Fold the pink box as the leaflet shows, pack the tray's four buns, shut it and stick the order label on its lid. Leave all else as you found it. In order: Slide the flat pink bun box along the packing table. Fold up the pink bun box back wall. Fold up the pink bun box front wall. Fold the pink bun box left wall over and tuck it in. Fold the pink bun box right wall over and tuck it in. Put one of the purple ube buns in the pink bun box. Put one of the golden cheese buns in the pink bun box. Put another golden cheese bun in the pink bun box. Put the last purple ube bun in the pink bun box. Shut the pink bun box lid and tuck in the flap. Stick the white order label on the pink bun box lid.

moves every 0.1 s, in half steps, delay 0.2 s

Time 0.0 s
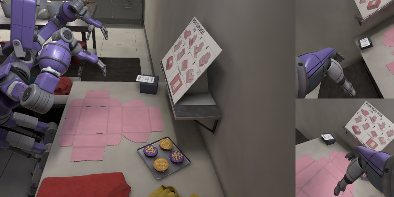C537 R436646488500600500596500527096t515488623i521606624m504606625r487607622e401636417 L423643592500600500404500473096t515512623i521394624m504394625r487393622e351633629

hold
R500494500e507504505 L500494500e510506499
R497478500e517506514 L499478498e526512496
R497462500e523498520 L497462500e535508491
R500454500e521486521 L498452501e535498486
R500450500e515478521 L500450500502500499500e532490482
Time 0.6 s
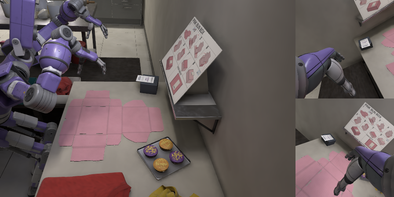C537 R435641488500600500596500527096t515488623i521606624m504606625r487607622e404636420 L423638592500600500404500473096t515512623i521394624m504394625r487393622e355634627

R500458500e512480516 L502460499e528490484
R503466500e509480513 L503466500e524492485
R503476500e505484509 L503476500e518492490
R501490502e507496508 L503492500500500503500e509496492
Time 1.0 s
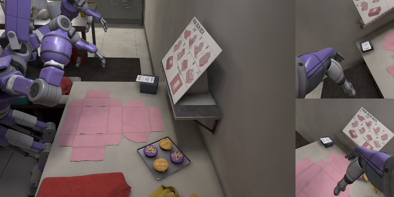C537 R435632488500600500596500527096t515488623i521606624m504606625r487607622e406631423 L423628592501600500404501473096t515512623i521394624m504394625r487393622e361632624

Le502500499
L500500500500500500500
R500498500
hold
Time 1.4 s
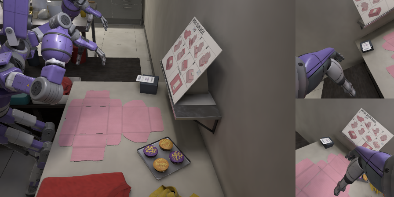C537 R436631488500600500596500527096t515488623i521606624m504606625r487607622e407631425 L424628592500600500404500473096t515512623i521394624m504394625r487393622e363632623

B499499499
B494496496
B486489491
B476482484
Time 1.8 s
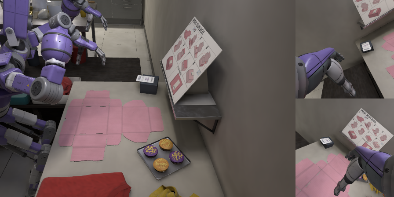C537 R435631487500600500597500526096t515488623i521606624m504606625r487607622e406631423 L424627591500600500403500474096t515512623i521394624m504394625r487393622e362632622

B467476478
B462472475
B458469473
B457468472
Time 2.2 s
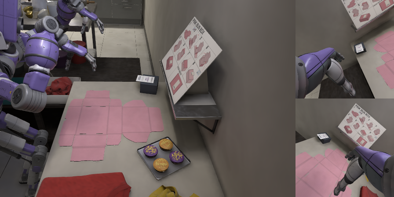C537 R423631466500600500598500520096t515488623i521606624m504606625r487607622e391631405 L418627571500600500402500480096t515512623i521394624m504394625r487393622e359632606

B458469472
B463473475
B468477479
B478484485
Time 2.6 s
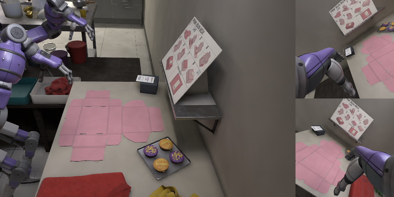C537 R407630442500600500599500513096t515488623i521606624m504606625r487607622e373631386 L409627546500600500401500487096t515512623i521394624m504394625r487393622e354632589

B487490491
hold
hold
hold
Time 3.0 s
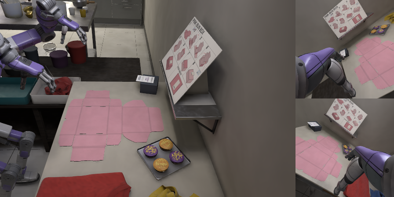C537 R397630429500600500600500509096t515488623i521606624m504606625r487607622e358631372 L404627534500600500400500491096t515512623i521394624m504394625r487393622e350632576

hold
hold
hold
hold
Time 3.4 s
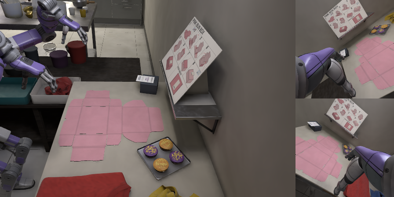C537 R398631430500600500600500509096t515488623i521606624m504606625r487607622e359631373 L404627535500600500400500491096t515512623i521394624m504394625r487393622e350632576

hold
Lt509495502i500496498m500499500
Lt540471500i502488494m500489498r500496499
Lt559440485i504472483m500473493r498485494
Lt548416465i505464474m500465486r497476489
Lt507412453i504471476m500470483r496474484
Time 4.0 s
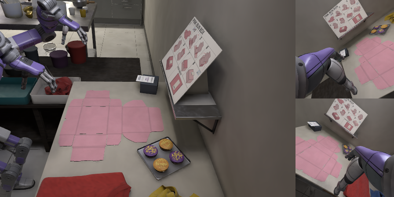C537 R398631430500600500600500509096t515488623i521606624m504606625r487607622e358631373 L404627534500600500400500491096t528505625i521393623m504391625r487392621e350632576

Lt483438464i502487487r497482487
Li501496495m500490491r498489491
Lm501494494r499491491
Lt494497499m501495495
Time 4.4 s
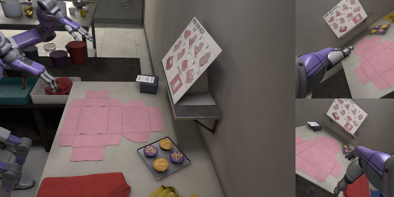C537 R398631430500600500600500509096t515488623i521606624m504606625r487607622e358631373 L404627534500600500400500491031t565402577i526359600m504352607r483362605e350632576

Rt509505502i500504498m500501500 Lt497498499
Rt540530500i501512494m500511498r500505499 Lm500499499
Rt559560485i504528483m500526493r498515494
Rt548584465i505536474m500535486r497524488 Lt501500500
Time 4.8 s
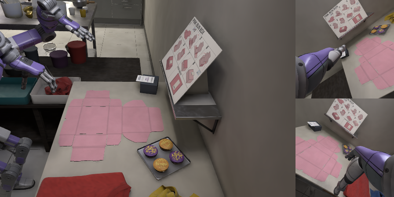C537 R398631430500600500600500509096t520490624i521606624m504607625r487607622e358631373 L404627534500600500400500491028t556396574i526360601m505347602r482355597e350632576

Rt507588452i505529476m500530483r496526484
Rt483561464i503513487m501518488 Lt499500500
Ri501504495m501512489r498510492 Lt497499500
Rt489509496r499508491 Lt496499500
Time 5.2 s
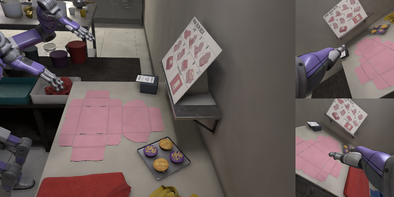C537 R398631430500600500600500509043t576585584i526641600m504645610r484634608e358631373 L404627534500600500400500491029t557397574i526359601m505347602r482355597e350632576

Rt494503499i500503496m500503496 Lt496499500
L503504500500502500500t501500500
Rt497501499 L513516502500506503500
Rt499501499r500501500 L529538506501512507500e510528494
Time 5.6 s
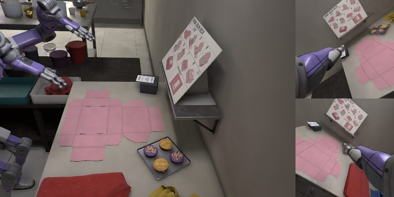C537 R398631430500600500600500509029t557603575i526640601m505653602r483644598e358631373 L404627534500600500400500491027t553395574i526359601m505347602r482355597e350632576

L546562510501520510500e516548488
L559588513500526513500e513562491
L562612520500528513500e511572491
L560636527502530511500e508586488
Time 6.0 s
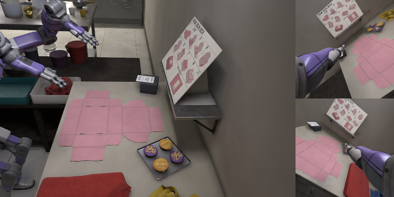C537 R398630430500600500600500509028t555604574i526640601m505653602r482645597e358631372 L412637536494600501400494503028t556396574i526359601m505347602r483355597e352641575

L555650529502532511500e501588486
L542658533502530511500e493588485
L526654533504526510500e487584485
L513644531505522509500e484572487
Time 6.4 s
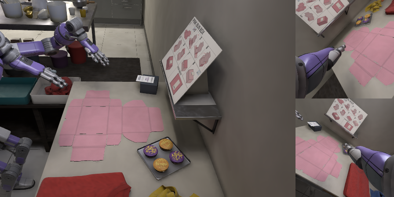C537 R398631430500600500600500509028t555604574i526640601m505653602r482645598e358631373 L424668542484599504405483526028t556396574i526359601m505347602r483355597e353661571

L504614523504516507500e485552492
L497574515504510505500e488536495
L497540508501506502500
L500512503
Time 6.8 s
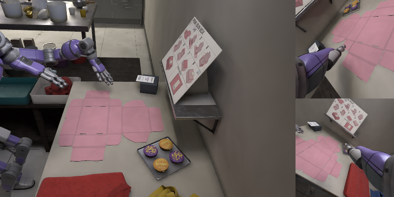C537 R398631430500600500600500509028t555604574i526640601m505653602r482645598e358631373 L426697548478597509411476539028t556396574i526359601m505347602r483355597e350673569

hold
hold
hold
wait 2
R500502503501498502500
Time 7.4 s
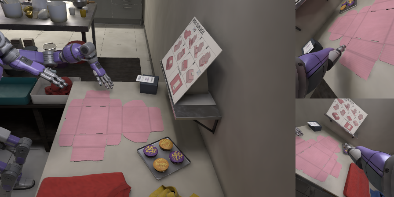C537 R398631430500600500600500509028t555604574i526640601m505653602r482645598e358631373 L426700549478597510412476541028t556396574i526359601m505347602r483355597e349674569

R501504510505496503500
R500506518510496502500
R498510525514494504500e497504497
R496512532519492507500e493504492
R494512539523490509500e498512494
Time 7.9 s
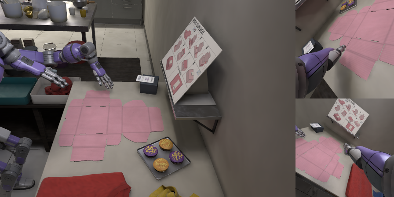C537 R398632433498600505599501512028t555604574i526640601m505653602r482645598e359632372 L426700549478597510412476541028t556396574i526359601m505347602r483355597e349674569

R492512546529488512500e497514497
R489510552533488514500e498514494
R485506556538488517500e496518493
R480500562545488522500e495516494
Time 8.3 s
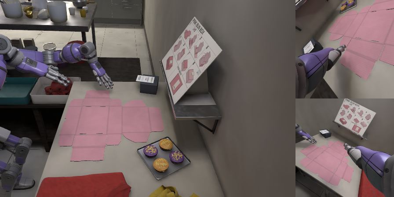C537 R396634443489597523598506521028t555604574i526640601m505653602r482645598e358635372 L426700549478597510412476541028t556396574i526359601m505347602r483355597e349674569

R477494562549490526500e496518495
R476484561552492529500e495518494
R476474561558496537500e493522492
R479460555564498540500e491526489
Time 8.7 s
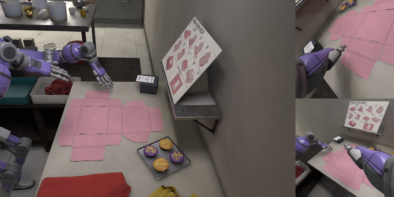C537 R390633458470580552594514532028t555604574i526640601m505653602r482645598e357639370 L426700549478597510412476541028t556396574i526359601m505347602r483355597e349673569

R487448546566500543500e490528488
R498438534567504550500e489524491
R511428519570508556500e489526491
R530424504575514562500e485524489
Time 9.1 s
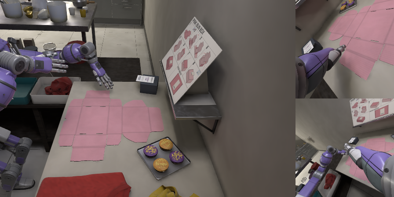C537 R386623469452541578588523542028t555604574i526640601m505653602r482645598e356643369 L426700549478597510412476541028t556396574i526359601m505347602r483355597e349674569

R551430485573518566500e485526489
R572434464574520571500e485524489
R595452444573524575500e484526490
R615474425574530579500e482524489
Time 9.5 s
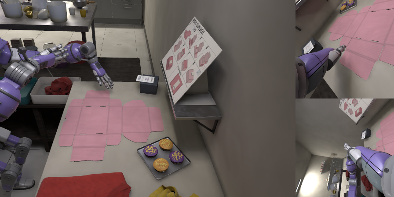C537 R394602470460465585577538552028t555604574i526640601m505653602r482645598e353650366 L426700549478597510412476541028t556396574i526359601m505347602r483355597e349674569

R626502407573534582500e482520489
R631538395569536583500
R629570386568542581500
R619602381562548578500e486524496
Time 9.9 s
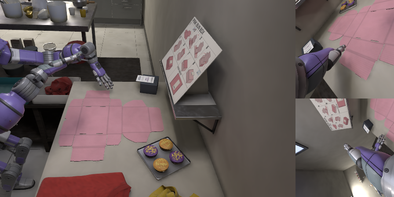C537 R422597451515416553562549561028t555604574i526640601m505653602r483645598e349654364 L426700549478597510412476541028t556396574i526359601m505347602r483355597e349674569

R597620389552550572500e493524501
R575632401542552567500e500526506
R553634415531552560500e508528512
R532636424523552557500e509534516
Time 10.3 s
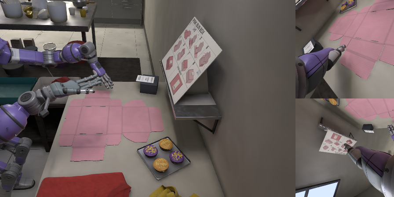C537 R446616427566426506555555563028t555604574i526640601m505653602r483645598e347658363 L426699549478597510412476541028t556396574i526359601m505347602r483355597e349674569

R512636437516548555500e513532521
R494638444512546556500e513532521
R477636452509544559500e511534522
R462636456514544562500e512532524
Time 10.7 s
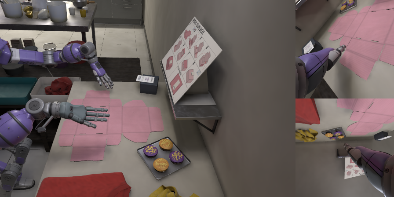C537 R454652406586468461549569552028t555604574i526640601m505653602r483645598e349667367 L426700549478597510412476541028t556396574i526359601m505347602r483355597e349674569

R454636456532550562500e515530527
R460620460558560555500e522522531
R479584479574564539500e527510532
R492552497576564524500e529500528
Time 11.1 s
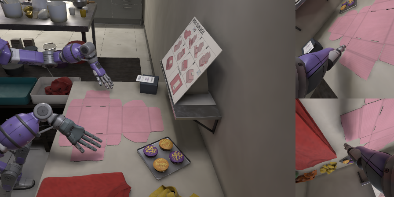C537 R445684395571516431533579552028t555604574i526640601m505653602r483645598e352673373 L426700549478597510412476541028t556396574i526359601m505347602r483355597e349674569

R497534508571562518500e525496523
R497522515564554516500e520496520
R499516520561552516500e519494518
R498512523554548517500e517494517
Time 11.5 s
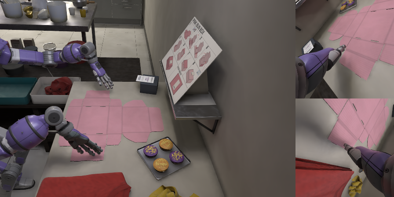C537 R442697394529567431550551570028t555604574i526640601m505653602r483645598e357673378 L426700549478597510412476541028t556396574i526359601m505347602r483355597e349674569

R497506527548542516500e516496515
R497502527541536514500e513496512
R498500525536532514500e512494511
R500498521530528514500e509494511
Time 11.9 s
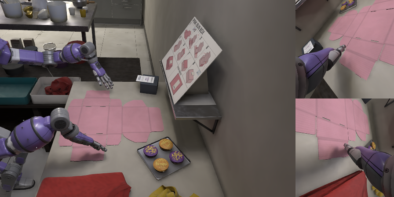C537 R440700400501589455567533567028t555604574i526640601m505653602r483645598e360672381 L426700549478597510412476541028t556396574i526359601m505347602r483355597e349674569

R500496518523520512500e508496509
R499496514518514508500
R498498510514512507500
R500498506508508503500
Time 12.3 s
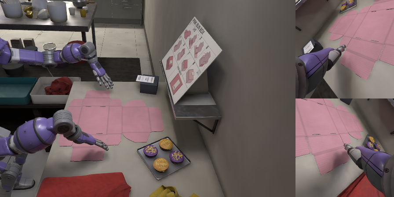C537 R439700406484596479577525559028t555604574i526640601m505653602r483645598e362671383 L426700549478597510412476541028t556396574i526359601m505347602r483355597e349674569

hold
hold
R508524501 L507524502
R514546501 L514546501
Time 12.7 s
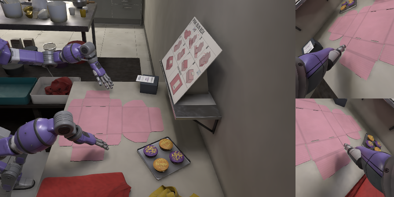C537 R439700408480597487580524556028t555604574i526640601m505653602r483645598e363671384 L426700549478597510412476541028t556396574i526359601m505347602r483355597e349674569

R513546502 L511546501
R508534501 L506534500
R502526499 L502526499
R499522498 L500522500
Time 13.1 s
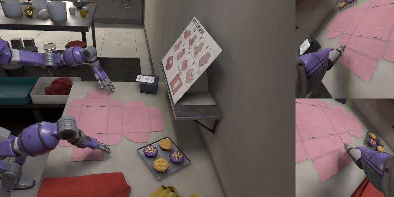C537 R441708408480597486579524556028t555604574i526640601m505653602r483645598e363674386 L428708549478597510412476541028t556396574i526359601m505347602r483355597e349677568

R500512500 L500514500
hold
R500504500
Li501497496
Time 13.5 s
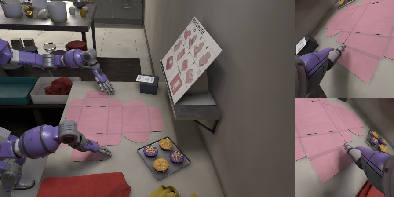C537 R441711408481597486580524556028t555604574i526640601m505653602r483645598e362675386 L428711549478597510412476541028t556396574i526359601m505346601r483355597e348678567

R497502500 L496502501i501497495
R480502499i501503496 L480502499m500501501
R461502497 L461502497i500497496
R442502494i501503496m500499502 L444500496i500498497m500502503
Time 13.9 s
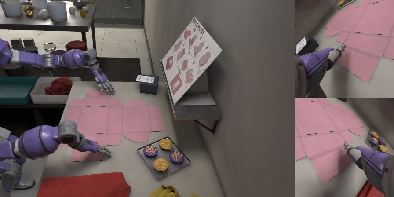C537 R440711408481597487580523556029t555604574i526641600m504654600r483645598e361676385 L427711549479597510412477541029t556396574i527359600m504345600r483355597e347679569

R434502494i501503496 L435500495
R431500494i500503495m500498503 L432502492
R431500494i500503495m501499502 L432502492m501502502
R432502495i500503496e449496457 L432502495m501501502
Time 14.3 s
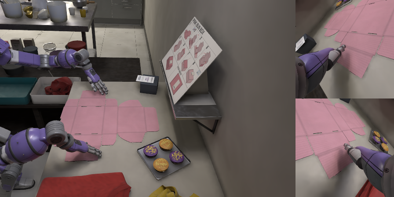C537 R426711407481597486580523555030t555604574i527642600m504655600r483645598e350680375 L413711548479597510412477541029t556396574i526359600m503345601r483355597e336683575

R438502496i500501499 L438502496m501502502
R442502494m501497504 L444502496i501497496m501503503
R449502496 L449500496m501502502
R458500497i500501498m502497503 L458500497m502504504
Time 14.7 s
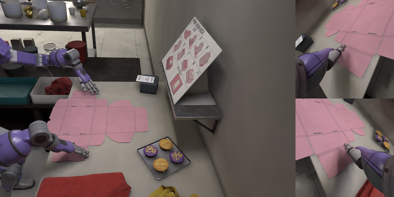C537 R412711405481597486580523556030t555604574i526642599m504655601r483645598e339679366 L400711547479597510412477541029t556396574i526359600m504345601r483355597e325684581

R465502496 L466502498i500497495
R478502496 L479502497i500497496
R486504499i500500499 L487502498i500498497m501503504
R493504498m501499500 L494502500i500498497
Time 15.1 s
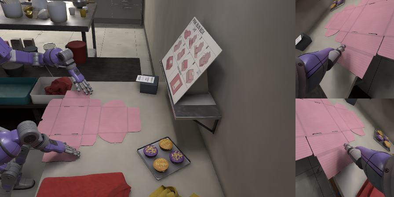C537 R404711405482597487580523556028t555604574i526641600m504653603r483645598e333676362 L392711546479597510412477541029t556396574i527358600m504346601r483355597e320684585

Ri500501499m501499500 L497502500
Ri501504495m502499499
Rm502499499
R500498503m502500498 L503498500501502502500
R495472515498494504500m501501496 L519474497499504498500
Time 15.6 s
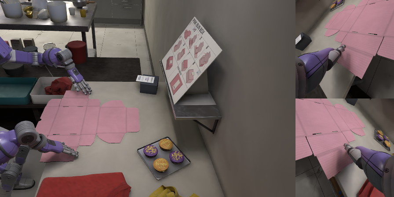C537 R404711405481597487580523556028t555604574i526641600m504653603r483645598e332676361 L391711546479597510412477541029t556396574i526359600m504346601r483355597e319684585

R488448529500486503500m501502495 L534454494495508494500
R473458539500476500500m500504494 L541468502490516488500m500500499
R454482545500470500500m499500500 L540496510484520485500m499498497
R447494549498468501500m499499503 L540514513484522482500
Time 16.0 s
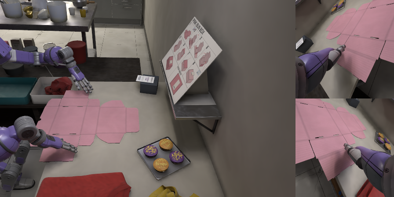C537 R401704409482597485576524561028t555604574i527641600m505654600r483645598e335675362 L396705545483598508413481546027t556396574i526359600m505349605r483355597e323682584

R448496550498466501500 L542520512483522480500
R451496553501466502500 L540522510483522480500m500499499
R454496553501468502500 L540520510483522480500
R454496553500468500500 L543522507483522480500
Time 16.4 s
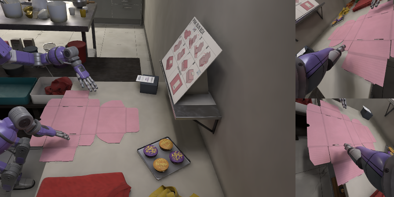C537 R390703419486597480558525578029t555604574i527641600m505654601r483645598e335676362 L406708547497600497421499561028t556396574i526359600m504347602r483355597e323685582

R453498556500466500500 L546522508485520479500
R456502556501468502500 L548522506486520481500
R461508552501470502500 L548524503486522481500
R476530534501482502500 L548530501484522482500
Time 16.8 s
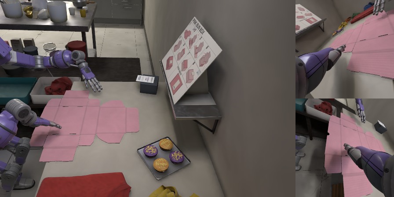C537 R381702430491597477539524589028t555604574i527641600m505654602r483645598e337678365 L415712548508599485431517571028t556396574i526359600m504347602r483355597e326688578

R491548513500494500500 L547536499486518483500
R497534503500498500500 L533544495492512488500
L516548494
R500502500 L505530496
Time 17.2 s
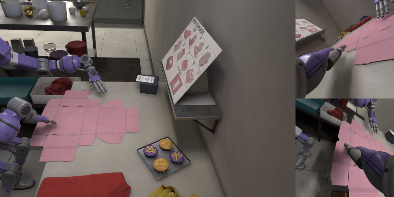C537 R376708438494597476525524594028t555604574i527641600m505654602r483645598e338683368 L426719548518594471446534577028t556396574i526359600m504347602r483355597e335689571

L502510499
hold
hold
hold
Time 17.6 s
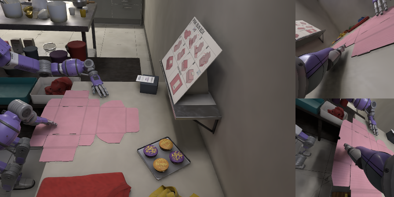C537 R375709438494597476525524594028t555604574i527641600m505654602r483645598e338683368 L428725547519593470449536578028t556396574i526359600m504347602r483355597e338690567

hold
hold
L500500503
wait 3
R500506500
R498510501
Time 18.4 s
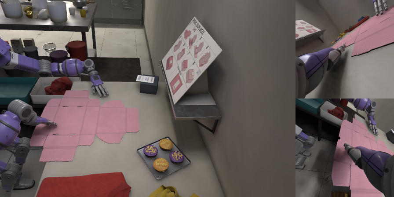C537 R375709438494597476525524594028t555604574i527641600m505654602r483645598e338683368 L428725548519594470449535578028t556396574i526359600m504347602r483355597e338690568

R498514501m500500499
R498516501m500499501
R497516500
R497516500
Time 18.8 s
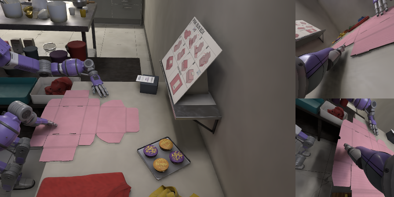C537 R375712438495597478525523594029t555604574i527641600m504655599r483645598e336684368 L428725548519594470449535578028t556396574i526359600m504347602r483355597e338690568

R500514500m500497503
Rm501497503r500500499
Rm501497503r499500500
Rr499499500
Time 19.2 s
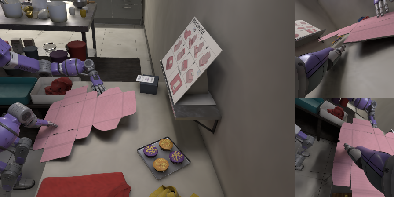C537 R375713438495597478526522594029t555604574i527641600m504654600r483645597e335684368 L428725548519594470449535578028t556396574i526359600m504347602r483355597e338690568

Rm500497504r499499501
hold
Rr499499502
Rm500496505
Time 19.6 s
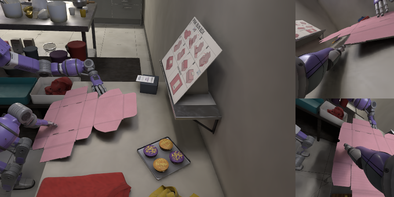C537 R375713438495598479525522594029t555604574i527641600m504655600r483645597e335684368 L428725548519594470449535578028t556396574i526359600m504347602r483355597e338690568

hold
R499506498 L504500489
Rr498499501 L513500460499498498500
R499506498m501496504 L520502435
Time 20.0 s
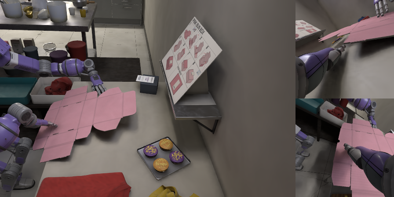C537 R375713438495598479525522594029t555604574i527641600m504654601r483645598e335684367 L428725547519593470449536578028t556396574i526359600m504347602r483355597e338690567

L522502428500498500500
L522500431499496498500
Rm501496505 L522500428
Rr499499500 L522500425499498498500
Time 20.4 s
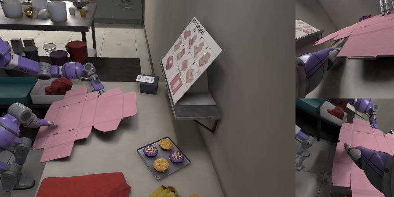C537 R375713438495598479525522594029t555604574i527641600m504654601r482645598e335684368 L433725532521593470447536577028t556396574i526359600m504347602r483355597e340693562

L522500428499496498500
R499500498498502504500 L519500439
R498480501506504500500m501496504 L511500467
R505466509513508497500m501497503
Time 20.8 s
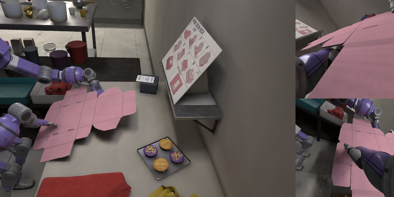C537 R375713438495598479526521594028t555604574i527641600m504653603r482644597e335684367 L437725517522593470446537576028t556396574i526359600m504347602r483355597e344695554

R515472521520510496500m500500499r501501500
R529490533527512495500m499503497
R538506544532514494500m499503497
R543516550532514491500
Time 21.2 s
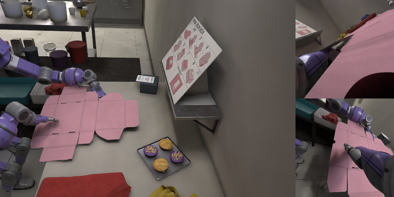C537 R377708442496600492532509594027t555604574i527641600m505650605r482645597e334683367 L438725516522593470446538575028t556396574i526359600m504347602r483355597e344695554

R546520553532514491500
R546530553530514492500m500500499
R542550546523512493500
R531560536516508494500
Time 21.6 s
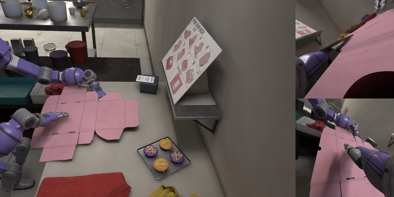C537 R389712456503598519543482589028t555604574i527641600m504653602r482645597e331694374 L438725516522593470446538576028t556396574i526359600m504347602r483355597e344695554

R516552518
R505542506m500501500 L502496499499502498500
R500538500 L509490498496510490500
R499534498497500503500i500502497 L511488498498512486500
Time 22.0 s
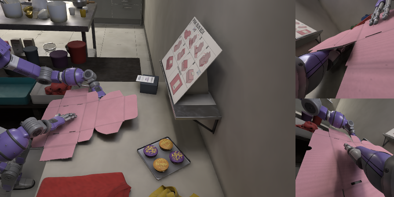C537 R393722461507596527545473585030t555604574i527641600m505655599r483648594e328700378 L438725516522593469447538576028t556396574i526359600m504347602r483355597e344695554

R497526500i500501498r499496505 L509492498498506491500m500500501
Rm499496505
R496518498i499496503m499495506
Ri500499500m499495507r499494507 L500496500m500502502
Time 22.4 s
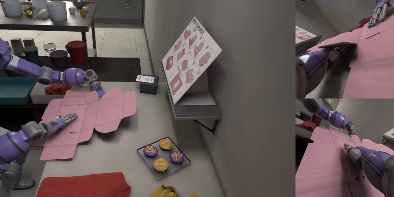C537 R394724461509595530545469584032t555604574i527644596m505658596r483650592e326701378 L440724515527590466454543578029t555396575i526359600m504346602r483355597e345694553

Ri499496503m499493508r499493508 L500496500m500503503
Ri500499499m500493509r499492509 L500490497496508498500m500502502
Ri500496503r499492509 L502480493489518494500m500499498
Ri500496502m500492509r499490511 L498472483486524493500
Ri500501496r499489512 L492470472489528496500m500497497
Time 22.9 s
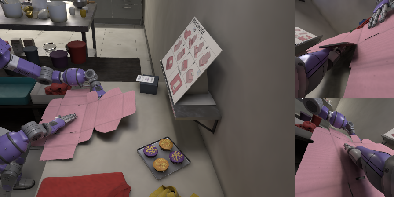C537 R394724461510595530545469584032t555604574i526644597m504657597r482649592e326701378 L439723515527590464456544578027t555396575i526359600m504349605r483355597e346694552

Ri500499498m499492509r499489513 L486470465493532498500t502500498m500498498
Ri500502495m499490511r499489512 L479474460497532500500t502500497
Ri500501500m498490511 L469478464504528502500
Ri500502500m498490510r498490509 L460484472513524502500t503500497
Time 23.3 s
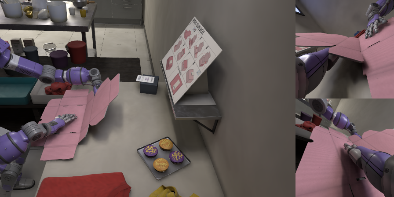C537 R393725461509595529544470584030t555604574i527643595m506655600r483646596e326701379 L437717508520585452477552582028t552396576i526359600m504346602r483355597e354688548

Ri500501501 L452492484520518501500t505500498
Ri500498503m497491509r497492508 L448500498524510500500t507501499e472518535
Rr497491509 L449508505527506501500t507501499
L451516505527504498500t506502500
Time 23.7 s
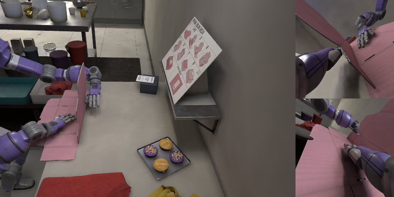C537 R393725462510595529544470585031t555604574i527645594m506653602r483644598e326701379 L428713504512590458490543590027t550394573i526359600m504346602r483355597e350690552

R499518496r497492508 L480514501511502498500t509504501
L524502498487500500500t510504501
L555496500472496501500t507503502
Rm497492508r498493507 L566502506469488501500t506503502
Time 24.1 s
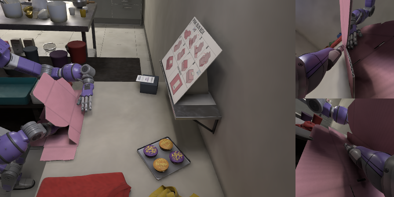C537 R393725461510595529544469585029t555604574i527643596m505653602r482644599e326701378 L421715505512595470491531595026t552394572i526359600m504346602r483355597e347692555

L556512525477480498500t505503502
L538518550489472499500t505503501
Rr498493507 L513518573500470503500t503502501
Rr498494507 L490516586507474505500t501501501
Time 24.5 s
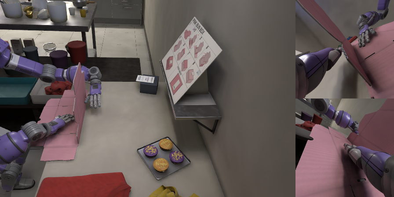C537 R393725461510595529544469585029t555604574i527643596m505653602r482644598e326701378 L434715507516586452481550585030t559397574i526359600m504346602r483355597e352688550

L479516592509476508500t499500500
L477514589509476508500t498499500
Rr498492508 L475514590511476509500t498499499
Rm497492508r498491508 L475514590511476509500
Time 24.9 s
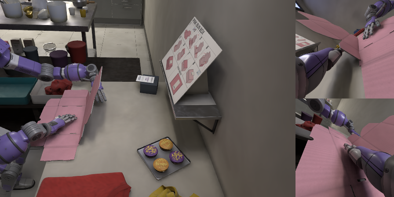C537 R393725461510595529544469585029t555604574i527643596m505653602r482645598e326701378 L432719526521589460462545581031t560398575i526359600m504346602r483355597e342692561

L483510565507482508500t497499499
Rr498493506 L494504526t498499500
Rr498495505 L501502504t498499500
Rm497493508
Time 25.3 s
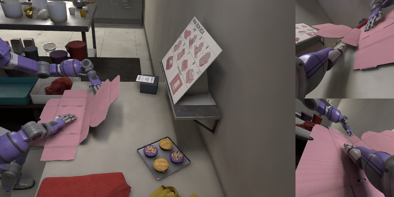C537 R393725462510595529544469585029t555604574i527643596m504653602r482644599e326701378 L427721543521593469448538577030t557397574i526359600m504346602r483355597e335693568

hold
hold
Rm497493508
Rm497493507 L503502500
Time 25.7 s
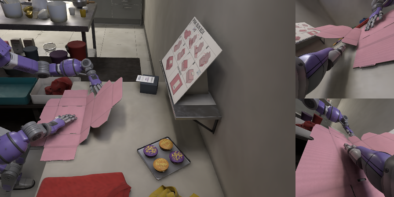C537 R393725461510595529544469585030t555604574i527643596m504654602r482645597e326701378 L427721543521593469448538577029t556396574i526359600m504346602r483355597e335692568

hold
Rm497492508
L502502499
Rm497491508r499494506
L496500501503502500500
L480494507508508503500e491488521
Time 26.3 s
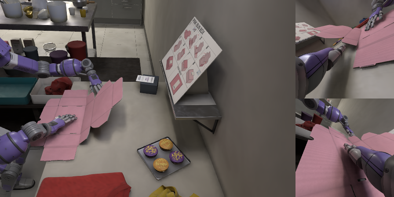C537 R393725461510595529544470585030t555604574i527643596m504654601r482645597e326701378 L427721542521593469448538577029t556396574i526359600m504346602r483355597e336692567

Rm497490509r499495506 L462486511515516508500e488480529
L456480514516520510500
Rm497490510 L457480511516520510500
Rm497491509r499495505 L458478507516518510500
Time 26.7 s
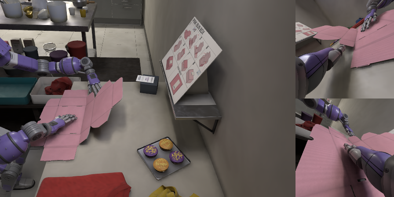C537 R393725461510595529544470585029t555604574i527643596m504653601r482645597e326701379 L421719544515596475454529584029t556396574i526359600m504346602r483355597e333689572

L461474504515518508500
Rm497491510 L466468498511516506500
L470464486508514506500
L473466475507510505500i502497496
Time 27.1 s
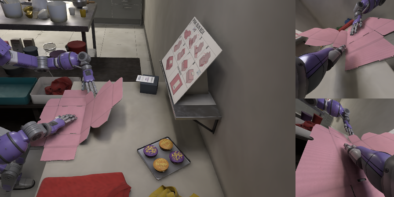C537 R393725461510595529544470585030t555604574i527643596m504653601r482645597e326701379 L411714546507599485464517592029t556396574i526359600m504346602r483355597e332686577

Rm497491510 L478470466504508502500i502497495
L483474456503506500500i502497494
L488480450501502502500i502496494
Rm497492509 L494488444501496502500i501497495
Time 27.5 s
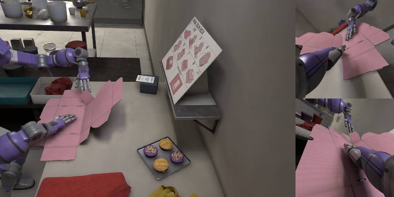C537 R393725461510595529544470585030t555604574i527643596m504654601r482645597e326701378 L406706540504599489471511595029t556396574i526359600m504346602r483355597e332684577

Rm497491510 L497496442500490500500i500499499
Rm497490510 L501502441498484501500
Rm497487512 L494508450497484500500m501499499
L459512483493490498500i500499498
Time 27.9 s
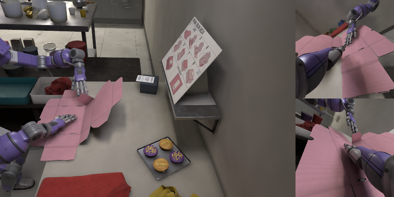C537 R393725461510595529544469585030t555604574i527643596m504654602r482645597e326701378 L404704528504600491466510593029t556396574i527358599m504347603r483355597e333687575

Rm497491509 L421514518488498495500m501499499
L406520526482504492500
R499508498491498508500 L405528516477508491500i500500499
R504478505488492508500r499495505 L405536503475510493500m500501500
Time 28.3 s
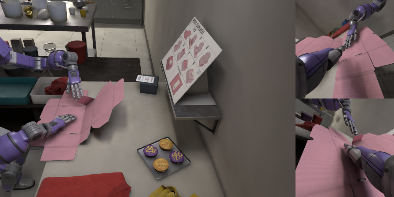C537 R393725461510595529544469585030t555604574i527643596m504653602r482645598e326701379 L392706526507598484461517590029t556396574i527359600m505346601r483355597e315690581

R510452515482484507500 L408540492475510493500i500499499
R517446525481474506500m500493506r501500500 L406540480475510493500i500499499m499500500
R518454530483470502500m502504496r501504496 L407538472476510494500i500496495
R519460531484468500500m503507492 L407538466476510494500
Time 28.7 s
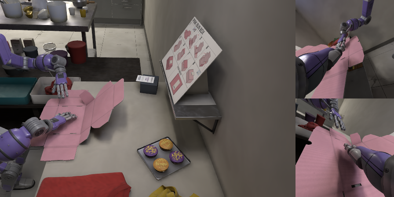C537 R395718464505597523537477590026t555604574i527643597m502645610r481640602e338698382 L372714525513593465469537588028t556396574i527360602m505347602r483355597e289694582

R520462533484468500500m502508492r500503497 L410538464479510494500
R520462535486468499500 L415544463480510496500
R520462535486468499500m500502498r500501499 L428556462483508496500
R519460537486466499500 L454576463490504498500
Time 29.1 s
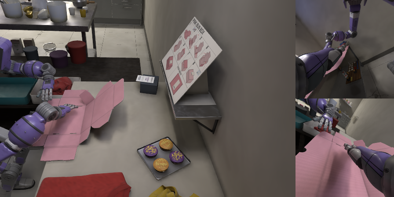C537 R399709470501599512513488598029t555604574i527643597m504652603r482644598e354692392 L352722517514585449477553582029t556396574i527359601m504346601r483355597e269698573

R517464535486470499500 L480584467496502501500
R511480522492484499500 L494554481498502501500
R504494507
hold
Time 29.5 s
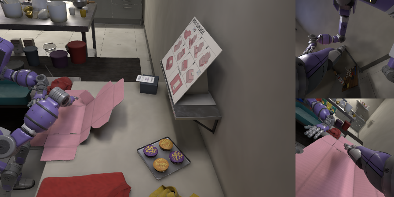C537 R403701478500600502490498599029t555604574i527643597m504653602r482645598e365684403 L343737509514581443480559578029t556396574i526359601m504346602r483355597e264702565

L500500500
hold
hold
R502502499 L498498501
hold
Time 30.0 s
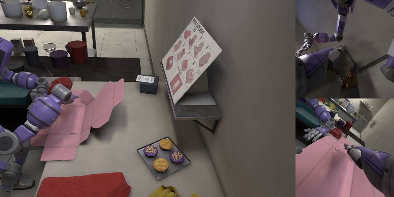C537 R403701478500600501490499599029t555604574i527643597m504653602r482645598e366684403 L343738509514581443481559579029t556396574i526359601m504346602r483355597e264702565

hold
hold
Rt505497502i500498503
Rt520478513i498490511m500493507r501497503
Rt520449532i496481518m500481516r502489511
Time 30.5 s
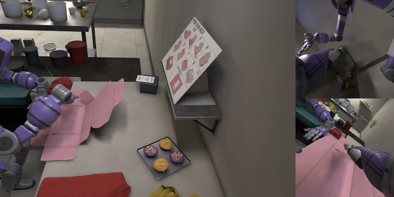C537 R403701478500600502490498599030t556604574i527643597m504653602r482645598e365684403 L343737509514581443481559579029t556396574i526359601m504346602r483355597e264702565

Rt497422544i495473521m500466520r503481516
Rt453409538i496473517m500466516r504473518
Rt445434521i498480510m500476508
Rt456463505m500485503r502483508
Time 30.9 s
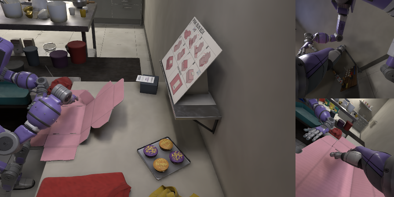C537 R403701478500600502490498599075t562529620i522616620m504621623r485626614e365684403 L343738509514581443481559579029t556396574i526359601m504346602r483355597e264702565

Rt480482497r501489504
Rt491491497m500496500
hold
R500504500 L503500500
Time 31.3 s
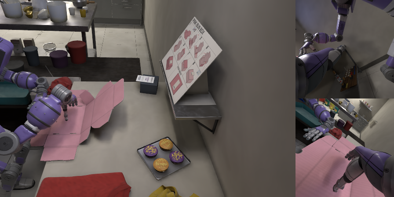C537 R403701478500600502490498599096t517489624i521606624m504606626r487608622e365684403 L343738509514581443481559579029t556396574i526359601m504346602r483355597e264702565

R500526500t499500500 L511500498
R500552500500498500500 L523498496
R502548499 L530498495
R502532499 L531498497
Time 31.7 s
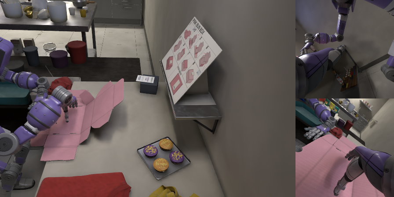C537 R403707478500600502489498599096t515488623i521606624m504606625r487607622e364687403 L346737508514581443481559579029t556396574i526359600m504346602r483355597e266703565

R500522500 L519498497
R499520498 L507496499
R499520498 L512482495499498498500
Rm499501501 L522462492
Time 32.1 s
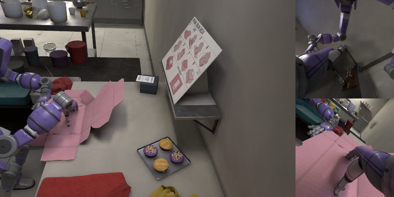C537 R403711478500600503489497599096t515487623i521606624m504606625r487607622e362688402 L350737508514581443481559579029t556396574i526359600m504346602r483355597e270705565

L526444488501498502500
L526438488504496502500r499499499
L534438487507496502500
Rt501502500 L545446490510498502500r498498497
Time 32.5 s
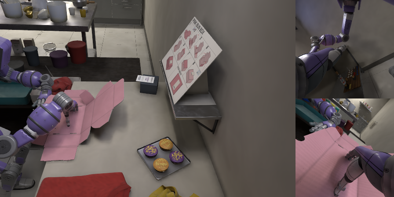C537 R403711478501600503489497599096t515487622i521606624m504605625r487607622e362689402 L354726506515582444479558579029t556396574i526359600m504346602r483357599e274704568

Rm499502501 L555456500511500504500r498498498
Rt501502501m499502502 L562468507514500504500
Rt501502501 L569480512517504504500r496497496
Rt501500500 L572492519518508506500r494497495
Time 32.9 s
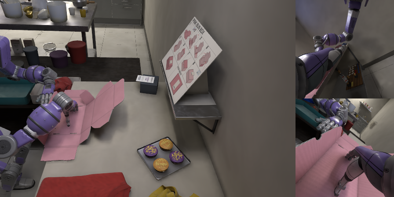C537 R403711478501600504489496599096t514488622i521606624m504606625r487607622e362689402 L365717505513587452478550584029t556396574i526359600m504346602r486357600e289703573

Rt502498499m500502501 L571508521521510506500r494497495
Rt502496498 L558518518520508504500r493496494
L510508505503498503500r492497494
L454492487483488499500r492497495e431516496
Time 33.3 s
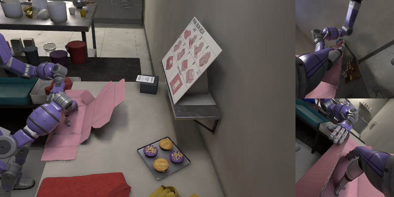C537 R403711478501600504489496599096t514487622i521606624m503606626r487607622e362689402 L377717509508592463483538591029t556396574i526359600m504346602r487356599e304701574

Rm501503500 L421498479476486497500r492498495
Rt502498499 L411510482478486496500r494498495
L417514511493486501500r496498495
L422510541510486505500r501499497
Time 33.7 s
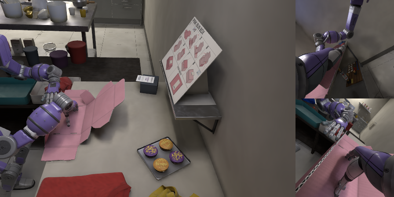C537 R403711478501600505489495599096t515485621i521606624m504606625r487607622e362689402 L364717505514586452478550584029t556396574i526359600m504346602r478355597e288703573

L424504555519488507500r504499499
L429502556521488509500r505500500
L456502538514492507500r503500500
Lr501499498
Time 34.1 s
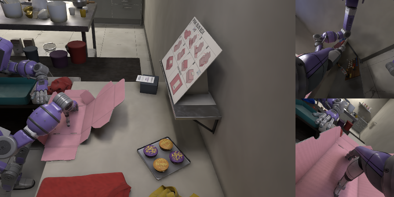C537 R403711478501600505489495599096t515485621i521606624m504606625r487607622e362689402 L349718515515591461468542585029t556396574i526359600m504346602r480356599e270695576

L500502503r500500499
hold
Rt501499500m501503501 Lr500500499
Lr500495494
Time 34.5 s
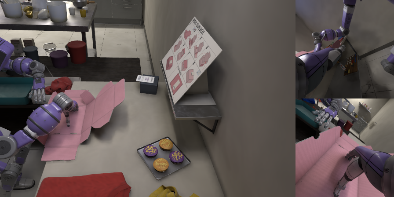C537 R403711478501600505489495599096t515485621i521606624m504606625r487607622e362689402 L345718518514593465465537586029t556396574i526359600m504346602r483360603e263690577

Lr500495494
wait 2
Rt500499500
L503500503
L508498522505496503500
L514496544511492506500
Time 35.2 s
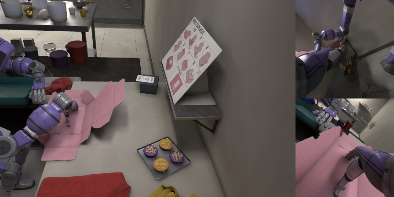C537 R403711478501600505490495599096t515484621i521606624m504606625r487607622e362689402 L345718518514593465465537586029t556396574i527359600m504346602r483359602e263690577

L517496554514490507500
L519496555514492507500
L519494555514492507500
L520492551512492505500
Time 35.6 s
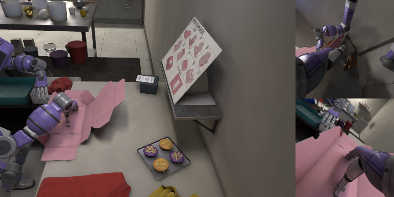C537 R403711478501600505490496599096t515484621i521606624m504606625r487607622e362689402 L348718528512596474459529587029t556396574i527359600m504346602r483359602e265686581

L533488538511496504500
Rt500500499 L547480523508504503500
L553478512505508503500e571478536
Rm502503500 L555478508504508502500
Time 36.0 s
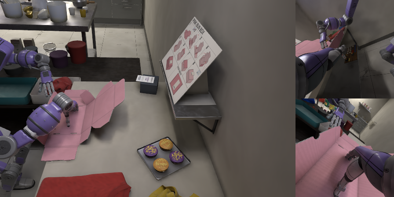C537 R403711478501600505490496599096t515484621i521606624m504606625r487607622e362689402 L354715538509598482455520587029t556396574i527359600m504346602r483359602e273682587

L557478501504510502500i500500499r499496495
L559480494507510502500r498496494
Rm502503501 L559482489507514502500r498495493
L557482483506516500500i500499499r498496494
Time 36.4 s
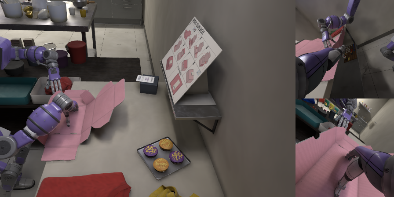C537 R403711478501600505490495599096t515485620i521606624m504607625r487607622e362689402 L365710539506599486462515591029t556396574i526360601m504346602r484358602e291675594

L553484473503520500500i500496495r500500499
L548486467503522500500
L540490460502522499500
L530494455502522499500r500496495
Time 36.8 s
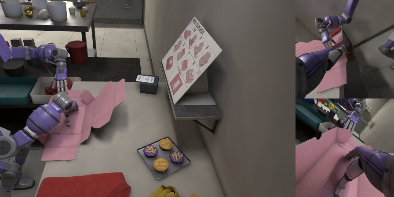C537 R404711478501600505490495599096t515485620i521606624m504607625r487607622e362689402 L377707534502599489475511596028t556396574i526360601m505347603r482358602e309680590

L520498456500520500500i501497496
Rm501503501 L511502461500518500500m499499498
L493504501497500500500
R496514501 L475504551494478500500m500499498
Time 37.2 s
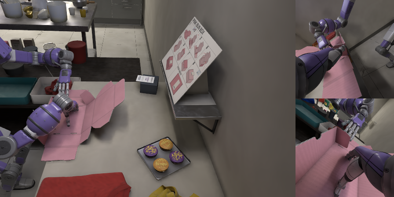C537 R404711478501600505490495599096t515485620i521606624m504607625r487607622e362689402 L382706525501599490491510599028t556396574i526360601m504347603r483359602e322684583

R492482499491504502500 L459510562490468501500m501500500
R489446496491510505500m501502500 L451518545484468503500m501500500
R489434491491520505500t500502502m500499499 L448520532481470503500m501500501e391478523
R483452486490528506500m499497499 L448518526480472501500e395508498
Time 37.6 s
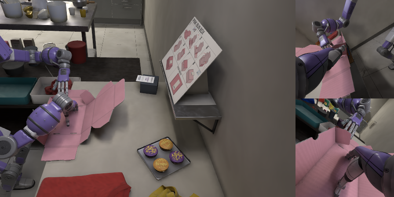C537 R402708477500600503492497600096t515485620i521606624m505609626r487607622e363687401 L376708533502599484475516596028t556396574i527360601m504347601r483358602e303679592

R478468487491532508500t500503502 L457518524479472503500e408528482
R480474489491532508500 L471518525477474504500e424530476
R481478490491532508500 L491512526476478502500
R481480490491534508500 L507506526472480501500
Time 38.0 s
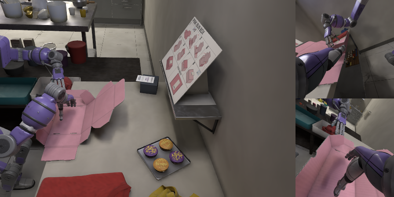C537 R398698474494600497514504599096t515487622i521606624m504606625r487607622e364684399 L366711538506595469455530584029t556396574i527360601m505346602r483358602e283683589

R479486491494532508500 L517500522470482502500
R479488491494532508500 L521500521470482502500
R479490491491534508500 L523498520470480502500
R479494494491532508500 L521496519472482501500
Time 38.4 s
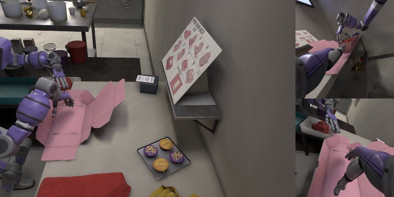C537 R394694472489599493534510593096t515488623i521606624m504606625r487607622e364683397 L368712542511587453444545570029t556396574i527360601m505346602r483358602e279688585

R479496497491532508500e506490498 L523494517472482501500
R479500497491532508500e508480491 L524494516470482502500
R479502497491534508500e508476485 L524492516470482502500
R479504497494534508500e508474485 L526490515470480502500
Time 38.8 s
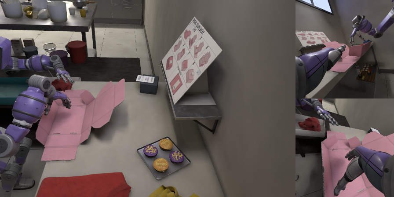C537 R389693471481598491556519581096t515488623i521606624m504606625r487607622e365682397 L373710546518575436435558549029t556396574i527360601m505346602r483358602e279695580

R479506497494532508500e508476491 L527486516470480502500
R480508499491532508500e510476494 L529484515470482502500
R482508500491534508500e511472498 L530484514472480501500
R483508499492534507500e511474498 L529484512472480501500
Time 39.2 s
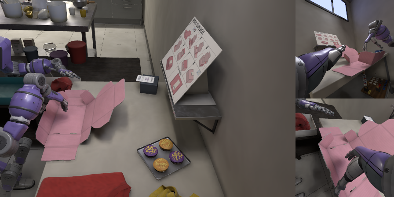C537 R384694470472595491575528560096t515488623i521606624m504606625r487607622e367675394 L380706550528556422428566522029t556396574i527360601m505346602r483358601e281701574

R483508499494532508500e511474501 L530480514470482502500
R484508500494530508500e511476504 L532478515469482501500
R492504499494520505500e508484503 L533478514470480499500
L533478514472482501500i500497496
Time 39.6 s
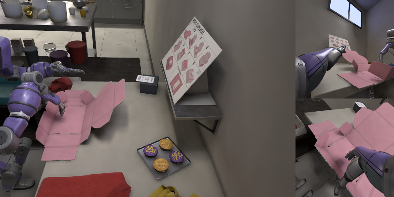C537 R379695470464593493586536538096t515488623i521606624m504606625r487607622e370669394 L387701552539538416426567496029t556396574i527359601m505346602r483358601e283706569

L521484509483488502500
hold
hold
hold
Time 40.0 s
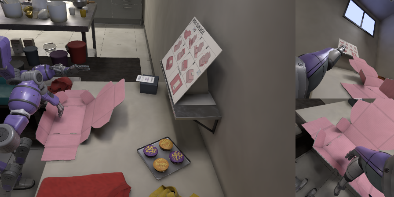C537 R379696470462592493587538532096t515488623i521606624m504606625r487607622e370668394 L393697555548524416427565477029t556396574i526359601m505346602r483358601e285708566

hold
hold
hold
L500500497
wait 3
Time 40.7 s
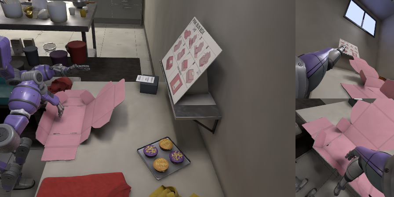C537 R379696470462592493587538532096t515488623i521606624m504606625r487607622e370668394 L393697554549524416427565477029t556396574i526359601m505346602r483358601e284708566

Lr499496495
Lt509505501i500498497m500501500
Lt527530513i498502501m500504502r500499498
Lt526564530i496504503m499509504r502502501
Lt498593538i496506503m499519505r504510506
Lt452603526i497507502m499518503r504512505
Lt436581506m500512501r503511503
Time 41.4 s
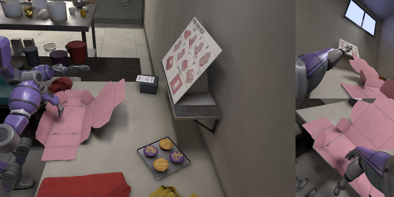C537 R379696470462592493587538532096t515488623i521606624m504606625r487607622e370668394 L393697554549524416427565477063t583437595i523364606m504354606r484360603e284708566

Lt450547492r501500496
Lt475521489r501498497
hold
Lt497503496
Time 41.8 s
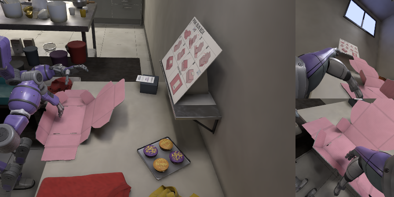C537 R379696470462592493587538532096t515488623i521606624m504606625r487607622e370668394 L393697554549524416427565477096t521532612i521370607m504370608r487369606e284708566

hold
hold
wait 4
R499526498502500496500e493494482 L499520490500500497500t500495505i500505505m500505505r500507505
R500548497503500495500e486500475 L500540482502502496500t500489509i500511509m500511509
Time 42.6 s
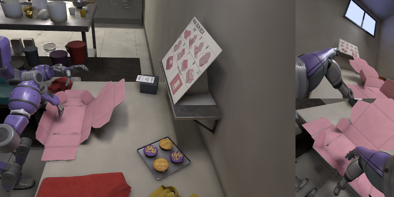C537 R379696470462592493587538532096t515488623i521606624m504606625r487607622e370668394 L393697554549524416427565477096t516537606i521370607m504370608r488369605e284708566

R513542500502500499500e491506487 L502542472502502496500t500492506i500503502m500502500
R524524503500500503500 L504534465t499501499i500501501m500502501
R524516503498500507500 L504518459502500499500t499500500i500503503m500503503r500505504
R515514503497500508500 L505504456i500504504m500503504
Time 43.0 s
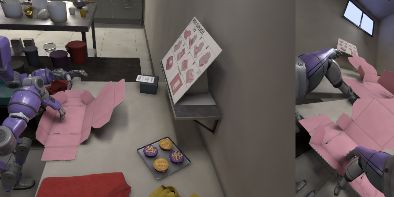C537 R381704470463593494587536532096t515488623i521606624m504606625r487607622e369669392 L393705549548524416429567478096t515529613i521376611m504375612r488375610e285712559

R508514501497500508500 L501500470t500496502i500505503m500504503
R504516502495500510500 L502496490498500501500t501496502i500502501m500502501
R500516500t500504502m499504501 L507480502488498510500t501495503i500505503m500503501
R499516498t501506502 L515462505477496522500t501485507i500511505m500506502r500505504e490478538
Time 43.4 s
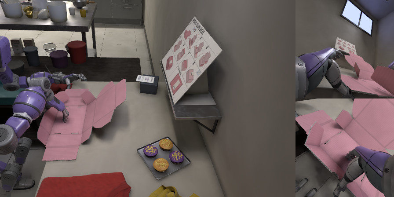C537 R384705471459591492585541532096t515484621i521606624m504603625r487606622e370669394 L393705542548524416429567478096t515528614i521381616m504379616r488380613e285713557

Rm499507501 L520464504474496528500t501475510i499517506m500509502
Rt501506501r500502499 L521478503477496528500t501480508i499512504m500507502
Rm499509500 L523486502477496528500t500512495i500490496m500495499r500497497
Rt500502501m499511500r500502499 L523490499476496531500t501522490
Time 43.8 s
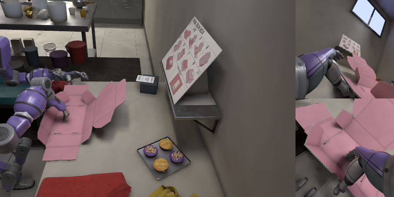C537 R384705471460591492586541532096t515489623i521606624m504601625r487605622e370669394 L396699543547518414420551467096t515511622i521394621m504387618r488384617e283710563

R495516497499502508500m499512500 L522492494478498532500t499523488
Rt500500501m499513500 L521492490479500531500t502514491
Rm500514499r500499500 L519494486479504531500t503508495i500499499
R497518497m500514499 L521496482479508531500t504503498
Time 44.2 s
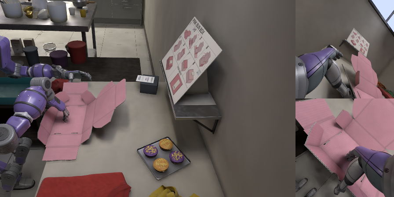C537 R384705471459591493586541531096t515488623i521606624m504602626r487608621e370669394 L401696542544514411411521459096t512531612i521382616m504380617r488380613e285698578

Rm500515499 L520498480482510531500
Rm499516498 L521500479482512531500t502498501
Rt501502501m499517498 L524502476482516531500t502498500e553448534
Rm499518497 L529506472485518529500
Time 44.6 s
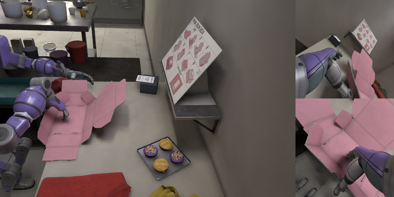C537 R384705471460591493586541531096t515488623i521606624m504602626r487607621e370669394 L405695537534509407406494465096t515534610i521381616m504380617r488380613e293686588

L536510469490524525500
Rt501503501m499519497 L542514463491530521500t501499501
Rm500520497 L544518462493532517500
Rm500521496 L543518458493532517500t500500501
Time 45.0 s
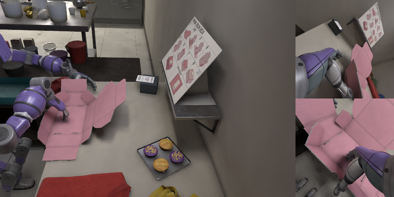C537 R384705471460591492586541531096t515488623i521606624m504602626r487606621e370669394 L411697530515504401405474484096t515533609i521381616m504380617r488380613e308683588

L537512454496532520500
Rm500522495 L532506451499530520500
Rm500523495 L524498445501528523500
L517490440505528524500
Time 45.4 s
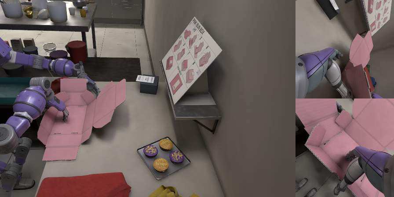C537 R384704471460591492586541531096t515488623i521606624m504603626r487606621e370669394 L418699520489500401408461510096t514534610i521381616m504380617r488380613e326686580

Rm500524494 L515488444506528522500r499499500
L515490456504528517500t500501500
Rt501501500m499525494 L509496474504518510500
L506500492
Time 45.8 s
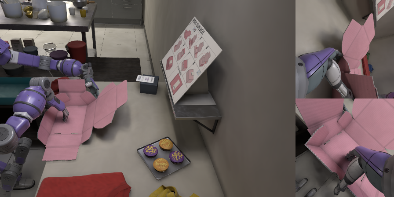C537 R384704471460591492586541531096t515489623i521606624m504603626r487606621e370669394 L420697510470499405419448526096t514533610i521381616m504380617r488380613e338683574

Rm499526493 Lt502497503i500501501m500501501
Rt500499500 Lt502486508i500508504m500506502
Rt499498500m500526493 Lt503474512i500516505m500510502
Rm500527493 Lt502469513i500517506m500510502
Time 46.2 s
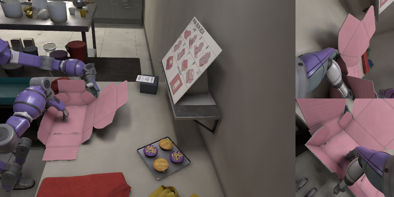C537 R384704471460591492586541531096t516489623i521606624m504603626r487606621e370669394 L420696508465499406422445530096t513532612i521383617m504382618r487379613e343682570

Rm500527492 Lt502478508m500507502r500508505
Lt501491503i500504502m500502502r500509506
Lt501500500i500506504m500507505r500511507
Rm500528492 L502502499501500502500t500499500i500504504m500506505r500512505
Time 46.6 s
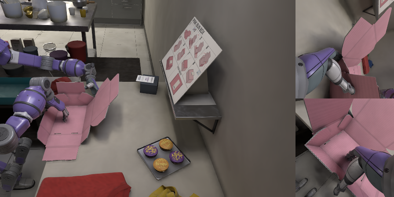C537 R383704471460591492586541531096t515488623i521606624m504604625r487606621e370669394 L420696508465500406422445529096t515506623i521397622m504392621r487385617e343681570

Lt500499500m500506504r500513503
Lt500499501m500505502r500512501
Rt500505501i500497501m500519495r500498500 Lt500503500i500501500m500502500
R504518499496498511500t500511502i500488502m500499500r500492500 L494498500496496493500t500504500
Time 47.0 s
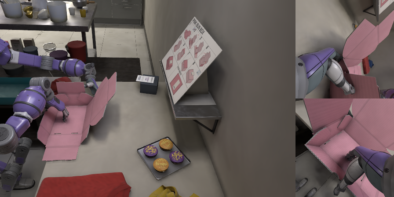C537 R383704471459591492586541531096t515488623i521606624m504604625r487606621e370669394 L420696508465500406422445529094t515507623i521399626m504398626r487400622e343681570

R508518501496498514500t500516501i500483501m500489500r500487500 L482492500494492484500
R508516501496500517500t499502501m500487501r500487500 L472486501493490480500e451512535
R506514500494500518500t500505501i500502500m500498501r500494500 L467484499493492480500t500496501i500505500m500505500
R506512500495500515500t500519502i500498501m500499501 L466488495495494485500t500496501r500501500
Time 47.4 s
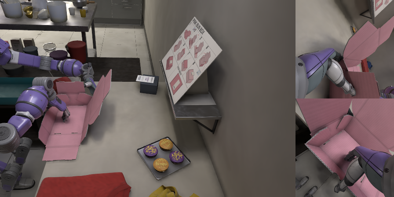C537 R385705471456589491584544531085t515494624i521591625m504597624r487596621e370669395 L418695508469500405417452527096t515511623i521399625m504399625r487402621e339683573

R507512502496500514500t501538502i499490502m500498501 L468490493496496490500t500497501r500501500
R507514502496500514500t502542499i500486501m500496501 L471490494498496491500
R507514502495500515500t502533497 L472492492499496496500t499499501i500501500m500503500
R510514502495500512500t503534493i500488497m500492499r500497501 L475494493497496500500m500503500r500503501
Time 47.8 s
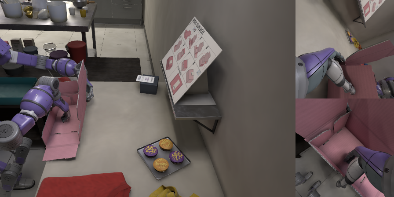C537 R386705472448584488579553530061t515509626i520581627m504588625r487590621e372668399 L410692507474501403410464524090t515508624i521404625m504402625r488398620e328685579

R514516504495502512500t502526496i500495498m500495499r500496501 L477496491498496504500r500505502
R517516504496502514500t501515498i500504499m500500499 L477496486500496506500r500506502
R520514504496502514500t501506501i500512501m500505501e510490518 L479496481499496508500t501500500r500495499
R518514506495502515500t502503501i500513501m500508501e511484519 L482498479498496510500
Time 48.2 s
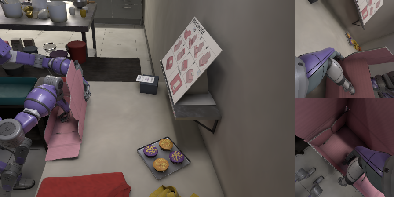C537 R387705472442580485575560529051t514511624i521572625m504581624r488584622e373668401 L407690508481501402408464518093t514507624i521404625m504396624r488389618e323684583

R518514506495502515500t502503501i500510500m500511501e511486522 L486498478499494508500
R517514504t501504501i500508500e507492518 L489498478498496507500
R513514502498500507500t500505501i500509500
Rt500505501m500516502
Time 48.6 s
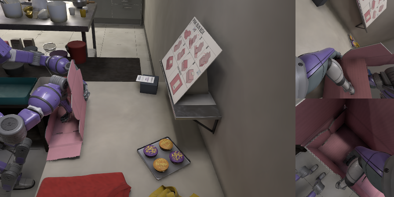C537 R388705472437576484571565526063t515500624i520580626m504576624r487581622e375665403 L406689507488502401408461511096t514508624i521401625m505393623r488384617e320682586

R508514501500500506500i501510500
Rt500505501
Ri501511499
Rm500517501 L493504480501496507500
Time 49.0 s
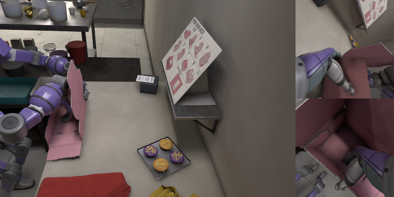C537 R388705473436575483571566526065t515498624i520580626m504575624r487581622e375664404 L406689506489501401408461510096t513508624i521401625m505393623r488384617e320681586

L492506475505482512500
Rt500505500i500511500 L489508472508476512500
Rt500506500i500510500 L491510474508478509500
Rm500516501 L491512474508482509500
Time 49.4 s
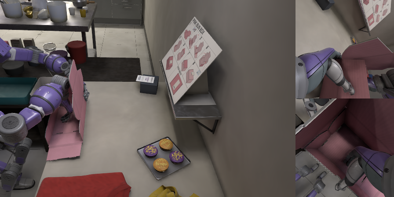C537 R389705473436575483570566526066t515497624i521581625m504576624r487581622e375664405 L406690505502505400409458496096t513508624i522402625m505393623r489384617e319675589

L489514472508486506500
L488516471511488504500e506502498
Rt501504501 L491516471514486501500
L492520470517484498500
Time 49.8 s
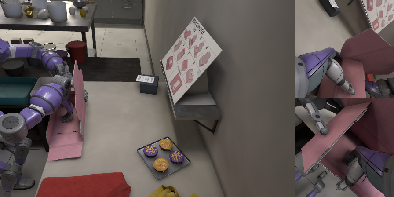C537 R389705473436575483570566526066t514499624i520581625m504577624r487582622e375664405 L406691502514512402411458483096t515509624i522401625m506394623r489382616e319670592

Ri501510500 L492524470522484494500
Rt503508501i501508500 L494526471525490492500
Rt503513502i501506501m500510501 L493530474528496489500
Rt503517502i500503501m500509501 L493526477520498493500
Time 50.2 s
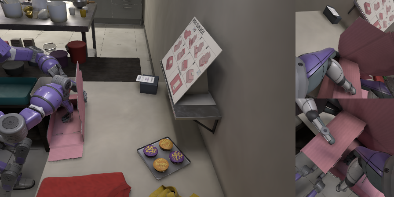C537 R389705472435575483570566526070t512496623i520582625m504580625r487584622e375664405 L406695500527528408411470465096t517509624i522397623m506398624r488385617e319679588

Rt503518501 L493518480510500499500
Rm500508500 L491514481
Rt504516501
Rt504513501i501505499m500508500
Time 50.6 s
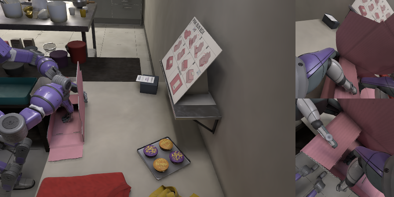C537 R389705473435575483570566527068t512499623i520581626m504582625r487585622e375664405 L406697499530535411411477461096t520509624i522394622m506399625r488386618e319681587

R499506498500500500500t503511502i501506500m500509501r500503500
R490490495t503504502i501511500m500513501r500508500e499488490
R487464491506494495500t504496501i500514500m500516500r500513500e499466472
R487440485514488485500t503493500i500513499m500512499r500512500e495458457
R489436481517484480500r500508499
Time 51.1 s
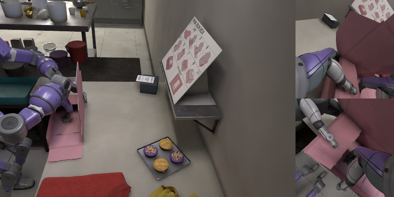C537 R388703472436575484570565528074t513501625i521590626m504591626r487590622e375661401 L405697497529535411411476462095t520511624i521400624m505402625r488386618e319682586

R491450484520482480500m500503500
R497464487520482480500
R501472489520484480500
R501478492520484480500
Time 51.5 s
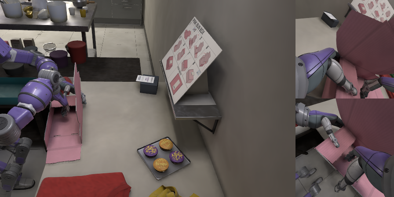C537 R386691468451586488575549545092t515493624i521600625m504600625r487600621e372656391 L405698497528535411411476462094t520512623i521403625m505403625r488386618e319682586

R501480492519482479500
R502480490519482479500e474512464
R505480490520484480500
R502488493514488485500
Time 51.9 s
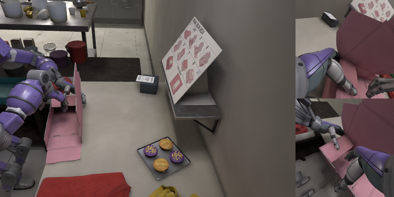C537 R387686467467594496574529561092t515493624i521600625m504601625r487601621e367657383 L405698497528536411411476462094t520511623i521403625m505403625r488386618e319682586

R500496497506494492500
hold
hold
R501500502503500500500t500501500i500499500m500499500r500498500
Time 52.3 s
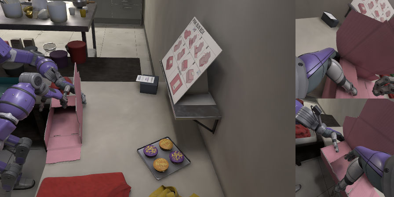C537 R388684466476597502571516568092t515493624i521600625m504601625r487601621e364658379 L405698497528536411411476462094t520511623i521403625m505403625r488386618e319682586

R505498509509492492500t500507500i500493500m500494500r500493500
R507496515517484483500t500512500i500488500m500488500r500487500
R509494519521482479500t500511500i500489500m500488500r500494500
R510494521520482477500t500509500i500495500m500497500r500495500
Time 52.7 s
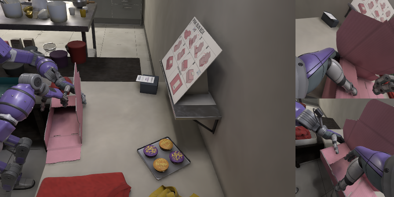C537 R389684468482598507568507573079t515500624i521593625m504595625r487594621e362660378 L405698497528536411411476462094t519511623i521403625m505403625r488386618e319682586

R510496521520482477500t500501500i500498500m500499500r500497500
R509496519521482479500t500506500i500496500m500498500
R510496518521482479500t500499500i500499500
R511498519523482478500
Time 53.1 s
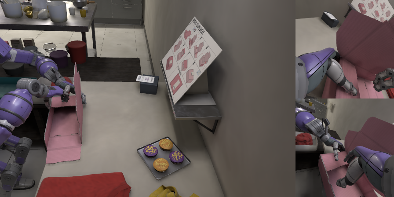C537 R391682473497598521556484581066t515507624i521587625m504590625r487588621e358664375 L405698497528536411411476462094t519511623i521403625m505403625r488386618e319682586

R511498519522482476500t500498500
R511498519520482477500
R510496521521482479500
R510496521521482479500
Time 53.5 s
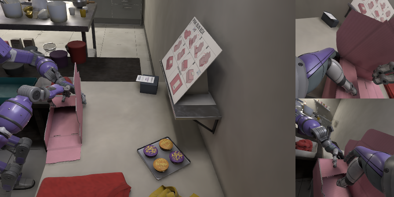C537 R394681477508593535542465584065t515507624i521586625m504587625r487587621e356668374 L405698497528536411411476462094t519511623i521403625m505403625r488386618e319682586

R511498519521480479500
R511500519521480479500
R511498519522482476500
R511498519522482476500
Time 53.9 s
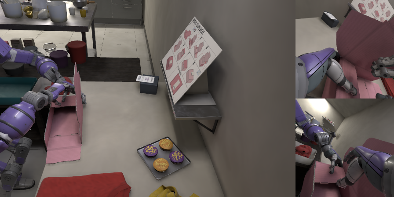C537 R397680482516584552523446581065t515507624i521586625m504587625r487587621e353672374 L405698497528536411411476462094t519511623i521403625m505403625r488386618e319682586

R513500521520482477500
R511502522520482477500
R512510524520482477500
R512522526520484480500
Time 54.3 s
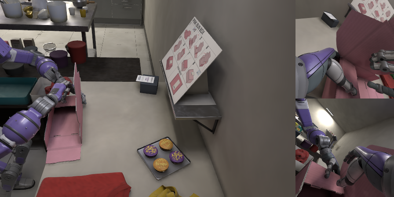C537 R400679488521569569498430571065t515507624i521586625m504587625r487587621e352683379 L405698497528536411411476462094t519511623i521403625m505403625r488386618e319682586

R508536528512492487500
R504542523e493528525
R500530513502500499500e496512511
Lr500501500
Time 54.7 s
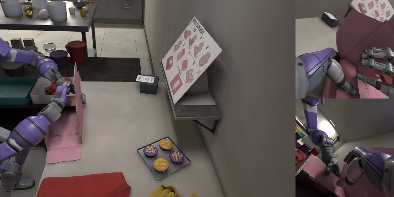C537 R401686494523560577486424564065t515507624i521586625m504587625r487587621e350693388 L405698497528536411411476462092t518511624i521403625m505403625r488386618e319682586

hold
hold
Rt500498500 L497488537r500499500
R500502503497498500500 L492472573501500502500
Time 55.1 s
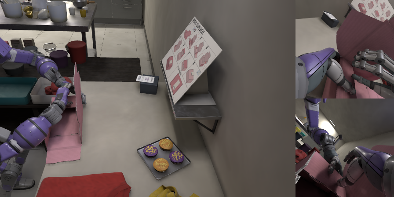C537 R401687494523560577486424563064t515508624i521586625m504587625r487587621e350694388 L405698497528536411411476462090t516508624i521403625m505404625r488387618e319682586

R498504507484496500500 L488466590511500504500
R499506508472492501500 L485466590521500506500t500502500i500494500m500492500r500510504
R499506508467492502500t501497500 L484468585525500505500t500507497i500487497m500486498r500505502
R500506506480496501500 L489482552515500503500t500513494i500483494m500482495r500497498
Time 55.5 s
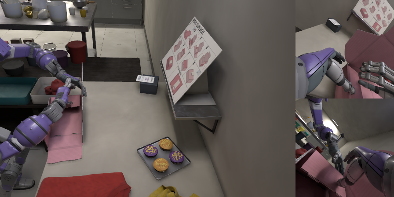C537 R401688495520568570484431571064t514508624i521586625m504587625r487587621e354689388 L402692514527544414411477460090t515508624i521403625m504403625r488388619e311666596

Lt500515492i500483491m500483492r500491495
Rt502497500 L502500499501500502500t501511494i500488493r500491494
R500500500500500500500 L502500499r500494496
R500500500 Lt498504498
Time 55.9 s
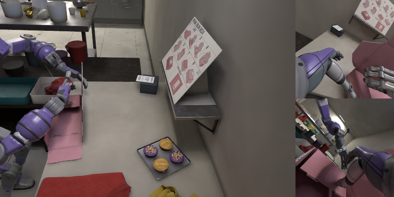C537 R401689496518574564483438577065t514507624i521586625m504587625r487587621e358685388 L401689521527550418412479458096t516523617i521383617m504382618r488384616e308660598

Lt499501499r500498499
R500502503493498501500 L498494513504500502500t499500499
R498506507482496500500 L494488529510500502500
R498506510475496498500 L495490528508500501500
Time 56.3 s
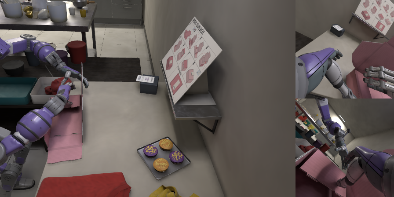C537 R401689496518576563482440578066t515506624i521586625m504587625r487587621e358684389 L401689522526551418412479458096t515526616i521381616m504380617r488380613e307659598

R499508508473496499500 L498496513
R498510510470496499500
R496512511467498499500 L500500500
R496516511465498499500
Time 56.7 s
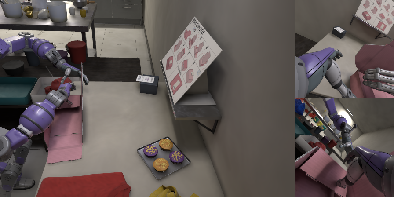C537 R400691497517587546479457588066t515506624i521586625m504587625r487587621e365677392 L400688526526554420412480457096t515525615i521381616m504380617r488380613e305656599

R496522511463498497500
R496524511465500496500
R496526511465500496500t501500500
R497518508476500497500
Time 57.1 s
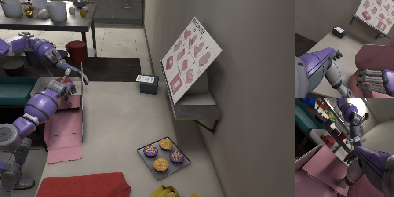C537 R400695498518595524478480595067t515505624i521586625m504587625r487587621e370671397 L400688526526554420412480457096t515525615i521381616m504380617r488380613e305656599

R497508503492500499500e508486509
Rt502501500
R502500499t502501500
Rt502501500i500499500m500499500r500498500
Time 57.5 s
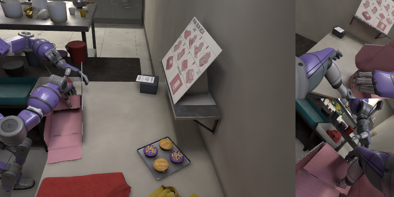C537 R399698499520598510478495597067t514505624i521586625m504587625r487587621e374666403 L400688526526554420412480457096t515525615i521381616m504380617r488380613e305656599

R500508503497500500500t501506500i500495500m500495500r500494500 L473494497503510500500
R498516507489500499500t500506500 L438486490507524499500
R497516508t500506500i500495500m500495500r500495500 L419482486509532498500
R498514507497500500500t500500501i500495500m500495500r500495500 L414482487506534498500
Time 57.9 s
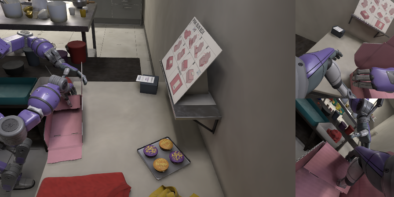C537 R399699499520598508477497597062t515507624i521584625m504585625r487584621e374666403 L396687525522556420410481462096t515525615i521381616m504380617r488380613e304655599

R500516506t500499500i500495500m500495500r500495500 L416482485506536498500
R498516507i500495500m500495500r500495500 L419482486509536498500
R498516507t501499500i500495500m500495500r500495500 L423486482503536497500
R501514507i500495500m500495500r500495500 L432490474496534495500
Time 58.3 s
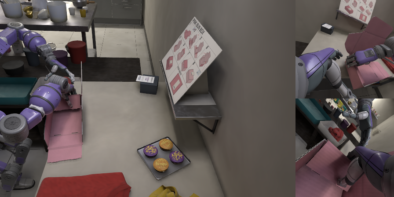C537 R399703501520598505477500597054t514509624i521577625m504578625r487577621e375666406 L374683522500561421402485488096t515525615i521381616m504380617r488380613e289639600

R501512507i500495500m500495500r500496500 L450494467488532495500
R498512507i500495500m500495500r500496500 L469502461476528494500
R498514507i500495500m500495500r500496500 L482508455469524492500
R498512507i500495500m500495500r500496500 L489512454469520492500
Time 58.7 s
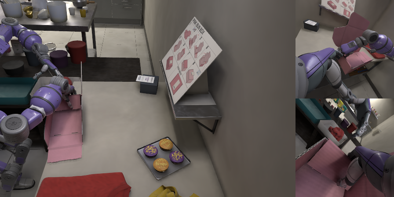C537 R399705502520598505478500597050t514507624i521571625m504572625r487572621e375668408 L362681514484554417401489513096t515525615i521381616m504380617r488380613e286638600

R500508506i500495500m500495500r500496500 L493514453472516492500
R500508506i500495500m500495500r500496500 L501514452474510494500
R500506506i500495500m500495500r500496500 L505514456478506496500
R498504504i500495500m500495500r500496500 L506514461482502494500
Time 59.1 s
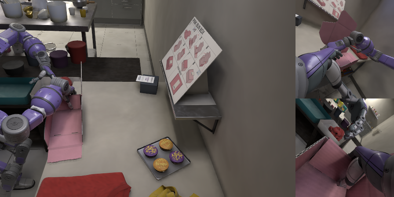C537 R398707503520598505477500597044t515507624i521565625m504565625r487566621e375669409 L360683504476536410403499525096t515525615i521381616m504380617r488380613e294647600

R500502503i500495500m500495500r500496500 L507514468483500496500
R498502504i500495500m500495500r500496500 L504508480
R500500506i500499500m500497500r500496500 L502504493497498500500e497520497
Rt501516499i500495498m500498499r500493500 Le496508498
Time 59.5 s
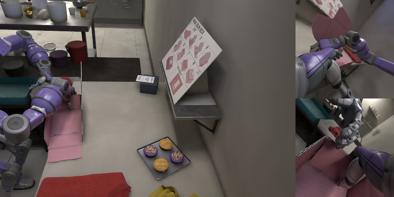C537 R398708504520598505477500597039t514506624i521559626m504560626r487562621e375669409 L361686497476526407404504526096t515525615i521381616m504380617r488380613e300657599

R500500503t502529497i500490496m500497498 L500500500
Rt503537493i499484493m500493496r501496499
R500498500t502526494i499485493r501494498
Rt501526493i498479492m500488497r501493497
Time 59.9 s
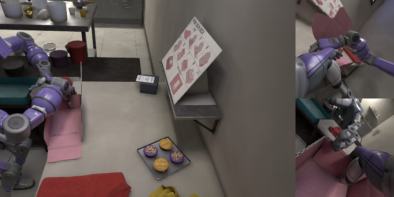C537 R398708505520598505477500597020t516521624i521555624m504557624r487557622e375669410 L362685497476526406403505526096t515525615i521381616m504380617r488380613e299658599

Ri499479492
Rt501524493i498480493m501490498r500495498
Rt501523493i497482493m501491498r500501501
Rt502524492i498482492m501491497r500502501
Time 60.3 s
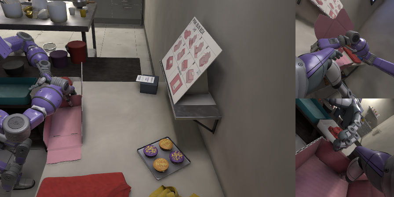C537 R398707505520598505477500597005t515528623i520547623m504548623r488550619e375669410 L362685497476526406403505526096t515525615i521381616m504380617r488380613e299658599

Rt502527491i498482491m500490497r500501501
Rt502529490
hold
R499498498
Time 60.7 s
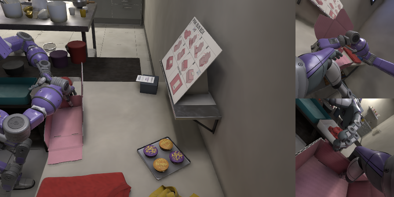C537 R398707505520598505478500597004t515527624i521545624m507546625r488551620e375669410 L362685497476526406403505526096t515525615i521381616m504380617r488380613e299658599

hold
hold
hold
R507500502499504498500t502527491i498488494m498492495 L504500505500504500500
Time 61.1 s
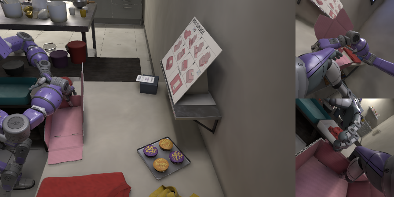C537 R398707505520598505477500597004t515527624i521545624m507546625r488551620e375669410 L362685497476526406403505526096t515525615i521381616m504380617r488380613e299658599

R514500504500508500500t502523493i499490496 L509500511500506500500
R518500506500512500500t501520494i499492496m499493496r500501500 L515500514500510500500
R519500507500514500500t501518495i499493497m502495497r500501501 L517500517500512500500
R521500506500514500500t501517496 L516500518500512500500e509518495
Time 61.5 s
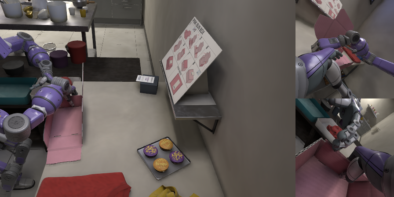C537 R400707505520598504483500599004t515526624i520545624m503545625r488551620e375669411 L363685499472526408405505530096t515525615i521381616m504380617r488380613e300659599

R521500506500514500500t500515496r500501501 L514500517500510500500
R517500504500510500500t500514496 L512500514500508500500
R510500502499506498500 L509500508500506500500
R504502502i499494497 L504508502e502516496
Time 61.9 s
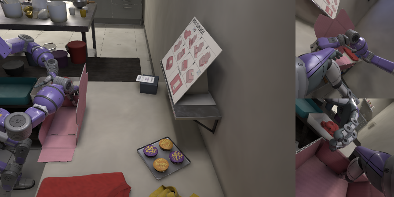C537 R405707507520598502492500600005t515526624i521546624m505546625r488552621e376669412 L366685502465526410407505538096t515525615i521381616m504380617r488380613e302661598

R500506500500502500500t500514497 L501514502e496520495
R500508500i499495498 L500518500
R500508500i499497499 L500520500
R500512500m499496498 L500522500
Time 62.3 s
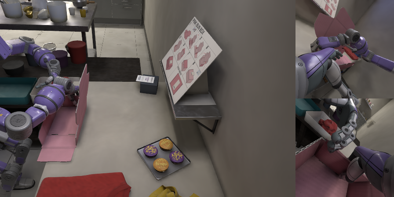C537 R405708507521598501494500600005t515525624i521544623m505545624r488552621e376669413 L367688503464526411408505539096t515525615i521381616m504380617r488380613e302665597

R500514500 L500524500
R502514499 L500522500500500503500r496501501e495520494
L500518500r492501501e495520494
Lr490501502
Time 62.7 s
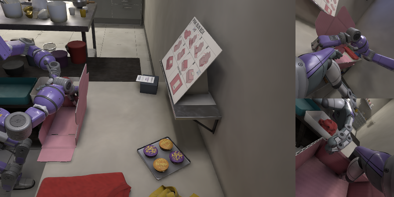C537 R405708507521598501494500600005t515525624i521545624m503545624r488552621e376669413 L367691503465527410408508539096t515525615i521381616m507380617r495379612e302668596

R502512499 L500510500r488502502
R502508499 L501498502r487502502
R502504499 L501482502r487503502
R502500499 L500472500r488503502
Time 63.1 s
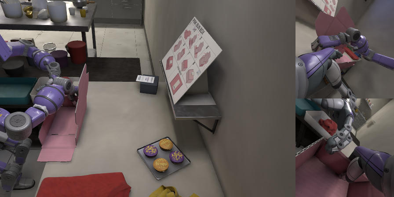C537 R405708507521598501494500600005t515525624i521545624m503545624r488552621e376669413 L367690503465527410408508538096t515525615i521381616m506380617r493379612e301669596

R502498499 L500470500
L500480500r498501501
Lr504499499
Rt500513497i499495498 Lr506498499
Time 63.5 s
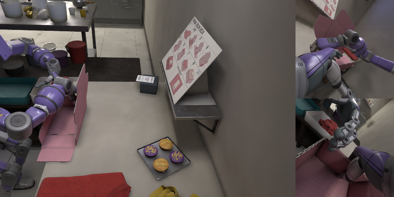C537 R405708507521598501494500600005t515526624i521546624m503546625r488553621e376669413 L367685503464526411408505539096t515525615i521381616m504380617r481382614e301666597

hold
R500500503 L501500502
R498500510500498500500 L499500508r501500500
R497500521 L497498518500498500500
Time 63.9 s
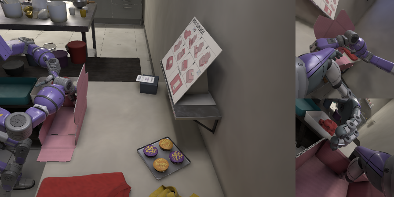C537 R405708507521598501494500600005t515526624i520546624m503546625r488553621e376669413 L367685503464526411408505539096t515525615i521381616m504380617r487380613e302665597

R495500531500498500500 L495500528e478488506
R493500538500496500500t499513497m502495497 L493500532500498500500e476488505
R495500536 L496500532500496500500e480484504
R496500530500498500500 L495500525e483484504
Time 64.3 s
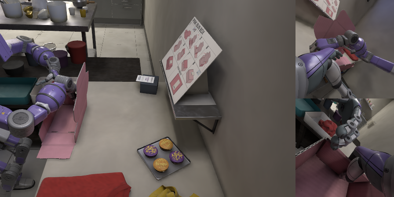C537 R404708513521598502492500600005t515526624i520546624m504545625r488553621e377669419 L366685508465526410407505537096t515525615i521381616m504380617r487380613e298662598

R497500515 L499500514e490490504
hold
R500500500 L500500500
hold
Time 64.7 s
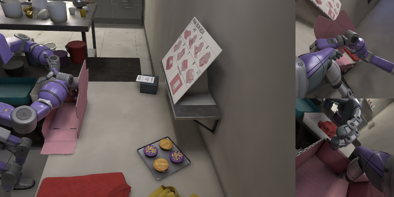C537 R404708517520598502491500600005t515526624i520546624m505545624r488553621e377669422 L365685512466526410407505536096t515525615i521381616m504380617r487380613e296660599

Rt499510497i500496498 Lt500498501i500503502m500503502r500503502
Rt500504499i500499499m500499499 Lt500492505i500509506m500508506r500509506
Rt500499500i500501500m500501500 Lt500489507i500512507m500512507r500512507
Ri500503501m500502500r500502500 Lt500490506i500512507m500512506r500512506
Rt500499500i500505502m500503501r500503500 Li500506503m500506503r500505503
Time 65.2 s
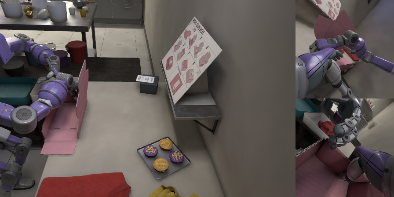C537 R404708517520598502491500600007t515524625i520545624m506546624r488553621e377669422 L365685512466526410407505536096t515519619i521388621m504387622r487387619e296660599

Rt500499499i500505501m500503500r500504500 Lt500496501i500503501m500501500r500504501
Rt500496500i500510502m501508501r500508500 Lt500489503i500503501m500501500
Rt500493500i500518501m500514500r500512500 Lt500499500i500500501m500502500
Rt500489500i500520501m500519501r500516500 Lt500496501i500501500m500501500
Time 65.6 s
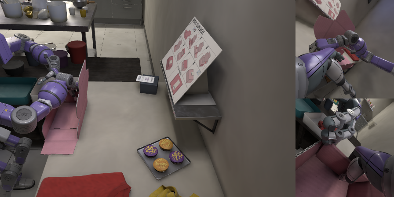C537 R404708517520598502491500600013t515522624i520550625m506550625r488557621e377669422 L365685512466526410407505536096t515510623i521395624m504393625r487395621e296660599

Rt500486500i501524500m499520500r500518501 Lt501481503i500512503m500508501
Rt500484500i501522500m499519501r499519500 Lt500502500i500501500m500501500
Rt500483500i501521500m499519501r500518500 Lt500506499
Rt501483499i500519499m499520500r500518500
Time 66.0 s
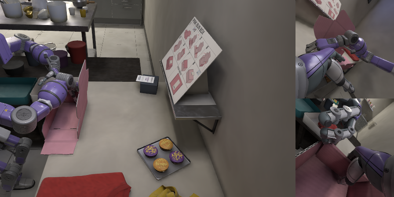C537 R404708517520598502491500600048t514509624i521573626m505570625r488575622e377669422 L365685512466526410407505536083t515500626i521405627m504398625r487395621e296660599

Rt501486499i500518500m499522500r500517500 Li500493498
Ri500516498m499521499r500514500
hold
Rr500507500
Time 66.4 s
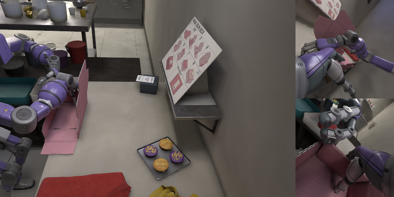C537 R404708517520598502491500600096t515489623i521602625m504600626r488600622e377669422 L365685512466526410407505536096t515510624i521398626m504396625r487395621e296660599

Rm500502500
hold
hold
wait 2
R500492500 L500496503500500497500
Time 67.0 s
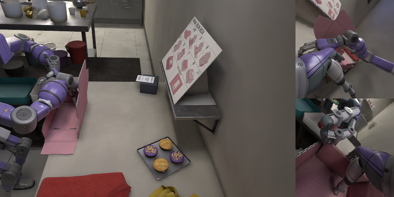C537 R404708517520598502491500600096t516488623i521601626m504606625r488607622e377669422 L365685512466526410407505536096t515510624i521397625m504396625r487395621e296660599

R493454501502506506500 L498480523506508489500e497486503
R486414499506512510500 L500464543516516481500e500480503
R483402493507514515500 L507466539517520477500e507506499
R484408485507516518500e508458482 L518474524517520477500e525534492
R487434469508522522500 L526480515519520476500
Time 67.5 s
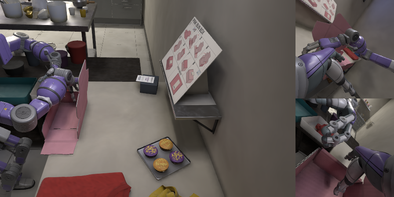C537 R402695517516599504497497600096t516488623i521601626m504606625r488607622e379663421 L365680518463536415411511544096t515510624i521397625m504396625r487395621e296658599

R491464453511524525500 L529484509519520476500
R493488443512524526500 L529486506517520477500
R494496441511526525500 L528484505519520479500
R493498440512526526500 L529484506519520476500
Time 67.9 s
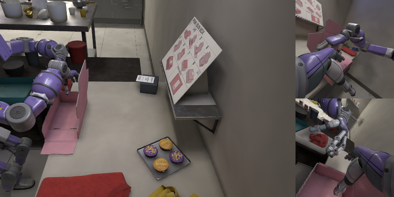C537 R398683509500600510514490598096t516488623i521601626m504606625r488607622e377661411 L371676522458554427422519559096t515510624i521397625m504396625r487395621e305667596

R494498441512524526500 L528486505519520476500
R496498440511526525500 L527486503519520476500
R496496440511526525500 L527488501517520477500
R494496441512524526500 L526490496517520477500
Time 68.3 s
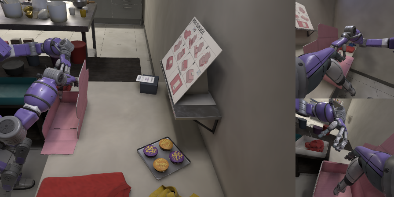C537 R396683498485597519533486593096t516488623i521601626m504606625r488607622e373665400 L376674523459569440434522571096t515510624i521397625m504396625r487395621e315669593

R494496444512524526500e465504441 L526494491519520476500
R496494443511526525500 L525498483519522476500
R497492442511526525500 L525502473519522476500
R496494443512524526500 L524510458517520477500
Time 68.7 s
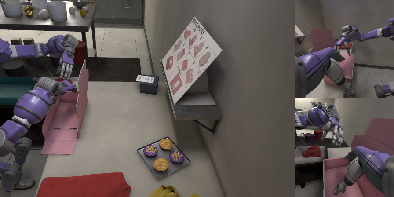C537 R395681484471590534556487582096t516488623i521601626m504606625r488607622e364667383 L383673523466585459452521585096t515510624i521397625m504396625r487395621e330669587

R497494444512524526500 L524518442517520477500
R500496445511526525500 L523522432517520474500
R502496448511526525500 L522524428517520474500
R502500451512524526500 L522526425519520476500
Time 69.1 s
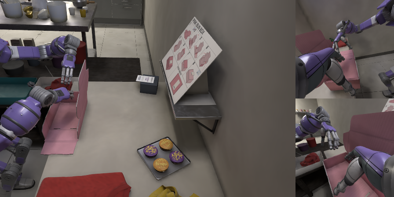C537 R394679472462579548572493569096t516488623i521601626m504606625r488607622e354667372 L389676513476594476470516594096t515510624i521397625m504396625r487395621e341670579

R503502452511524525500 L522526428517518477500
R508504451512526526500 L522528425516520476500e545496451
R509504452512526526500 L519524430516518476500
R509506455511524525500 L513514460511510485500
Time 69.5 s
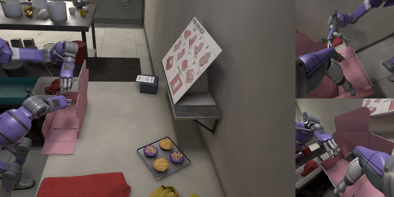C537 R394679461459567562585503553096t516488623i521601626m504606625r488607622e344666363 L395682497492599492487506599096t515510624i521397625m504396625r487395621e352670568

R509506455511524525500 L504504489
R510506454511526525500
R510504454511526525500e463474476 L498500501
R510504454511524525500
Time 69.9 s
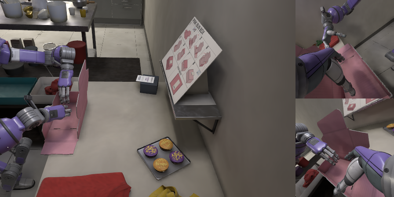C537 R397679452460552576592517536096t516488623i521601626m504606625r488607622e335663358 L397684490500600499494501600096t515510624i521397625m504396625r487395621e355669564

R513504451512526526500
R515506453512526526500
R516506454511526525500
R521512460511526525500
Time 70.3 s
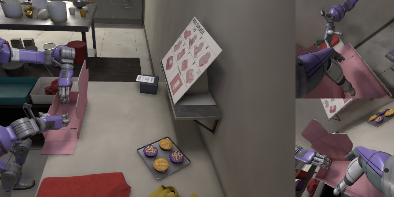C537 R400680442468538587592532520096t516488623i521602626m504606625r488607622e329658354 L397684490500600499494501600096t515510624i521397625m504396625r487395621e355669564

R528518468512526524500
R540528479512526526500
R552536490512526526500
R558542497511524525500
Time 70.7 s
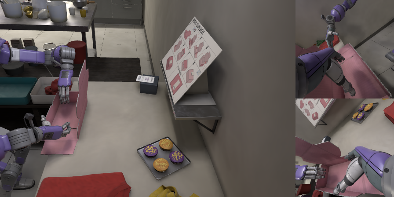C537 R406682434480525595587548506096t516488623i521602626m504606625r488607622e327657353 L397684490500600499494501600096t515510624i521397625m504396625r487395621e355669564

R557544498510524523500
R535526501506516513500
R511508501
hold
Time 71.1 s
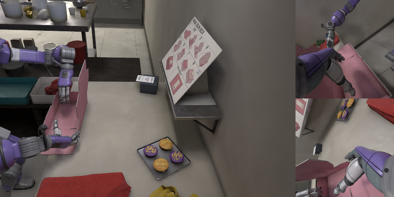C537 R417690433492515599578562497096t516488623i521602626m504606625r488607622e332663356 L397684490500600499494501600096t515510624i521397625m504396625r487395621e355669564

R500500500
hold
R500500500
hold
Lt500501499i500498499m500499500r500499500
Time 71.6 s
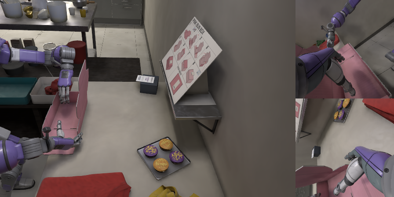C537 R419691433494514599577564495096t516488623i521602625m504606625r488607622e333664357 L397684490500600499494501600096t515510624i521397625m504396625r487395621e355669564

Li500497499m500498500r500498500
Lt500502499
hold
Lt500501500
hold
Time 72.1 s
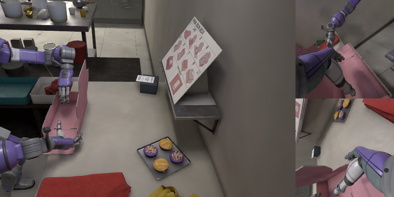C537 R419691433494514599577564495096t516488623i521602625m504606625r488607622e333664357 L397684490500600499494501600096t515512623i521394624m504394625r487393621e355669564

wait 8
Lt500490501i500504501m500506500r500505500
Lt500484501i500510501m500511500r500511500
Lt500483501i500512501m500513500r500512500
Lt500493500i500512500m500513500r500512500
Lt500495501i500504500m500506501r500506500
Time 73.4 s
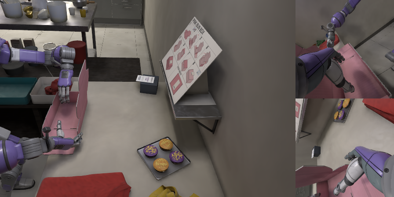C537 R419691433494514599577564495096t516488623i521602625m504606625r488607622e333664357 L397684490500600499494501600079t515498624i521404626m504404625r487403621e355669564

Li500504500m500505501r500506500
Lt500495500i500501500m499500500
Lt501489499i500505500m500502499
Lt500501500i500503500m500501500
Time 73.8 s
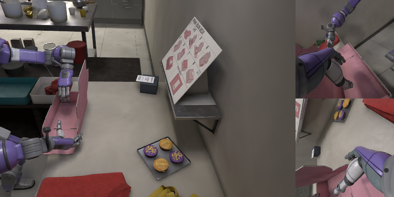C537 R419691433494514599577564495096t516488623i521602625m504606625r488607622e333664357 L397684490500600499494501600067t515493625i521410625m504412626r488411621e355669564

Li500502500m500501500
hold
Lt500502500
L500510500
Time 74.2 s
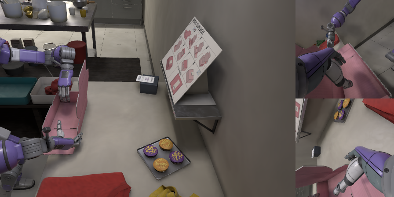C537 R419691433494514599577564495096t516488623i521602625m504606625r488607622e333664357 L397684490500600499494501600065t515493625i521413625m504413625r488412621e355669564

L503534500
L503552500
L501558502
L500560500
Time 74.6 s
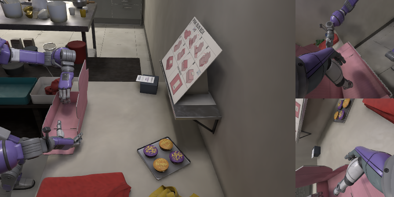C537 R419691433494514599577564495096t516488623i521602625m504606625r488607622e333664357 L397691490500600499494501600066t515493625i521413625m504413625r488412621e354673564

L500560500
R499500508 L500556500
R497502527 L500550500
R494504542500498500500 L500542500
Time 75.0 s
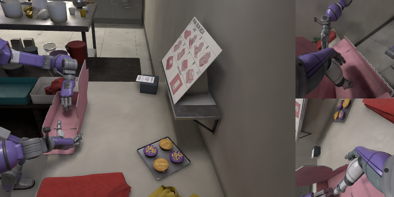C537 R419691434494514599577564495096t515488623i521603625m504606625r488607622e333664357 L397704490500600499494501600066t515493625i521413625m504413625r488412621e350679565

R492506549 L500532500
R486504541500498500500e512498505 L500522500
R464502526500492500500 L500516500
R446500515500488497500 L498520501
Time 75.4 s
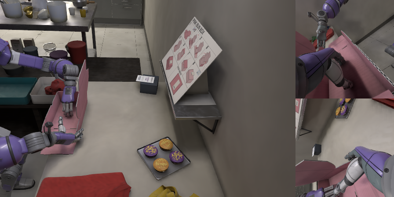C537 R416692443493514599577564497096t515488623i521603625m504606625r488607622e336665359 L398710490500600499494501600066t515494625i521413625m504413625r488412621e348682564

R441502511500486494500r500498500 Lt500499500
R441504511502484490500r499498500 L500520503498500501500
R444506514504482483500
R450508512504482478500r499498500 Lt500498500
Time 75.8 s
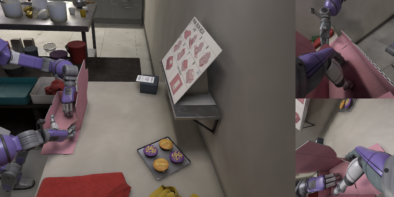C537 R404692446484514598580560505096t515488623i521603625m504607625r488607621e330663355 L398710490501600499494501600067t515495624i521413625m504413625r488412621e348682564

R467512508506484474500i500503499r500500501 Li500499500
R484514500508488469500r500501500
R492516497509490468500r500501500 Lm500500501
R493518495509492468500 Lt500497501
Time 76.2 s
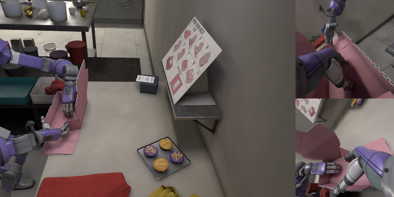C537 R395694447476514596589542516096t515488623i521606624m504607625r487607622e325665354 L398710490501600499494501600067t515495624i521413625m504413625r488412621e348682564

R495518494508492467500
R496516495508492467500m500499500
R499516496510494465500e474566525
R507516496509500468500e473576534
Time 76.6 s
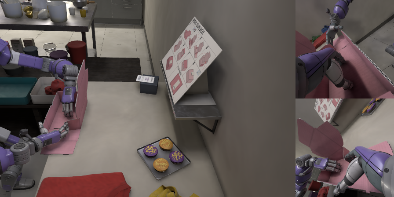C537 R394698446474514595596517524096t515488623i521606624m504607625r487607622e320675357 L398710490501600499494501600067t515495624i521413625m504413625r488412621e348682564

R524516498509510477500m501499500e479570537 Lt499496500m500499501
R538512507508518485500t498501500
R535508525508520491500
R524506543507518496500i500499500
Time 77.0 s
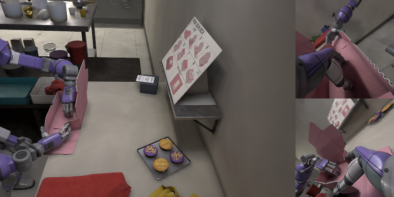C537 R398700446482512598598497518096t516487623i521606624m504606625r487607622e316689364 L398710490501600499494501600067t515495624i521412625m504413625r488412621e348682564

R512502556507512499500m499501500
R501500565504508499500t499503501 Lt499495501m499499501
R495500571t500503501i500503499
R494502563501502502500 Lt499494500
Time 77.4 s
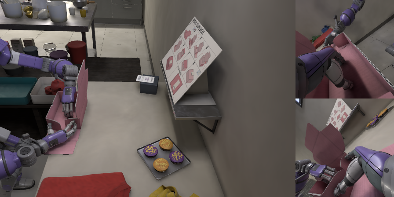C537 R402701454492508599600495508096t514487622i521602625m504605625r487607622e317694368 L398710490501600499494501600067t515495624i521412625m504413625r488412621e348682564

R497500537t501502500 Lt500497500
Lt500495500i500503500m500501500
Lt500490500i500506500m500503500
Rt501500500m501501500
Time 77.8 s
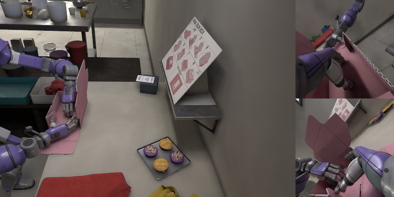C537 R401701464494507600600495507096t514491623i521604625m503606625r487607622e320697371 L398710490501600499494501600067t515495624i521413625m504413625r488412621e348682564

Rt502501500 Lt500492500i500503500m500502500
Lt500494500i500501500m500501500
R504502502t502501501 Lt500495500
Lt500496500i500499500
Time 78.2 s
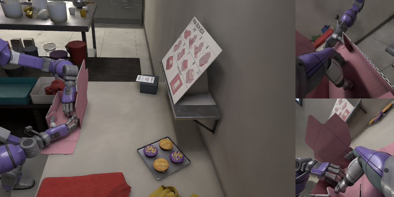C537 R401701464494507600600495507096t515493623i521604625m504606625r487607622e320697371 L398710490501600499494501600066t515495624i521415625m504413625r488412621e348682564

hold
Rt500499500m500502500 Lt500497500
Rt500499499 Lm500500501
hold
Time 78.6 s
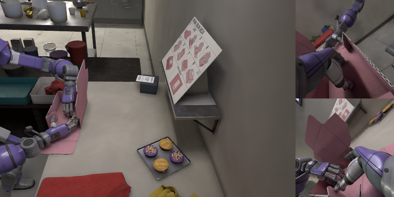C537 R401701464494507600600495507096t516494624i521604625m504606626r487607622e320697371 L398710490501600499494501600066t515495624i521415625m504413625r488412621e348682564

Rm500502499 Li500498500
hold
Lt500497501
hold
Li500494500r500490500
Li500486498r500485498
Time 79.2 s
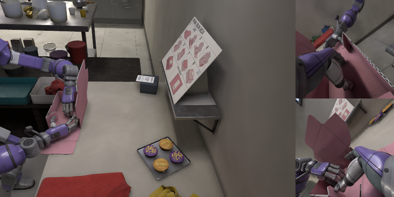C537 R401701464494507600600495507096t516493623i521604625m504606625r487607622e320697371 L398710490501600499494501600067t515495624i521414625m504414625r488412621e348682564

Li501485498m500499500r499485498
Rt499499500 Li502485497r498485497
Li503485496r498485496
Li502485495r498485495
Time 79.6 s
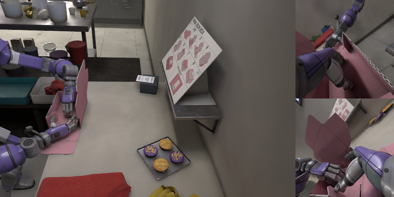C537 R401701464494507600600495507096t516493623i521604625m504606625r487607622e320697371 L398710490501600499494501600074t515495624i521400624m504414625r487397620e348682564

Li502486494r498486494
Li501486493r498486493
Li501488493r499486492
Li501490493r499487491
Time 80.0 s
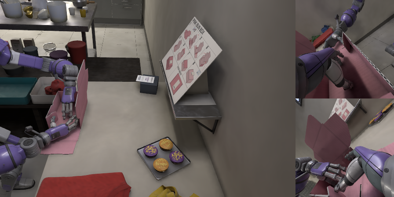C537 R401701464494507600600495507096t516493624i521604625m504606625r487607622e320697371 L398710490501600500494500600083t515495624i524381618m504413625r484378614e348682564

hold
hold
hold
Rm499503500
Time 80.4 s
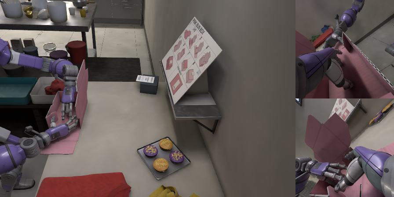C537 R401701464494507600600495507096t516493624i521604625m504606625r487607622e320697371 L398710490501600500494500600088t515495624i525370610m504413625r483364604e348682564

R503502500m499503499
R503502473
R506500439497500500500e479484479
R507498420494500500500e475476471
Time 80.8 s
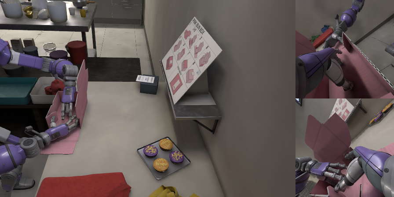C537 R401701463494507600600495507096t516493624i521604625m504607625r487607622e319697371 L398710490501600500494500600089t515495624i525369609m504413625r483363604e348682564

R507496417496500498500t500497500m500500501e473478475
R504498419495504491500t500496500m501498501
R503496424491508481500t500496500
R499496432491510474500
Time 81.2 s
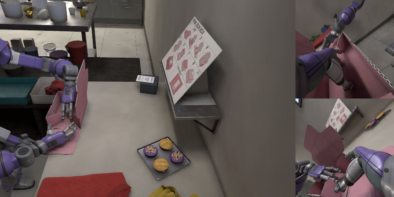C537 R402700446495510599600493506096t515491623i521604625m503609625r487607622e313692366 L398710490501600500494500600089t515495624i525369609m504413625r483363604e348682564

R500496439489512472500m500499500e457528521
R499496440489514469500e460532527
R500498442489514469500
R500498442491512471500
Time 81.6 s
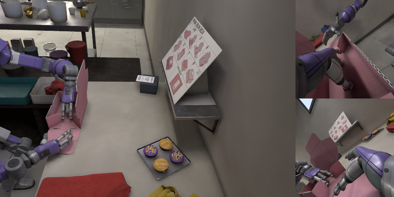C537 R402700431506518598597474499096t515488623i521604625m504607625r487607622e303697369 L398710490501600500494500600089t515495624i525369609m504413625r483363604e348682564

R500496445489512472500
R500496442489514469500
R500498442489512469500
R499512453489510472500
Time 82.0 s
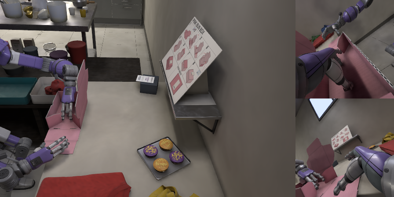C537 R402699418521523595588452493096t515488623i521604625m504606625r487607622e298702374 L398710490501600500494500600089t515495624i525369609m504413625r483363604e348682564

R499526469492510475500
R499536496496506483500
R498538523496502490500e501518526
R498530541
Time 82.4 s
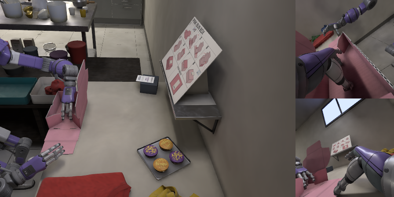C537 R402702408533524591575435490096t515488623i521604625m504606625r487607622e298708382 L398710490501600500494500600090t515495624i525369609m504413625r483363604e348682564

R498512549
R506486534508500512500
R512464514517502522500
R517460501519504528500
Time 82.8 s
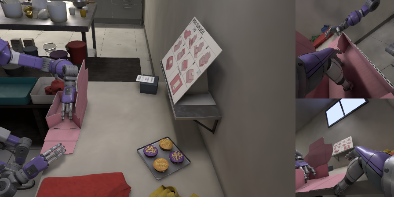C537 R401706417534524591574433490096t515488623i521604625m504606625r487607622e297710385 L398710490501600500494500600089t515495624i525369609m504413625r483363604e348682564

R517472501519504531500
R518482503519504531500
R520486504518504532500
R518488508516504534500
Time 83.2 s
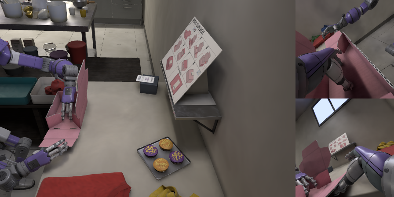C537 R405699418532518593586453480096t515487623i521604625m504606625r487607622e296704377 L398710490501600500494500600089t515495624i525369609m504413625r483363604e348682564

R518490511516502534500
R517492514515496532500t501502501
R517492517515494532500
R518494521515492532500t502503501
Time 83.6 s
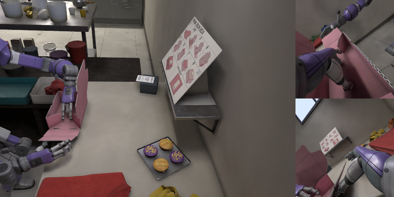C537 R408696420529514595594479474096t514487622i521604625m504606625r487607622e300693366 L398710490501600500494500600090t515495624i525369609m504413625r483363604e348682564

R515494524513490534500e542450466
R515494524512488532500t503503501e543454473
R515494529512488532500e547452478
R514492535510488533500
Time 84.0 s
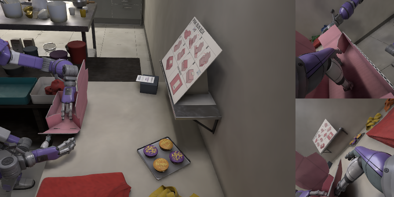C537 R411695424519509598598505481096t514488623i521604625m504606625r487607622e309683359 L398710490501600500494500600090t515495624i525369609m504413625r483363604e348682564

R513488542510486533500
R511488549508486533500
R509492550506486532500t503500500
R507494554505484533500t502500500
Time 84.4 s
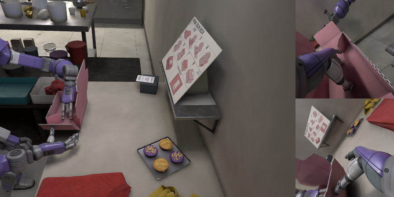C537 R413692433506504600595530493096t515489623i521604625m504606625r487607622e321673356 L398710490501600500494500600090t515495624i525369609m504413625r483363604e348681564

R509496556505484533500
R506498537503490521500t501500500
hold
Rt502500500
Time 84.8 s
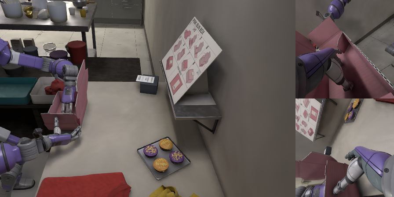C537 R414690444494500600586552505096t516488623i521604625m504606625r487607622e331671358 L398710490501600500494500600089t515495624i525369609m504413625r483363604e348681564

R503500500
hold
hold
hold
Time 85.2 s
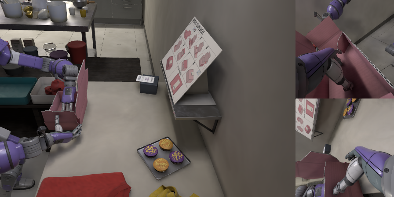C537 R414690445494500600585553505096t517488623i521604625m504606625r487607622e331671358 L398710490501600500494500600090t515495624i525369609m504413625r483363604e348681564

Rt501501500
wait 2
Rt501502500 Li500496497r500501502
Li498505504r502510508
Rt502502501 Li497513508r503513509
Rt503502501 Li499513508r501513509
Rt503504501 Lr500514508
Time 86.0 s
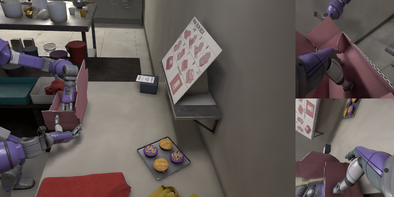C537 R414690445494500600585553505096t518489622i521604625m504606625r487607622e331671358 L398710490501600500494500600089t515495624i524370611m504413625r485368609e348681564

Rt500504500 Lr500515507
Lr501515506
Rt500500499 Lr501515505
Rt501500500 Lr501515504
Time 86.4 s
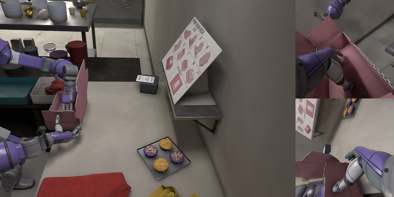C537 R414690445494500600585553505096t520492623i521604625m504606625r487607622e331671358 L398710490501600500494500600084t515495624i523381617m504413625r486387619e348681564

Lr501515503
hold
Rt499500500
hold
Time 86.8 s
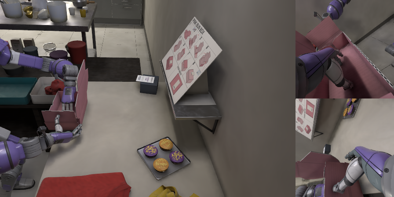C537 R414690445494500600585553505096t520492623i521604625m504606625r487607622e331671358 L398710490501600500494500600083t515495624i523381617m504413625r487403623e348681564

Rt498500500
R506502510500494503500 Lt500498500r500502499
R518502532499482508500 Lt500499500r500500499
R526502552498474513500t499501500 Li500502500m500501500r500501500
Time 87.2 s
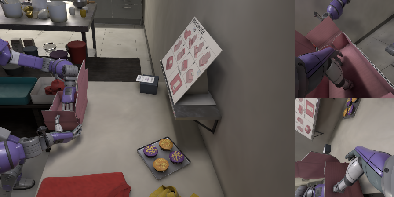C537 R414690446492500600584553507096t518491623i521604625m504606625r487607622e332671359 L398710490501600500494500600083t515495624i523381617m504413625r487408624e348682564

R527502556496472514500t499501500 Li500503501r500502500
R522502547494484511500 Li500504501r500504500
R509502532491508505500 Li500504501r500504500
R497502518489526499500 Lt500499501i500505502m500499501r500504500
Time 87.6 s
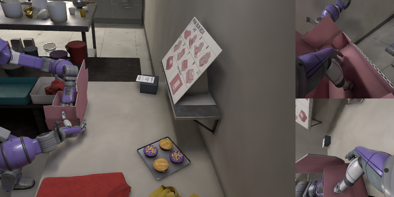C537 R418691456475501597577561520096t516491623i521604625m504606625r487607622e345676369 L398711490501600500494500600082t515496624i523384618m504414624r487411623e348682564

R492502515485530495500 Li500505502r500504500
R490502516484528490500 Lr500504500
R490504516485524486500
R490508519483520483500t499501500
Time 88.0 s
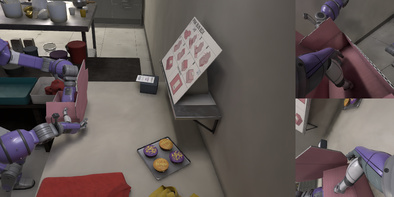C537 R418691459492510599580560501096t517491623i521604625m504606625r487607622e343671365 L398710490501600500494500600079t515496624i523389620m504414625r487415623e348682564

R490510519480518483500 Lt500498500
R492512518479516481500e498522507 Lm500498500
R495516515478514477500t497501500e499528511
R495516512478510477500
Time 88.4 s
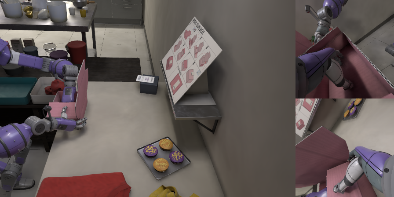C537 R416693463510524596586547479096t518492623i521604625m504606625r487607622e342670364 L398710490501600500494500600078t515495624i523390620m504414625r487417623e348682564

R495518510476504478500
R498516507477500483500 L498516504
Rt496500500 L497506505
L497498515
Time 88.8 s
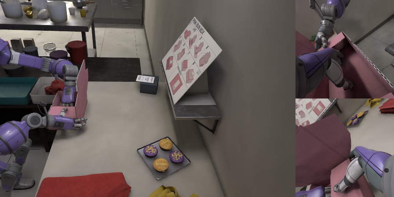C537 R415697465518538591591528470096t518493623i521604625m504606625r487607622e343674366 L398710490501600500494500600078t515495624i523390620m504413624r487417623e348682564

R500504500499500498500i500502499 L496494532
L497480539t500502500i500501500
Ri500502499 L500454524496498498500t500503500i499510503m500499500r500497499
L501436507492498497500i499514505r500495499
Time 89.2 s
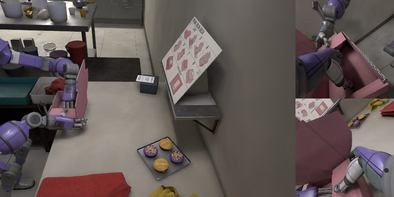C537 R415697465518539590591527470096t517493623i521603625m504606625r487607622e343675366 L397708496500600499494501600077t515493625i523391620m504412625r487417623e346681568

L500432500488498495500i499515505r500495499e502476514
Rt496500500 L502438499483498493500i499511503m500499501r500496499
L503450497478496490500
L503458492475494487500i499503500
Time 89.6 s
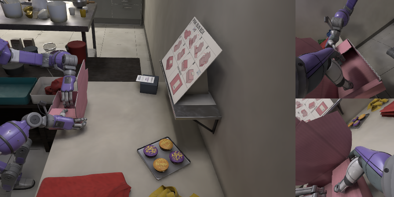C537 R415697465519539590591527470096t517493623i521602625m504606625r487607622e342675366 L397694497505599490492510599072t515496625i522407625m504411625r487412622e346676571

L503460492475494487500i500502500
R500500500 L503468495478496490500
L503484497486498493500
L502496499
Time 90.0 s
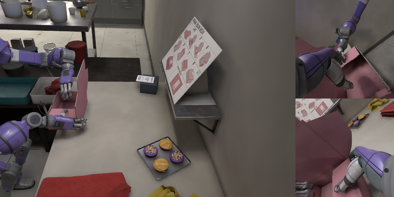C537 R415697465519539590591527470096t516493623i521602625m504606625r487607622e342675366 L398685495514595473490528595071t515496625i521410625m504410626r487411622e342678574

hold
hold
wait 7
Le500478516
Le499454530
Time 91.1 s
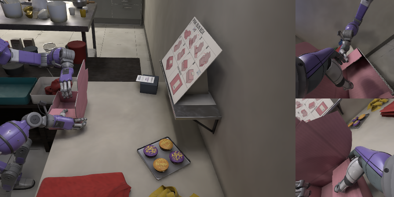C537 R415697465519539590591527470096t516493623i521602625m504606625r487607622e343675366 L399685494516595471490530595071t515496625i521410626m504410626r487411622e341679574

L500500500e499446530
Le498446525
Le498446523
Le499448520
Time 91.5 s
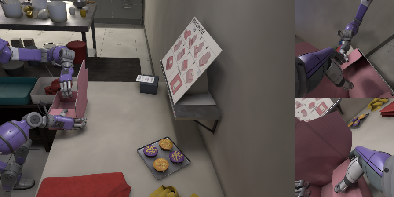C537 R415697465519539590591527470096t516493623i521602625m504606625r487607622e343675366 L399685494516595472490530595071t515496625i521410626m504410626r487411622e341671579

Le500450516
Le500450513
Le499450511
Le501462504
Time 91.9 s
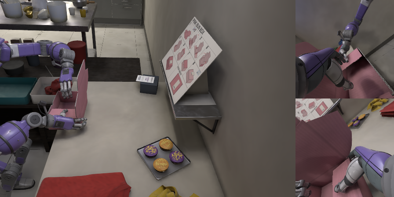C537 R415697465519539590591527470096t516493623i521602625m504606625r487607622e343675366 L399685494516595472490530595071t515496625i521410626m504410626r487411622e341656584

hold
hold
L500502500
Rt498500500
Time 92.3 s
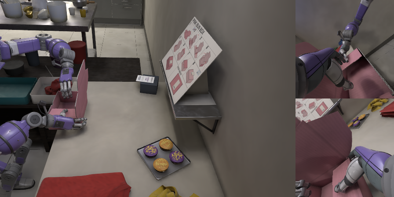C537 R415697465519539590591527470096t515493623i521602625m504606625r487607622e343675366 L399685494516595471490530595071t515496625i521410626m504410626r487411622e341652584

hold
hold
L504496480488498495500t500497500i500503500m500503500r500502500
L510492462475494487500t500492500i500504500
L510490457471494485500t500499500i500501500m500502500e499526496
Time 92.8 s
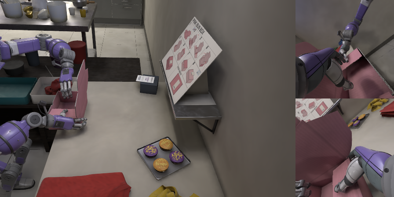C537 R415697465519539590591527470096t515493623i521603625m504606625r487607622e343675366 L399685494516594470490532594071t515496625i521410626m504410626r487411622e341653584

L510490457471494485500t500494500i500504500m500503500e499528496
L512490455470494484500t500502500i500499500m500500499e501534492
L512490455470494484500
L512490455471494485500i500498500m500499500
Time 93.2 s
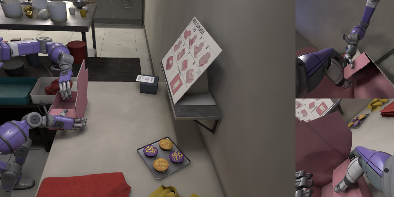C537 R415697465519539590591527470096t515493623i521603625m504606625r487607622e343675366 L402682483528583452491552585062t515491625i521414626m504414626r487412622e341659583

L512494455471494485500
L513508457473494487500
Ri500503499 L512522458478494490500
Rt499500500 L509534468486496493500
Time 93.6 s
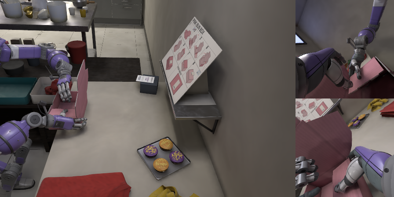C537 R415697465519539590591527470096t515493623i521603625m504606625r487607622e343675366 L404680474538569439494568573065t515493625i521413626m504413625r487412622e342668580

L507540478
L504528489
Rt499498500
Rt500496500
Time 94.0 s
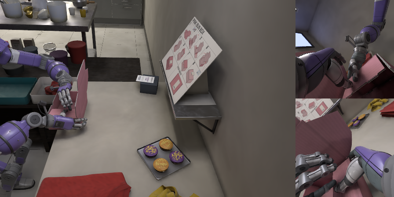C537 R415698465519539590591527470096t515493623i521604625m504606625r487607622e342675366 L407687467543560433495576565065t515492625i521413626m504413625r487412622e341683572

Rt500496500 L500502500t500502500
Rt501497500
hold
Lt500503500
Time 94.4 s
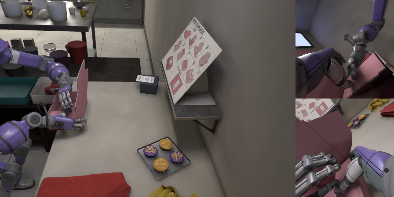C537 R415697465519539590591527470096t514489623i521604625m504606625r487607622e342675366 L407687467543560433495576565064t515492625i521413626m504413625r487412622e341683572

R502494487 Lt500503499
R508480454
R511466424494500500500 L499500496504502502500
R511462411486500499500 L499504493518506506500t500503500e533440511
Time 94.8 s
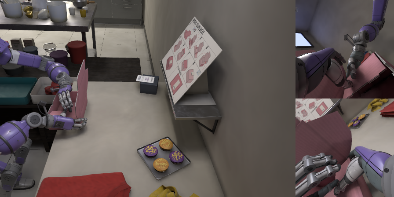C537 R415696463519539590591527470096t515488623i521604625m504606625r487607622e341671364 L407687467543560433495576565065t515493624i521413626m504413625r487412622e341683572

R508464411477500498500 L501506492529508509500
R508466414473500499500 L503506492533506511500
R504472428476500500500 L502508490533506511500
R501484462 L502510490535506510500
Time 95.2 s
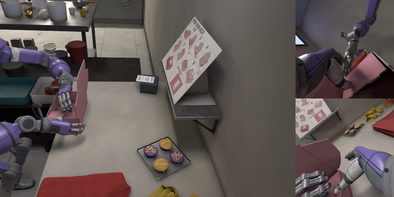C537 R417690446519548586592523467096t515488623i521604625m504606625r487607622e335660357 L407688465538570439496567574066t514494624i521413626m504413625r487412622e347671573

L501512489535506510500
L500512487535504510500e537422466
L500514487535502510500
R500500500 L500518487536502508500t502501501
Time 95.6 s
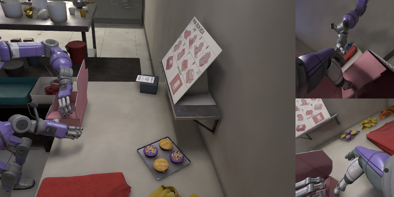C537 R418686436519556580592519465096t515488623i521604625m504606625r487607622e331655354 L407691464529587460495543590066t514494624i521413626m504413625r487412622e358649567

L500524487536502505500
L498526489536502505500
L498522491531500505500t502500500
L499514496515500503500t502499500
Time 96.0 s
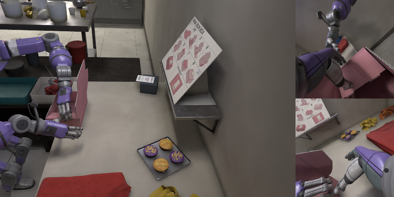C537 R418686436519556580592519465096t515488623i521604625m504606625r487607622e331655354 L407696462524596486494516599067t515495625i521413626m504413625r487412622e364638556

R500500500
Lt502499500
hold
hold
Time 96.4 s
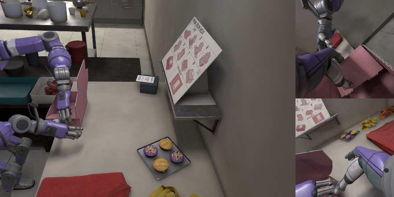C537 R418686436519556580592519465096t515488623i521604625m504606625r487607622e331655354 L406698462522598496494505600066t515494625i521413626m504413625r487412622e366636553

Lt502499500
R499500498
hold
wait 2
R469494498496484498500 L500510497506500500500t501495500i500504500m500504500r500504500
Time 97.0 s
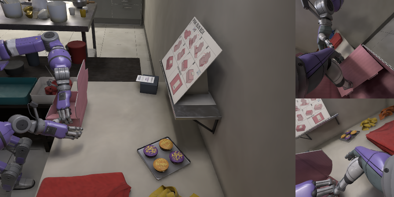C537 R418686436519556580592519465096t515488623i521604625m504606625r487607622e331655354 L406698462522597496494505600066t515494624i521413626m504413625r487412622e366636553

R438490496495468497500 L502518493510498502500m500505500r500505500
R428488491495462497500 L501516492507498502500t500495500i500504500m500505500r500505500e509494477
R427486492495462497500 L501514492t501500500i500505500m500505500r500505500e505496485
R431486494495462497500 L500514494500500500500t501501500i500505500m500505500r500505500
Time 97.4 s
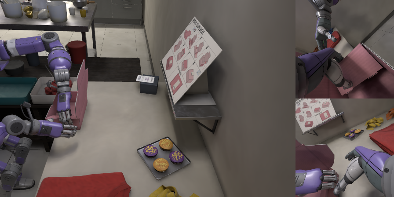C537 R409685435508558581596517479096t515488623i521604625m504606625r487607622e326651352 L406701461521598501494501600060t515491624i521416626m504417625r487416622e367636551

R434486494496462498500 L500516494i500505500m500505500r500505500
R435486495496462498500 L502516493i500505500m500505500r500505500
R435486498497462497500 L501514492i500505500m500505500r500505500
R440492507504462499500 L501514492i500505500m500505500r500505500
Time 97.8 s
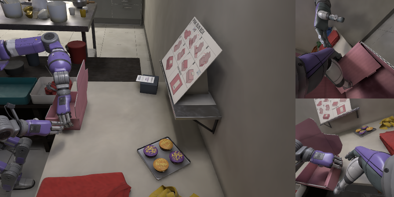C537 R393682433487562578599514505096t515488623i521604625m504606625r487607622e316644349 L406704460521598501494500600055t514492624i521422626m504423625r487422622e368636548

R451496513513466500500 L502514493i500506500m500505500r500505500
R466502522521470500500 L500512494i500506500m500505500r500505500
R472506529525472502500 L500510494i500506500m500505500r500505500
R478510535527476501500 L502510493i500506500m500505500r500505500
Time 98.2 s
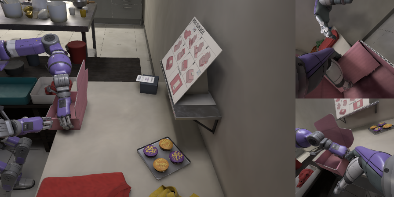C537 R379680436466556576593510535096t515488623i521604625m504606625r487607622e312642349 L407706458521598501494500600049t515493624i521430626m504430625r487429622e369638546

R480512538530478501500 L500508494i500506500m500505500r500505500
R486514541528484502500 L500506494i500506500m500505500r500505500
R491514545525490502500 Li500506500m500505500r500506500
R496514541521496500500 L502502496i500506500m500505500r500506500
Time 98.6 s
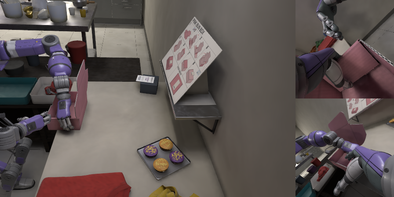C537 R374682444453539579586502550096t515488623i521604625m504606625r487607622e319648350 L407708457521598501494500600042t515493624i521437626m504436626r487435622e369639545

R496514538518498500500 Li500506500m499505500r500506500
R498512531514500501500e511544509 L499500496i500507500m499505500r500506500
R500504516507500502500 Li500502499m500506499r500506500
R500502503 L500500497m500506499r500506500
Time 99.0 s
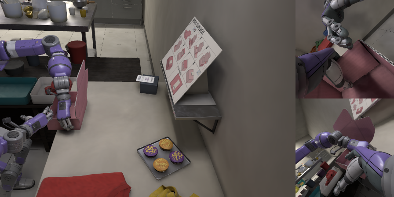C537 R373684452451528582585496552096t515488623i521604625m504606625r487607622e324653351 L407708456521598501494500600038t515494624i521442626m504441626r487442622e369639545

Lt500491500i500505498m500501499r500502499
Lt501478499i499511497m500503499r501504499
Lt502466495i499517494m501505497r501505498
Lt502466493i498519492m501508496r501506498
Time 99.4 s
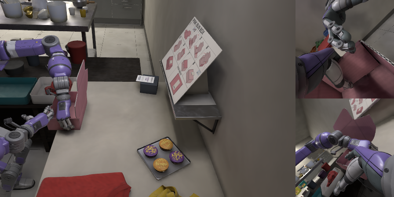C537 R373685453451526583585495552096t515488623i521604625m504606625r487607622e324657352 L407708456521598501494500600033t515493624i521445625m504445625r487445622e369639544

Li498519491r501505498
Lt502467492i496523490m500511496r501506498
Lt502468492i497523490
Lt503469492i498523490m501511497
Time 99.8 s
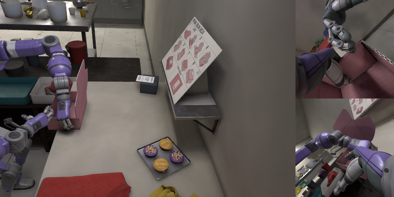C537 R373685453451526583585495552096t515488623i521604625m504606625r487607622e324657352 L407708456521598501494500600018t515482624i520450625m504449624r488449621e369639544

Lt503470491m502511497r500503498
Lt503473491r500501500
hold
Lt504471490i498515492m501506497
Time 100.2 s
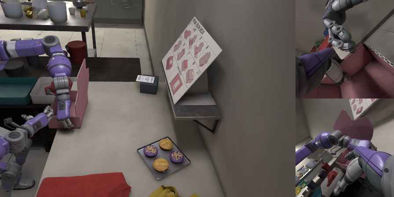C537 R373685453451526583585495552096t515488623i521604625m504606625r487607622e324657352 L407708456521598501494500600004t514475624i521457623m504456624r488454619e369639544

hold
hold
R500508506502502499500 L500502500t503473492i498512494
R498516510 L500504500t503478494i499509496m500504498
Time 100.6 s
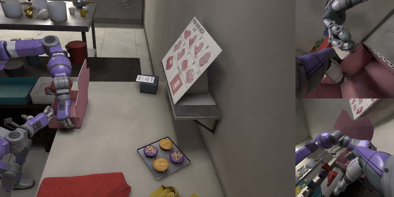C537 R373685453451526583585495552096t515488623i521604625m504606625r487607622e324657352 L407708456521598501494500600004t514475624i520457623m505456624r488453620e369639544

R498518507 L500508500t502481495i499507496
R500518503 L500510500t502483496i499506497m500503498r500499500
R500522500e497518503 L500512500t502484496
R502524499e495522504 L501514502t502485496m500502499
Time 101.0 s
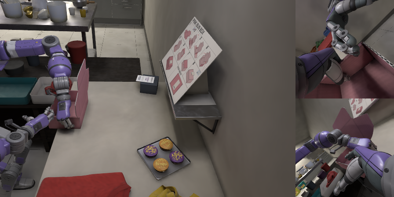C537 R373688455452526584586494551096t515488623i521604625m504606625r489607621e324659353 L407708456521598501494500600004t514475624i519457623m505456624r488453620e369639544

R502522499r497499501e497516503 L500514500t502486497r499499501
R502518499e498510501 L500514500t502487497
Li500505498
R502510499r492498501 Lm500501499r500501500
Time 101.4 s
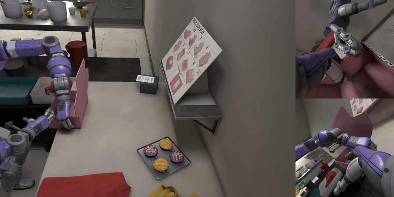C537 R373690455452526584585492551096t515488623i521604625m506607625r495608621e324663353 L407709456521598501494500600005t514476624i520457623m505456624r488452621e369640544

R502498499r491497501 L500508500
R502482499r490497501e495494497 L500504500t503488498i499504498
R502472499e493498498 L500500500
R500468500r492498501e495494497 L500498500
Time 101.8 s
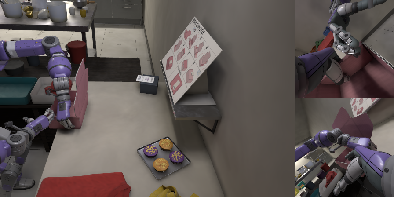C537 R373688455452527584585492551096t515488623i521604625m504606625r489606621e323662353 L407709456521598501494500600005t514476624i521456623m504455624r488453621e369640544

R500478500r499500500
Rr502501500
Rr505502499
R500500500
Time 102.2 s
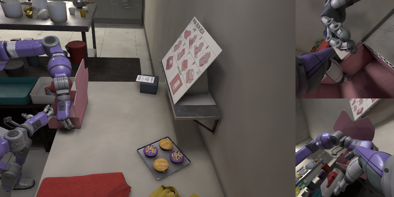C537 R373684455452526583586494551096t515488623i521604625m504606625r484606622e322661352 L407708456521598501494500600005t515476624i521456623m504455624r488453621e369640544

R500496494497500500500 Lt502485496i499505498m500503499r500501500
R502482472489498491500 Lt503476492i498510495m500506497r501502499
R504468446480494480500 Lt503473491i498512494
R507464438473492475500 Lt504473491i498513493m501507496r501502499
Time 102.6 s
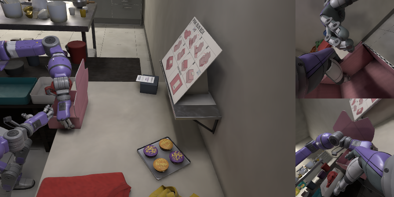C537 R374682452452530582585494552096t515488623i521604625m504606625r488607621e321658351 L407708456521598501494500600005t515475624i521456624m504455624r488453621e369640544

R511464440472492474500 Lm502506497
R522472452473492475500
R533480461475492477500 Li498514493r500501499
R542486472475492477500 Lm502507496
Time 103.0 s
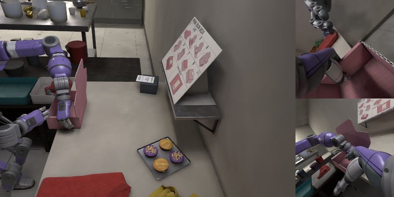C537 R377676439456555571580489559096t515488623i521604625m504606625r488607621e318646349 L407708456521598501494500600004t515474624i521455624m503455625r488454621e369640544

R550488478473492475500
R552492481473492475500 Lt503474491m500509495
R554494483473492475500 L500498500m498510494
R555494484473492475500 L500492500
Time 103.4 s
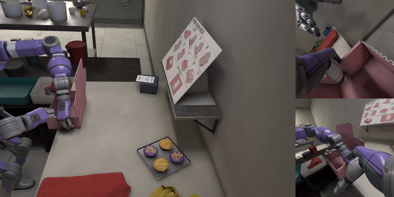C537 R387674433464575555574487566096t515488623i521604625m504606625r488607621e325654352 L407708456521598501494500600004t516474624i521455624m507455625r488454620e369640544

R554494485473492475500 L500486500
R554496485473492475500 L506490495m500508495
R554496485472492474500 L514496488500502500500m501507496
R554496485472492474500e542496521 L517500486500504500500
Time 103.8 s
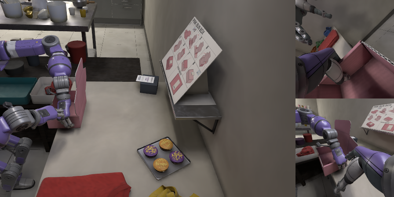C537 R400674428476590537568488573096t515488623i521604625m504606625r488607621e336659357 L407706455521598501494500600004t515474624i521455624m505455624r488454620e369639544

R552496484473494475500 L518500487m500508495
R552496484473492475500 L518498487500502500500
R549496487475492477500 L515498487500504500500t502474491i498513493m501507496
R530498492484496485500 L509500492m502505497
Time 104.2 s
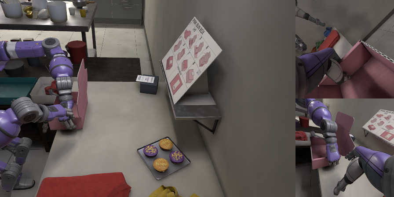C537 R411673425491598519562491578096t515488623i521604625m504606625r488607621e343658361 L411706453521598501496500600004t515474624i521455624m503455624r488455620e370641541

hold
hold
Lm501507495
hold
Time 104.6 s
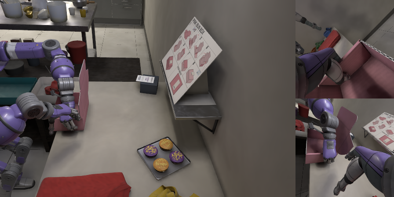C537 R416673423499600509559493580096t515488623i521604625m504606625r488607621e348658364 L412706451521598500497500600004t516473624i521454624m505455624r488455620e371642539

hold
R500500500 Lm502506497 B503500500
B511501500
B524502500
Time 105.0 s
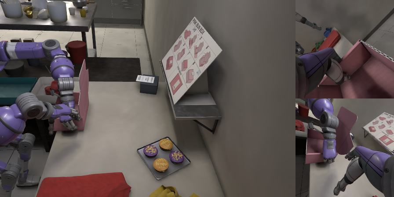C537 R416673423499600509559493580096t515488623i521604625m504606625r488607621e348658364 L412706451521598500497500600004t516473624i521454624m503455624r488455620e371642539

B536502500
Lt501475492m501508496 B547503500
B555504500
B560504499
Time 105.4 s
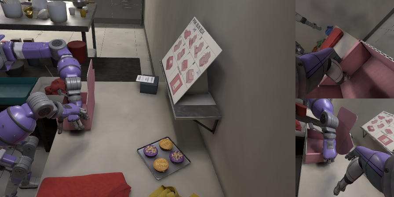C537 R430673425499600509559493580096t515488623i521604625m504606625r488607621e362658366 L427706453521598500497500600004t516473624i521454624m504455624r488455620e385642541

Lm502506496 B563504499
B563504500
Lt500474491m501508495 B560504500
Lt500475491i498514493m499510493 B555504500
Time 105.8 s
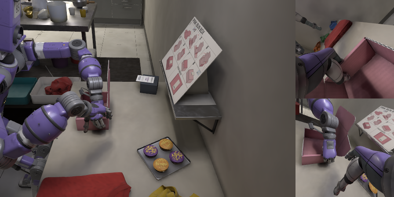C537 R458673429499600509559493580096t515488623i521604625m504606625r488607621e389658370 L454706457521598500497500600004t516473624i521454624m507455625r488455620e412642545

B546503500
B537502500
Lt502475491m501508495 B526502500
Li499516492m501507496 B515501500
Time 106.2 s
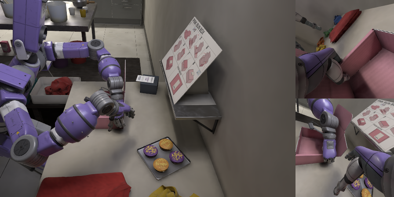C537 R478673432499600509559493580096t515488623i521604625m504606625r488607621e406658373 L474707461520598500497500600004t514473624i520454624m504455624r488455620e430642548

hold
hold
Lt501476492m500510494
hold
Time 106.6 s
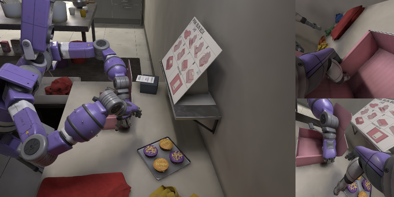C537 R483673433499600509559493580096t515488623i521604625m504606625r488607621e414658374 L479706461521598500497500600004t515473623i520453624m506454625r488455620e437642549

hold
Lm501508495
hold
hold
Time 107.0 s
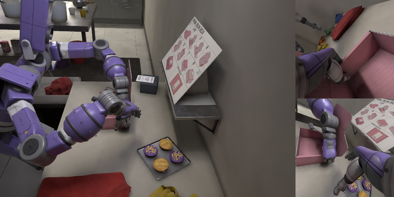C537 R483673433499600509559493580096t515488623i521604625m504606625r488607621e414658374 L479706461521598500497500600004t515473623i520453624m504455624r488455620e437642549

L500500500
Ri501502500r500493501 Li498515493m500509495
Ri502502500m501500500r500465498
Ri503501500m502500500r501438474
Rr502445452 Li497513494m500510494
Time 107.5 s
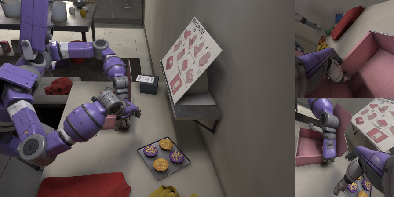C537 R483673433499600509559493580096t515488623i521605625m504606625r488606621e414658374 L479706461521598500497500600004t515473623i521453624m505455625r488455620e437642549

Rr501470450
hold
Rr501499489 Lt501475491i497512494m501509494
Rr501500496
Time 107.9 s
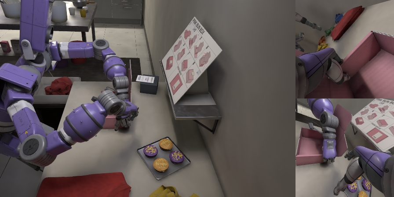C537 R483673433499600509559493580096t515488623i524606624m506606625r489540573e414658374 L479706461521598500497500600004t515473624i522454624m504455625r488455620e437642549

R513508497497496497500t500504501i500496501m500495500r500500498 L500502500t500485496i498507497m501505497
R539526487493490492500t500510501i500490501m500489500 L500506500t500498500i501500500m501500500
R560540480489484491500t500510501i500488501m500488500 L500510500t500501500i501499500m500499500r500499500
R567546476488482489500t499506500i500495500m500495500 L500512500t500501500i501499501m500498500r500498500
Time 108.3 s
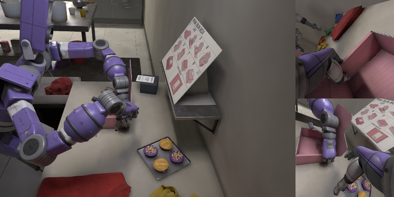C537 R485674432501600508557493582096t516490624i524603625m506604625r490540566e416659375 L479706461521598500497500600005t515473624i521454624m504455625r488455620e437642549

R567544479490482488500 Lt500501500i500498501m500498500r500497500
R567544479488482486500t500507501i500498500m500496500r500500499 L500500500t501502500i500498501m500497500r500496500
R567544479487482488500t500502500i500499500m500498500r501500500 L500476500t501506500i500489501m500488501r500489501
R565544478487482488500t500507501i500497500m500497500 L500436500t501511500i500482501m500482501r500485501
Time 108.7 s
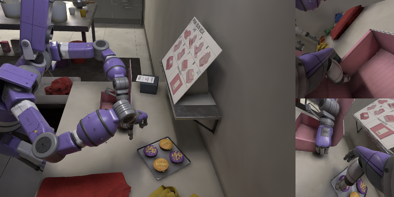C537 R498683428507600502547495588082t515498624i524595626m506596625r490540566e422661381 L479708461521598500497500600009t515476624i522452625m505453625r488453620e437643549

R552534481491486489500t500514500i500493501m500494500r500500497 L500406503t500513500i500479500m500480500r500481501e494448511
R525518492495494494500t500498500i500499500m501500500r499500500 L497400508t500512500i499483499m500481500r499480501e492446512
Rm500501500 L488410526499502496500t499506500i499486499m500486500r499487501e486452533
R500498500499500498500t500491499i500504499m500503500r500500502 L472440556499504490500t500500501r499490501e474462565
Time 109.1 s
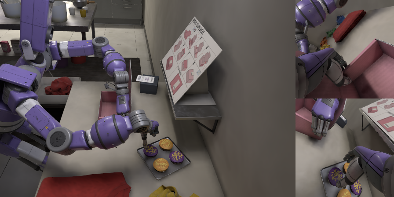C537 R512692423515599495534500594066t515510625i524590626m506590625r490540564e430662390 L479693462521598500497501600040t515487624i522433626m504433625r488434621e436634551

L463464582500506487500t500497500r500495500e462476591
L459482593500506487500t500495500e453488599
L458488592498506486500t500495500e446500597
L456492593498508486500e436504597
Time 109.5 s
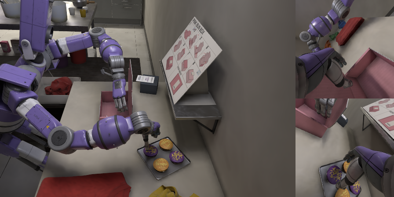C537 R512692423516599494534500594077t515501624i524593625m506592625r490540566e430662390 L474681473527596499500501600053t515490625i521422625m504422625r487422622e431628564

L458494595500508487500e431508589
R500500500 L458494595500508487500e423512585
L458494595498508486500
L463494595498506486500
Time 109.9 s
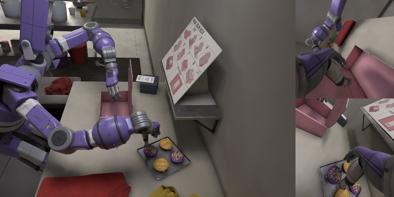C537 R512692423516598494534500594077t515501624i524593625m506593625r490540566e430662390 L465679493538592496506502600049t515485624i521422625m504422625r488421621e417629585

L472492599500506484500
L484492601500508484500
L495492602500508484500
L504490605498508483500
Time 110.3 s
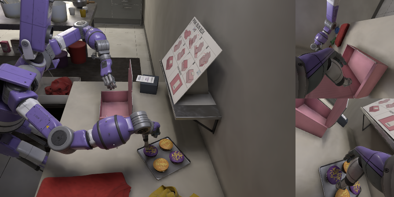C537 R512692423516598494534500594077t515501624i524593625m506593625r490540566e430662390 L457676514549587492511503599048t515485624i521422625m504422625r488421621e396634602

L505490604498510483500
L505492604498510483500
L505490604500508482500
L505490601500508482500
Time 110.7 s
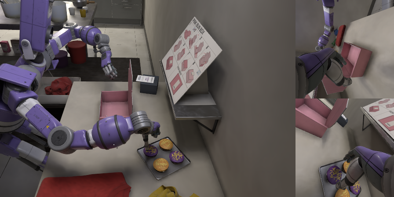C537 R512692423516598494534500594077t515501624i524593625m506593625r490540566e430662390 L457674540560579487519502598048t515485624i521422625m504422625r488421621e373641610

L506492580500506484500
L503496540
hold
hold
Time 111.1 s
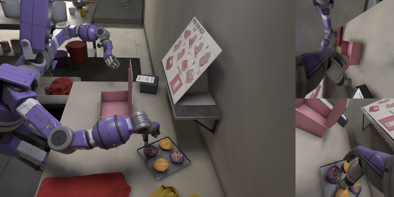C537 R512692423516598494534500594077t515501624i524593625m506593625r490540566e430662390 L458671559569571483524501597048t515485624i521422625m504422625r488421621e364643611

L500502500500500500500
hold
L500500500
R502510499
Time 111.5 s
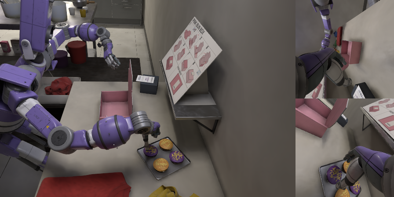C537 R512692423516598494534500594077t515501624i524593625m506593625r490540566e430662390 L458672559569571483524500597048t515485624i521422625m504422625r488421621e364643611

R502534499
R500552497
R502558496
R502552496
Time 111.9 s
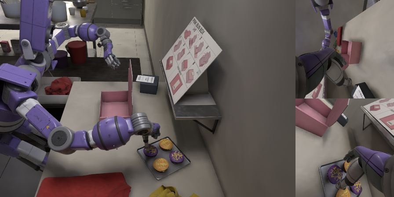C537 R513697423516599494534500594077t515501624i524593625m506593625r490540566e429665390 L458671559569571483524500597048t515485624i521422625m504422625r488421621e364643611

R502540499
R502528499
hold
R500502500
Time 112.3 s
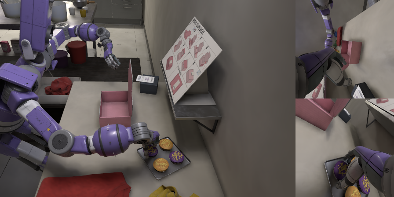C537 R513707422516599494534500594077t515501624i524593625m506593625r490540566e428668391 L458671559569571483524500597048t515485624i521422625m504422625r488421621e364643611

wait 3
Rt500503500i500497500m500498500
Rt500506500i500494500m500495500
Rt500506500
Rt500506500i500494500m500495500
Rt500505500i500494500m500495500
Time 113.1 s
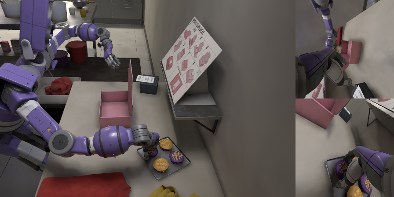C537 R513708422516598494534500594070t515505624i524589625m506589625r490540566e428668391 L458671559569571483524500597048t515485624i521422625m504422625r488421621e364643611

Rt500501500i500494500m500495500
Rt500503500i500499500m500499500
Rt500508500i500499500m500499499r500500497
hold
Ri500497500m500497500r500500497
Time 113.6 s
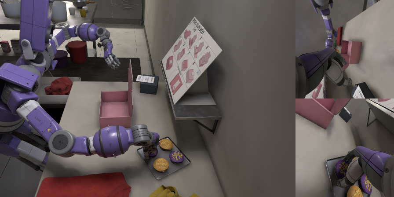C537 R513708422516598494534500594064t515506624i524584625m506586626r490540566e428668391 L458671559569571483524500597048t515485624i521422625m504422625r488421621e364643611

Ri500496500m500496500r500500497
Rr500500497
hold
R500496500i499497500r500501498
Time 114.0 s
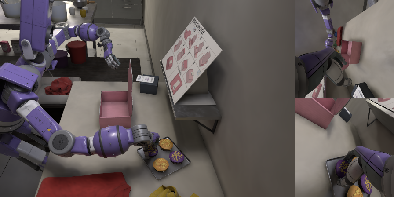C537 R513708422516598494534500594061t515509624i524585625m506586625r490540562e428668391 L458671559569571483524500597048t515485624i521422625m504422625r488421621e364643611

R500468500
R498438501
R483424499500496500500e494468478
R461430494500494500500t500506500i500497500m500497500r500501499
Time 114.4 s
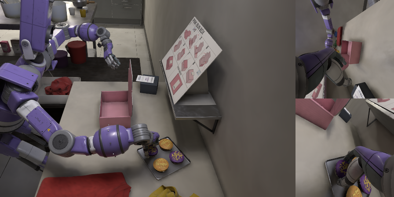C537 R513703422516598494534500594060t515509624i523584625m506585625r490541559e429666391 L458672559569571483524500597048t515485624i521422625m504422625r488421621e364643611

R430444492500490500500
R408466495500484500500
R400478513501482502500
R405486537501482502500
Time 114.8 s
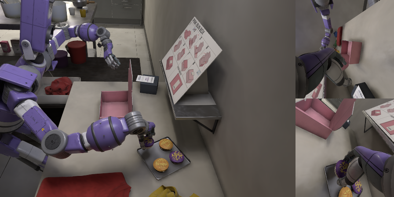C537 R505691421517598494530500595059t515510624i524584625m506585625r490542559e424663384 L458672559569571483524500597048t515485624i521422625m504422625r488421621e364643611

R412490560501484502500
R424492574501484502500e480498486
R426494583501484502500e493498495
R430494584501484502500e503502503
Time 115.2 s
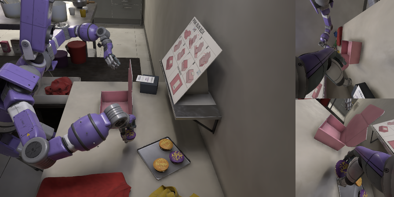C537 R484687428518598497518500598059t515510624i524583625m506585625r490542558e413663374 L458671559569571483524500597048t515485624i521422625m504422625r488421621e364643611

R438494588501486502500t501506500i500496500m500497500
R446494594501486502500
R460498598501488502500
R472500606501490502500
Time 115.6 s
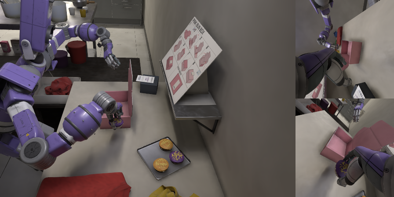C537 R467685449518598499505500600058t515511624i524583625m506584625r490542558e415664376 L458671559569571483524500597048t515485624i521422625m504422625r488421621e364643611

R478500609501490502500
R478500609500490500500
R478500606502490499500
R480500605502490499500
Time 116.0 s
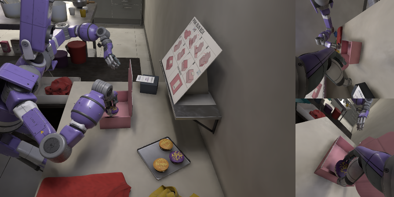C537 R461685472517599500497500600057t516511625i524582625m506584626r490542558e428668391 L458672559569571483524500597048t515485624i521422625m504422625r488421621e364643611

R480500605500490500500e547500581
R479500601500490500500
R487500564
R496500522t499506500m500497500 L500500500
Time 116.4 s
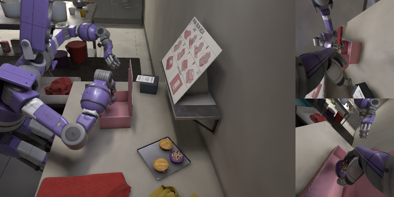C537 R456685496517599501489501599057t516511625i524582625m506584626r490542558e438669409 L458672559569571483524500597048t515485624i521422625m504422625r488421621e364643611

hold
hold
R502542499
R500584497
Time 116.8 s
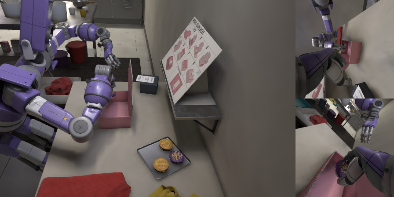C537 R455685501517598502488501599056t515512625i524582625m506583626r490542558e439669412 L458671559569571483524500597048t515485624i521422625m504422625r488421621e364643611

R499588496
R499572498
R500554500
R500540500
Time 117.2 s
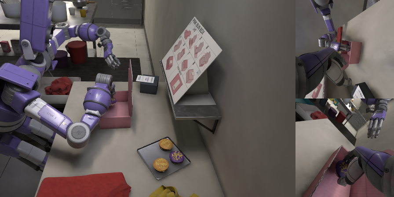C537 R455699501517599502488500599056t515512625i524582625m506583626r490542558e435676410 L458672559569571483524500597048t515485624i521422625m504422625r488421621e364643611

R500522500
R500506500
hold
hold
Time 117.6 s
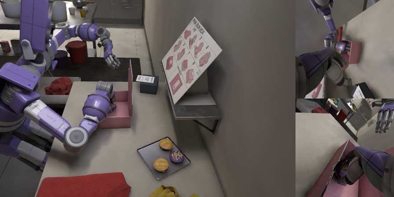C537 R455708501517598502488500599056t515512625i524582625m506583626r490542558e432681409 L458672559569571483524500597048t515485624i521422625m504422625r488421621e364643611

Rt500503500i500498500m500498500
Rt500499500i500501500m500500501
Rm500501500
Rt500498500i500502500m500502500
Rt500498500i500502500m500503499
Rt500497500i500503500m500503500
Rt500492500i500508500m500508500r500499503
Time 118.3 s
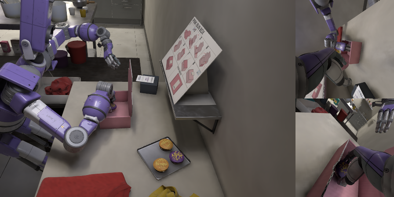C537 R455708501517598502488500599060t515510625i524584625m506585626r490542558e432681409 L458672559569571483524500597048t515485624i521422625m504422625r488421621e364643611

Rt500492500m500506500r500499505
Rr500499505
Ri500502500r500499504
R500476500r500499503
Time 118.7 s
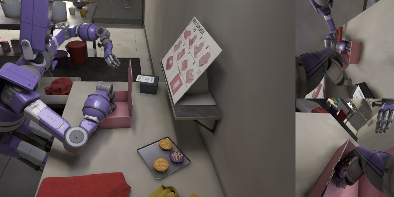C537 R455708501517598502488500599075t515502625i524592625m506592626r490541563e432681409 L458672559569571483524500597048t515485624i521422625m504422625r488421621e364643611

R500432500
R501404492
R505402475500504500500
R511426448500508500500
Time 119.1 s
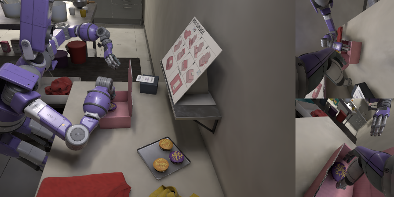C537 R455698501518598502488500599077t515501625i524592626m506592626r490540566e434678409 L458672559569571483524500597048t515485624i521422625m504422625r488421621e364643611

R516462420499512498500e479472433
R518486402500516497500
R520496395500516497500
R519502396499516498500
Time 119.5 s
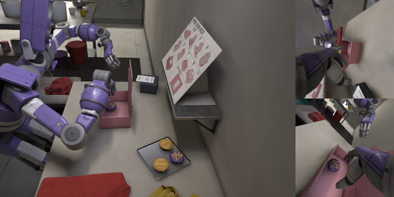C537 R458685484519598500497500600077t515501625i524592626m506592626r490540566e432668397 L458672559569571483524500597048t515485624i521422625m504422625r488421621e364643611

R520502395497516497500
R522500397497516497500
R524500397499518498500
R530502400499518498500
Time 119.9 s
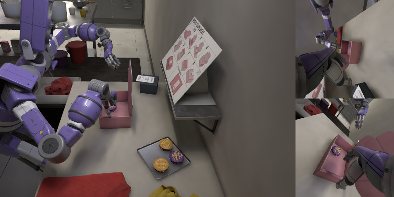C537 R463685461521598497509501600077t515501625i524592626m506592626r490540566e419666380 L458672559569571483524500597048t515485624i521422625m504422625r488421621e364643611

R538504401497518497500
R547506404497518497500
R551506409497518497500e469480476
R555506410499518496500e477482483
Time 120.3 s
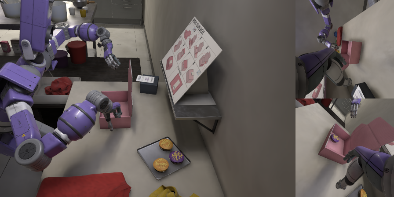C537 R471686439522597494523501597077t515501625i524592626m506592626r490540566e407661370 L458672559569571483524500597048t515485624i521422625m504422625r488421621e364643611

R555504410499518496500e487488491
R555506410497518497500e489494494
R556506409497520497500
R563506417499520496500
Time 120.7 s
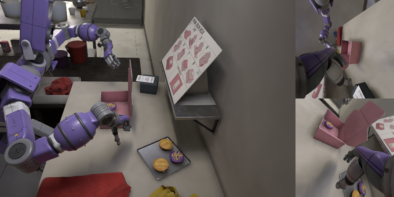C537 R483687419523597490536501593077t515501625i524592626m506592626r490540566e404658368 L458671559569571483524500597048t515485624i521422625m504422625r488421621e364643611

R573508432499522496500
R587514457497522497500
R597518487496522495500
R603520506498524494500
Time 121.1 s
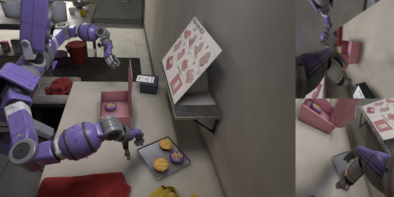C537 R499689404523596486550501586077t515501625i524592626m506592626r490540566e410661372 L458671559569571483524500597048t515485624i521422625m504422625r488421621e364643611

R605520515498524494500
R583514516498518494500
R539506511497508497500
hold
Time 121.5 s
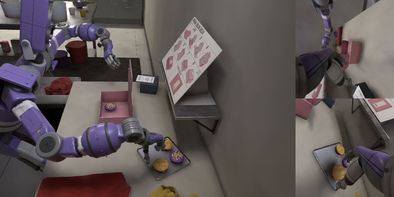C537 R520693405523595481564500577077t515501625i524592626m506592626r490540566e425663385 L459672559569571483524500597048t515485624i521422625m504422625r488421621e364643611

hold
hold
hold
hold
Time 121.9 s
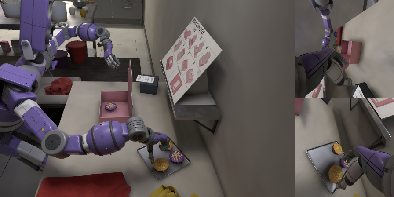C537 R521693405524595480564500577077t515501625i524592626m506592626r490540566e426663386 L458672559569571483524500597048t515485624i521422625m504422625r488421621e364643611

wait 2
R509522498507510505500
R515544493512520511500
R518552493512522514500
R516550491510520512500
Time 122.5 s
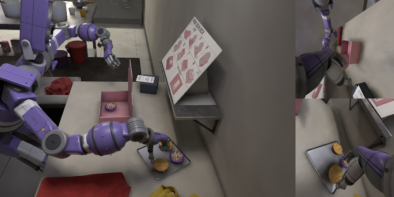C537 R522696405520596482568500573077t515501625i524592626m506592626r490540566e427664388 L458671559569571483524500597048t515485624i521422625m504422625r488421621e364643611

R510542494508512506500
R505532496
R503518497500502500500
hold
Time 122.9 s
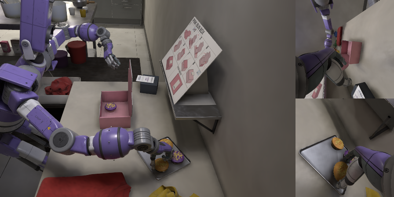C537 R525706404511599487576500565077t515501625i524592626m506592626r490540566e430666392 L458672559569571483524500597048t515485624i521422625m504422625r488421621e364643611

hold
hold
hold
hold
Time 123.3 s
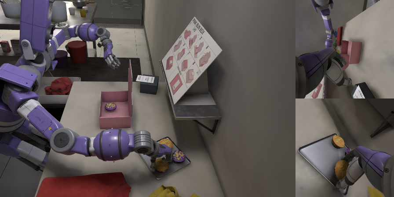C537 R525708404511599487577500564077t515501625i524592626m506592626r490540566e430666392 L458672559569571483524500597048t515485624i521422625m504422625r488421621e364643611

R499500498
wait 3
Rt500503500i500496500m500496500
hold
Ri500496500m500495500
Rt500503500i500495500m500495500
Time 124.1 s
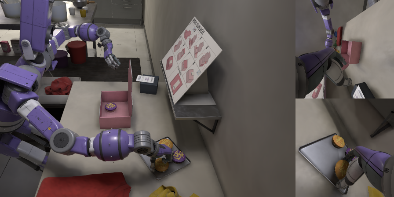C537 R525708403511599487577500564073t515502625i524590626m506590626r490540566e430666392 L458672559569571483524500597048t515485624i521422625m504422625r488421621e364643611

Rt500503500m500495500
Rt500503500i500495500m500495500
Rt500498500i500495500m500500499
Ri500495500
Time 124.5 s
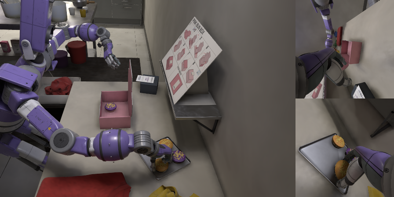C537 R525708403511599487577500564066t515505625i524585625m506585626r490540566e430666392 L458672559569571483524500597048t515485624i521422625m504422625r488421621e364643611

Rt500502500i499500500m500498499
Rt501508500i499500500m500496500r500500498
Rr500500497
Ri500498500
Rt500505500i500497500m500496500r500500497
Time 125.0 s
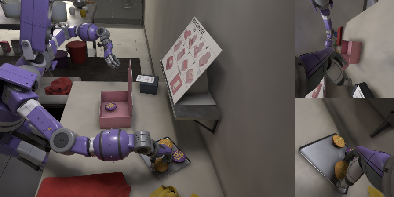C537 R525708403511599487577500564064t515505625i523583626m506584625r490540565e430666392 L458672559569571483524500597048t515485624i521422625m504422625r488421621e364643611

Rr500500497
Rt499505500m500495499
R500484500e498488494
R498454501m500496499r500501499
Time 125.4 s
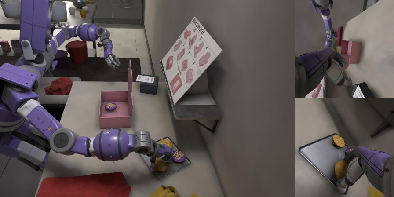C537 R525708403511599487577500564062t515506625i523582626m506583625r490540561e430666392 L458672559569571483524500597048t515485624i521422625m504422625r488421621e364643611

R487432500500498500500
R468428496500494500500
R444442493500490500500
R420464490500482500500t500506500i501497500r500501499
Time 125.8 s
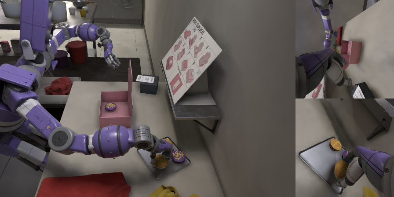C537 R523697404511598487576500565061t515506624i523582626m506582625r490541560e428662388 L458672559569571483524500597048t515485624i521422625m504422625r488421621e364643611

R404478490501476502500
R400482494501474502500e424490436
R406484510501474502500e430484447
R418488539501474502500
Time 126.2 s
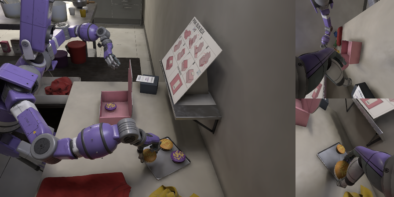C537 R505689402514598488566500575060t515507624i524581626m506582625r490542559e413661374 L458672559569571483524500597048t515485624i521422625m504422625r488421621e364643611

R429492564501474502500t500506500m500495500
R439496579501478502500
R447496585501480502500
R450494586501478502500
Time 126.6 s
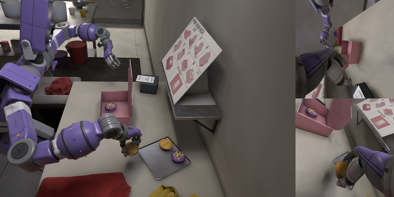C537 R488687411516598491551500586059t515507624i524581626m506581625r490542559e404659368 L458672559569571483524500597048t515485624i521422625m504422625r488421621e364643611

R448496590501478502500
R450496589501480502500
R450496586501480502500e520506514
R451496587501478502500
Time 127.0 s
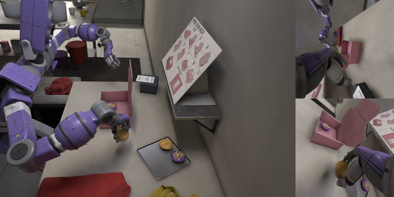C537 R476686431517598493537500593058t515508624i524580626m506581625r490542559e406661370 L458672559569571483524500597048t515485624i521422625m504422625r488421621e364643611

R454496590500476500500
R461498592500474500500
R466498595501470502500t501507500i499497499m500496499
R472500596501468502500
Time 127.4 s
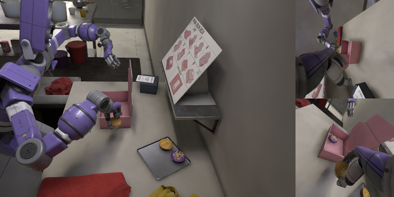C537 R466685450517598496520500598058t515508624i524580626m506581625r490542559e414664376 L458672559569571483524500597048t515485624i521422625m504422625r488421621e364643611

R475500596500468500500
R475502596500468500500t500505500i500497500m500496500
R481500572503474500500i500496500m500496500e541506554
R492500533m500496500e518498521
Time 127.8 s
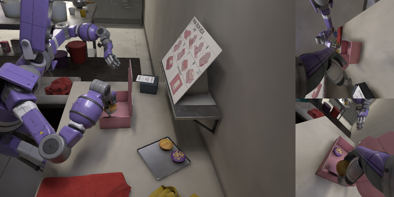C537 R459685472518598500496501600049t516514624i523578625m506577624r490542559e427669390 L458672559569571483524500597048t515485624i521422625m504422625r488421621e364643611

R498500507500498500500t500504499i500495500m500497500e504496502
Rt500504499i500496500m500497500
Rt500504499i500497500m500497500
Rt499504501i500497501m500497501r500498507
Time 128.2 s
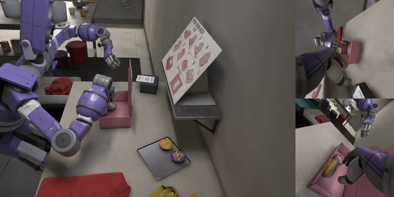C537 R457685479517598502488500599042t516517624i523574625m506573625r490542559e430668393 L458672559569571483524500597048t515485624i521422625m504422625r488421621e364643611

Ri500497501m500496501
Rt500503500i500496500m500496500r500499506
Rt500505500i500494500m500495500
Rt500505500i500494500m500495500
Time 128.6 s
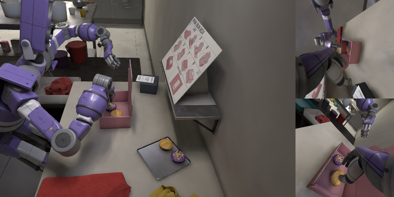C537 R457685479517598502488500599032t515522625i523569626m506568625r490540565e430668393 L458672559569571483524500597048t515485624i521422625m504422625r488421621e364643611

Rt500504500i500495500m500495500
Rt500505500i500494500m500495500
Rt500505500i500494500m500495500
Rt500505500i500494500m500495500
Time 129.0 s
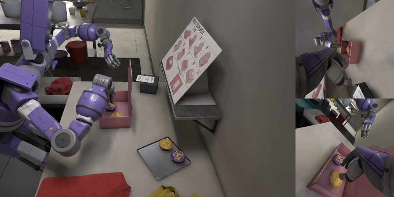C537 R457685479517598502488500599021t515527624i523562626m506562625r490540566e430668393 L458672559569571483524500597048t515485624i521422625m504422625r488421621e364643611

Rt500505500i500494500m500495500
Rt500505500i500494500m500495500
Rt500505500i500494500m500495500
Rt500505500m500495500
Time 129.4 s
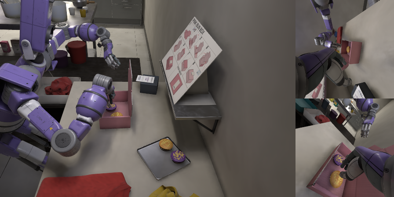C537 R457685479517598502488500599008t515533624i524555626m506556625r490540566e430668393 L458672559569571483524500597048t515485624i521422625m504422625r488421621e364643611

Rt499500500i500505499m500505500
R503504500t500493500i500512500m500512500
R506508500t500486500i501518500m500517500
R506508500t500483500i500518500m500518500
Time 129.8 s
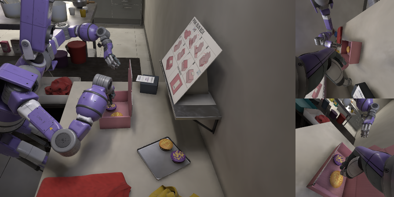C537 R458685479517598502488500599002t515537625i523553626m506555625r490540566e430669393 L458672559569571483524500597048t515485624i521422625m504422625r488421621e364643611

R506508500t500482500i500519500m500518500
R506508500t500482500i500519500m500518500
R508508501t500481500i500519500m500518500
R508510501i500513500
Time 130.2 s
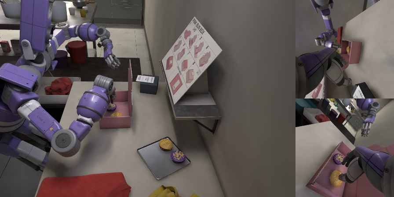C537 R459687479517599502488500599045t515517625i524576626m506577626r490540566e429669393 L458672559569571483524500597048t515485624i521422625m504422625r488421621e364643611

R506510500
R506508500
R506508500
R506510500
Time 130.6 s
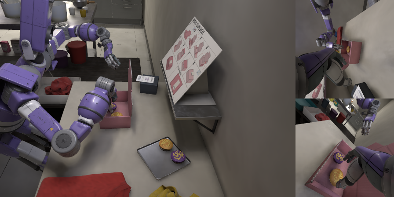C537 R460689479517598502488500599076t515501625i524592626m506592626r490540566e429670394 L458672559569571483524500597048t515485624i521422625m504422625r488421621e364643611

R506510500
R506508500
R506508500
R507508502
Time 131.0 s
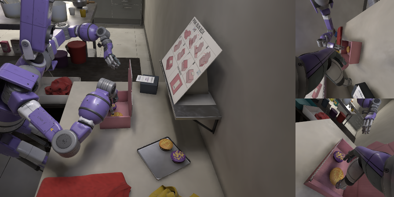C537 R462691479517598502488500599077t515501625i524592626m506592626r490540566e429671394 L458672559569571483524500597048t515485624i521422625m504422625r488421621e364643611

R507510502
R506510500
R506508500
R506508500
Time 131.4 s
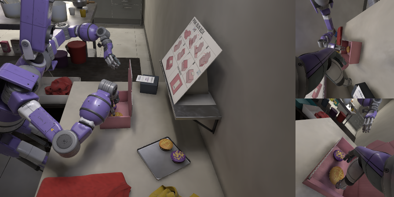C537 R463693479517599502488500599077t515501625i524592626m506592626r490540566e429672394 L458672559569571483524500597048t515485624i521422625m504422625r488421621e364643611

R506508500
R507508502
R507510502
R506510500
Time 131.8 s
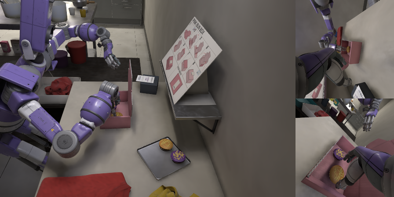C537 R464695479517598502488500599077t515501625i524592626m506592626r490540566e429673395 L458672559569571483524500597048t515485624i521422625m504422625r488421621e364643611

R504508499
R503504500
hold
hold
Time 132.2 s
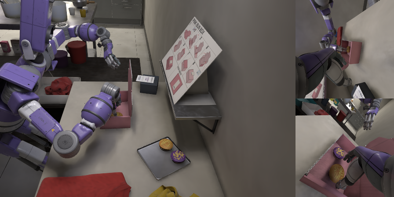C537 R466697479517598502488500599077t515501625i524592626m506592626r490540566e429673395 L458672559569571483524500597048t515485624i521422625m504422625r488421621e364643611

hold
R500524500
R500548500
R503554500
R503544500
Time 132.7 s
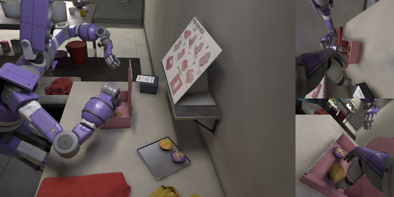C537 R466700480517598502488500599077t515501625i524592626m506592626r490540566e428676395 L458672559569571483524500597048t515485624i521422625m504422625r488421621e364643611

R502526499
R500508500
hold
hold
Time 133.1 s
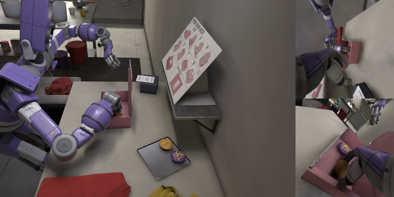C537 R466708480517598502488500599077t515501625i524592626m506592626r490540566e426678395 L458672559569571483524500597048t515485624i521422625m504422625r488421621e364643611

Rt500502500m500497500
Rt500504500i500497500m500495500
hold
Rt500504500m500495500
Rt500504500i500497500m500495500
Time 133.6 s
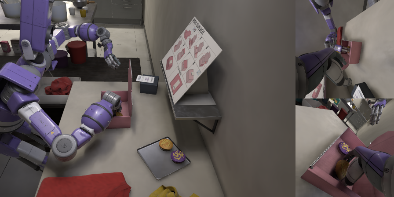C537 R466708480517598502488500599072t515503625i524591626m506589626r490540566e426678395 L458672559569571483524500597048t515485624i521422625m504422625r488421621e364643611

Rt500504500m500495500
Rt500499500i500497500m500500499
Ri500497500m500501500
hold
Ri500497500
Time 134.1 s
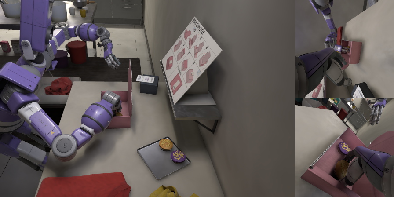C537 R466708480517598502488500599067t515504625i524586626m506587625r490540566e426678395 L458672559569571483524500597048t515485624i521422625m504422625r488421621e364643611

Ri500497500
hold
Rt500501500i500501500m500499500
Rt500506500i500499499m500497499r500500499
Rr500500497
Rt500506500i499497500m500497500
Rt500506500i499497500m500496500r500500497
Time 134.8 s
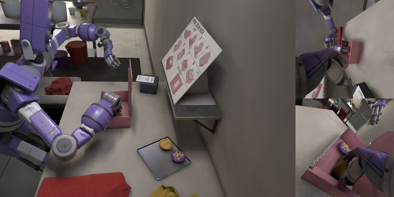C537 R466708480517598502488500599065t515505625i524584625m506586625r490540565e426678395 L458672559569571483524500597048t515485624i521422625m504422625r488421621e364643611

Ri500496500r500500497
hold
R497498500t500506500r500501498
R487492500
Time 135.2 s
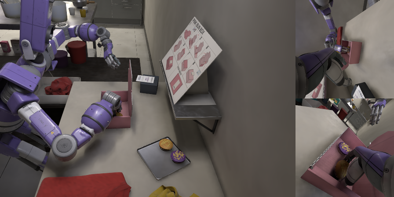C537 R466708480517598502488500599062t515506624i524583625m506584625r490540561e426678395 L458672559569571483524500597048t515485624i521422625m504422625r488421621e364643611

R477486501
R469488498
R465496496t500506500i499496500m500496500r500500499
R470508496
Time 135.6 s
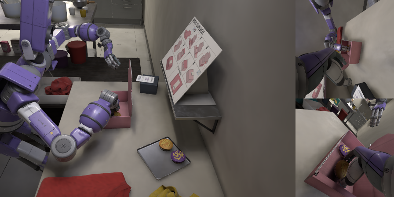C537 R461706480517598502488500599061t515507624i524582625m506584625r490541560e425678393 L458672559569571483524500597048t515485624i521422625m504422625r488421621e364643611

R482514497
R490510498
hold
hold
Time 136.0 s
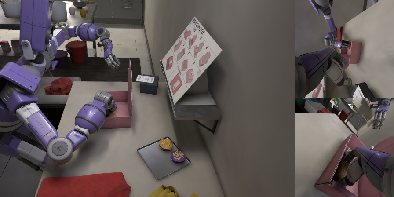C537 R457708479517598502488500599060t515507624i523581625m506583626r490541559e422679391 L458672559569571483524500597048t515485624i521422625m504422625r488421621e364643611

R500500500t501505500i500498500m500498500
Rt500501500i500499500m500499500
Rt500499500i500501500m500501500
Rt500498500i500502500m500502500
Rt500498500i500503500m500503500
Rt500497500i500503500m500503500
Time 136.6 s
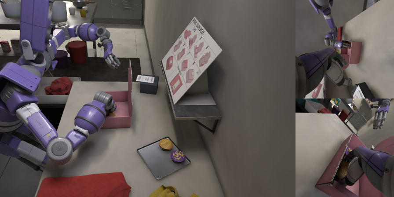C537 R457708479517598502488500599061t515507624i523582625m506583626r490541559e422679391 L458672559569571483524500597048t515485624i521422625m504422625r488421621e364643611

Rt500494500i500507500m500507500r500500501
Rt500494500i500508500m500507500r500499504
Rt500497500i500507500r500499505
Rr500499505
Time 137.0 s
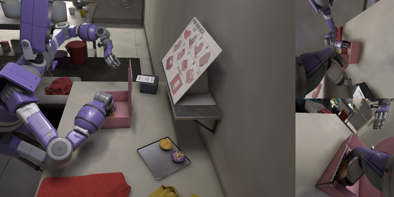C537 R457708479517598502488500599071t515502624i523587625m507588626r490541560e422679391 L458672559569571483524500597048t515485624i521422625m504422625r488421621e364643611

R500494500t500501500
R500456500r500500502
R502418499
R502404487500502500500
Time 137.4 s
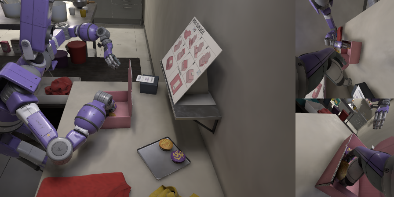C537 R457706479517599502488500599077t515501624i523592625m507592626r490540565e424677391 L458672559569571483524500597048t515485624i521422625m504422625r488421621e364643611

R505412469499504498500
R507442438500508497500
R510474414499512496500
R513492402499516496500
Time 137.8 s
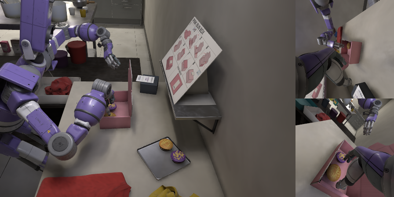C537 R458687474519598501490501599076t515501624i523592625m507592626r490540566e425669387 L458672559569571483524500597048t515485624i521422625m504422625r488421621e364643611

R514498400499516496500e430468428
R516502399498516494500e427468437
R520502401499516493500e427470447
R536504413498520491500e447474464
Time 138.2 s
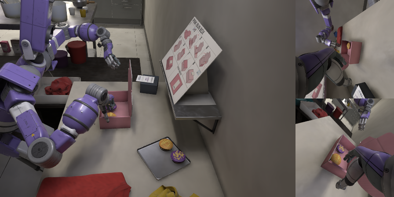C537 R461685452522597498502501600076t515501624i523592625m507592626r490540566e410663372 L458672559569571483524500597048t515485624i521422625m504422625r488421621e364643611

R558506423498524491500e469484479
R576510445496526490500
R589512460496530490500
R597514477496528490500
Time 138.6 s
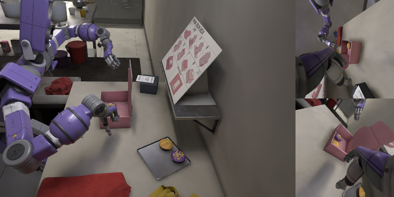C537 R471686434528596494518501598076t515501624i523592625m507592626r490540566e403660368 L458671559569571483524500597048t515485624i521422625m504422625r488421621e364643611

R600514490496524490500
R600516506498520491500
R601518516499516493500
R599518523498512494500
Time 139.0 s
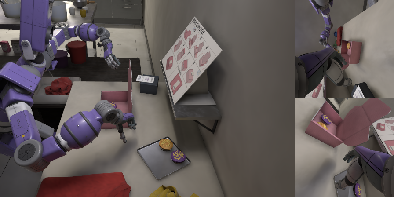C537 R492689429532594486537501593076t515501624i523592625m507592626r490540566e414665376 L458672559569571483524500597048t515485624i521422625m504422625r488421621e364643611

R599518526498512494500e562506563
R599518526499512493500
R592516524499512493500
R555510518
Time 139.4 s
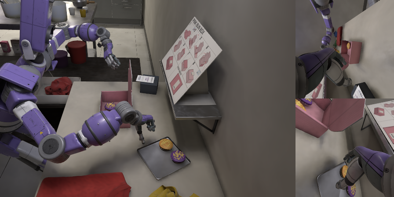C537 R514693433534592482546501589076t515501624i523592625m507592626r490540566e427667390 L458672559569571483524500597048t515485624i521422625m504422625r488421621e364643611

R519502510497502497500
hold
hold
hold
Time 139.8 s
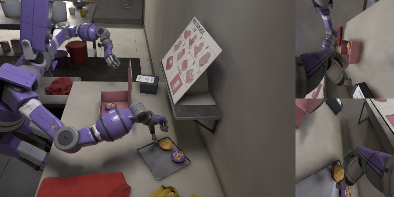C537 R524694435535591479550500587076t515501624i523592625m507592626r490540566e432667395 L458672559569571483524500597048t515485624i521422625m504422625r488421621e364643611

hold
hold
R501500502
hold
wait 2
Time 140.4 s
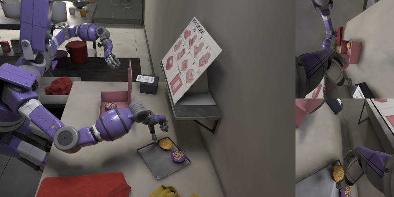C537 R524694436535591479550500587076t515501624i523592625m507592626r490540566e432667396 L458672559569571483524500597048t515485624i521422625m504422625r488421621e364643611

R513520500m500501500
R527542498
R531550497
R527546495
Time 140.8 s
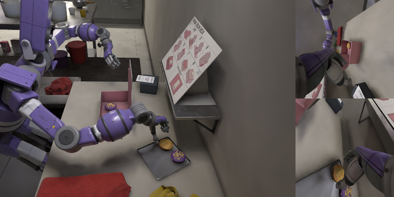C537 R527699435535591480550500587077t515501624i523592625m507593626r490540566e433668398 L458672559569571483524500597048t515485624i521422625m504422625r488421621e364643611

R520538496
R513528497
R506516498
hold
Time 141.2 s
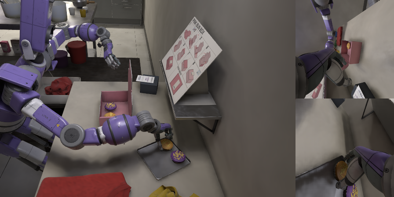C537 R532708434535591480550500587077t515501624i523592625m507593626r490540566e435670403 L458672559569571483524500597048t515485624i521422625m504422625r488421621e364643611

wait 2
Rt500503500i500497500m500498500
Rt500505500i500495500m500495500
hold
Rt500505500i500495500m500495500
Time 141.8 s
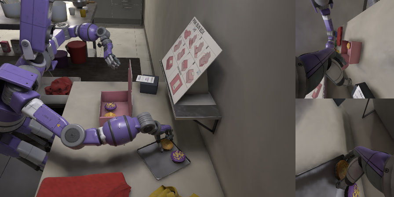C537 R532708434535591479550500587072t515503624i523590625m507591626r490540566e435670403 L458672559569571483524500597048t515485624i521422625m504422625r488421621e364643611

Rt500504500i500495500m500495500
Rt500504500i500495500m500495500
Rt500499500i500495500m500500499
Rt500504500i500499500m500499499
Rt500507500m500498499r500500497
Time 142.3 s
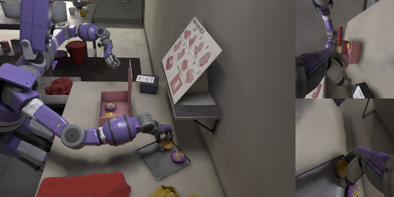C537 R532708434535591479550500587064t515506624i523584625m506586626r490540566e435670403 L458672559569571483524500597048t515485624i521422625m504422625r488421621e364643611

Rt500508500
Ri500497500m500497500r500500497
Rm500496500r500500497
Ri500496500
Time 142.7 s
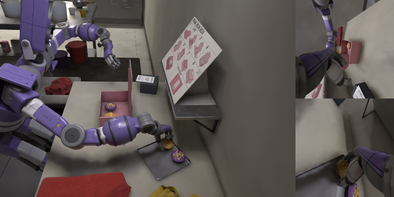C537 R532708434535591479550500587062t515508624i524584625m506586625r490540563e435670403 L458672559569571483524500597048t515485624i521422625m504422625r488421621e364643611

R497494500r500501497
R492468499
R483440499
R458434494
R431444494501496502500
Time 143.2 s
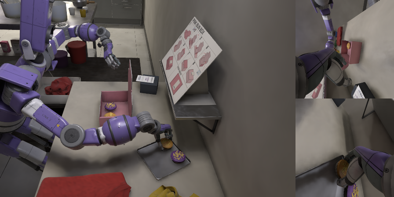C537 R531703434535591479550500587061t515508624i524583625m507585625r490541559e434668400 L458672559569571483524500597048t515485624i521422625m504422625r488421621e364643611

R411462489501492502500t501506500m500496500e449492425
R399474487500488500500e438494422
R395482485501486502500e432494427
R392482488501484502500
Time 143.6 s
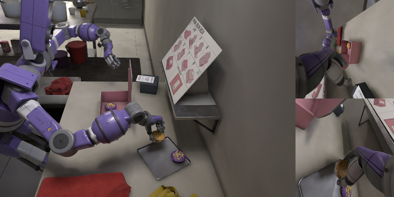C537 R515692432537591481546500589060t515509624i524583625m507585625r490541559e424667385 L458672559569571483524500597048t515485624i521422625m504422625r488421621e364643611

R393482495500482503500
R390484508500480503500
R400488528501478502500
R405490546501474502500t499506500i500497500
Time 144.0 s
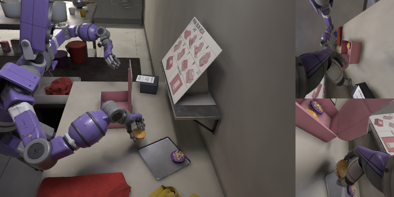C537 R491688431539591485535500594059t516509624i524583625m507584625r490541559e408663372 L458671559569571483524500597048t515485624i521422625m504422625r488421621e364643611

R411490556500472503500
R420492567500472503500
R450496583501476502500
R482498598501482502500
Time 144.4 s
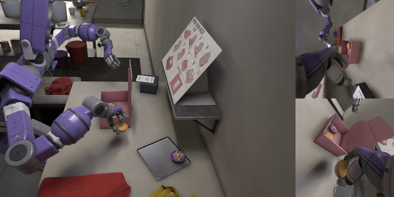C537 R471686442541591493516500599058t515510624i524582625m507584625r490541559e403661368 L458672559569571483524500597048t515485624i521422625m504422625r488421621e364643611

R501500605501486502500e582532567
R511500607501486502500
R512498606500488500500
R514500607500488500500
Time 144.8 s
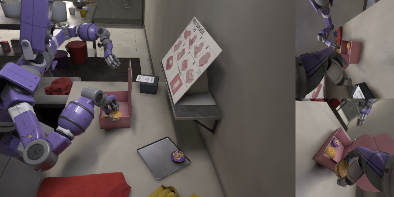C537 R467685463541591499503500600058t515510625i524582625m507584625r490541559e420669382 L458672559569571483524500597048t515485624i521422625m504422625r488421621e364643611

R515500606500488500500t501506500i499497500m500496499
R514500607502488499500
R514500607502488499500
R511500599502490499500
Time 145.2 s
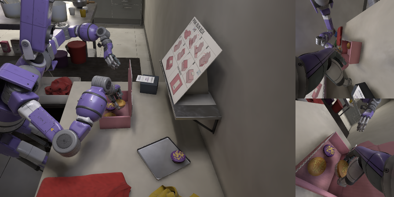C537 R470685484540592502495501600057t515511625i524582626m507584625r490541559e431671397 L458672559569571483524500597048t515485624i521422625m504422625r488421621e364643611

R507500560502494499500
hold
hold
R500498497
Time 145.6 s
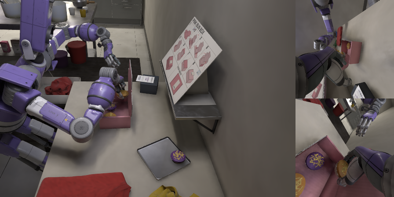C537 R472685504540591505488500599057t516511625i523581626m507583625r490541559e439671414 L458672559569571483524500597048t515485624i521422625m504422625r488421621e364643611

hold
hold
hold
hold
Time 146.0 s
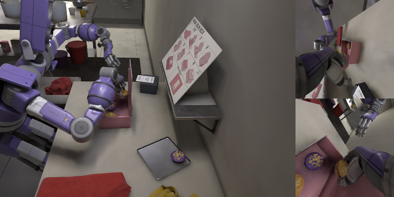C537 R472685504541591505488500599056t516511625i523581626m507583625r490541559e439672414 L458672559569571483524500597048t515485624i521422625m504422625r488421621e364643611

hold
R500542497
R500584497
R500586497
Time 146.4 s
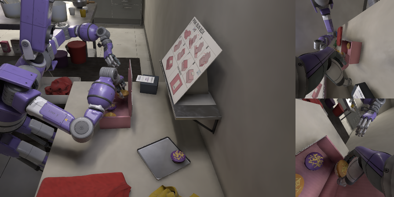C537 R472689504541591505488500599056t516511625i523581626m507583625r490541559e438674413 L458671559569571483524500597048t515485624i521422625m504422625r488421621e364643611

R500574497t499505500i501497500
R500556500
R500540500
R500522500
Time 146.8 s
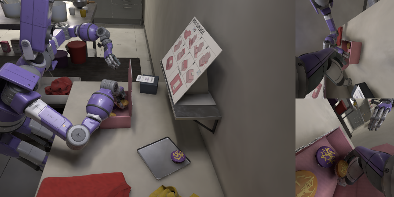C537 R472705503541591505488500599056t515511625i524581626m507583625r490541559e433682411 L458672559569571483524500597048t515485624i521422625m504422625r488421621e364643611

hold
hold
hold
Rt500501500i500499500m500499500
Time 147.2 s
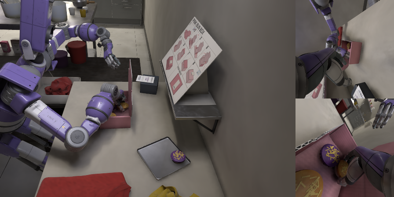C537 R472708503541591505488500599055t515511625i524581626m507582625r490541559e432683411 L458672559569571483524500597048t515485624i521422625m504422625r488421621e364643611

Rt500499500i500501500m500501500
Rt500498500i500502500m500502500
Rt500498500i500502500m500502500
Rt500497500i500503500m500503500
Rt500495500i500507500m500506500r500500501
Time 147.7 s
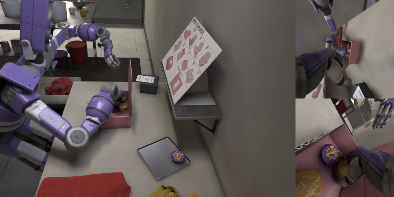C537 R472708503541591505488500599059t515510625i524582626m507584625r490541559e432683411 L458672559569571483524500597048t515485624i521422625m504422625r488421621e364643611

Rt500492500i500510500m500507500r500499504
Rt500494500r500499505
Rr500499505
R500492500i499501500
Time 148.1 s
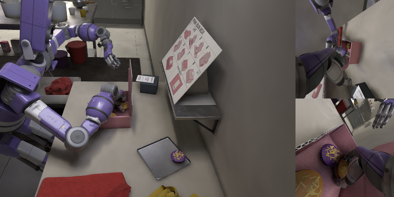C537 R472708503541591505488500599072t514503625i524591626m507590625r490541562e432683411 L458672559569571483524500597048t515485624i521422625m504422625r488421621e364643611

R500456500
R500416497e527454503
R498402486500502500500
R495412467500506500500
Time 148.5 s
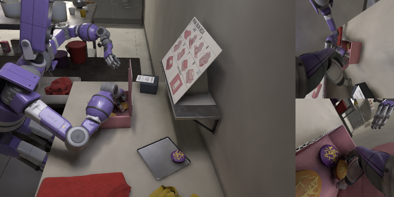C537 R472701503541591505488500599076t514501625i523593626m507592625r490540565e435678412 L458672559569571483524500597048t515485624i521422625m504422625r488421621e364643611

R492440436499510498500
R488476413499512498500
R487494400499516498500r500500501
R486500396499516498500
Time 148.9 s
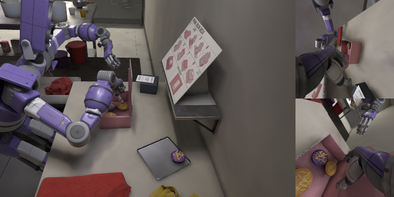C537 R471685493542591503493500600076t514501625i523593626m507592625r490540565e434672402 L458672559569571483524500597048t515485624i521422625m504422625r488421621e364643611

R486500398499516498500
R487500400499516498500
R489502401499516498500
R492502399497516497500
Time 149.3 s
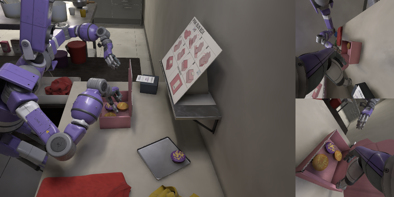C537 R468685470543590497505500600076t514501625i523593626m507592625r490540566e420669383 L458672559569571483524500597048t515485624i521422625m504422625r488421621e364643611

R506502400497518497500
R524504402499520498500
R543506410499520498500e453466467
R556506415499520496500
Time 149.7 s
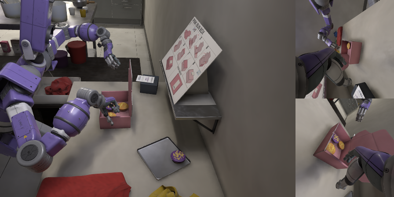C537 R467685450545589492516501599076t514501625i523593626m507592625r490540566e407664371 L458671559569571483524500597048t515485624i521422625m504422625r488421621e364643611

R561506418499522496500
R563506419497522497500
R565508420497522497500
R568508428499522496500
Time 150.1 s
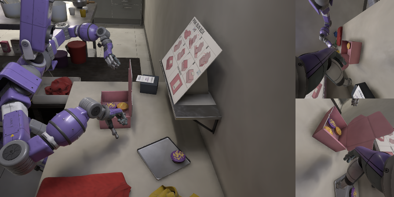C537 R480686429544588483534501594076t514501625i523593626m507592625r490540566e399659366 L458672559569571483524500597048t515485624i521422625m504422625r488421621e364643611

R580510446499520496500
R593514470499518496500
R598516494497518497500
R599516510496516495500
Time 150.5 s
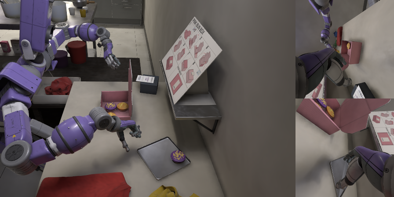C537 R497689414543587476548501588076t514501625i523593626m507592625r490540566e406663370 L458671559569571483524500597048t515485624i521422625m504422625r488421621e364643611

R602516517498514494500e576516564
R602516517499514496500
R602514517499514496500
R595514518497512497500
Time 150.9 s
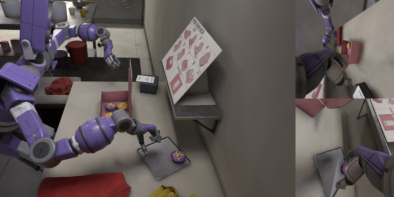C537 R519693415542586470558500581076t514501625i523593626m507592625r490540566e423667384 L458672559569571483524500597048t515485624i521422625m504422625r488421621e364643611

R561508513497508497500
hold
R501498502
hold
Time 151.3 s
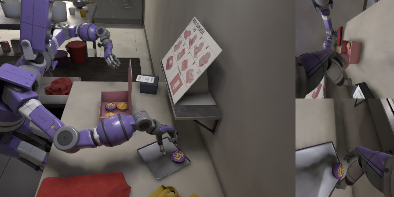C537 R535695418540585466564501577076t514501625i523593626m507592625r490540566e432666396 L459672559569571483524500597048t515485624i521422625m504422625r488421621e364643611

R504504502m499501501
R518520500497500497500
R534536497495500494500
R541544496495500494500
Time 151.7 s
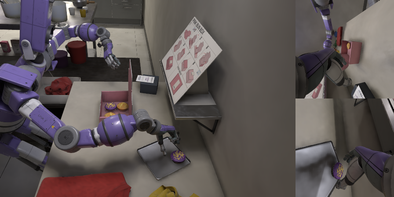C537 R536696418541585466564500577077t514501625i523593626m506592625r490540566e433667397 L458672559569571483524500597048t515485624i521422625m504422625r488421621e364643611

R540542497495500494500
R527536495498500494500
R516530494
R506518495499500498500
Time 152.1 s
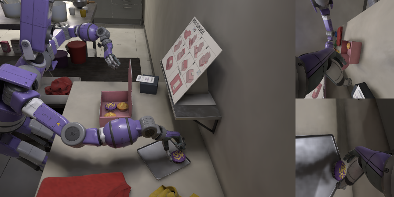C537 R544705417544581463564500577077t514501625i523593626m506593626r490540566e437668405 L458672559569571483524500597048t515485624i521422625m504422625r488421621e364643611

hold
R500504500
Ri501500500
R500502500t501501500i501499500m500498500
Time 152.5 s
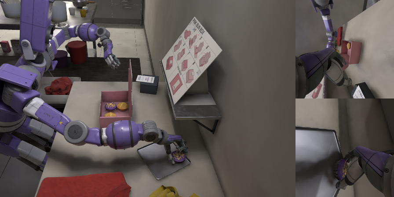C537 R546708416545581462564500577077t514501625i523593626m506593626r490540566e437668406 L458671559569571483524500597048t515485624i521422625m504422625r488421621e364643611

Rt501503500i501497500m500496500
Ri501496500m500496500
Rt500503500m500495500
Rt500503500i501496500m500495500
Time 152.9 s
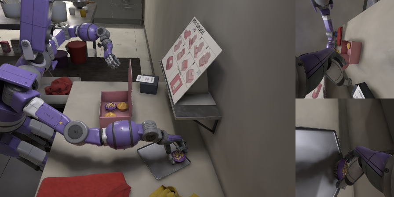C537 R546708416545581462564500577072t515503625i523591626m506589626r490540566e437669406 L458672559569571483524500597048t515485624i521422625m504422625r488421621e364643611

Rt500503500i501496500m500495500
Rt500503500i501495500m500495500
Rt500499500i500495500m500499500
Ri500495500
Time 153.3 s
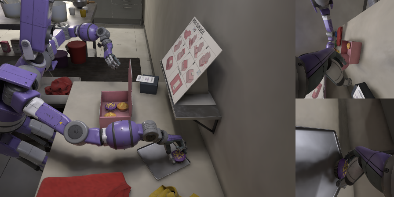C537 R546708416545581462564499577067t515505625i523589625m506585626r490540566e437669406 L458672559569571483524500597048t515485624i521422625m504422625r488421621e364643611

Ri500495500
Rt500499499i501495500
Ri501495500
Rt500499500i501495500
Rt500502500i501499500
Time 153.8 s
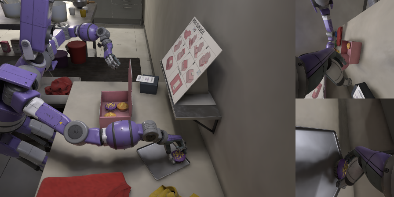C537 R546708416545581462564499577066t515504624i523585625m506585626r490540566e437669406 L458672559569571483524500597048t515485624i521422625m504422625r488421621e364643611

Rt500508500i500498500m500497499r500500499
Rt500510500m500496499r500500497
Ri500497500
Ri500496500m500496499r500500497
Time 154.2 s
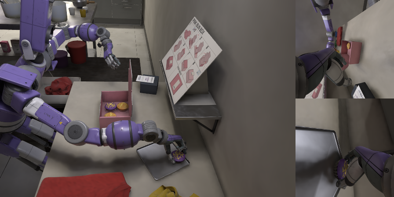C537 R546708416545581462564499577063t515506624i523584625m506583625r490540565e437669406 L458671559569571483524500597048t515485624i521422625m504422625r488421621e364643611

Rr500500497
Rr500500497
Rm500497500
R499498498r500501498
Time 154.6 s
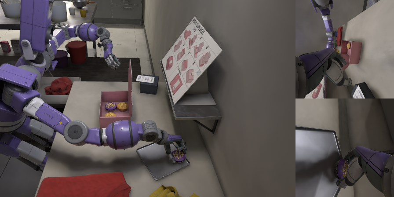C537 R546708416545581462564499577061t515507624i523583625m506582625r490540561e437669406 L458672559569571483524500597048t515485624i521422625m504422625r488421621e364643611

R496472501
R489444502
R466436500500498500500
R439446494t500506500i500495500m500497500r500501499
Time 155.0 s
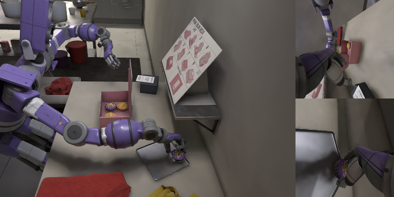C537 R545702416545581462564500577059t515508624i523582625m506581625r490541559e436667404 L458672559569571483524500597048t515485624i521422625m504422625r488421621e364643611

R417462490500494500500i500494500m500497500e445504418
R406476489501488502500e431502414
R400484489501486502500t500506500e425498419
R397486488501488502500e420490423
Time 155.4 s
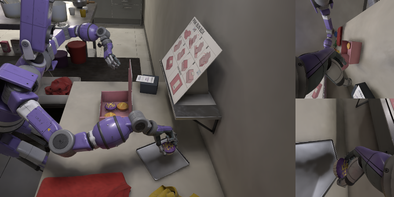C537 R528693414547580464560500580056t515509624i524581625m506579625r490542559e425668387 L458672559569571483524500597048t515485624i521422625m504422625r488421621e364643611

R396486487501488502500
R399488490501486502500
R397486497501484502500
R403486510501484502500
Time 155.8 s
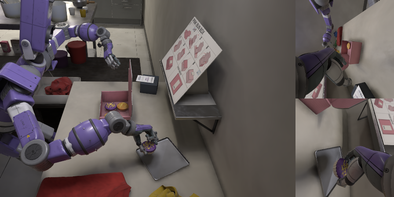C537 R506690412551580469553500585055t515510624i524580625m506579625r490542559e407664371 L458672559569571483524500597048t515485624i521422625m504422625r488421621e364643611

R414490538501482502500
R426492564501480502500
R435494578500478503500
R440494581500480503500t501506500i500495500m501497500
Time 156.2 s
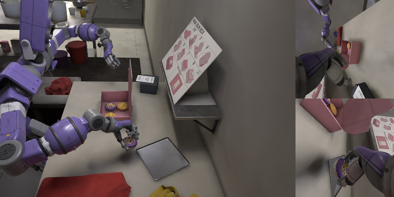C537 R487687420554580476541500591055t515510624i524580625m506579625r490542559e395656364 L458672559569571483524500597048t515485624i521422625m504422625r488421621e364643611

R442494582501480502500
R441494585502480499500
R446494584500480500500
R455496586501478502500e541528523
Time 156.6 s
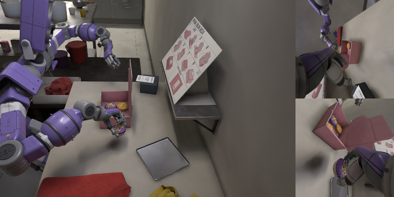C537 R473686438557581484526500596054t515510624i524579626m507578625r490542559e397658365 L458672559569571483524500597048t515485624i521422625m504422625r488421621e364643611

R478498591501476502500e561538540
R500498595500474500500e578546560
R517500599500474500500e584544573
R527500596501474502500e577534574
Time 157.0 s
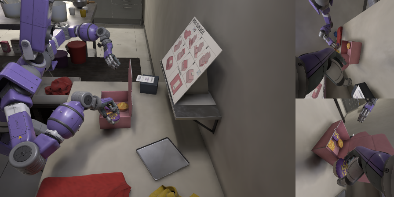C537 R468685456559581493511500599053t515510624i524579626m507577625r490542559e405664370 L458671559569571483524500597048t515485624i521422625m504422625r488421621e364643611

R530500596500474500500e572526578
R528500587500476500500e561518574
R516500552e533506541
R504500517502496499500t502506500
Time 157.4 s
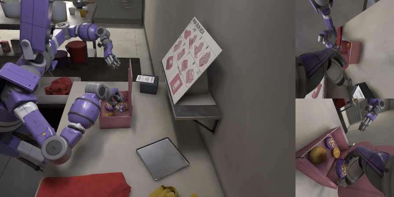C537 R473685477558581505492501600053t515510624i524579626m507577625r490542559e422672386 L458672559569571483524500597048t515485624i521422625m504422625r488421621e364643611

hold
hold
R500542500
R499584498
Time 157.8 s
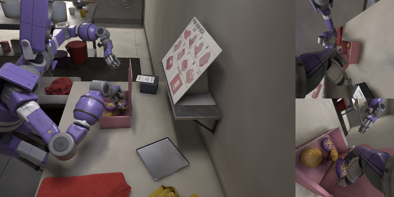C537 R475685482558581507488500599053t517511625i524579626m507577625r490542559e427673392 L458671559569571483524500597048t515485624i521422625m504422625r488421621e364643611

R499590496
R500572497
R500556500
R498542501
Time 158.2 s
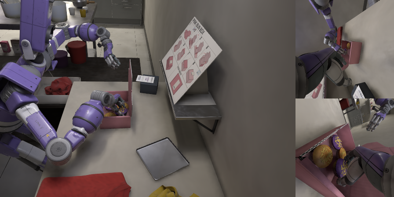C537 R475702481558581507488500599053t517511625i524579626m507577625r490542559e421680390 L458672559569571483524500597048t515485624i521422625m504422625r488421621e364643611

R498522501
hold
R500500500
Rt499506500
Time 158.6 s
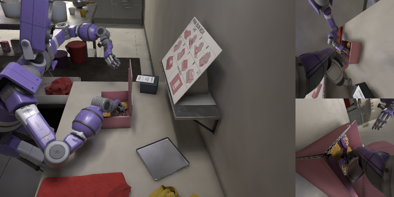C537 R474708482558581507488500599052t517511625i524579626m507577625r490542559e419683390 L458672559569571483524500597048t515485624i521422625m504422625r488421621e364643611

Rt499504500i499497500m500499500
Rt500501500i500499500
Rt501499500i500501500m500501500
Rt501498500i500501500
Rt500498500i500502500m500502500
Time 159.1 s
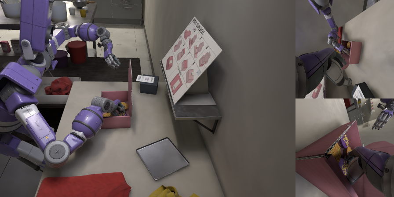C537 R474708482558581507488500599054t517510625i524579626m507578626r490542559e419683390 L458672559569571483524500597048t515485624i521422625m504422625r488421621e364643611

Rt500497500i500503500m500503500
Rt500495500i500507500m500508500r500500501
Rt499491500i500511500m500513500r500499504
Rt499493500r500499505
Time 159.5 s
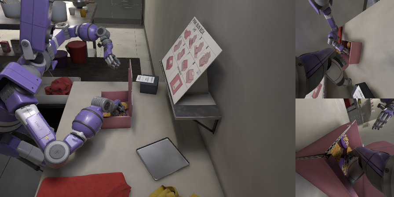C537 R474708482558581507488500599061t517507625i524583626m507581626r490542559e419683390 L458672559569571483524500597048t515485624i521422625m504422625r488421621e364643611

Rt499497500r500499505
R500492500t499500500r500499504
R500454500
R500416497
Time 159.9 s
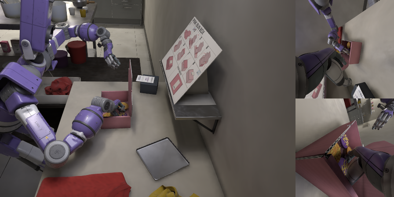C537 R474707482558581507488500599077t516501625i524592626m507592626r490541565e419682390 L458672559569571483524500597048t515485624i521422625m504422625r488421621e364643611

R494402484500498500500
R488410468499494498500
R477436440502490496500
R468462414503488495500
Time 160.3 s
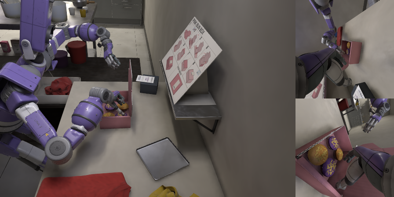C537 R473688478559580508486500599077t515501625i524592626m507592626r490540566e423674388 L458672559569571483524500597048t515485624i521422625m504422625r488421621e364643611

R463480402503486495500
R466486400500484494500
R478486395500484494500
R492482399502482493500
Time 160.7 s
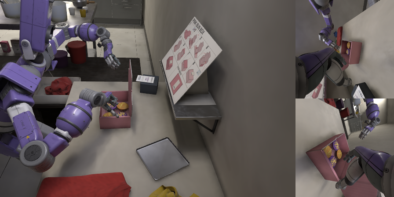C537 R466681458561577516475499597077t515501625i524592626m507592626r490540566e405663370 L458672559569571483524500597048t515485624i521422625m504422625r488421621e364643611

R514476400502482493500
R533470403502482493500
R542466405503482492500
R542470414503482492500
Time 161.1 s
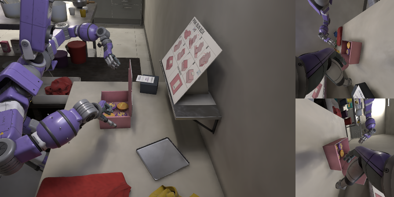C537 R467677439563574525464500593077t515501625i524592626m507592626r490540566e392654362 L458671559569571483524500597048t515485624i521422625m504422625r488421621e364643611

R526482448
R510494481499496498500
Re499494498
hold
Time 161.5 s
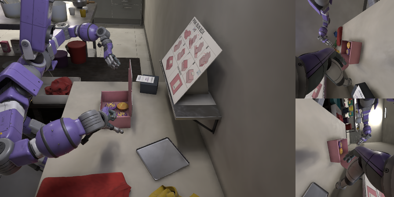C537 R474671425563570533454499589077t515501625i524592626m507592626r490540566e392653362 L458672559569571483524500597048t515485624i521422625m504422625r488421621e364643611

hold
hold
Rt500499500i499502500m499501500r500500501
Rt500495500i499507500m499505500r500498513
Rt500490499i498510499m498509500r498510539
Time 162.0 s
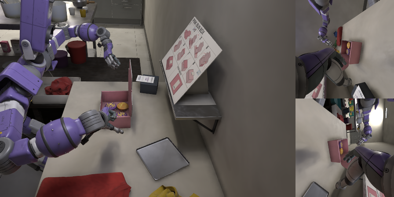C537 R474671425563570532454500589077t515501625i524593626m507592626r490540566e392652362 L458672559569571483524500597048t515485624i521422625m504422625r488421621e364643611

Rt500489499i498508500m498512500r497547554
Ri498506499m498509500r496564541
Rt500496499i499504499r499549518
Rr501523500
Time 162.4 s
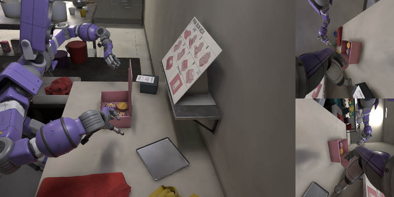C537 R474671425563571532454500589096t515490624i522603625m504603626r487563617e392652362 L458672559569571483524500597048t515485624i521422625m504422625r488421621e364643611

Rr501512498
B499500500
B491498501
B478496503
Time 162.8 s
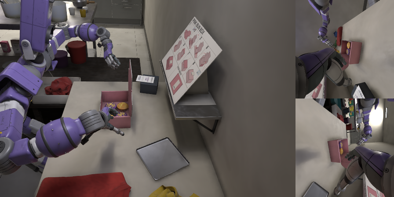C537 R474671425563571532454500589096t515488623i521606624m504606626r488606622e392652362 L458672559569571483524500597048t515485624i521422625m504422625r488421621e364643611

B463493505
B451491506
B445490506
B447491506
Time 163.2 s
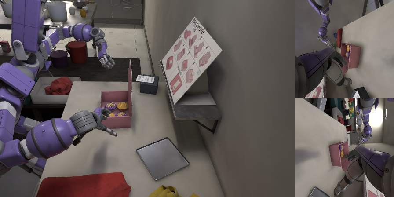C537 R464672423562571533453500588096t515488623i521606624m504606626r488607622e384652360 L447672557569571483523501597048t515485624i521422625m504422625r488421621e355643609

B452491506
B462493505
B477496503
B491498502
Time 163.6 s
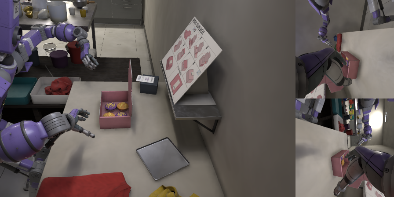C537 R440671419562570534452500588096t515488623i521606624m504606626r488607622e361652354 L420671552569570485521500598048t515485624i521422625m504422625r488421621e326643601

hold
hold
hold
hold
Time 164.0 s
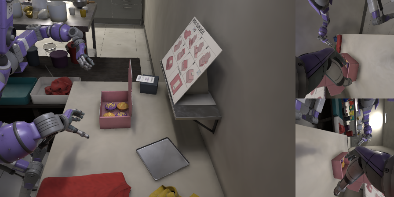C537 R439671419562571535451500587096t515488623i521606624m504606626r488607622e359652353 L419672552569571485521500598048t515485624i521422625m504422625r488421621e323643601

hold
hold
R519502516503496495500t500503501i500492501m500497499r500496500 L523502490498506494500
R535502531508490491500t500509501i500487501m500492499r500491500 L545502482495510488500
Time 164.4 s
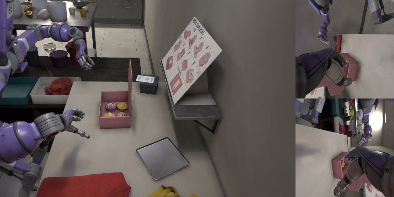C537 R439671419562571535451500587096t515488623i521606624m504606626r488607622e359652353 L419672552569571485521500598048t515485624i521422625m504422625r488421621e323643601

R544504536509490489500t500511501i500485501m500489500r500489500 L555504481494512487500
R544504536508490488500t500512500i500487500m500487500r500489500 L555502481495512485500
R541504536508490488500t500512500i500487500m500487500r500489500 L551502480495512485500
R543504537511488488500t500513500i500489500m500488500r500489500 L553502478494514484500
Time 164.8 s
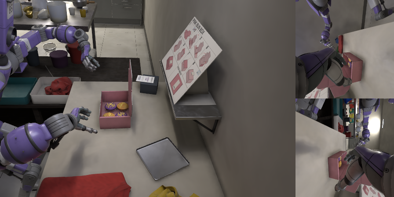C537 R446672425564564542446499584082t515497624i521591625m504597625r488597622e366659357 L428672548573564477528502596048t515485624i521422625m504422625r488421621e331643600

R543504537511488488500t500513500i500495500m500488500r500489500 L554504480494514484500
R543504537509490487500t500505500i500497500m500495500r500491500 L555504481494512487500
R541504536508490488500t500504500m500496500r500495500 L552502481494512487500
R541502536508490488500i500497500m500499500r500497500e538514538 L551502480495512485500
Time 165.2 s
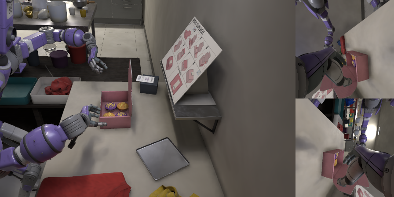C537 R457672435565553554438498578052t515513624i521580625m504580625r488582622e379668367 L442672543577554466539502592048t515485624i521422625m504422625r488421621e346646597

R541504536508490488500t500512499i500493499m500496499e537510537 L552502481495512485500e553528473
R541504536509490489500t500501500i500499500m500499500 L554504480495512485500e556540470
R543502534509490489500t500499500i500502500 L554506480495512485500e556542464
R540502534508492488500 L551502482494510487500e552538463
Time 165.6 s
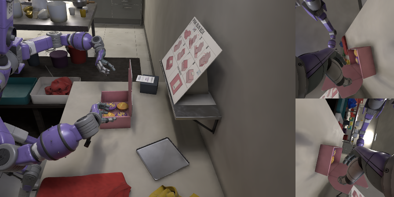C537 R466672443565544562431499572042t515520624i521574625m504578625r488579622e388671377 L454672538578544456549501587048t515485624i521422625m504422625r488421621e358652591

R524502522506494492500 L531502489496506493500e532524475
hold
hold
hold
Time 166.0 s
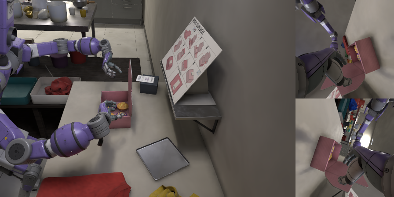C537 R472673448564537567428499569048t515515624i521578625m504578625r488579622e393672383 L461673535578538451553500585048t515485624i521422625m504422625r488421621e366657586

hold
hold
R500502500 L501500502
R503502500
L503500500
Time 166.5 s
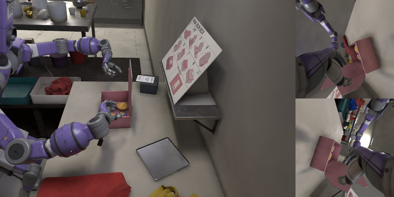C537 R472673448564537567428499569048t515515624i521578625m504578625r488579622e393672383 L461673535578538451553500585048t515485624i521422625m504422625r488421621e366657586

hold
hold
hold
R524504503 L524502503
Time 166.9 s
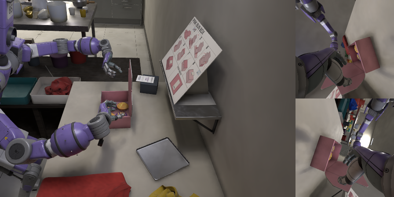C537 R472673448564537567428499569048t515515624i521578625m504578625r488579622e393672383 L461673535579538451553500585048t515485624i521422625m504422625r488421621e366657586

R548508506 L548506506e547516459
R558506508500502500500 L558506508e556516449
R555502508 L556504507
R543498507 L548500503
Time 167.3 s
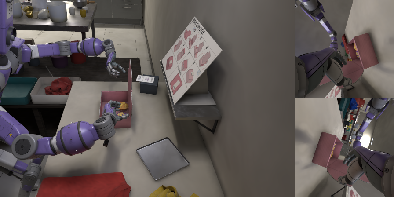C537 R480674449564537567428499569048t515515624i521578625m504578625r488579622e399669391 L469674537578538450553500585048t515485624i521422625m504422625r488421621e374660579

R536498508 L537498500
R522500516 L523500490
R507500523 L513500481
R498500525 L505500475
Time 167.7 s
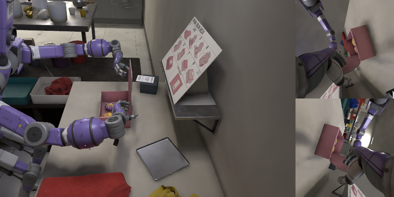C537 R488674452564537567428499569048t515515624i521578625m504578625r488579622e405663400 L478673536578538450553500585048t515485624i521422625m504422625r488421621e383657570

R497500524 L503500473
R497502521 L503500479
R498500513 L500500487500498500500
R495500507497510503500 L496500493501490502500
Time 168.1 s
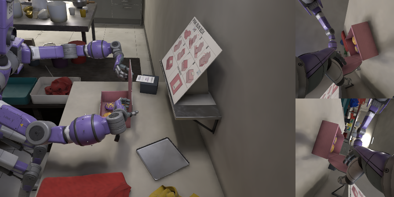C537 R488674457565537567428500570048t515515624i521578625m504578625r488579622e405665401 L479673531578538451553500585048t515485624i521422625m504422625r488421621e384658569

R493500504495518504500 L493500495503482503500
R491500502497522503500 L492500497501478504500
R491498502498524504500e474514461 L493500495501476504500e466498537
R491500505497528505500 L492500494502472506500
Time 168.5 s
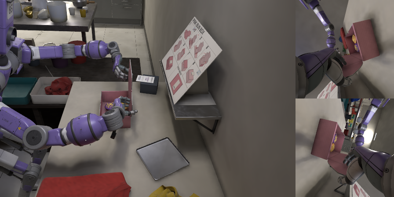C537 R487674458571540558437500577048t515515624i521578625m504578625r488579622e401669396 L478674530583540461543500590048t515485624i521422625m504422625r488421621e378660575

R490498506495532507500 L491498492502468509500
R490500506495536510500 L492498491502464509500
R490500506497536508500 L492500491502464509500
R487500509498530510500t500501500 L490500488501470510500
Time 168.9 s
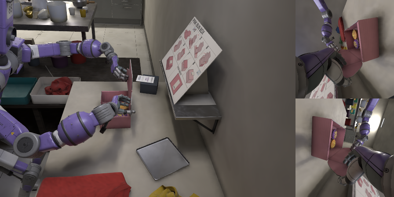C537 R485674458580546538458500591049t515514624i521578625m504578625r488579622e396670387 L476674529587546483519500598049t515486625i521422625m504422625r488421621e371657582

R485500510498526513500 L487500485500474513500t500498500
R484500512496526514500t501503500 L487500485499474514500r500500501
R482500513496524514500r500501500 L486498483499476514500t500496500e500458503
R476500521497514518500t501504500 L479498473499486520500i500502500m500501500r500504500e507462496
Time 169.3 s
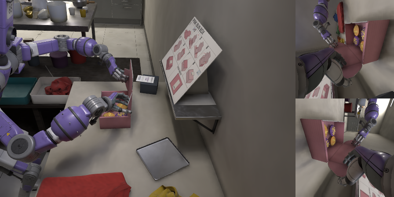C537 R482674459583553518478500598051t514513624i521578625m504578625r488578622e395668384 L474674527585553502498500600051t515488625i521422625m504422625r488421621e369649585

R467498529497504524500t501503500r500499500 L474498464497494524500t501491499i500504500m500502500r500506500e515472490
R466500537t501509500i500497500m500498500r500494500 L476500457499500517500t501486498i500507499m500504499e512484490
R473500542500498506500t501514499i500493500m500497500 L482500455t500498500i500498500m500499500r500497500e511490491
R480504535500492503500t501519497i500491499m500496499 L490504461500508503500t500501500
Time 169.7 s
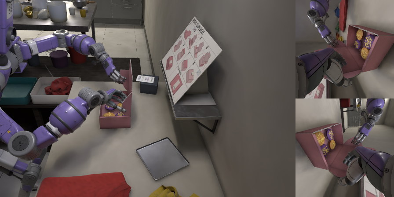C537 R475674464576564512484500599051t515512624i521578625m504578625r488577622e397665385 L468674521577564507491500600044t515483624i521426625m504424625r488426622e371643584

R485506529498486501500t500499500i500503500m500502500r500505500 L494506468500516500500t499503501r500495500
R489502528500482500500 L496502471500518500500
R489500528501480502500t500491501 L496500471500518500500t500498500
R494500526501482502500 L502500472500518500500t501496500
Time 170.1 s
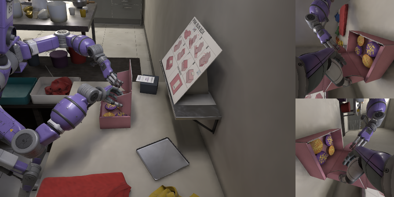C537 R472675471574564518476500597046t515516624i521576625m504578625r488577622e398666388 L466674513577564500500500600052t514488625i521422625m504422625r488421622e373644582

R497500518500486500500 L500498479500516500500
R489498481500492500500t500502500 L474492504t501494499
R477494440500496500500t500504500e471494448 L447484527499500496500e453488541
R469486424e461490436 L435470517500494484500t500494499
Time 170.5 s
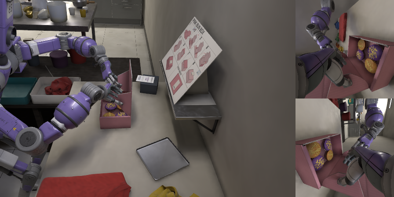C537 R470675475572564526466500594053t515511624i521578625m504579625r488579622e399666390 L466674509576564492511500599052t515488625i521422625m504422625r488421622e375646580

R466480424t500504500e456488437 L437458491500490476500
R466478427t500504500 L471448475499490474500
R466476424t500502500 L505440472499490474500t499501500
R466474427t500500499 L530438474500490479500t500503501
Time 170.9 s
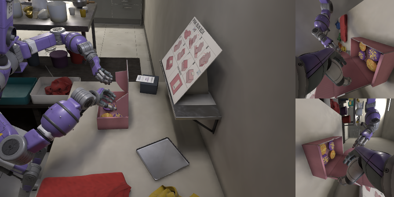C537 R462671457572564527465500594048t515515625i521578625m504579625r488579622e389663375 L453665510586551497505499600045t515482624i521422625m504422625r488421622e364641589

R467476431t500499500 L541436477500490479500
R480486459 L545438479500490479500
L548438479500490479500
R501500502 L548438479500492482500
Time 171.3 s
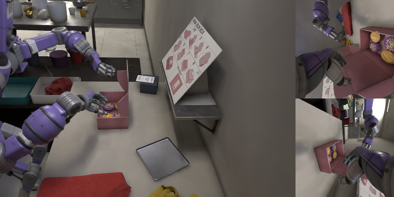C537 R456666443572564527465500594048t515515624i521578625m504579625r488579622e380660365 L461650504593536503497499600048t515485625i521422625m504422625r488421622e371639584

L545438479500492482500
L545436479500492479500
L544442480500492479500
L526466488500494487500
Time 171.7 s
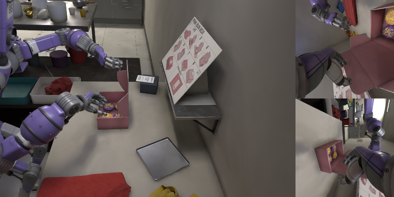C537 R456666443572564527465500594049t515515624i521578625m504579625r488579622e380660366 L472636500597523509490499600048t515485625i521422625m504422625r488421622e379638576

L509490495
hold
L498500501
hold
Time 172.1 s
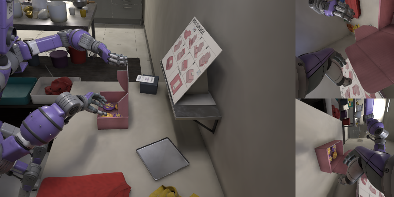C537 R456666443572564527465500594049t515515624i521578625m504579625r488579622e380660366 L476631499598517512488500599048t515485625i521422625m504422625r488421622e382638573

hold
Rt500494500i500506500m500506500r500506500 L540506500t500505500i500495500m500494500r500495500
Rt500493500i500507500m500507500r500507500 L571514499t500506500i500494500r500494500e524492469
L551524498
Ri500503500 L509528498502500499500
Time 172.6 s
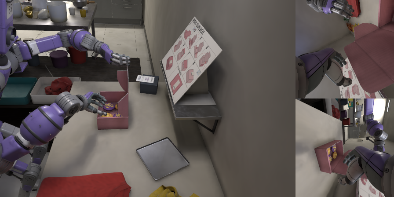C537 R456666443572564527465500594057t515511625i521583625m504583625r488584622e380660366 L483633499598517512488500599056t515488625i521418625m504418625r488417622e384637570

L477524498501500492500
L461514497503500485500
L454516495504500478500
L449518494505500472500
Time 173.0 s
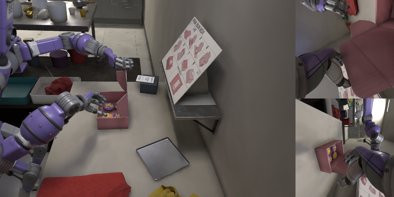C537 R456666443572564527465500594062t515508624i521585625m504585625r488586622e380660366 L481636498599511512488501599060t515490625i520416625m504416625r488415622e383643571

L451520495505500469500
L454522495507500468500
L459524496506498474500i503499501
L469528498504498480500
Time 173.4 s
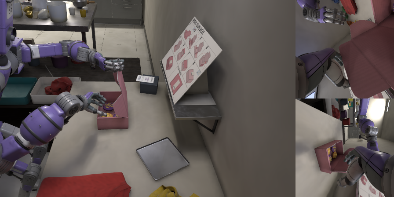C537 R456666443572564527465500594062t515508624i521585625m504585625r488586622e380660366 L469637497599488511489501599060t515490625i519416625m504416625r488415622e379659574

L476540497
L486554499i504501500
L498566501504498505500
L508564501504498505500i505501500
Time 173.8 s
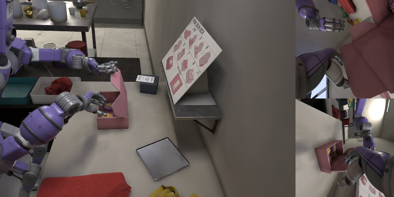C537 R455666443572564527465500594062t515508624i521585625m504585625r488586622e380660366 L463642496597480512489502599061t515491625i519415626m504416625r488415622e375670575

L514558501502500509500i504501500
L517550504500500513500
L518542503500500521500
L518532503498500531500
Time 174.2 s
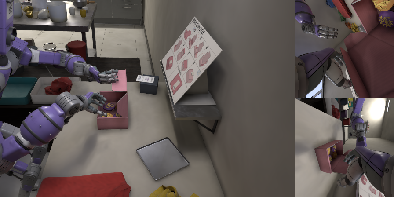C537 R456666443572564527465500594062t515508624i521585625m504585625r488586622e380660366 L465654496598486511489501599060t515491625i523415625m504416625r488415622e373674574

L518528503497498537500i501500500
L511524504498498534500
L471500504497498524500e499456517
R502500499501502502500 L433472505492498515500i501500500
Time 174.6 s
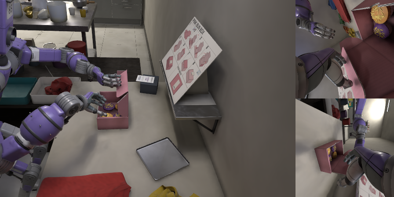C537 R456666443572564527465500594062t515508624i521585625m504585625r488586622e380660366 L468661496599509512488501599060t515491625i522416625m504416625r488415622e376666575

R504494502509510508500 L432460516482496513500
R510488502519518513500 L447462530475492517500
R514484504522522516500 L458464537472490519500i499500500
R514484504522522516500 L466466537470490518500
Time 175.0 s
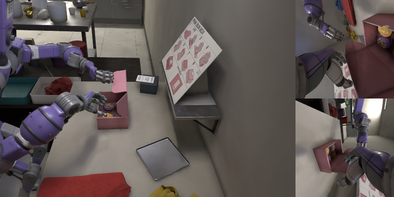C537 R457665444570566526472491596062t515508624i521585625m504585625r488586622e380660366 L455654500597522513484512598060t515491625i523416625m504416625r488415622e371660582

R514486504522522516500 L473470536470490518500
R513486502522524516500 L480476535469490519500i499500500
R513486502522524516500 L492484533469490519500
R513484502522524516500e500490497 L502490533469490519500
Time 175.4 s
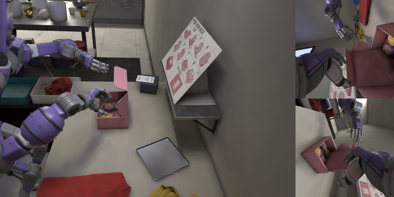C537 R459662444566570526488475596062t515508624i521585625m504585625r488586622e380660366 L449649507592537514475528593060t515491625i522415625m504416625r488415622e366658586

R513484502522522516500 L509496532472490519500
R513486502522522516500 L513498531472490519500
R513486502522522516500 L516500531470490518500
R513486502522522516500 L516502531470490518500
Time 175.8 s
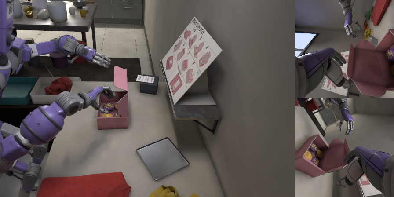C537 R462658445561575526512458590062t515508624i521585625m504585625r488586622e380659365 L450647515583555509461546580060t515491625i521415625m504416625r488415622e362657589

R514484504522524516500 L516500531469490519500e490494506
R514486504522524516500 L516500531469492519500
R513486502522522516500 L518502532470490518500
R513486502522522516500 L518504532470490518500
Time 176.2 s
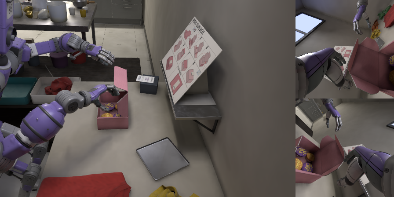C537 R465655446557577528533447578062t515508624i521585625m504585625r488586622e381658366 L453648522574567500449557565060t515491625i521415625m504416625r488415622e359657590

R513486502522524516500 L518502532469490519500
R514486504522522516500 L516502531470490518500
R521486506522522516500 L519502531470490518500
R528490508522522516500 L526504527472492519500
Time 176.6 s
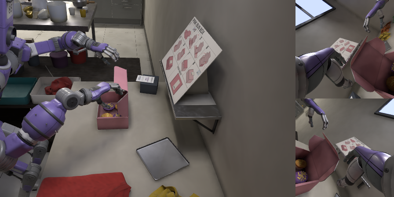C537 R468652446552579532552441562062t515508624i521585625m504585625r488586622e383659368 L456649528565575489436562546060t515491625i521415625m504416625r488415622e358657591

R543500516516516513500 L550510518476492515500
R552508521508510506500 L565514508484494509500
R537508515 L549512502491498505500
hold
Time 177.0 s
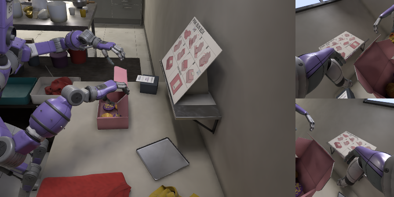C537 R475651449549580535564440548062t515508624i521585625m504585625r488586622e387660372 L464651532557579479428561532060t515491625i521415625m504416625r488415622e361658589

hold
hold
hold
hold
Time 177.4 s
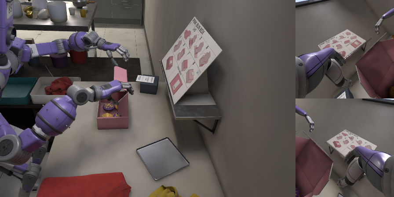C537 R478652450549580535564440547062t515508624i521585625m504585625r488586622e390661375 L468651532556580477427561531060t515491625i521415625m504416625r488415622e365659586

R504526507 L506526495t500501500i500499500m500498500r500499500
R507552518500502497500 L512550487500498497500
R506554532 L513552475r500499500
R501538544 L508538464
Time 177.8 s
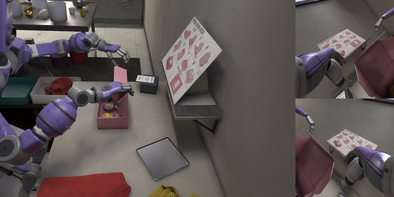C537 R479658452550579535564439547063t515508624i521585625m504585625r488586622e390664376 L469657531557579478427561530062t515491625i521415625m504415625r488415622e365662585

R495528549 L506530455e517516483
R492522549e512516524 L505522454
R489516549 L502514453
R487512543500500497500 L496514459500500497500
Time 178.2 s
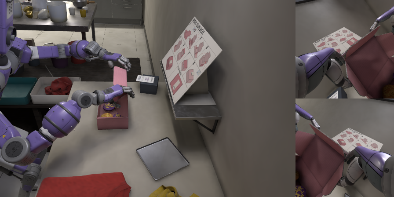C537 R478664462550579535564439546063t515508624i521586625m504585625r488586622e393669382 L471664522557579478427562530063t515492625i521414625m504414625r488414622e368666582

R474518525502504487500 L478520471502496487500
R460526506503508476500t502501500 L461526486503492476500
R455530497503508476500 L457530493503492476500
R458532497501506480500t503501500 L458534494503494479500t502499500
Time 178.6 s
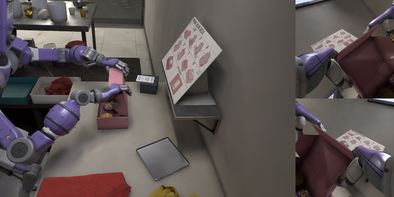C537 R473668468559574534559433544063t513507624i521586625m504585625r488586622e390677383 L467668516565573481432568529063t513492624i521414625m504414625r488414622e366674580

R459534498500502484500t504501500 L461534494505498485500t503500500i500501500
R462532501495494491500 L464532492508506493500
R466530503490484501500t504500500 L467530489510516505500t504500500
R470528505485478510500t504500500 L472528489512522514500
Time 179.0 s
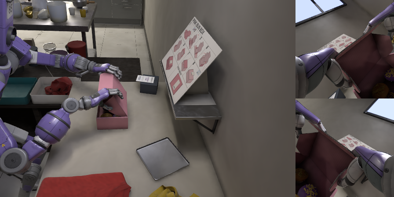C537 R464674467567567533551426544063t514509624i521586625m504585625r488586622e381686381 L459674514573566484440574531063t513492624i521414625m504414625r488414622e358682580

R476522502486478517500 L477522491509522519500t504500500
R480518501488478523500i500499500 L479518494505522524500
R483516502489480528500 L483514496504520529500
R484514500489484528500t502501501e518444487 L487512498504516529500
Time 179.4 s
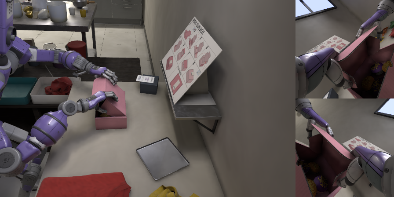C537 R458680468553577536550437559063t516508624i521586625m504585625r488586622e382675374 L452679512560577477437563546063t516492624i521414625m504414625r488414622e357672587

R492508499493490517500i500498501 L493508498503510519500
Lt501499500i501502501
Ri501496500 Lt501498500
Rt500505500m500499500r500496500 Lt500498500
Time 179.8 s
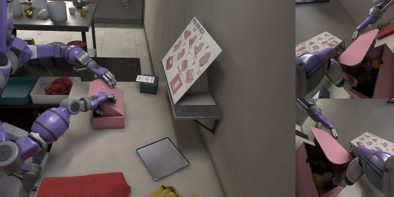C537 R455682468540584536552447567065t516507625i520587626m504585625r488586622e385667372 L450681512547584475434553553064t516493624i521414625m504414625r488414622e359665588

Rt500507500i500496500m500498500 L499498498500500503500t500501500i501498500m500497500r500496500
Rt500502500i500499500m500499500r500499500 L500486506500502516500t500505500i500495500m500494500r500493500
Rt500498500i500501501m500501500r500503500 L502472511502506530500t500506500i500494500
Ri500502500m500503500r500505500 L503462516505508536500t501505500e530446495
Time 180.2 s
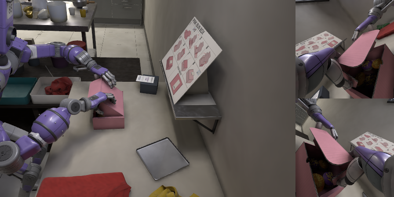C537 R455682468540584536553447566062t515509625i520587625m504584625r488583622e385668372 L450680512543587474431550553069t515495624i522412626m504412625r488411622e359663588

L500462516505508536500t500502500
Rt501499500 L500464516503508537500t499500500i500500499
L500466516503508537500t499499500
Rt502500500i500499501 L502464514505508536500
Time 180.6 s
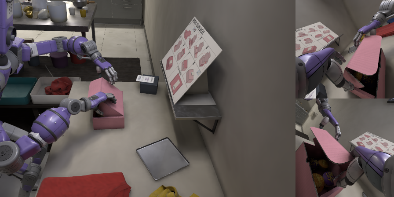C537 R455682468540584536553447567068t515506625i520590625m504587625r488587622e385667372 L449673516516596475424528559076t516500624i521408626m504408625r488408622e367653586

Rt502500500 L501466510505506536500
L500472500506494534500
Rt502500500i500498500 L501478489508484530500
L500488476511476522500
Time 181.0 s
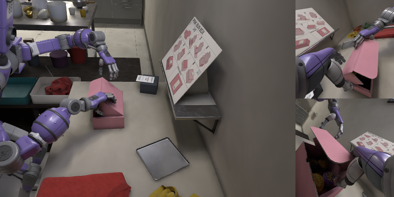C537 R455682468540585535553447567068t515505625i520590626m504587625r488588622e385667372 L448666518489597478421504561076t515499624i521408625m504408625r488408622e376646579

Rt503500501 L501496470512470516500
L499496469512466514500e516470481
Ri500498500 L500498466512466514500
Rt500498500i501501500r500501500 L500498466510468515500
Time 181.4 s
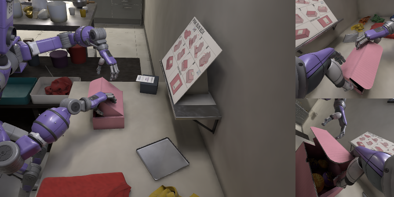C537 R455682468540584535553447567069t516505625i520589626m504587625r488588622e385667372 L448664513479596482411489545076t515499624i521408625m504408625r488408622e380642575

Rt499506500i501497500m500497500r500496500 L501498467510468515500
Rt500515499i500492500m500495500 L501498467512468514500
Rt501526497i500486499m500492499 L499496469512468514500
Rt502519498i500488500m500495499r500499500 L499496469512468514500
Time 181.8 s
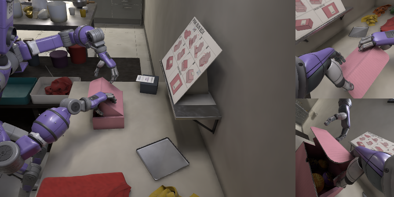C537 R455682468540585535553447567064t515508625i521589626m504585625r488585622e385667372 L448663504472595484405474517076t515499624i521408625m504408625r488408622e386635566

Rt501510498i500486499m500492499r500497500 L501498467512466514500
Rt501502499m500492500r500492500 L500498466512468514500
R503500495t500499500i500490500m500494501r500489500 L500502460512470514500
R521488479495496504500t500498501i500492500m500499501 L501512441510476505500e520484443
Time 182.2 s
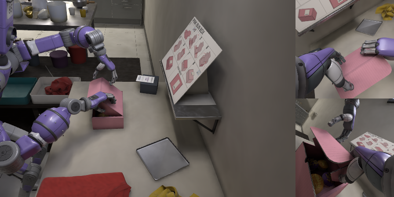C537 R455681468540584536553447566045t516521624i521585625m504577624r488582622e385668372 L447663498467593484406465493076t515499624i521408625m504408625r488408622e390631559

R544478465491492508500t500497501i500495500 L500526426507484496500e520490443
R553492475485488510500t501500500i500495500m500499500r500496500 L497536444507492486500
R553514494481482511500t499497500i500501500m500505500r500506500 L492540472504498480500
R548524503479480513500t499492500i500507500m500511500r500513500 L492526494502500487500
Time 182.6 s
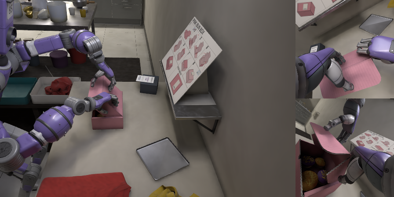C537 R463680463534589532551454573043t516517625i521577625m504574625r488572622e389662373 L447667484470594486409467476076t515499624i521408625m504407625r488408622e395628546

R548528503478480514500t499487500i500513500m500516500r500514500 L496510498
R551534504478480514500i500510500m500511500r500512500
R549542508479480513500 L500504500498500501500
R538560510487488509500
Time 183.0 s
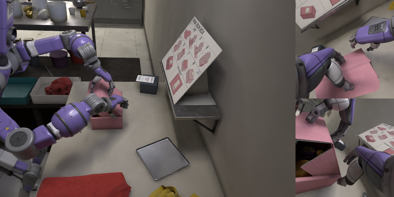C537 R473686463519596521543472586066t515507625i521588626m504588625r488586622e399660386 L447671483476596488407473475076t515499624i521408625m504407625r488408622e395629547

R521572509493494504500e513516536 L498502501m499501501
R501550504 Lm499502501
R487516500
R487504498
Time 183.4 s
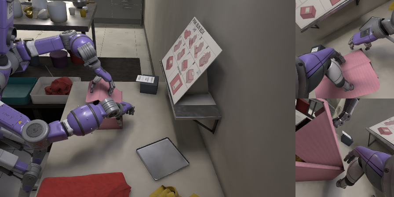C537 R478699465514598516537480591070t515505624i521589626m504589625r488589622e403662395 L447671483476596487407473475076t515499624i521408625m504407625r488408622e395629547

hold
hold
hold
R499498498 L492510499502500490500t500494500i500507500m500505500r500505500
R496498498 L485518497504498480500t500488500i500513500m500511500r500511500
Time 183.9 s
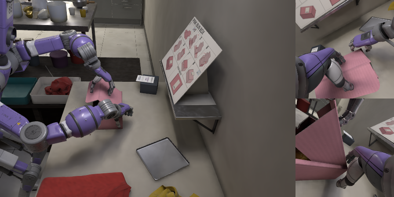C537 R476699465514598516538480591070t515505624i521589626m504589625r488590622e402663393 L447671483476596487407473475076t515499624i521408625m504408626r488408622e395629547

R493500498 L482520494505498475500t500496500i500513500m500512499r500512500
R495500497 L482520494505498475500t500502500i500506500r500505500
R495500497 L489518496505498472500t501494500i500502500m500500499r500504500
L496516498507498468500t501490500i500501500r500501500
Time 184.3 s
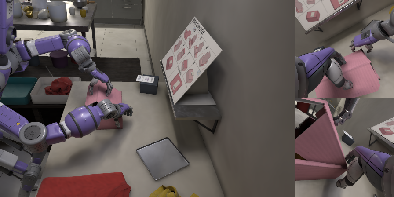C537 R475699464514598516538480591070t515505624i521589626m504589625r488590622e402663392 L444674483491599490404489474061t515494624i521421625m504415625r488417622e394630551

R497500500 L500512500508496469500t501488500i500503500m500498500
L503510500505496472500t501491500i500504500m500501500r500501500
L504508499503498479500t500493500i500504500m500503500
L503506500502498490500t500494500i500504500m500504500
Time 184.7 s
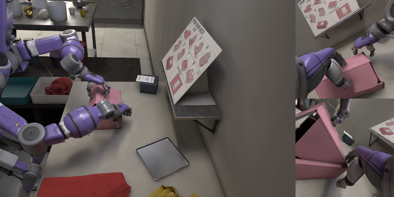C537 R475699464514598516538480590070t515505624i521589625m504589625r488590622e401663392 L444677483514599495405512471054t515488624i521423625m504415625r488419622e394632552

Lt500494500i500503500m500504500r500501500
Li500503500
L500500500
Lr500501500
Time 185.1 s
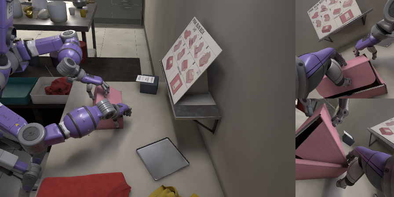C537 R475699464514598516538480590070t515505624i521589625m504589625r488590622e401663392 L445677483521598496406519471047t515485624i521426625m504419625r488420622e394632551

Lt501493499i499505499m500503500
hold
Ri501500500
Lr500501500
L503502500500500497500i500504500
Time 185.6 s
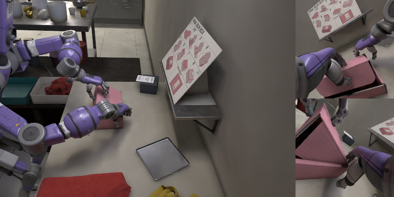C537 R475699464514598516538480590070t515505624i521589625m504589625r488590622e401663392 L444677483521598496406519471045t515484624i521427625m504421625r488421622e394632551

L504506499501498489500
R497498500 L506508500503496482500r500501500
L506508500504494480500
R500500500 L506508500504496486500t501497500i500501500
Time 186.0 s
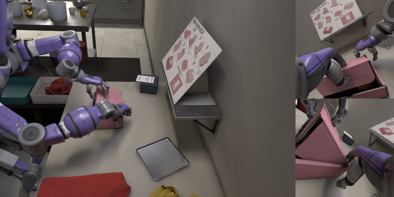C537 R475699464514598516538480590070t515504624i521590625m504589625r488590622e401663392 L445678483526596497408524470043t515483624i521428625m504422625r488422622e394632551

Ri500499500 L506508500502498493500t501499500i500499500m500499500
L501510502502498493500i500498500
L496516501502498487500t501500500
L492522499503498485500
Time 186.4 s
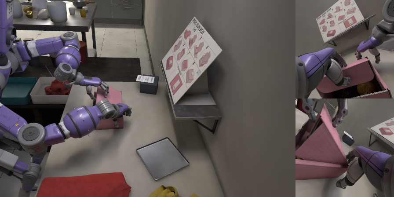C537 R474699464514598515538480590070t515504624i521590625m504589625r488590622e401663391 L446678483536593500411534469043t515483624i521429625m504422625r488422622e395634549

L492524499504498483500t500500501m500499500
Ri501499500 L492524499504500483500e505512488
L492524499503500485500i500499500e505512490
L493518501502500490500e503512492
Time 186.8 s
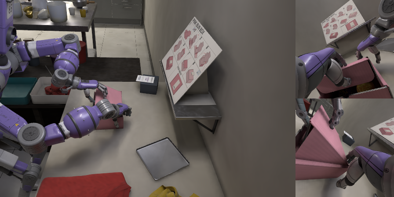C537 R474699464514598516538480590070t515504624i521590625m504589625r488590622e401663391 L444682482546589502416545469046t514485624i521428625m504421625r488422622e396636548

L497510500e502504496
hold
hold
hold
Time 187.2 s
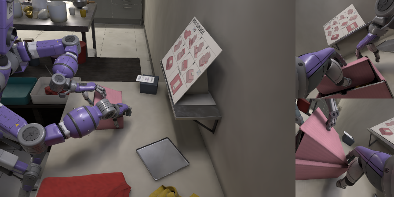C537 R474699464514598516538480590070t515504624i521590625m504589625r488590622e401663391 L443684482550586503418549470047t514486625i521427625m504421625r488422622e396637547

Ri501499500 L500502500505496503500t500499500
L497500497512492508500t500499500
L499500496515492511500t500501500i500499500m500499500r500499500
L499500496513492512500t500502500i500499500m500498500r500498500
L496498498504496517500t500502500i500498500m500497500r500497500
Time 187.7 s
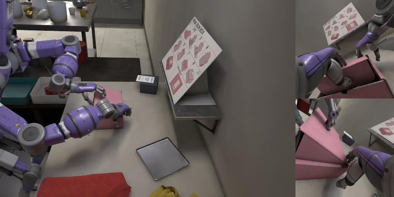C537 R474699464514598516538480590070t515504624i521589625m504589625r488590622e401663391 L442684482547588510417547470049t514487625i521425625m504421625r488422622e398636543

L494498500496502522500t500502500i500498500m500496500r500496500
L493496501491504526500t501507500i500489500m500491500r500492500
L493496501491504526500t501511499i500482499m500488500r500488500e493490522
L493498501491506523500t501509500i500483499
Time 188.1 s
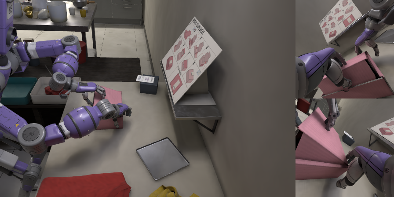C537 R474699464514598516538480590070t515504624i522589625m504589625r488590622e401663391 L441684482533594512411535469056t514489625i521420625m504417625r488418622e397636544

L492500499493506522500i500490499m500496500
Ri500500501 L492504499493504522500i500501500
L490510501493504522500i500504501m500503501
L490514501494504518500t500499500i500504501
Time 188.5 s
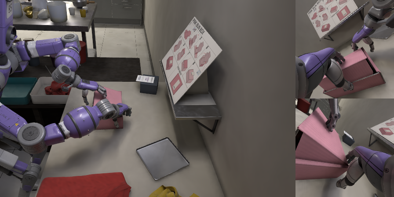C537 R474699464514598516538480590070t515504624i522589625m504589625r488590622e401663391 L439684482518598506406519471080t515499625i521403625m504405625r488407622e396635547

Ri499499500 L492516499495504515500m500506501
L493518501498504513500
L493520501498506510500m501506500
L494522502m501506500
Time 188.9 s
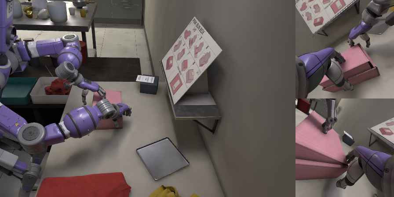C537 R474699464514598516538480590070t515504624i521589626m504589625r488590622e401663391 L436686481504600501404504474078t515499625i521407626m504405625r488407622e395637549

L496520501500504503500
Ri500501499 L497518500498504501500
L498516501498504501500m500503500
L498512501
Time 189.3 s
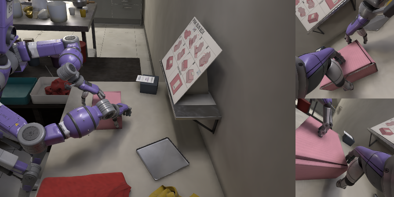C537 R474699464514598516538480590070t515504624i521589626m504589625r488590622e401663391 L435690482500600500403500478076t515498625i521407626m505409625r488407622e395640551

L498508501
Lm499501501
hold
Lm499501501
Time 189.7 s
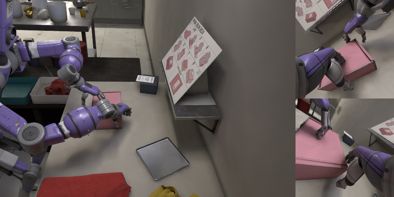C537 R474699464514598516538480590070t515504624i521590625m504589625r488590622e401663391 L435692482500600500402500479075t515498625i521407626m505409625r488407622e395640551

Lm499500501
R503496500t500503500i500496500m500497500r500498500 L500500503500500500500t500499500i500502500m499504501r500502500
R508474501498500501500t500509500i500490500m500492500r500492500 L503466513500502497500t500493500i500508500m499509500r500507500e493474514
R513448502497502503500t500512500i500486500m500488500r500489500 L512434529499504493500t500490500i500511500m500512500r500511500e483460533
R505436503497510505500t500511500i500487500m500488500r500489500 L527446559496508483500t500490500i500511500m500505500r500511500e467478563
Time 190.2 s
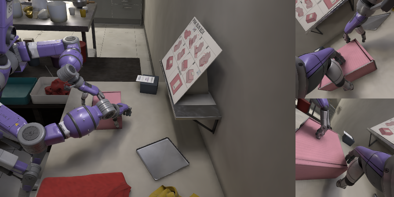C537 R475696464514598515538481591064t515507624i521585625m504586625r488587622e402662392 L435689483502600500402502480070t515497625i521410626m504413626r488409622e394638552

R494434500495516510500t500510500i500488500m500488500r500488500 L539474585495510473500t500492500i500504500m500504500r500504500
R478444493493520514500t500510500i500490500m500489500r500488500 L544492597495512470500t500497500i500504500r500504500
R464452486490524516500t500509500i500496500m500495500r500494500 L544496597495514470500t500498500
R455460481490526519500t500503500i500497500m500496500r500495500 L543498598494514468500t500498500i500503500m500502500e424526584
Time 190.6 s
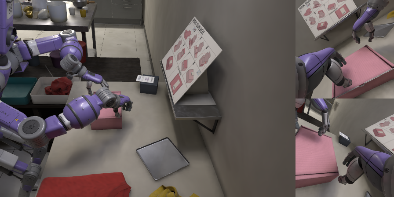C537 R475684464510599511546486588038t515519624i521571625m504573625r488574622e403656393 L442681496516599497402515485052t515487625i521419626m504420626r488419622e388636564

R455466481492524518500t500504500 L543498598494512468500t501490498i500507499m500504499e419524578
R471480488495514510500t501506498i500496499m500497499 L544500597494512468500t500498500i500501500m500501500e422528565
Rt500502500i500499500m500499500 L544504594495512470500t500501500i500498500m500499500e427528553
Rt500507499i500497500m500498500 L545512598495512470500
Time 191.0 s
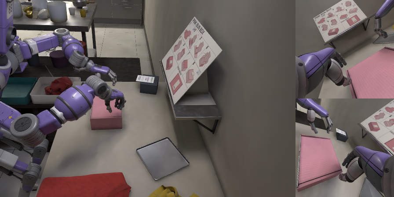C537 R465676459499600504562498578025t515527624i521566625m504567625r488567622e401648387 L454680520541591489409540495041t516480624i521425625m504423625r488421622e368643586

Rt501513497i500493499m500496499 L545516598494514468500i500498500
Rt500498500i500501500m500501500 L544522594494514468500
R500500500m500502500 L543520590494512468500t500501500
Rt499491502 L537520579495512473500
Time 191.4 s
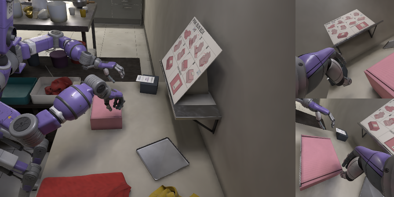C537 R465676459499600504562498578012t516536622i521561624m504564624r488567622e401648387 L464683542559579481420560502048t515484624i521422625m504422625r488421622e355651593

L532518568496510477500
L530514559496508480500
L531516563496508480500
L531516566497508479500
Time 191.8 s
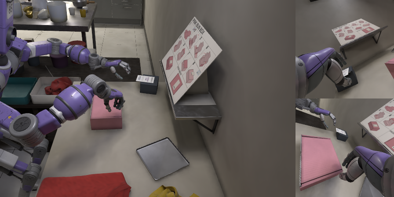C537 R465676459499600504562498578024t515527624i521566625m504567625r488567622e401648387 L472687557570566473433574506048t515485624i521422625m504421625r488421622e351666592

L528518563497506481500
L516510537497504487500
L506502510
hold
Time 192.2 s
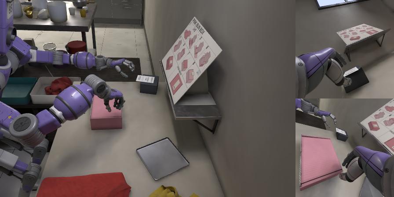C537 R465676459499600504562498578025t515527624i521566625m504567625r488567622e401648387 L478690569576557468443581508048t515485624i521422625m504421625r488421622e355680584

hold
L500498500
hold
R498500501 L499498498
L497498500
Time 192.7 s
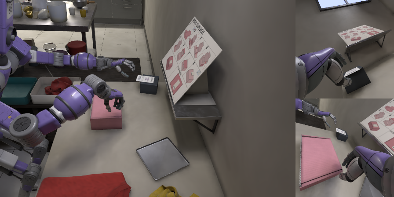C537 R465676459499600504562498578025t515527624i521566625m504567625r488567622e401648387 L478690569577556468443582507048t515485624i521422625m504421625r488421622e355680583

hold
hold
L503502497t500499500i500501500m500501500r500501500
L522518492t500495500i500505500m500505500r500505500
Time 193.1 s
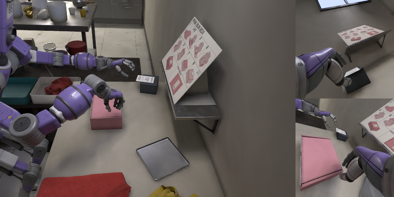C537 R465676460499600504562498578025t515527624i521566625m504567625r488567622e401648387 L477689569577556468443582507048t515485624i521422625m504421625r488421622e355680584

L541532486
R500500500 L548530485500498500500t500495500i500505500m500505500r500506500
L545516488t500496500i500505500m500505500r500506500
L542508487t500496500i500505500m500505500r500506500
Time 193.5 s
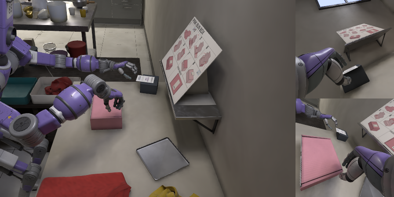C537 R465676460499600504562498578025t515527624i521566625m504567625r488567622e401648387 L485694567577556468443582507039t515480624i521426625m504426625r488426622e362683577

L541504489t500496500i500505500m500505500r500506500
L526502493t500495500i500505500m500505500r500506500
Lt500495500i500505500m500505500r500506500
Lt500495500i500505500m500505500r500506500
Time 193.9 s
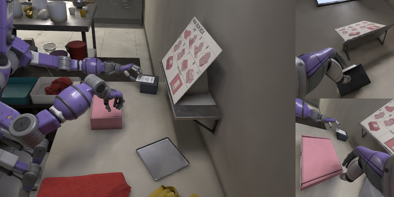C537 R465676459499600504562498578025t515527624i521566625m504567625r488567622e401648387 L493696565577556469443582507028t515476625i521433625m504433625r488434622e371681571

Lt500495500i500505500m500505500r500506500
Lt500495500i500505500m500505500r500506499
Lt500495500i500505500m500505500r500506499
Lt500495500i500506500m500505500r500501499
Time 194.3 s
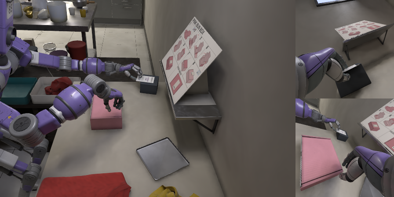C537 R464676460499600504562498578025t515527624i521566625m504567625r488567622e401648387 L493695565577556469443582507016t515470625i521439626m504439625r488440622e371681571

Lt500495500i500506500m500503500
Lt500495500i500506500m500500499
Lt500495500i500506500
Lt500495500i500501499
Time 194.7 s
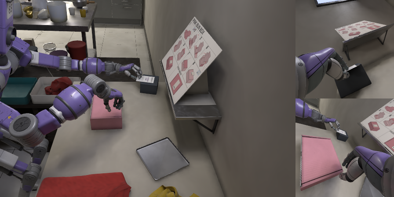C537 R464676460499600504562498578025t515527624i521566625m504567625r488567622e401648387 L493695565577556469443582507006t515464625i521445626m504441626r488442621e371681571

Lt500497499i500505498m500502500
Lt500493497i499507497m500503499
L500498500t501490496i499510497m500505499
L497484500t501489496i499510496r500501500
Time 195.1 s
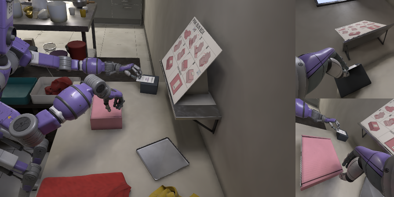C537 R464676460499600504562498578025t515527624i521566625m504567625r488567622e401648387 L492695565577556469443582507004t515462625i522445626m504441625r488441621e371681571

L494466500t501492497
L493454501t501493498i499511496
L494444502t501495498i499507497
L500430500t501497499i499505498
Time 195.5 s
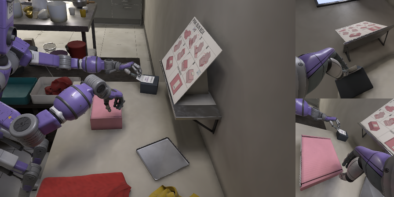C537 R465676460499600504562498578025t515527624i521566625m504567625r488567622e401648387 L492691565577556469443582507000t515458623i521448625m504444625r488442621e370680573

L502418493
L488430468500498500500
L473450444500496500500
L463472426500494500500
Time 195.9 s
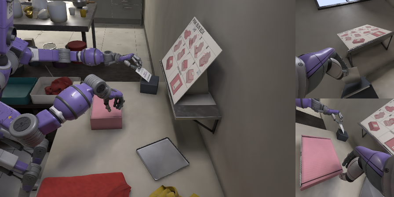C537 R464676460499600504562498578025t515527624i521566625m504567625r488567622e401648387 L492675563577556469443582507000t515459623i521448625m504444625r488442621e368671579

L458490420500494500500t501494498i500506498
L455496417500494500500t501493498m501502499
L454498416500492500500i500507498e492476512
L456496419500492500500
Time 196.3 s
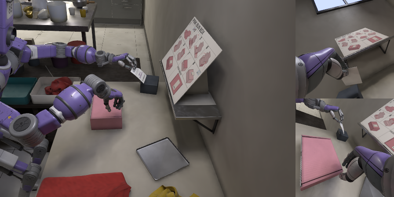C537 R464676460499600504562498578025t515527624i521566625m504567625r488567622e401648387 L482670545579556474443582504000t515459623i521448625m504444625r488442621e361664587

L456496416500494500500t502493498m500503499
L456496416501494502500t502492497
L456496416501494502500
L456496419500494500500e527508479
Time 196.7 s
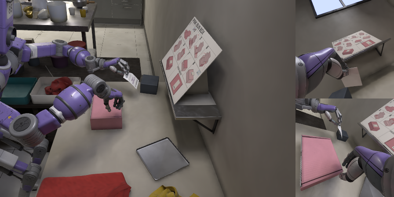C537 R464676460499600504562498578025t515527624i521566625m504567625r488567622e401648387 L473669529580556478443582501000t515459624i522449626m504444625r488442621e362661588

L454498416500492500500t501494498e532510475
L456496416500492500500t501493498e539514466
L456496416500492500500t501492497i499507497m500503498e543520458
L456496416500492500500t502492497e546522449
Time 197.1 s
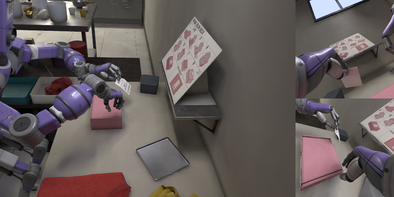C537 R464676460499600504562498578025t515527624i521566625m504567625r488567622e401648387 L462668509581556483443582497000t515459624i522449626m504445625r488442621e370664581

L456496416500492500500e550522441
L456498419500494500500e547522435
L459498425500494500500t502494498i499506498m500502499e545520432
L476498454t501495499i499505498e527512455
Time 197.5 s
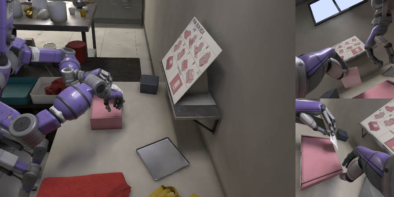C537 R464676460499600504562498578025t515527624i521566625m504567625r488567622e401648387 L452667490582556487443582494000t515459623i521449625m504445624r488442621e380669569

L490498482
hold
L501500502
L503502500498500501500
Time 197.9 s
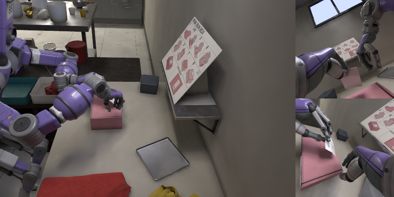C537 R464676460499600504562498578025t515527624i521566625m504567625r488567622e401648387 L449667484582556489443582493000t515459624i521448625m504445624r488442621e384671563

L505510503487496500500
L508518506475492498500
L507524505472492498500
R500500506 L504526502477494498500
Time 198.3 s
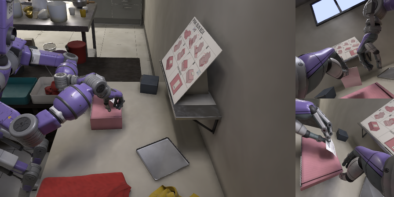C537 R464676460499600504562498578025t515527624i521566625m504567625r488567622e401648387 L450669485582555486443581483000t515459624i521448625m504445624r488442621e383674562

R494504529 L497530500487498498500e489522496
R487508556 L489530499496500498500e490514501
R485510571 L480528499e490514501
R486508570 L476526497
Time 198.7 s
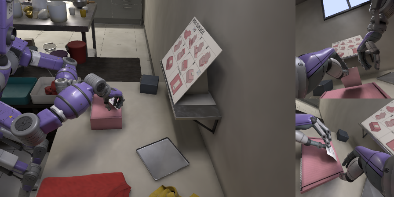C537 R464676464499600504562498578025t515527624i521566625m504567625r488567622e402648388 L450674485583552482445579473000t515459624i521448625m504445624r488442621e381679561

R485508568 L476526497
R485512566e514496535 L480528499
R485528553503500497500e507510520 L483532499
R488544532506500495500e497528500 L485530497
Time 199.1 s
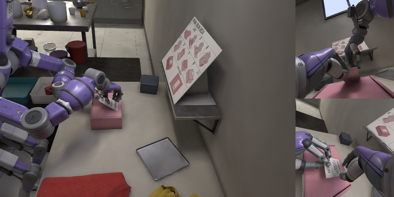C537 R460679479498600503562498578025t515527624i521566625m504567625r488567622e406648397 L445680484584552482445579473000t515459624i521448625m504445624r488442621e378682561

R489552512509498495500 L486532496
R493548501507500496500 L490530498
R496536498505500496500 L494518500
R499522498502500499500 L497506500
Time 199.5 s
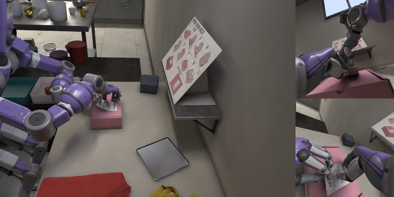C537 R458688485502600508562493578025t515527624i521566625m504567625r488567622e406653399 L442687484584552482445579473000t515459624i521448625m504445624r488442621e376686561

R500516500 Lt503493497
Lt503492497i499506498
L500498500t503491497
Lt503490497i500507498
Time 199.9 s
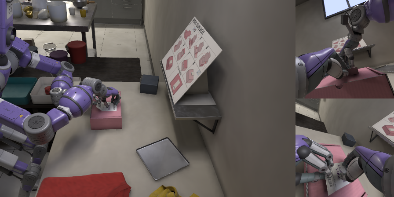C537 R457690485503600509562491578025t515527624i521566625m504567625r488567622e406655397 L441689484584552482445579473000t515460624i521449625m504445624r488442621e374688561

hold
Lm500503499
Lt502493498i499505498m500502499
R502516499497500503500t500500501 L501496502t501498499i499502499m500501499
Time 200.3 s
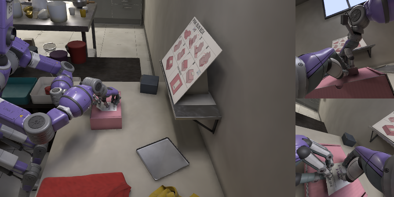C537 R457690485502600509562491578025t515527624i521566625m504567625r488567622e406655397 L441689484584552482445579473000t515459624i522449626m504445624r488442621e374688561

R503518500495500504500 L504494502t500501500i500499500m500499500r500499500
R501518502493500504500 L505490503t500501500i500498500m500498500r500498500
R500520500493500504500 L507490505t500501499i500497500m500497500r500497500e507488502
L507488505t500501499i500497500m500497500r500497500
R502520499498500501500 L505490503t500503499i500493500m500494500r500494500
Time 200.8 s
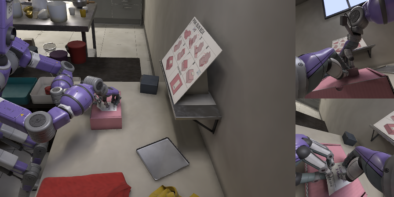C537 R457691485500600505562496578024t515528625i521566625m504567625r488567622e407654400 L442687484583552482445579473002t515463625i521448626m504444624r488441621e375686561

L505492503t500508499i500486500m500488501r500490500
Rt499499500 L505494503t500515499i500484500m500485501r500489500
L503496503t501514498i500486500r500489500
L503498503t501512499m500495501r500495500
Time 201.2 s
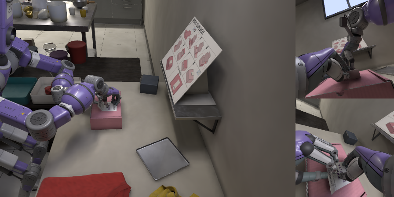C537 R458691485499600504562498578024t515528625i521566625m504567625r488567622e407654400 L443686485584552482445579473016t515470625i521441625m504438624r488435621e376685562

Li500497500r500499500
L502500499
L502500499t502500500
Rt499499501 L500500500t502499501
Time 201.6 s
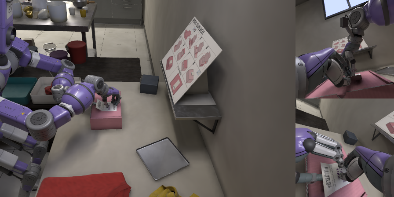C537 R458691485499600504562498578024t515527624i521566625m504567625r488567622e407654400 L444685485584552482445579473043t514485623i521427625m504427626r488426621e376685562

L494498502t502497501
L484498506t502496501
L472494511t502495500
Rt497500500 L462492514t501495500
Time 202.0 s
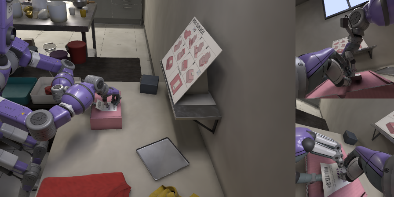C537 R458691485499600504562498578024t515527624i521566625m504567625r488567622e407654400 L443685485584552482445579473043t515485624i521427625m504427626r488427621e376685562

Rt494502499 L456490514t501495500e487498516
Rt493503499 L459490514t500495500e490496516
Rt493503499 L479498510t499498500e492498509
Rt496506499 L495502504
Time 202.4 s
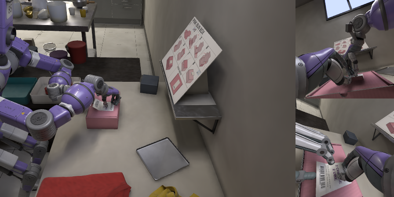C537 R457691486499600504562498578027t519525625i521566625m504567625r488567622e407654400 L434683488584551482445579473038t516480625i521427625m504427626r488427621e372685566

Rt497511498i500497500m500498500
Rt498517496i500493499m500497499
Rt499518495i500493498m500496499 L503502500
Rt497497501i500503501m500501501
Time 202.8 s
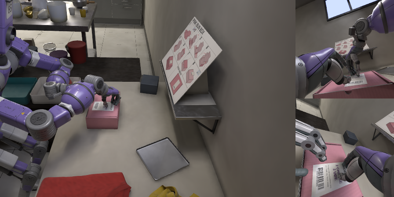C537 R457691486499600504562498578025t518526624i521566625m504566625r488567622e407654400 L432682489584552482445579473036t515479625i521427625m504427626r488427621e372685567

R502514499t497488503m500503502 L503504500
Ri501509503m500506503 L503504500
Rt498486503i501508502
Rt498486503i501508501m500505502
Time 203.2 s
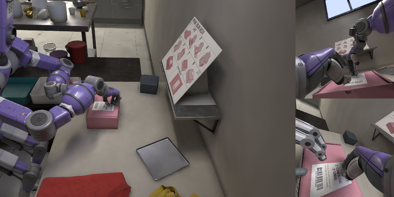C537 R458691486500600505562497578012t516536622i521562625m504563624r488567622e407654400 L433683489584552482445579473036t515478625i521427625m504427626r488427621e372685567

Rt498486503m500505502
Rt498485503
R499510496t498485502i500499500m500504501 L502492517
R499500496t498485502i499497500 L502476551
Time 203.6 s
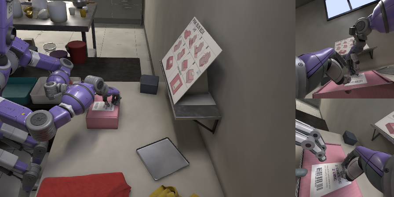C537 R458691486500600505562496578021t516532623i522570626m504566625r488567622e407654400 L433683489584552482445579473036t515478625i521427625m504427626r488427621e372685567

R482496497498504501500t498486502i499496500 L503468577e462454570
R450496501501510502500m500499500 L502470585e449446576
R445504500501512502500t501504500m500497500 L502474585e439444574
R470516499t501509499m500497499 L502478585e433444566
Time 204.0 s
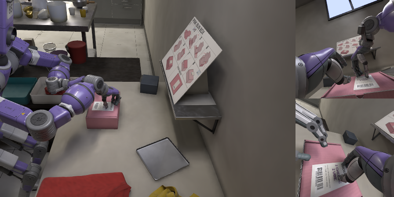C537 R455690485499600504564498577036t513518626i521567626m504570626r488567622e406654398 L433678501583552482445579473036t515478625i521427625m504427626r488427621e364677580

R493520501t501510498 L505482585e429446559
Rt501509498 L506482590e424442553
R501510502t502510499 L506488569
R504498502t503510499 L503494534
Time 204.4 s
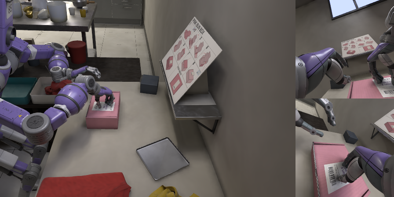C537 R448691485499600505567497574031t513520625i521566626m504566625r488567622e405655396 L434673520584552482445579473036t515478625i521427625m504427626r488427621e348664593

R490492501t502508499
R465494499t501503500 L502500499
R459504496t500498500e491498481
R477516498
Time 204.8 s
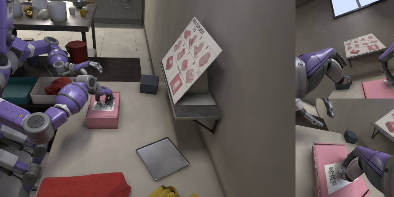C537 R447690486498600504567498574021t516530624i521566626m504566625r488567622e405654395 L434672527583552482445579473036t515478625i521427625m504427626r488427621e344662595

R496518501
R500514500
Rt500498501m500501501
Ri501501500
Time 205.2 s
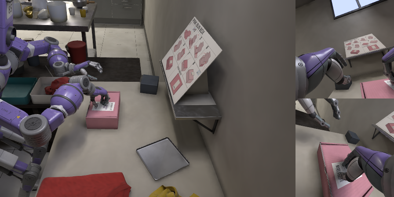C537 R442691485499600505567497574022t515529624i521566626m504565625r488567622e404655394 L434672527584552482445579473036t515478625i521427625m504427626r488427621e344662595

hold
Rm500502501
Rt499497501
R501494492t499491501i500505500m500508502r500506500
R499458477t499483500i500511500m500515501r500511500
R501436452t500481500i499516500m500520500r500514500
R499448422t501488499i499513500m500513499r500512500
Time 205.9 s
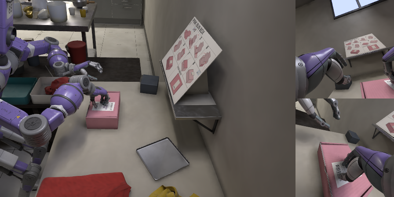C537 R442688483498600504567498574037t514521625i522571626m504573626r488572622e404653392 L434672527583552482445579473036t515478625i521427625m504427626r488427621e344662595

R498468403i500508500m500505500r500508499
R498474396e447480424
R497474399m500499500
R499472401r500501500
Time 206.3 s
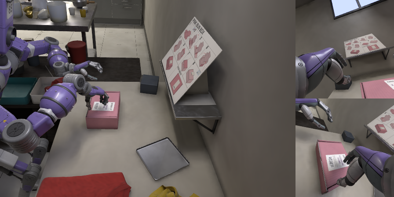C537 R442679463499600505567497574061t515509624i521584626m504585626r488584621e395648377 L434672527583552482445579473036t515478625i521427625m504427626r488427621e344662595

R499478422
R499490462
hold
hold
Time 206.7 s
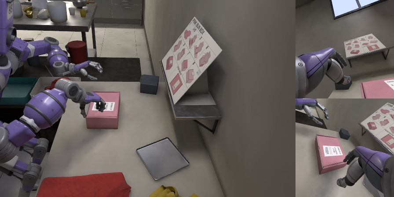C537 R441674448499600505567497574061t515509624i521584626m504584626r488585621e386647368 L434672527584552482445579473036t515478625i521427625m504427626r488427621e344662595

hold
hold
hold
hold
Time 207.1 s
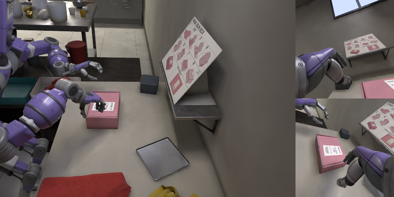C537 R442674448498600505567498574061t515509624i521584626m504584626r488585621e386647368 L434672527583552482445579473036t515478625i521427625m504427626r488427621e344662595

hold
hold
hold
hold
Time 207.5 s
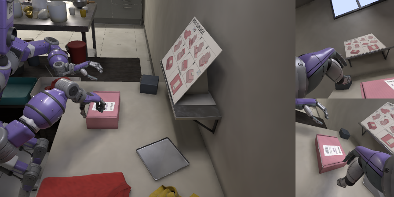C537 R442674448498600505567498574061t515509624i521584626m504584626r488585621e386647368 L434672527583552482445579473036t515478625i521427625m504427626r488427621e344662595

hold
hold
hold
hold
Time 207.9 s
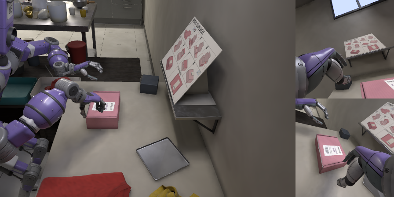C537 R442674448498600505567498574061t515509624i521584626m504584626r488585621e386647368 L434672527583552482445579473036t515478625i521427625m504427626r488427621e344662595

done
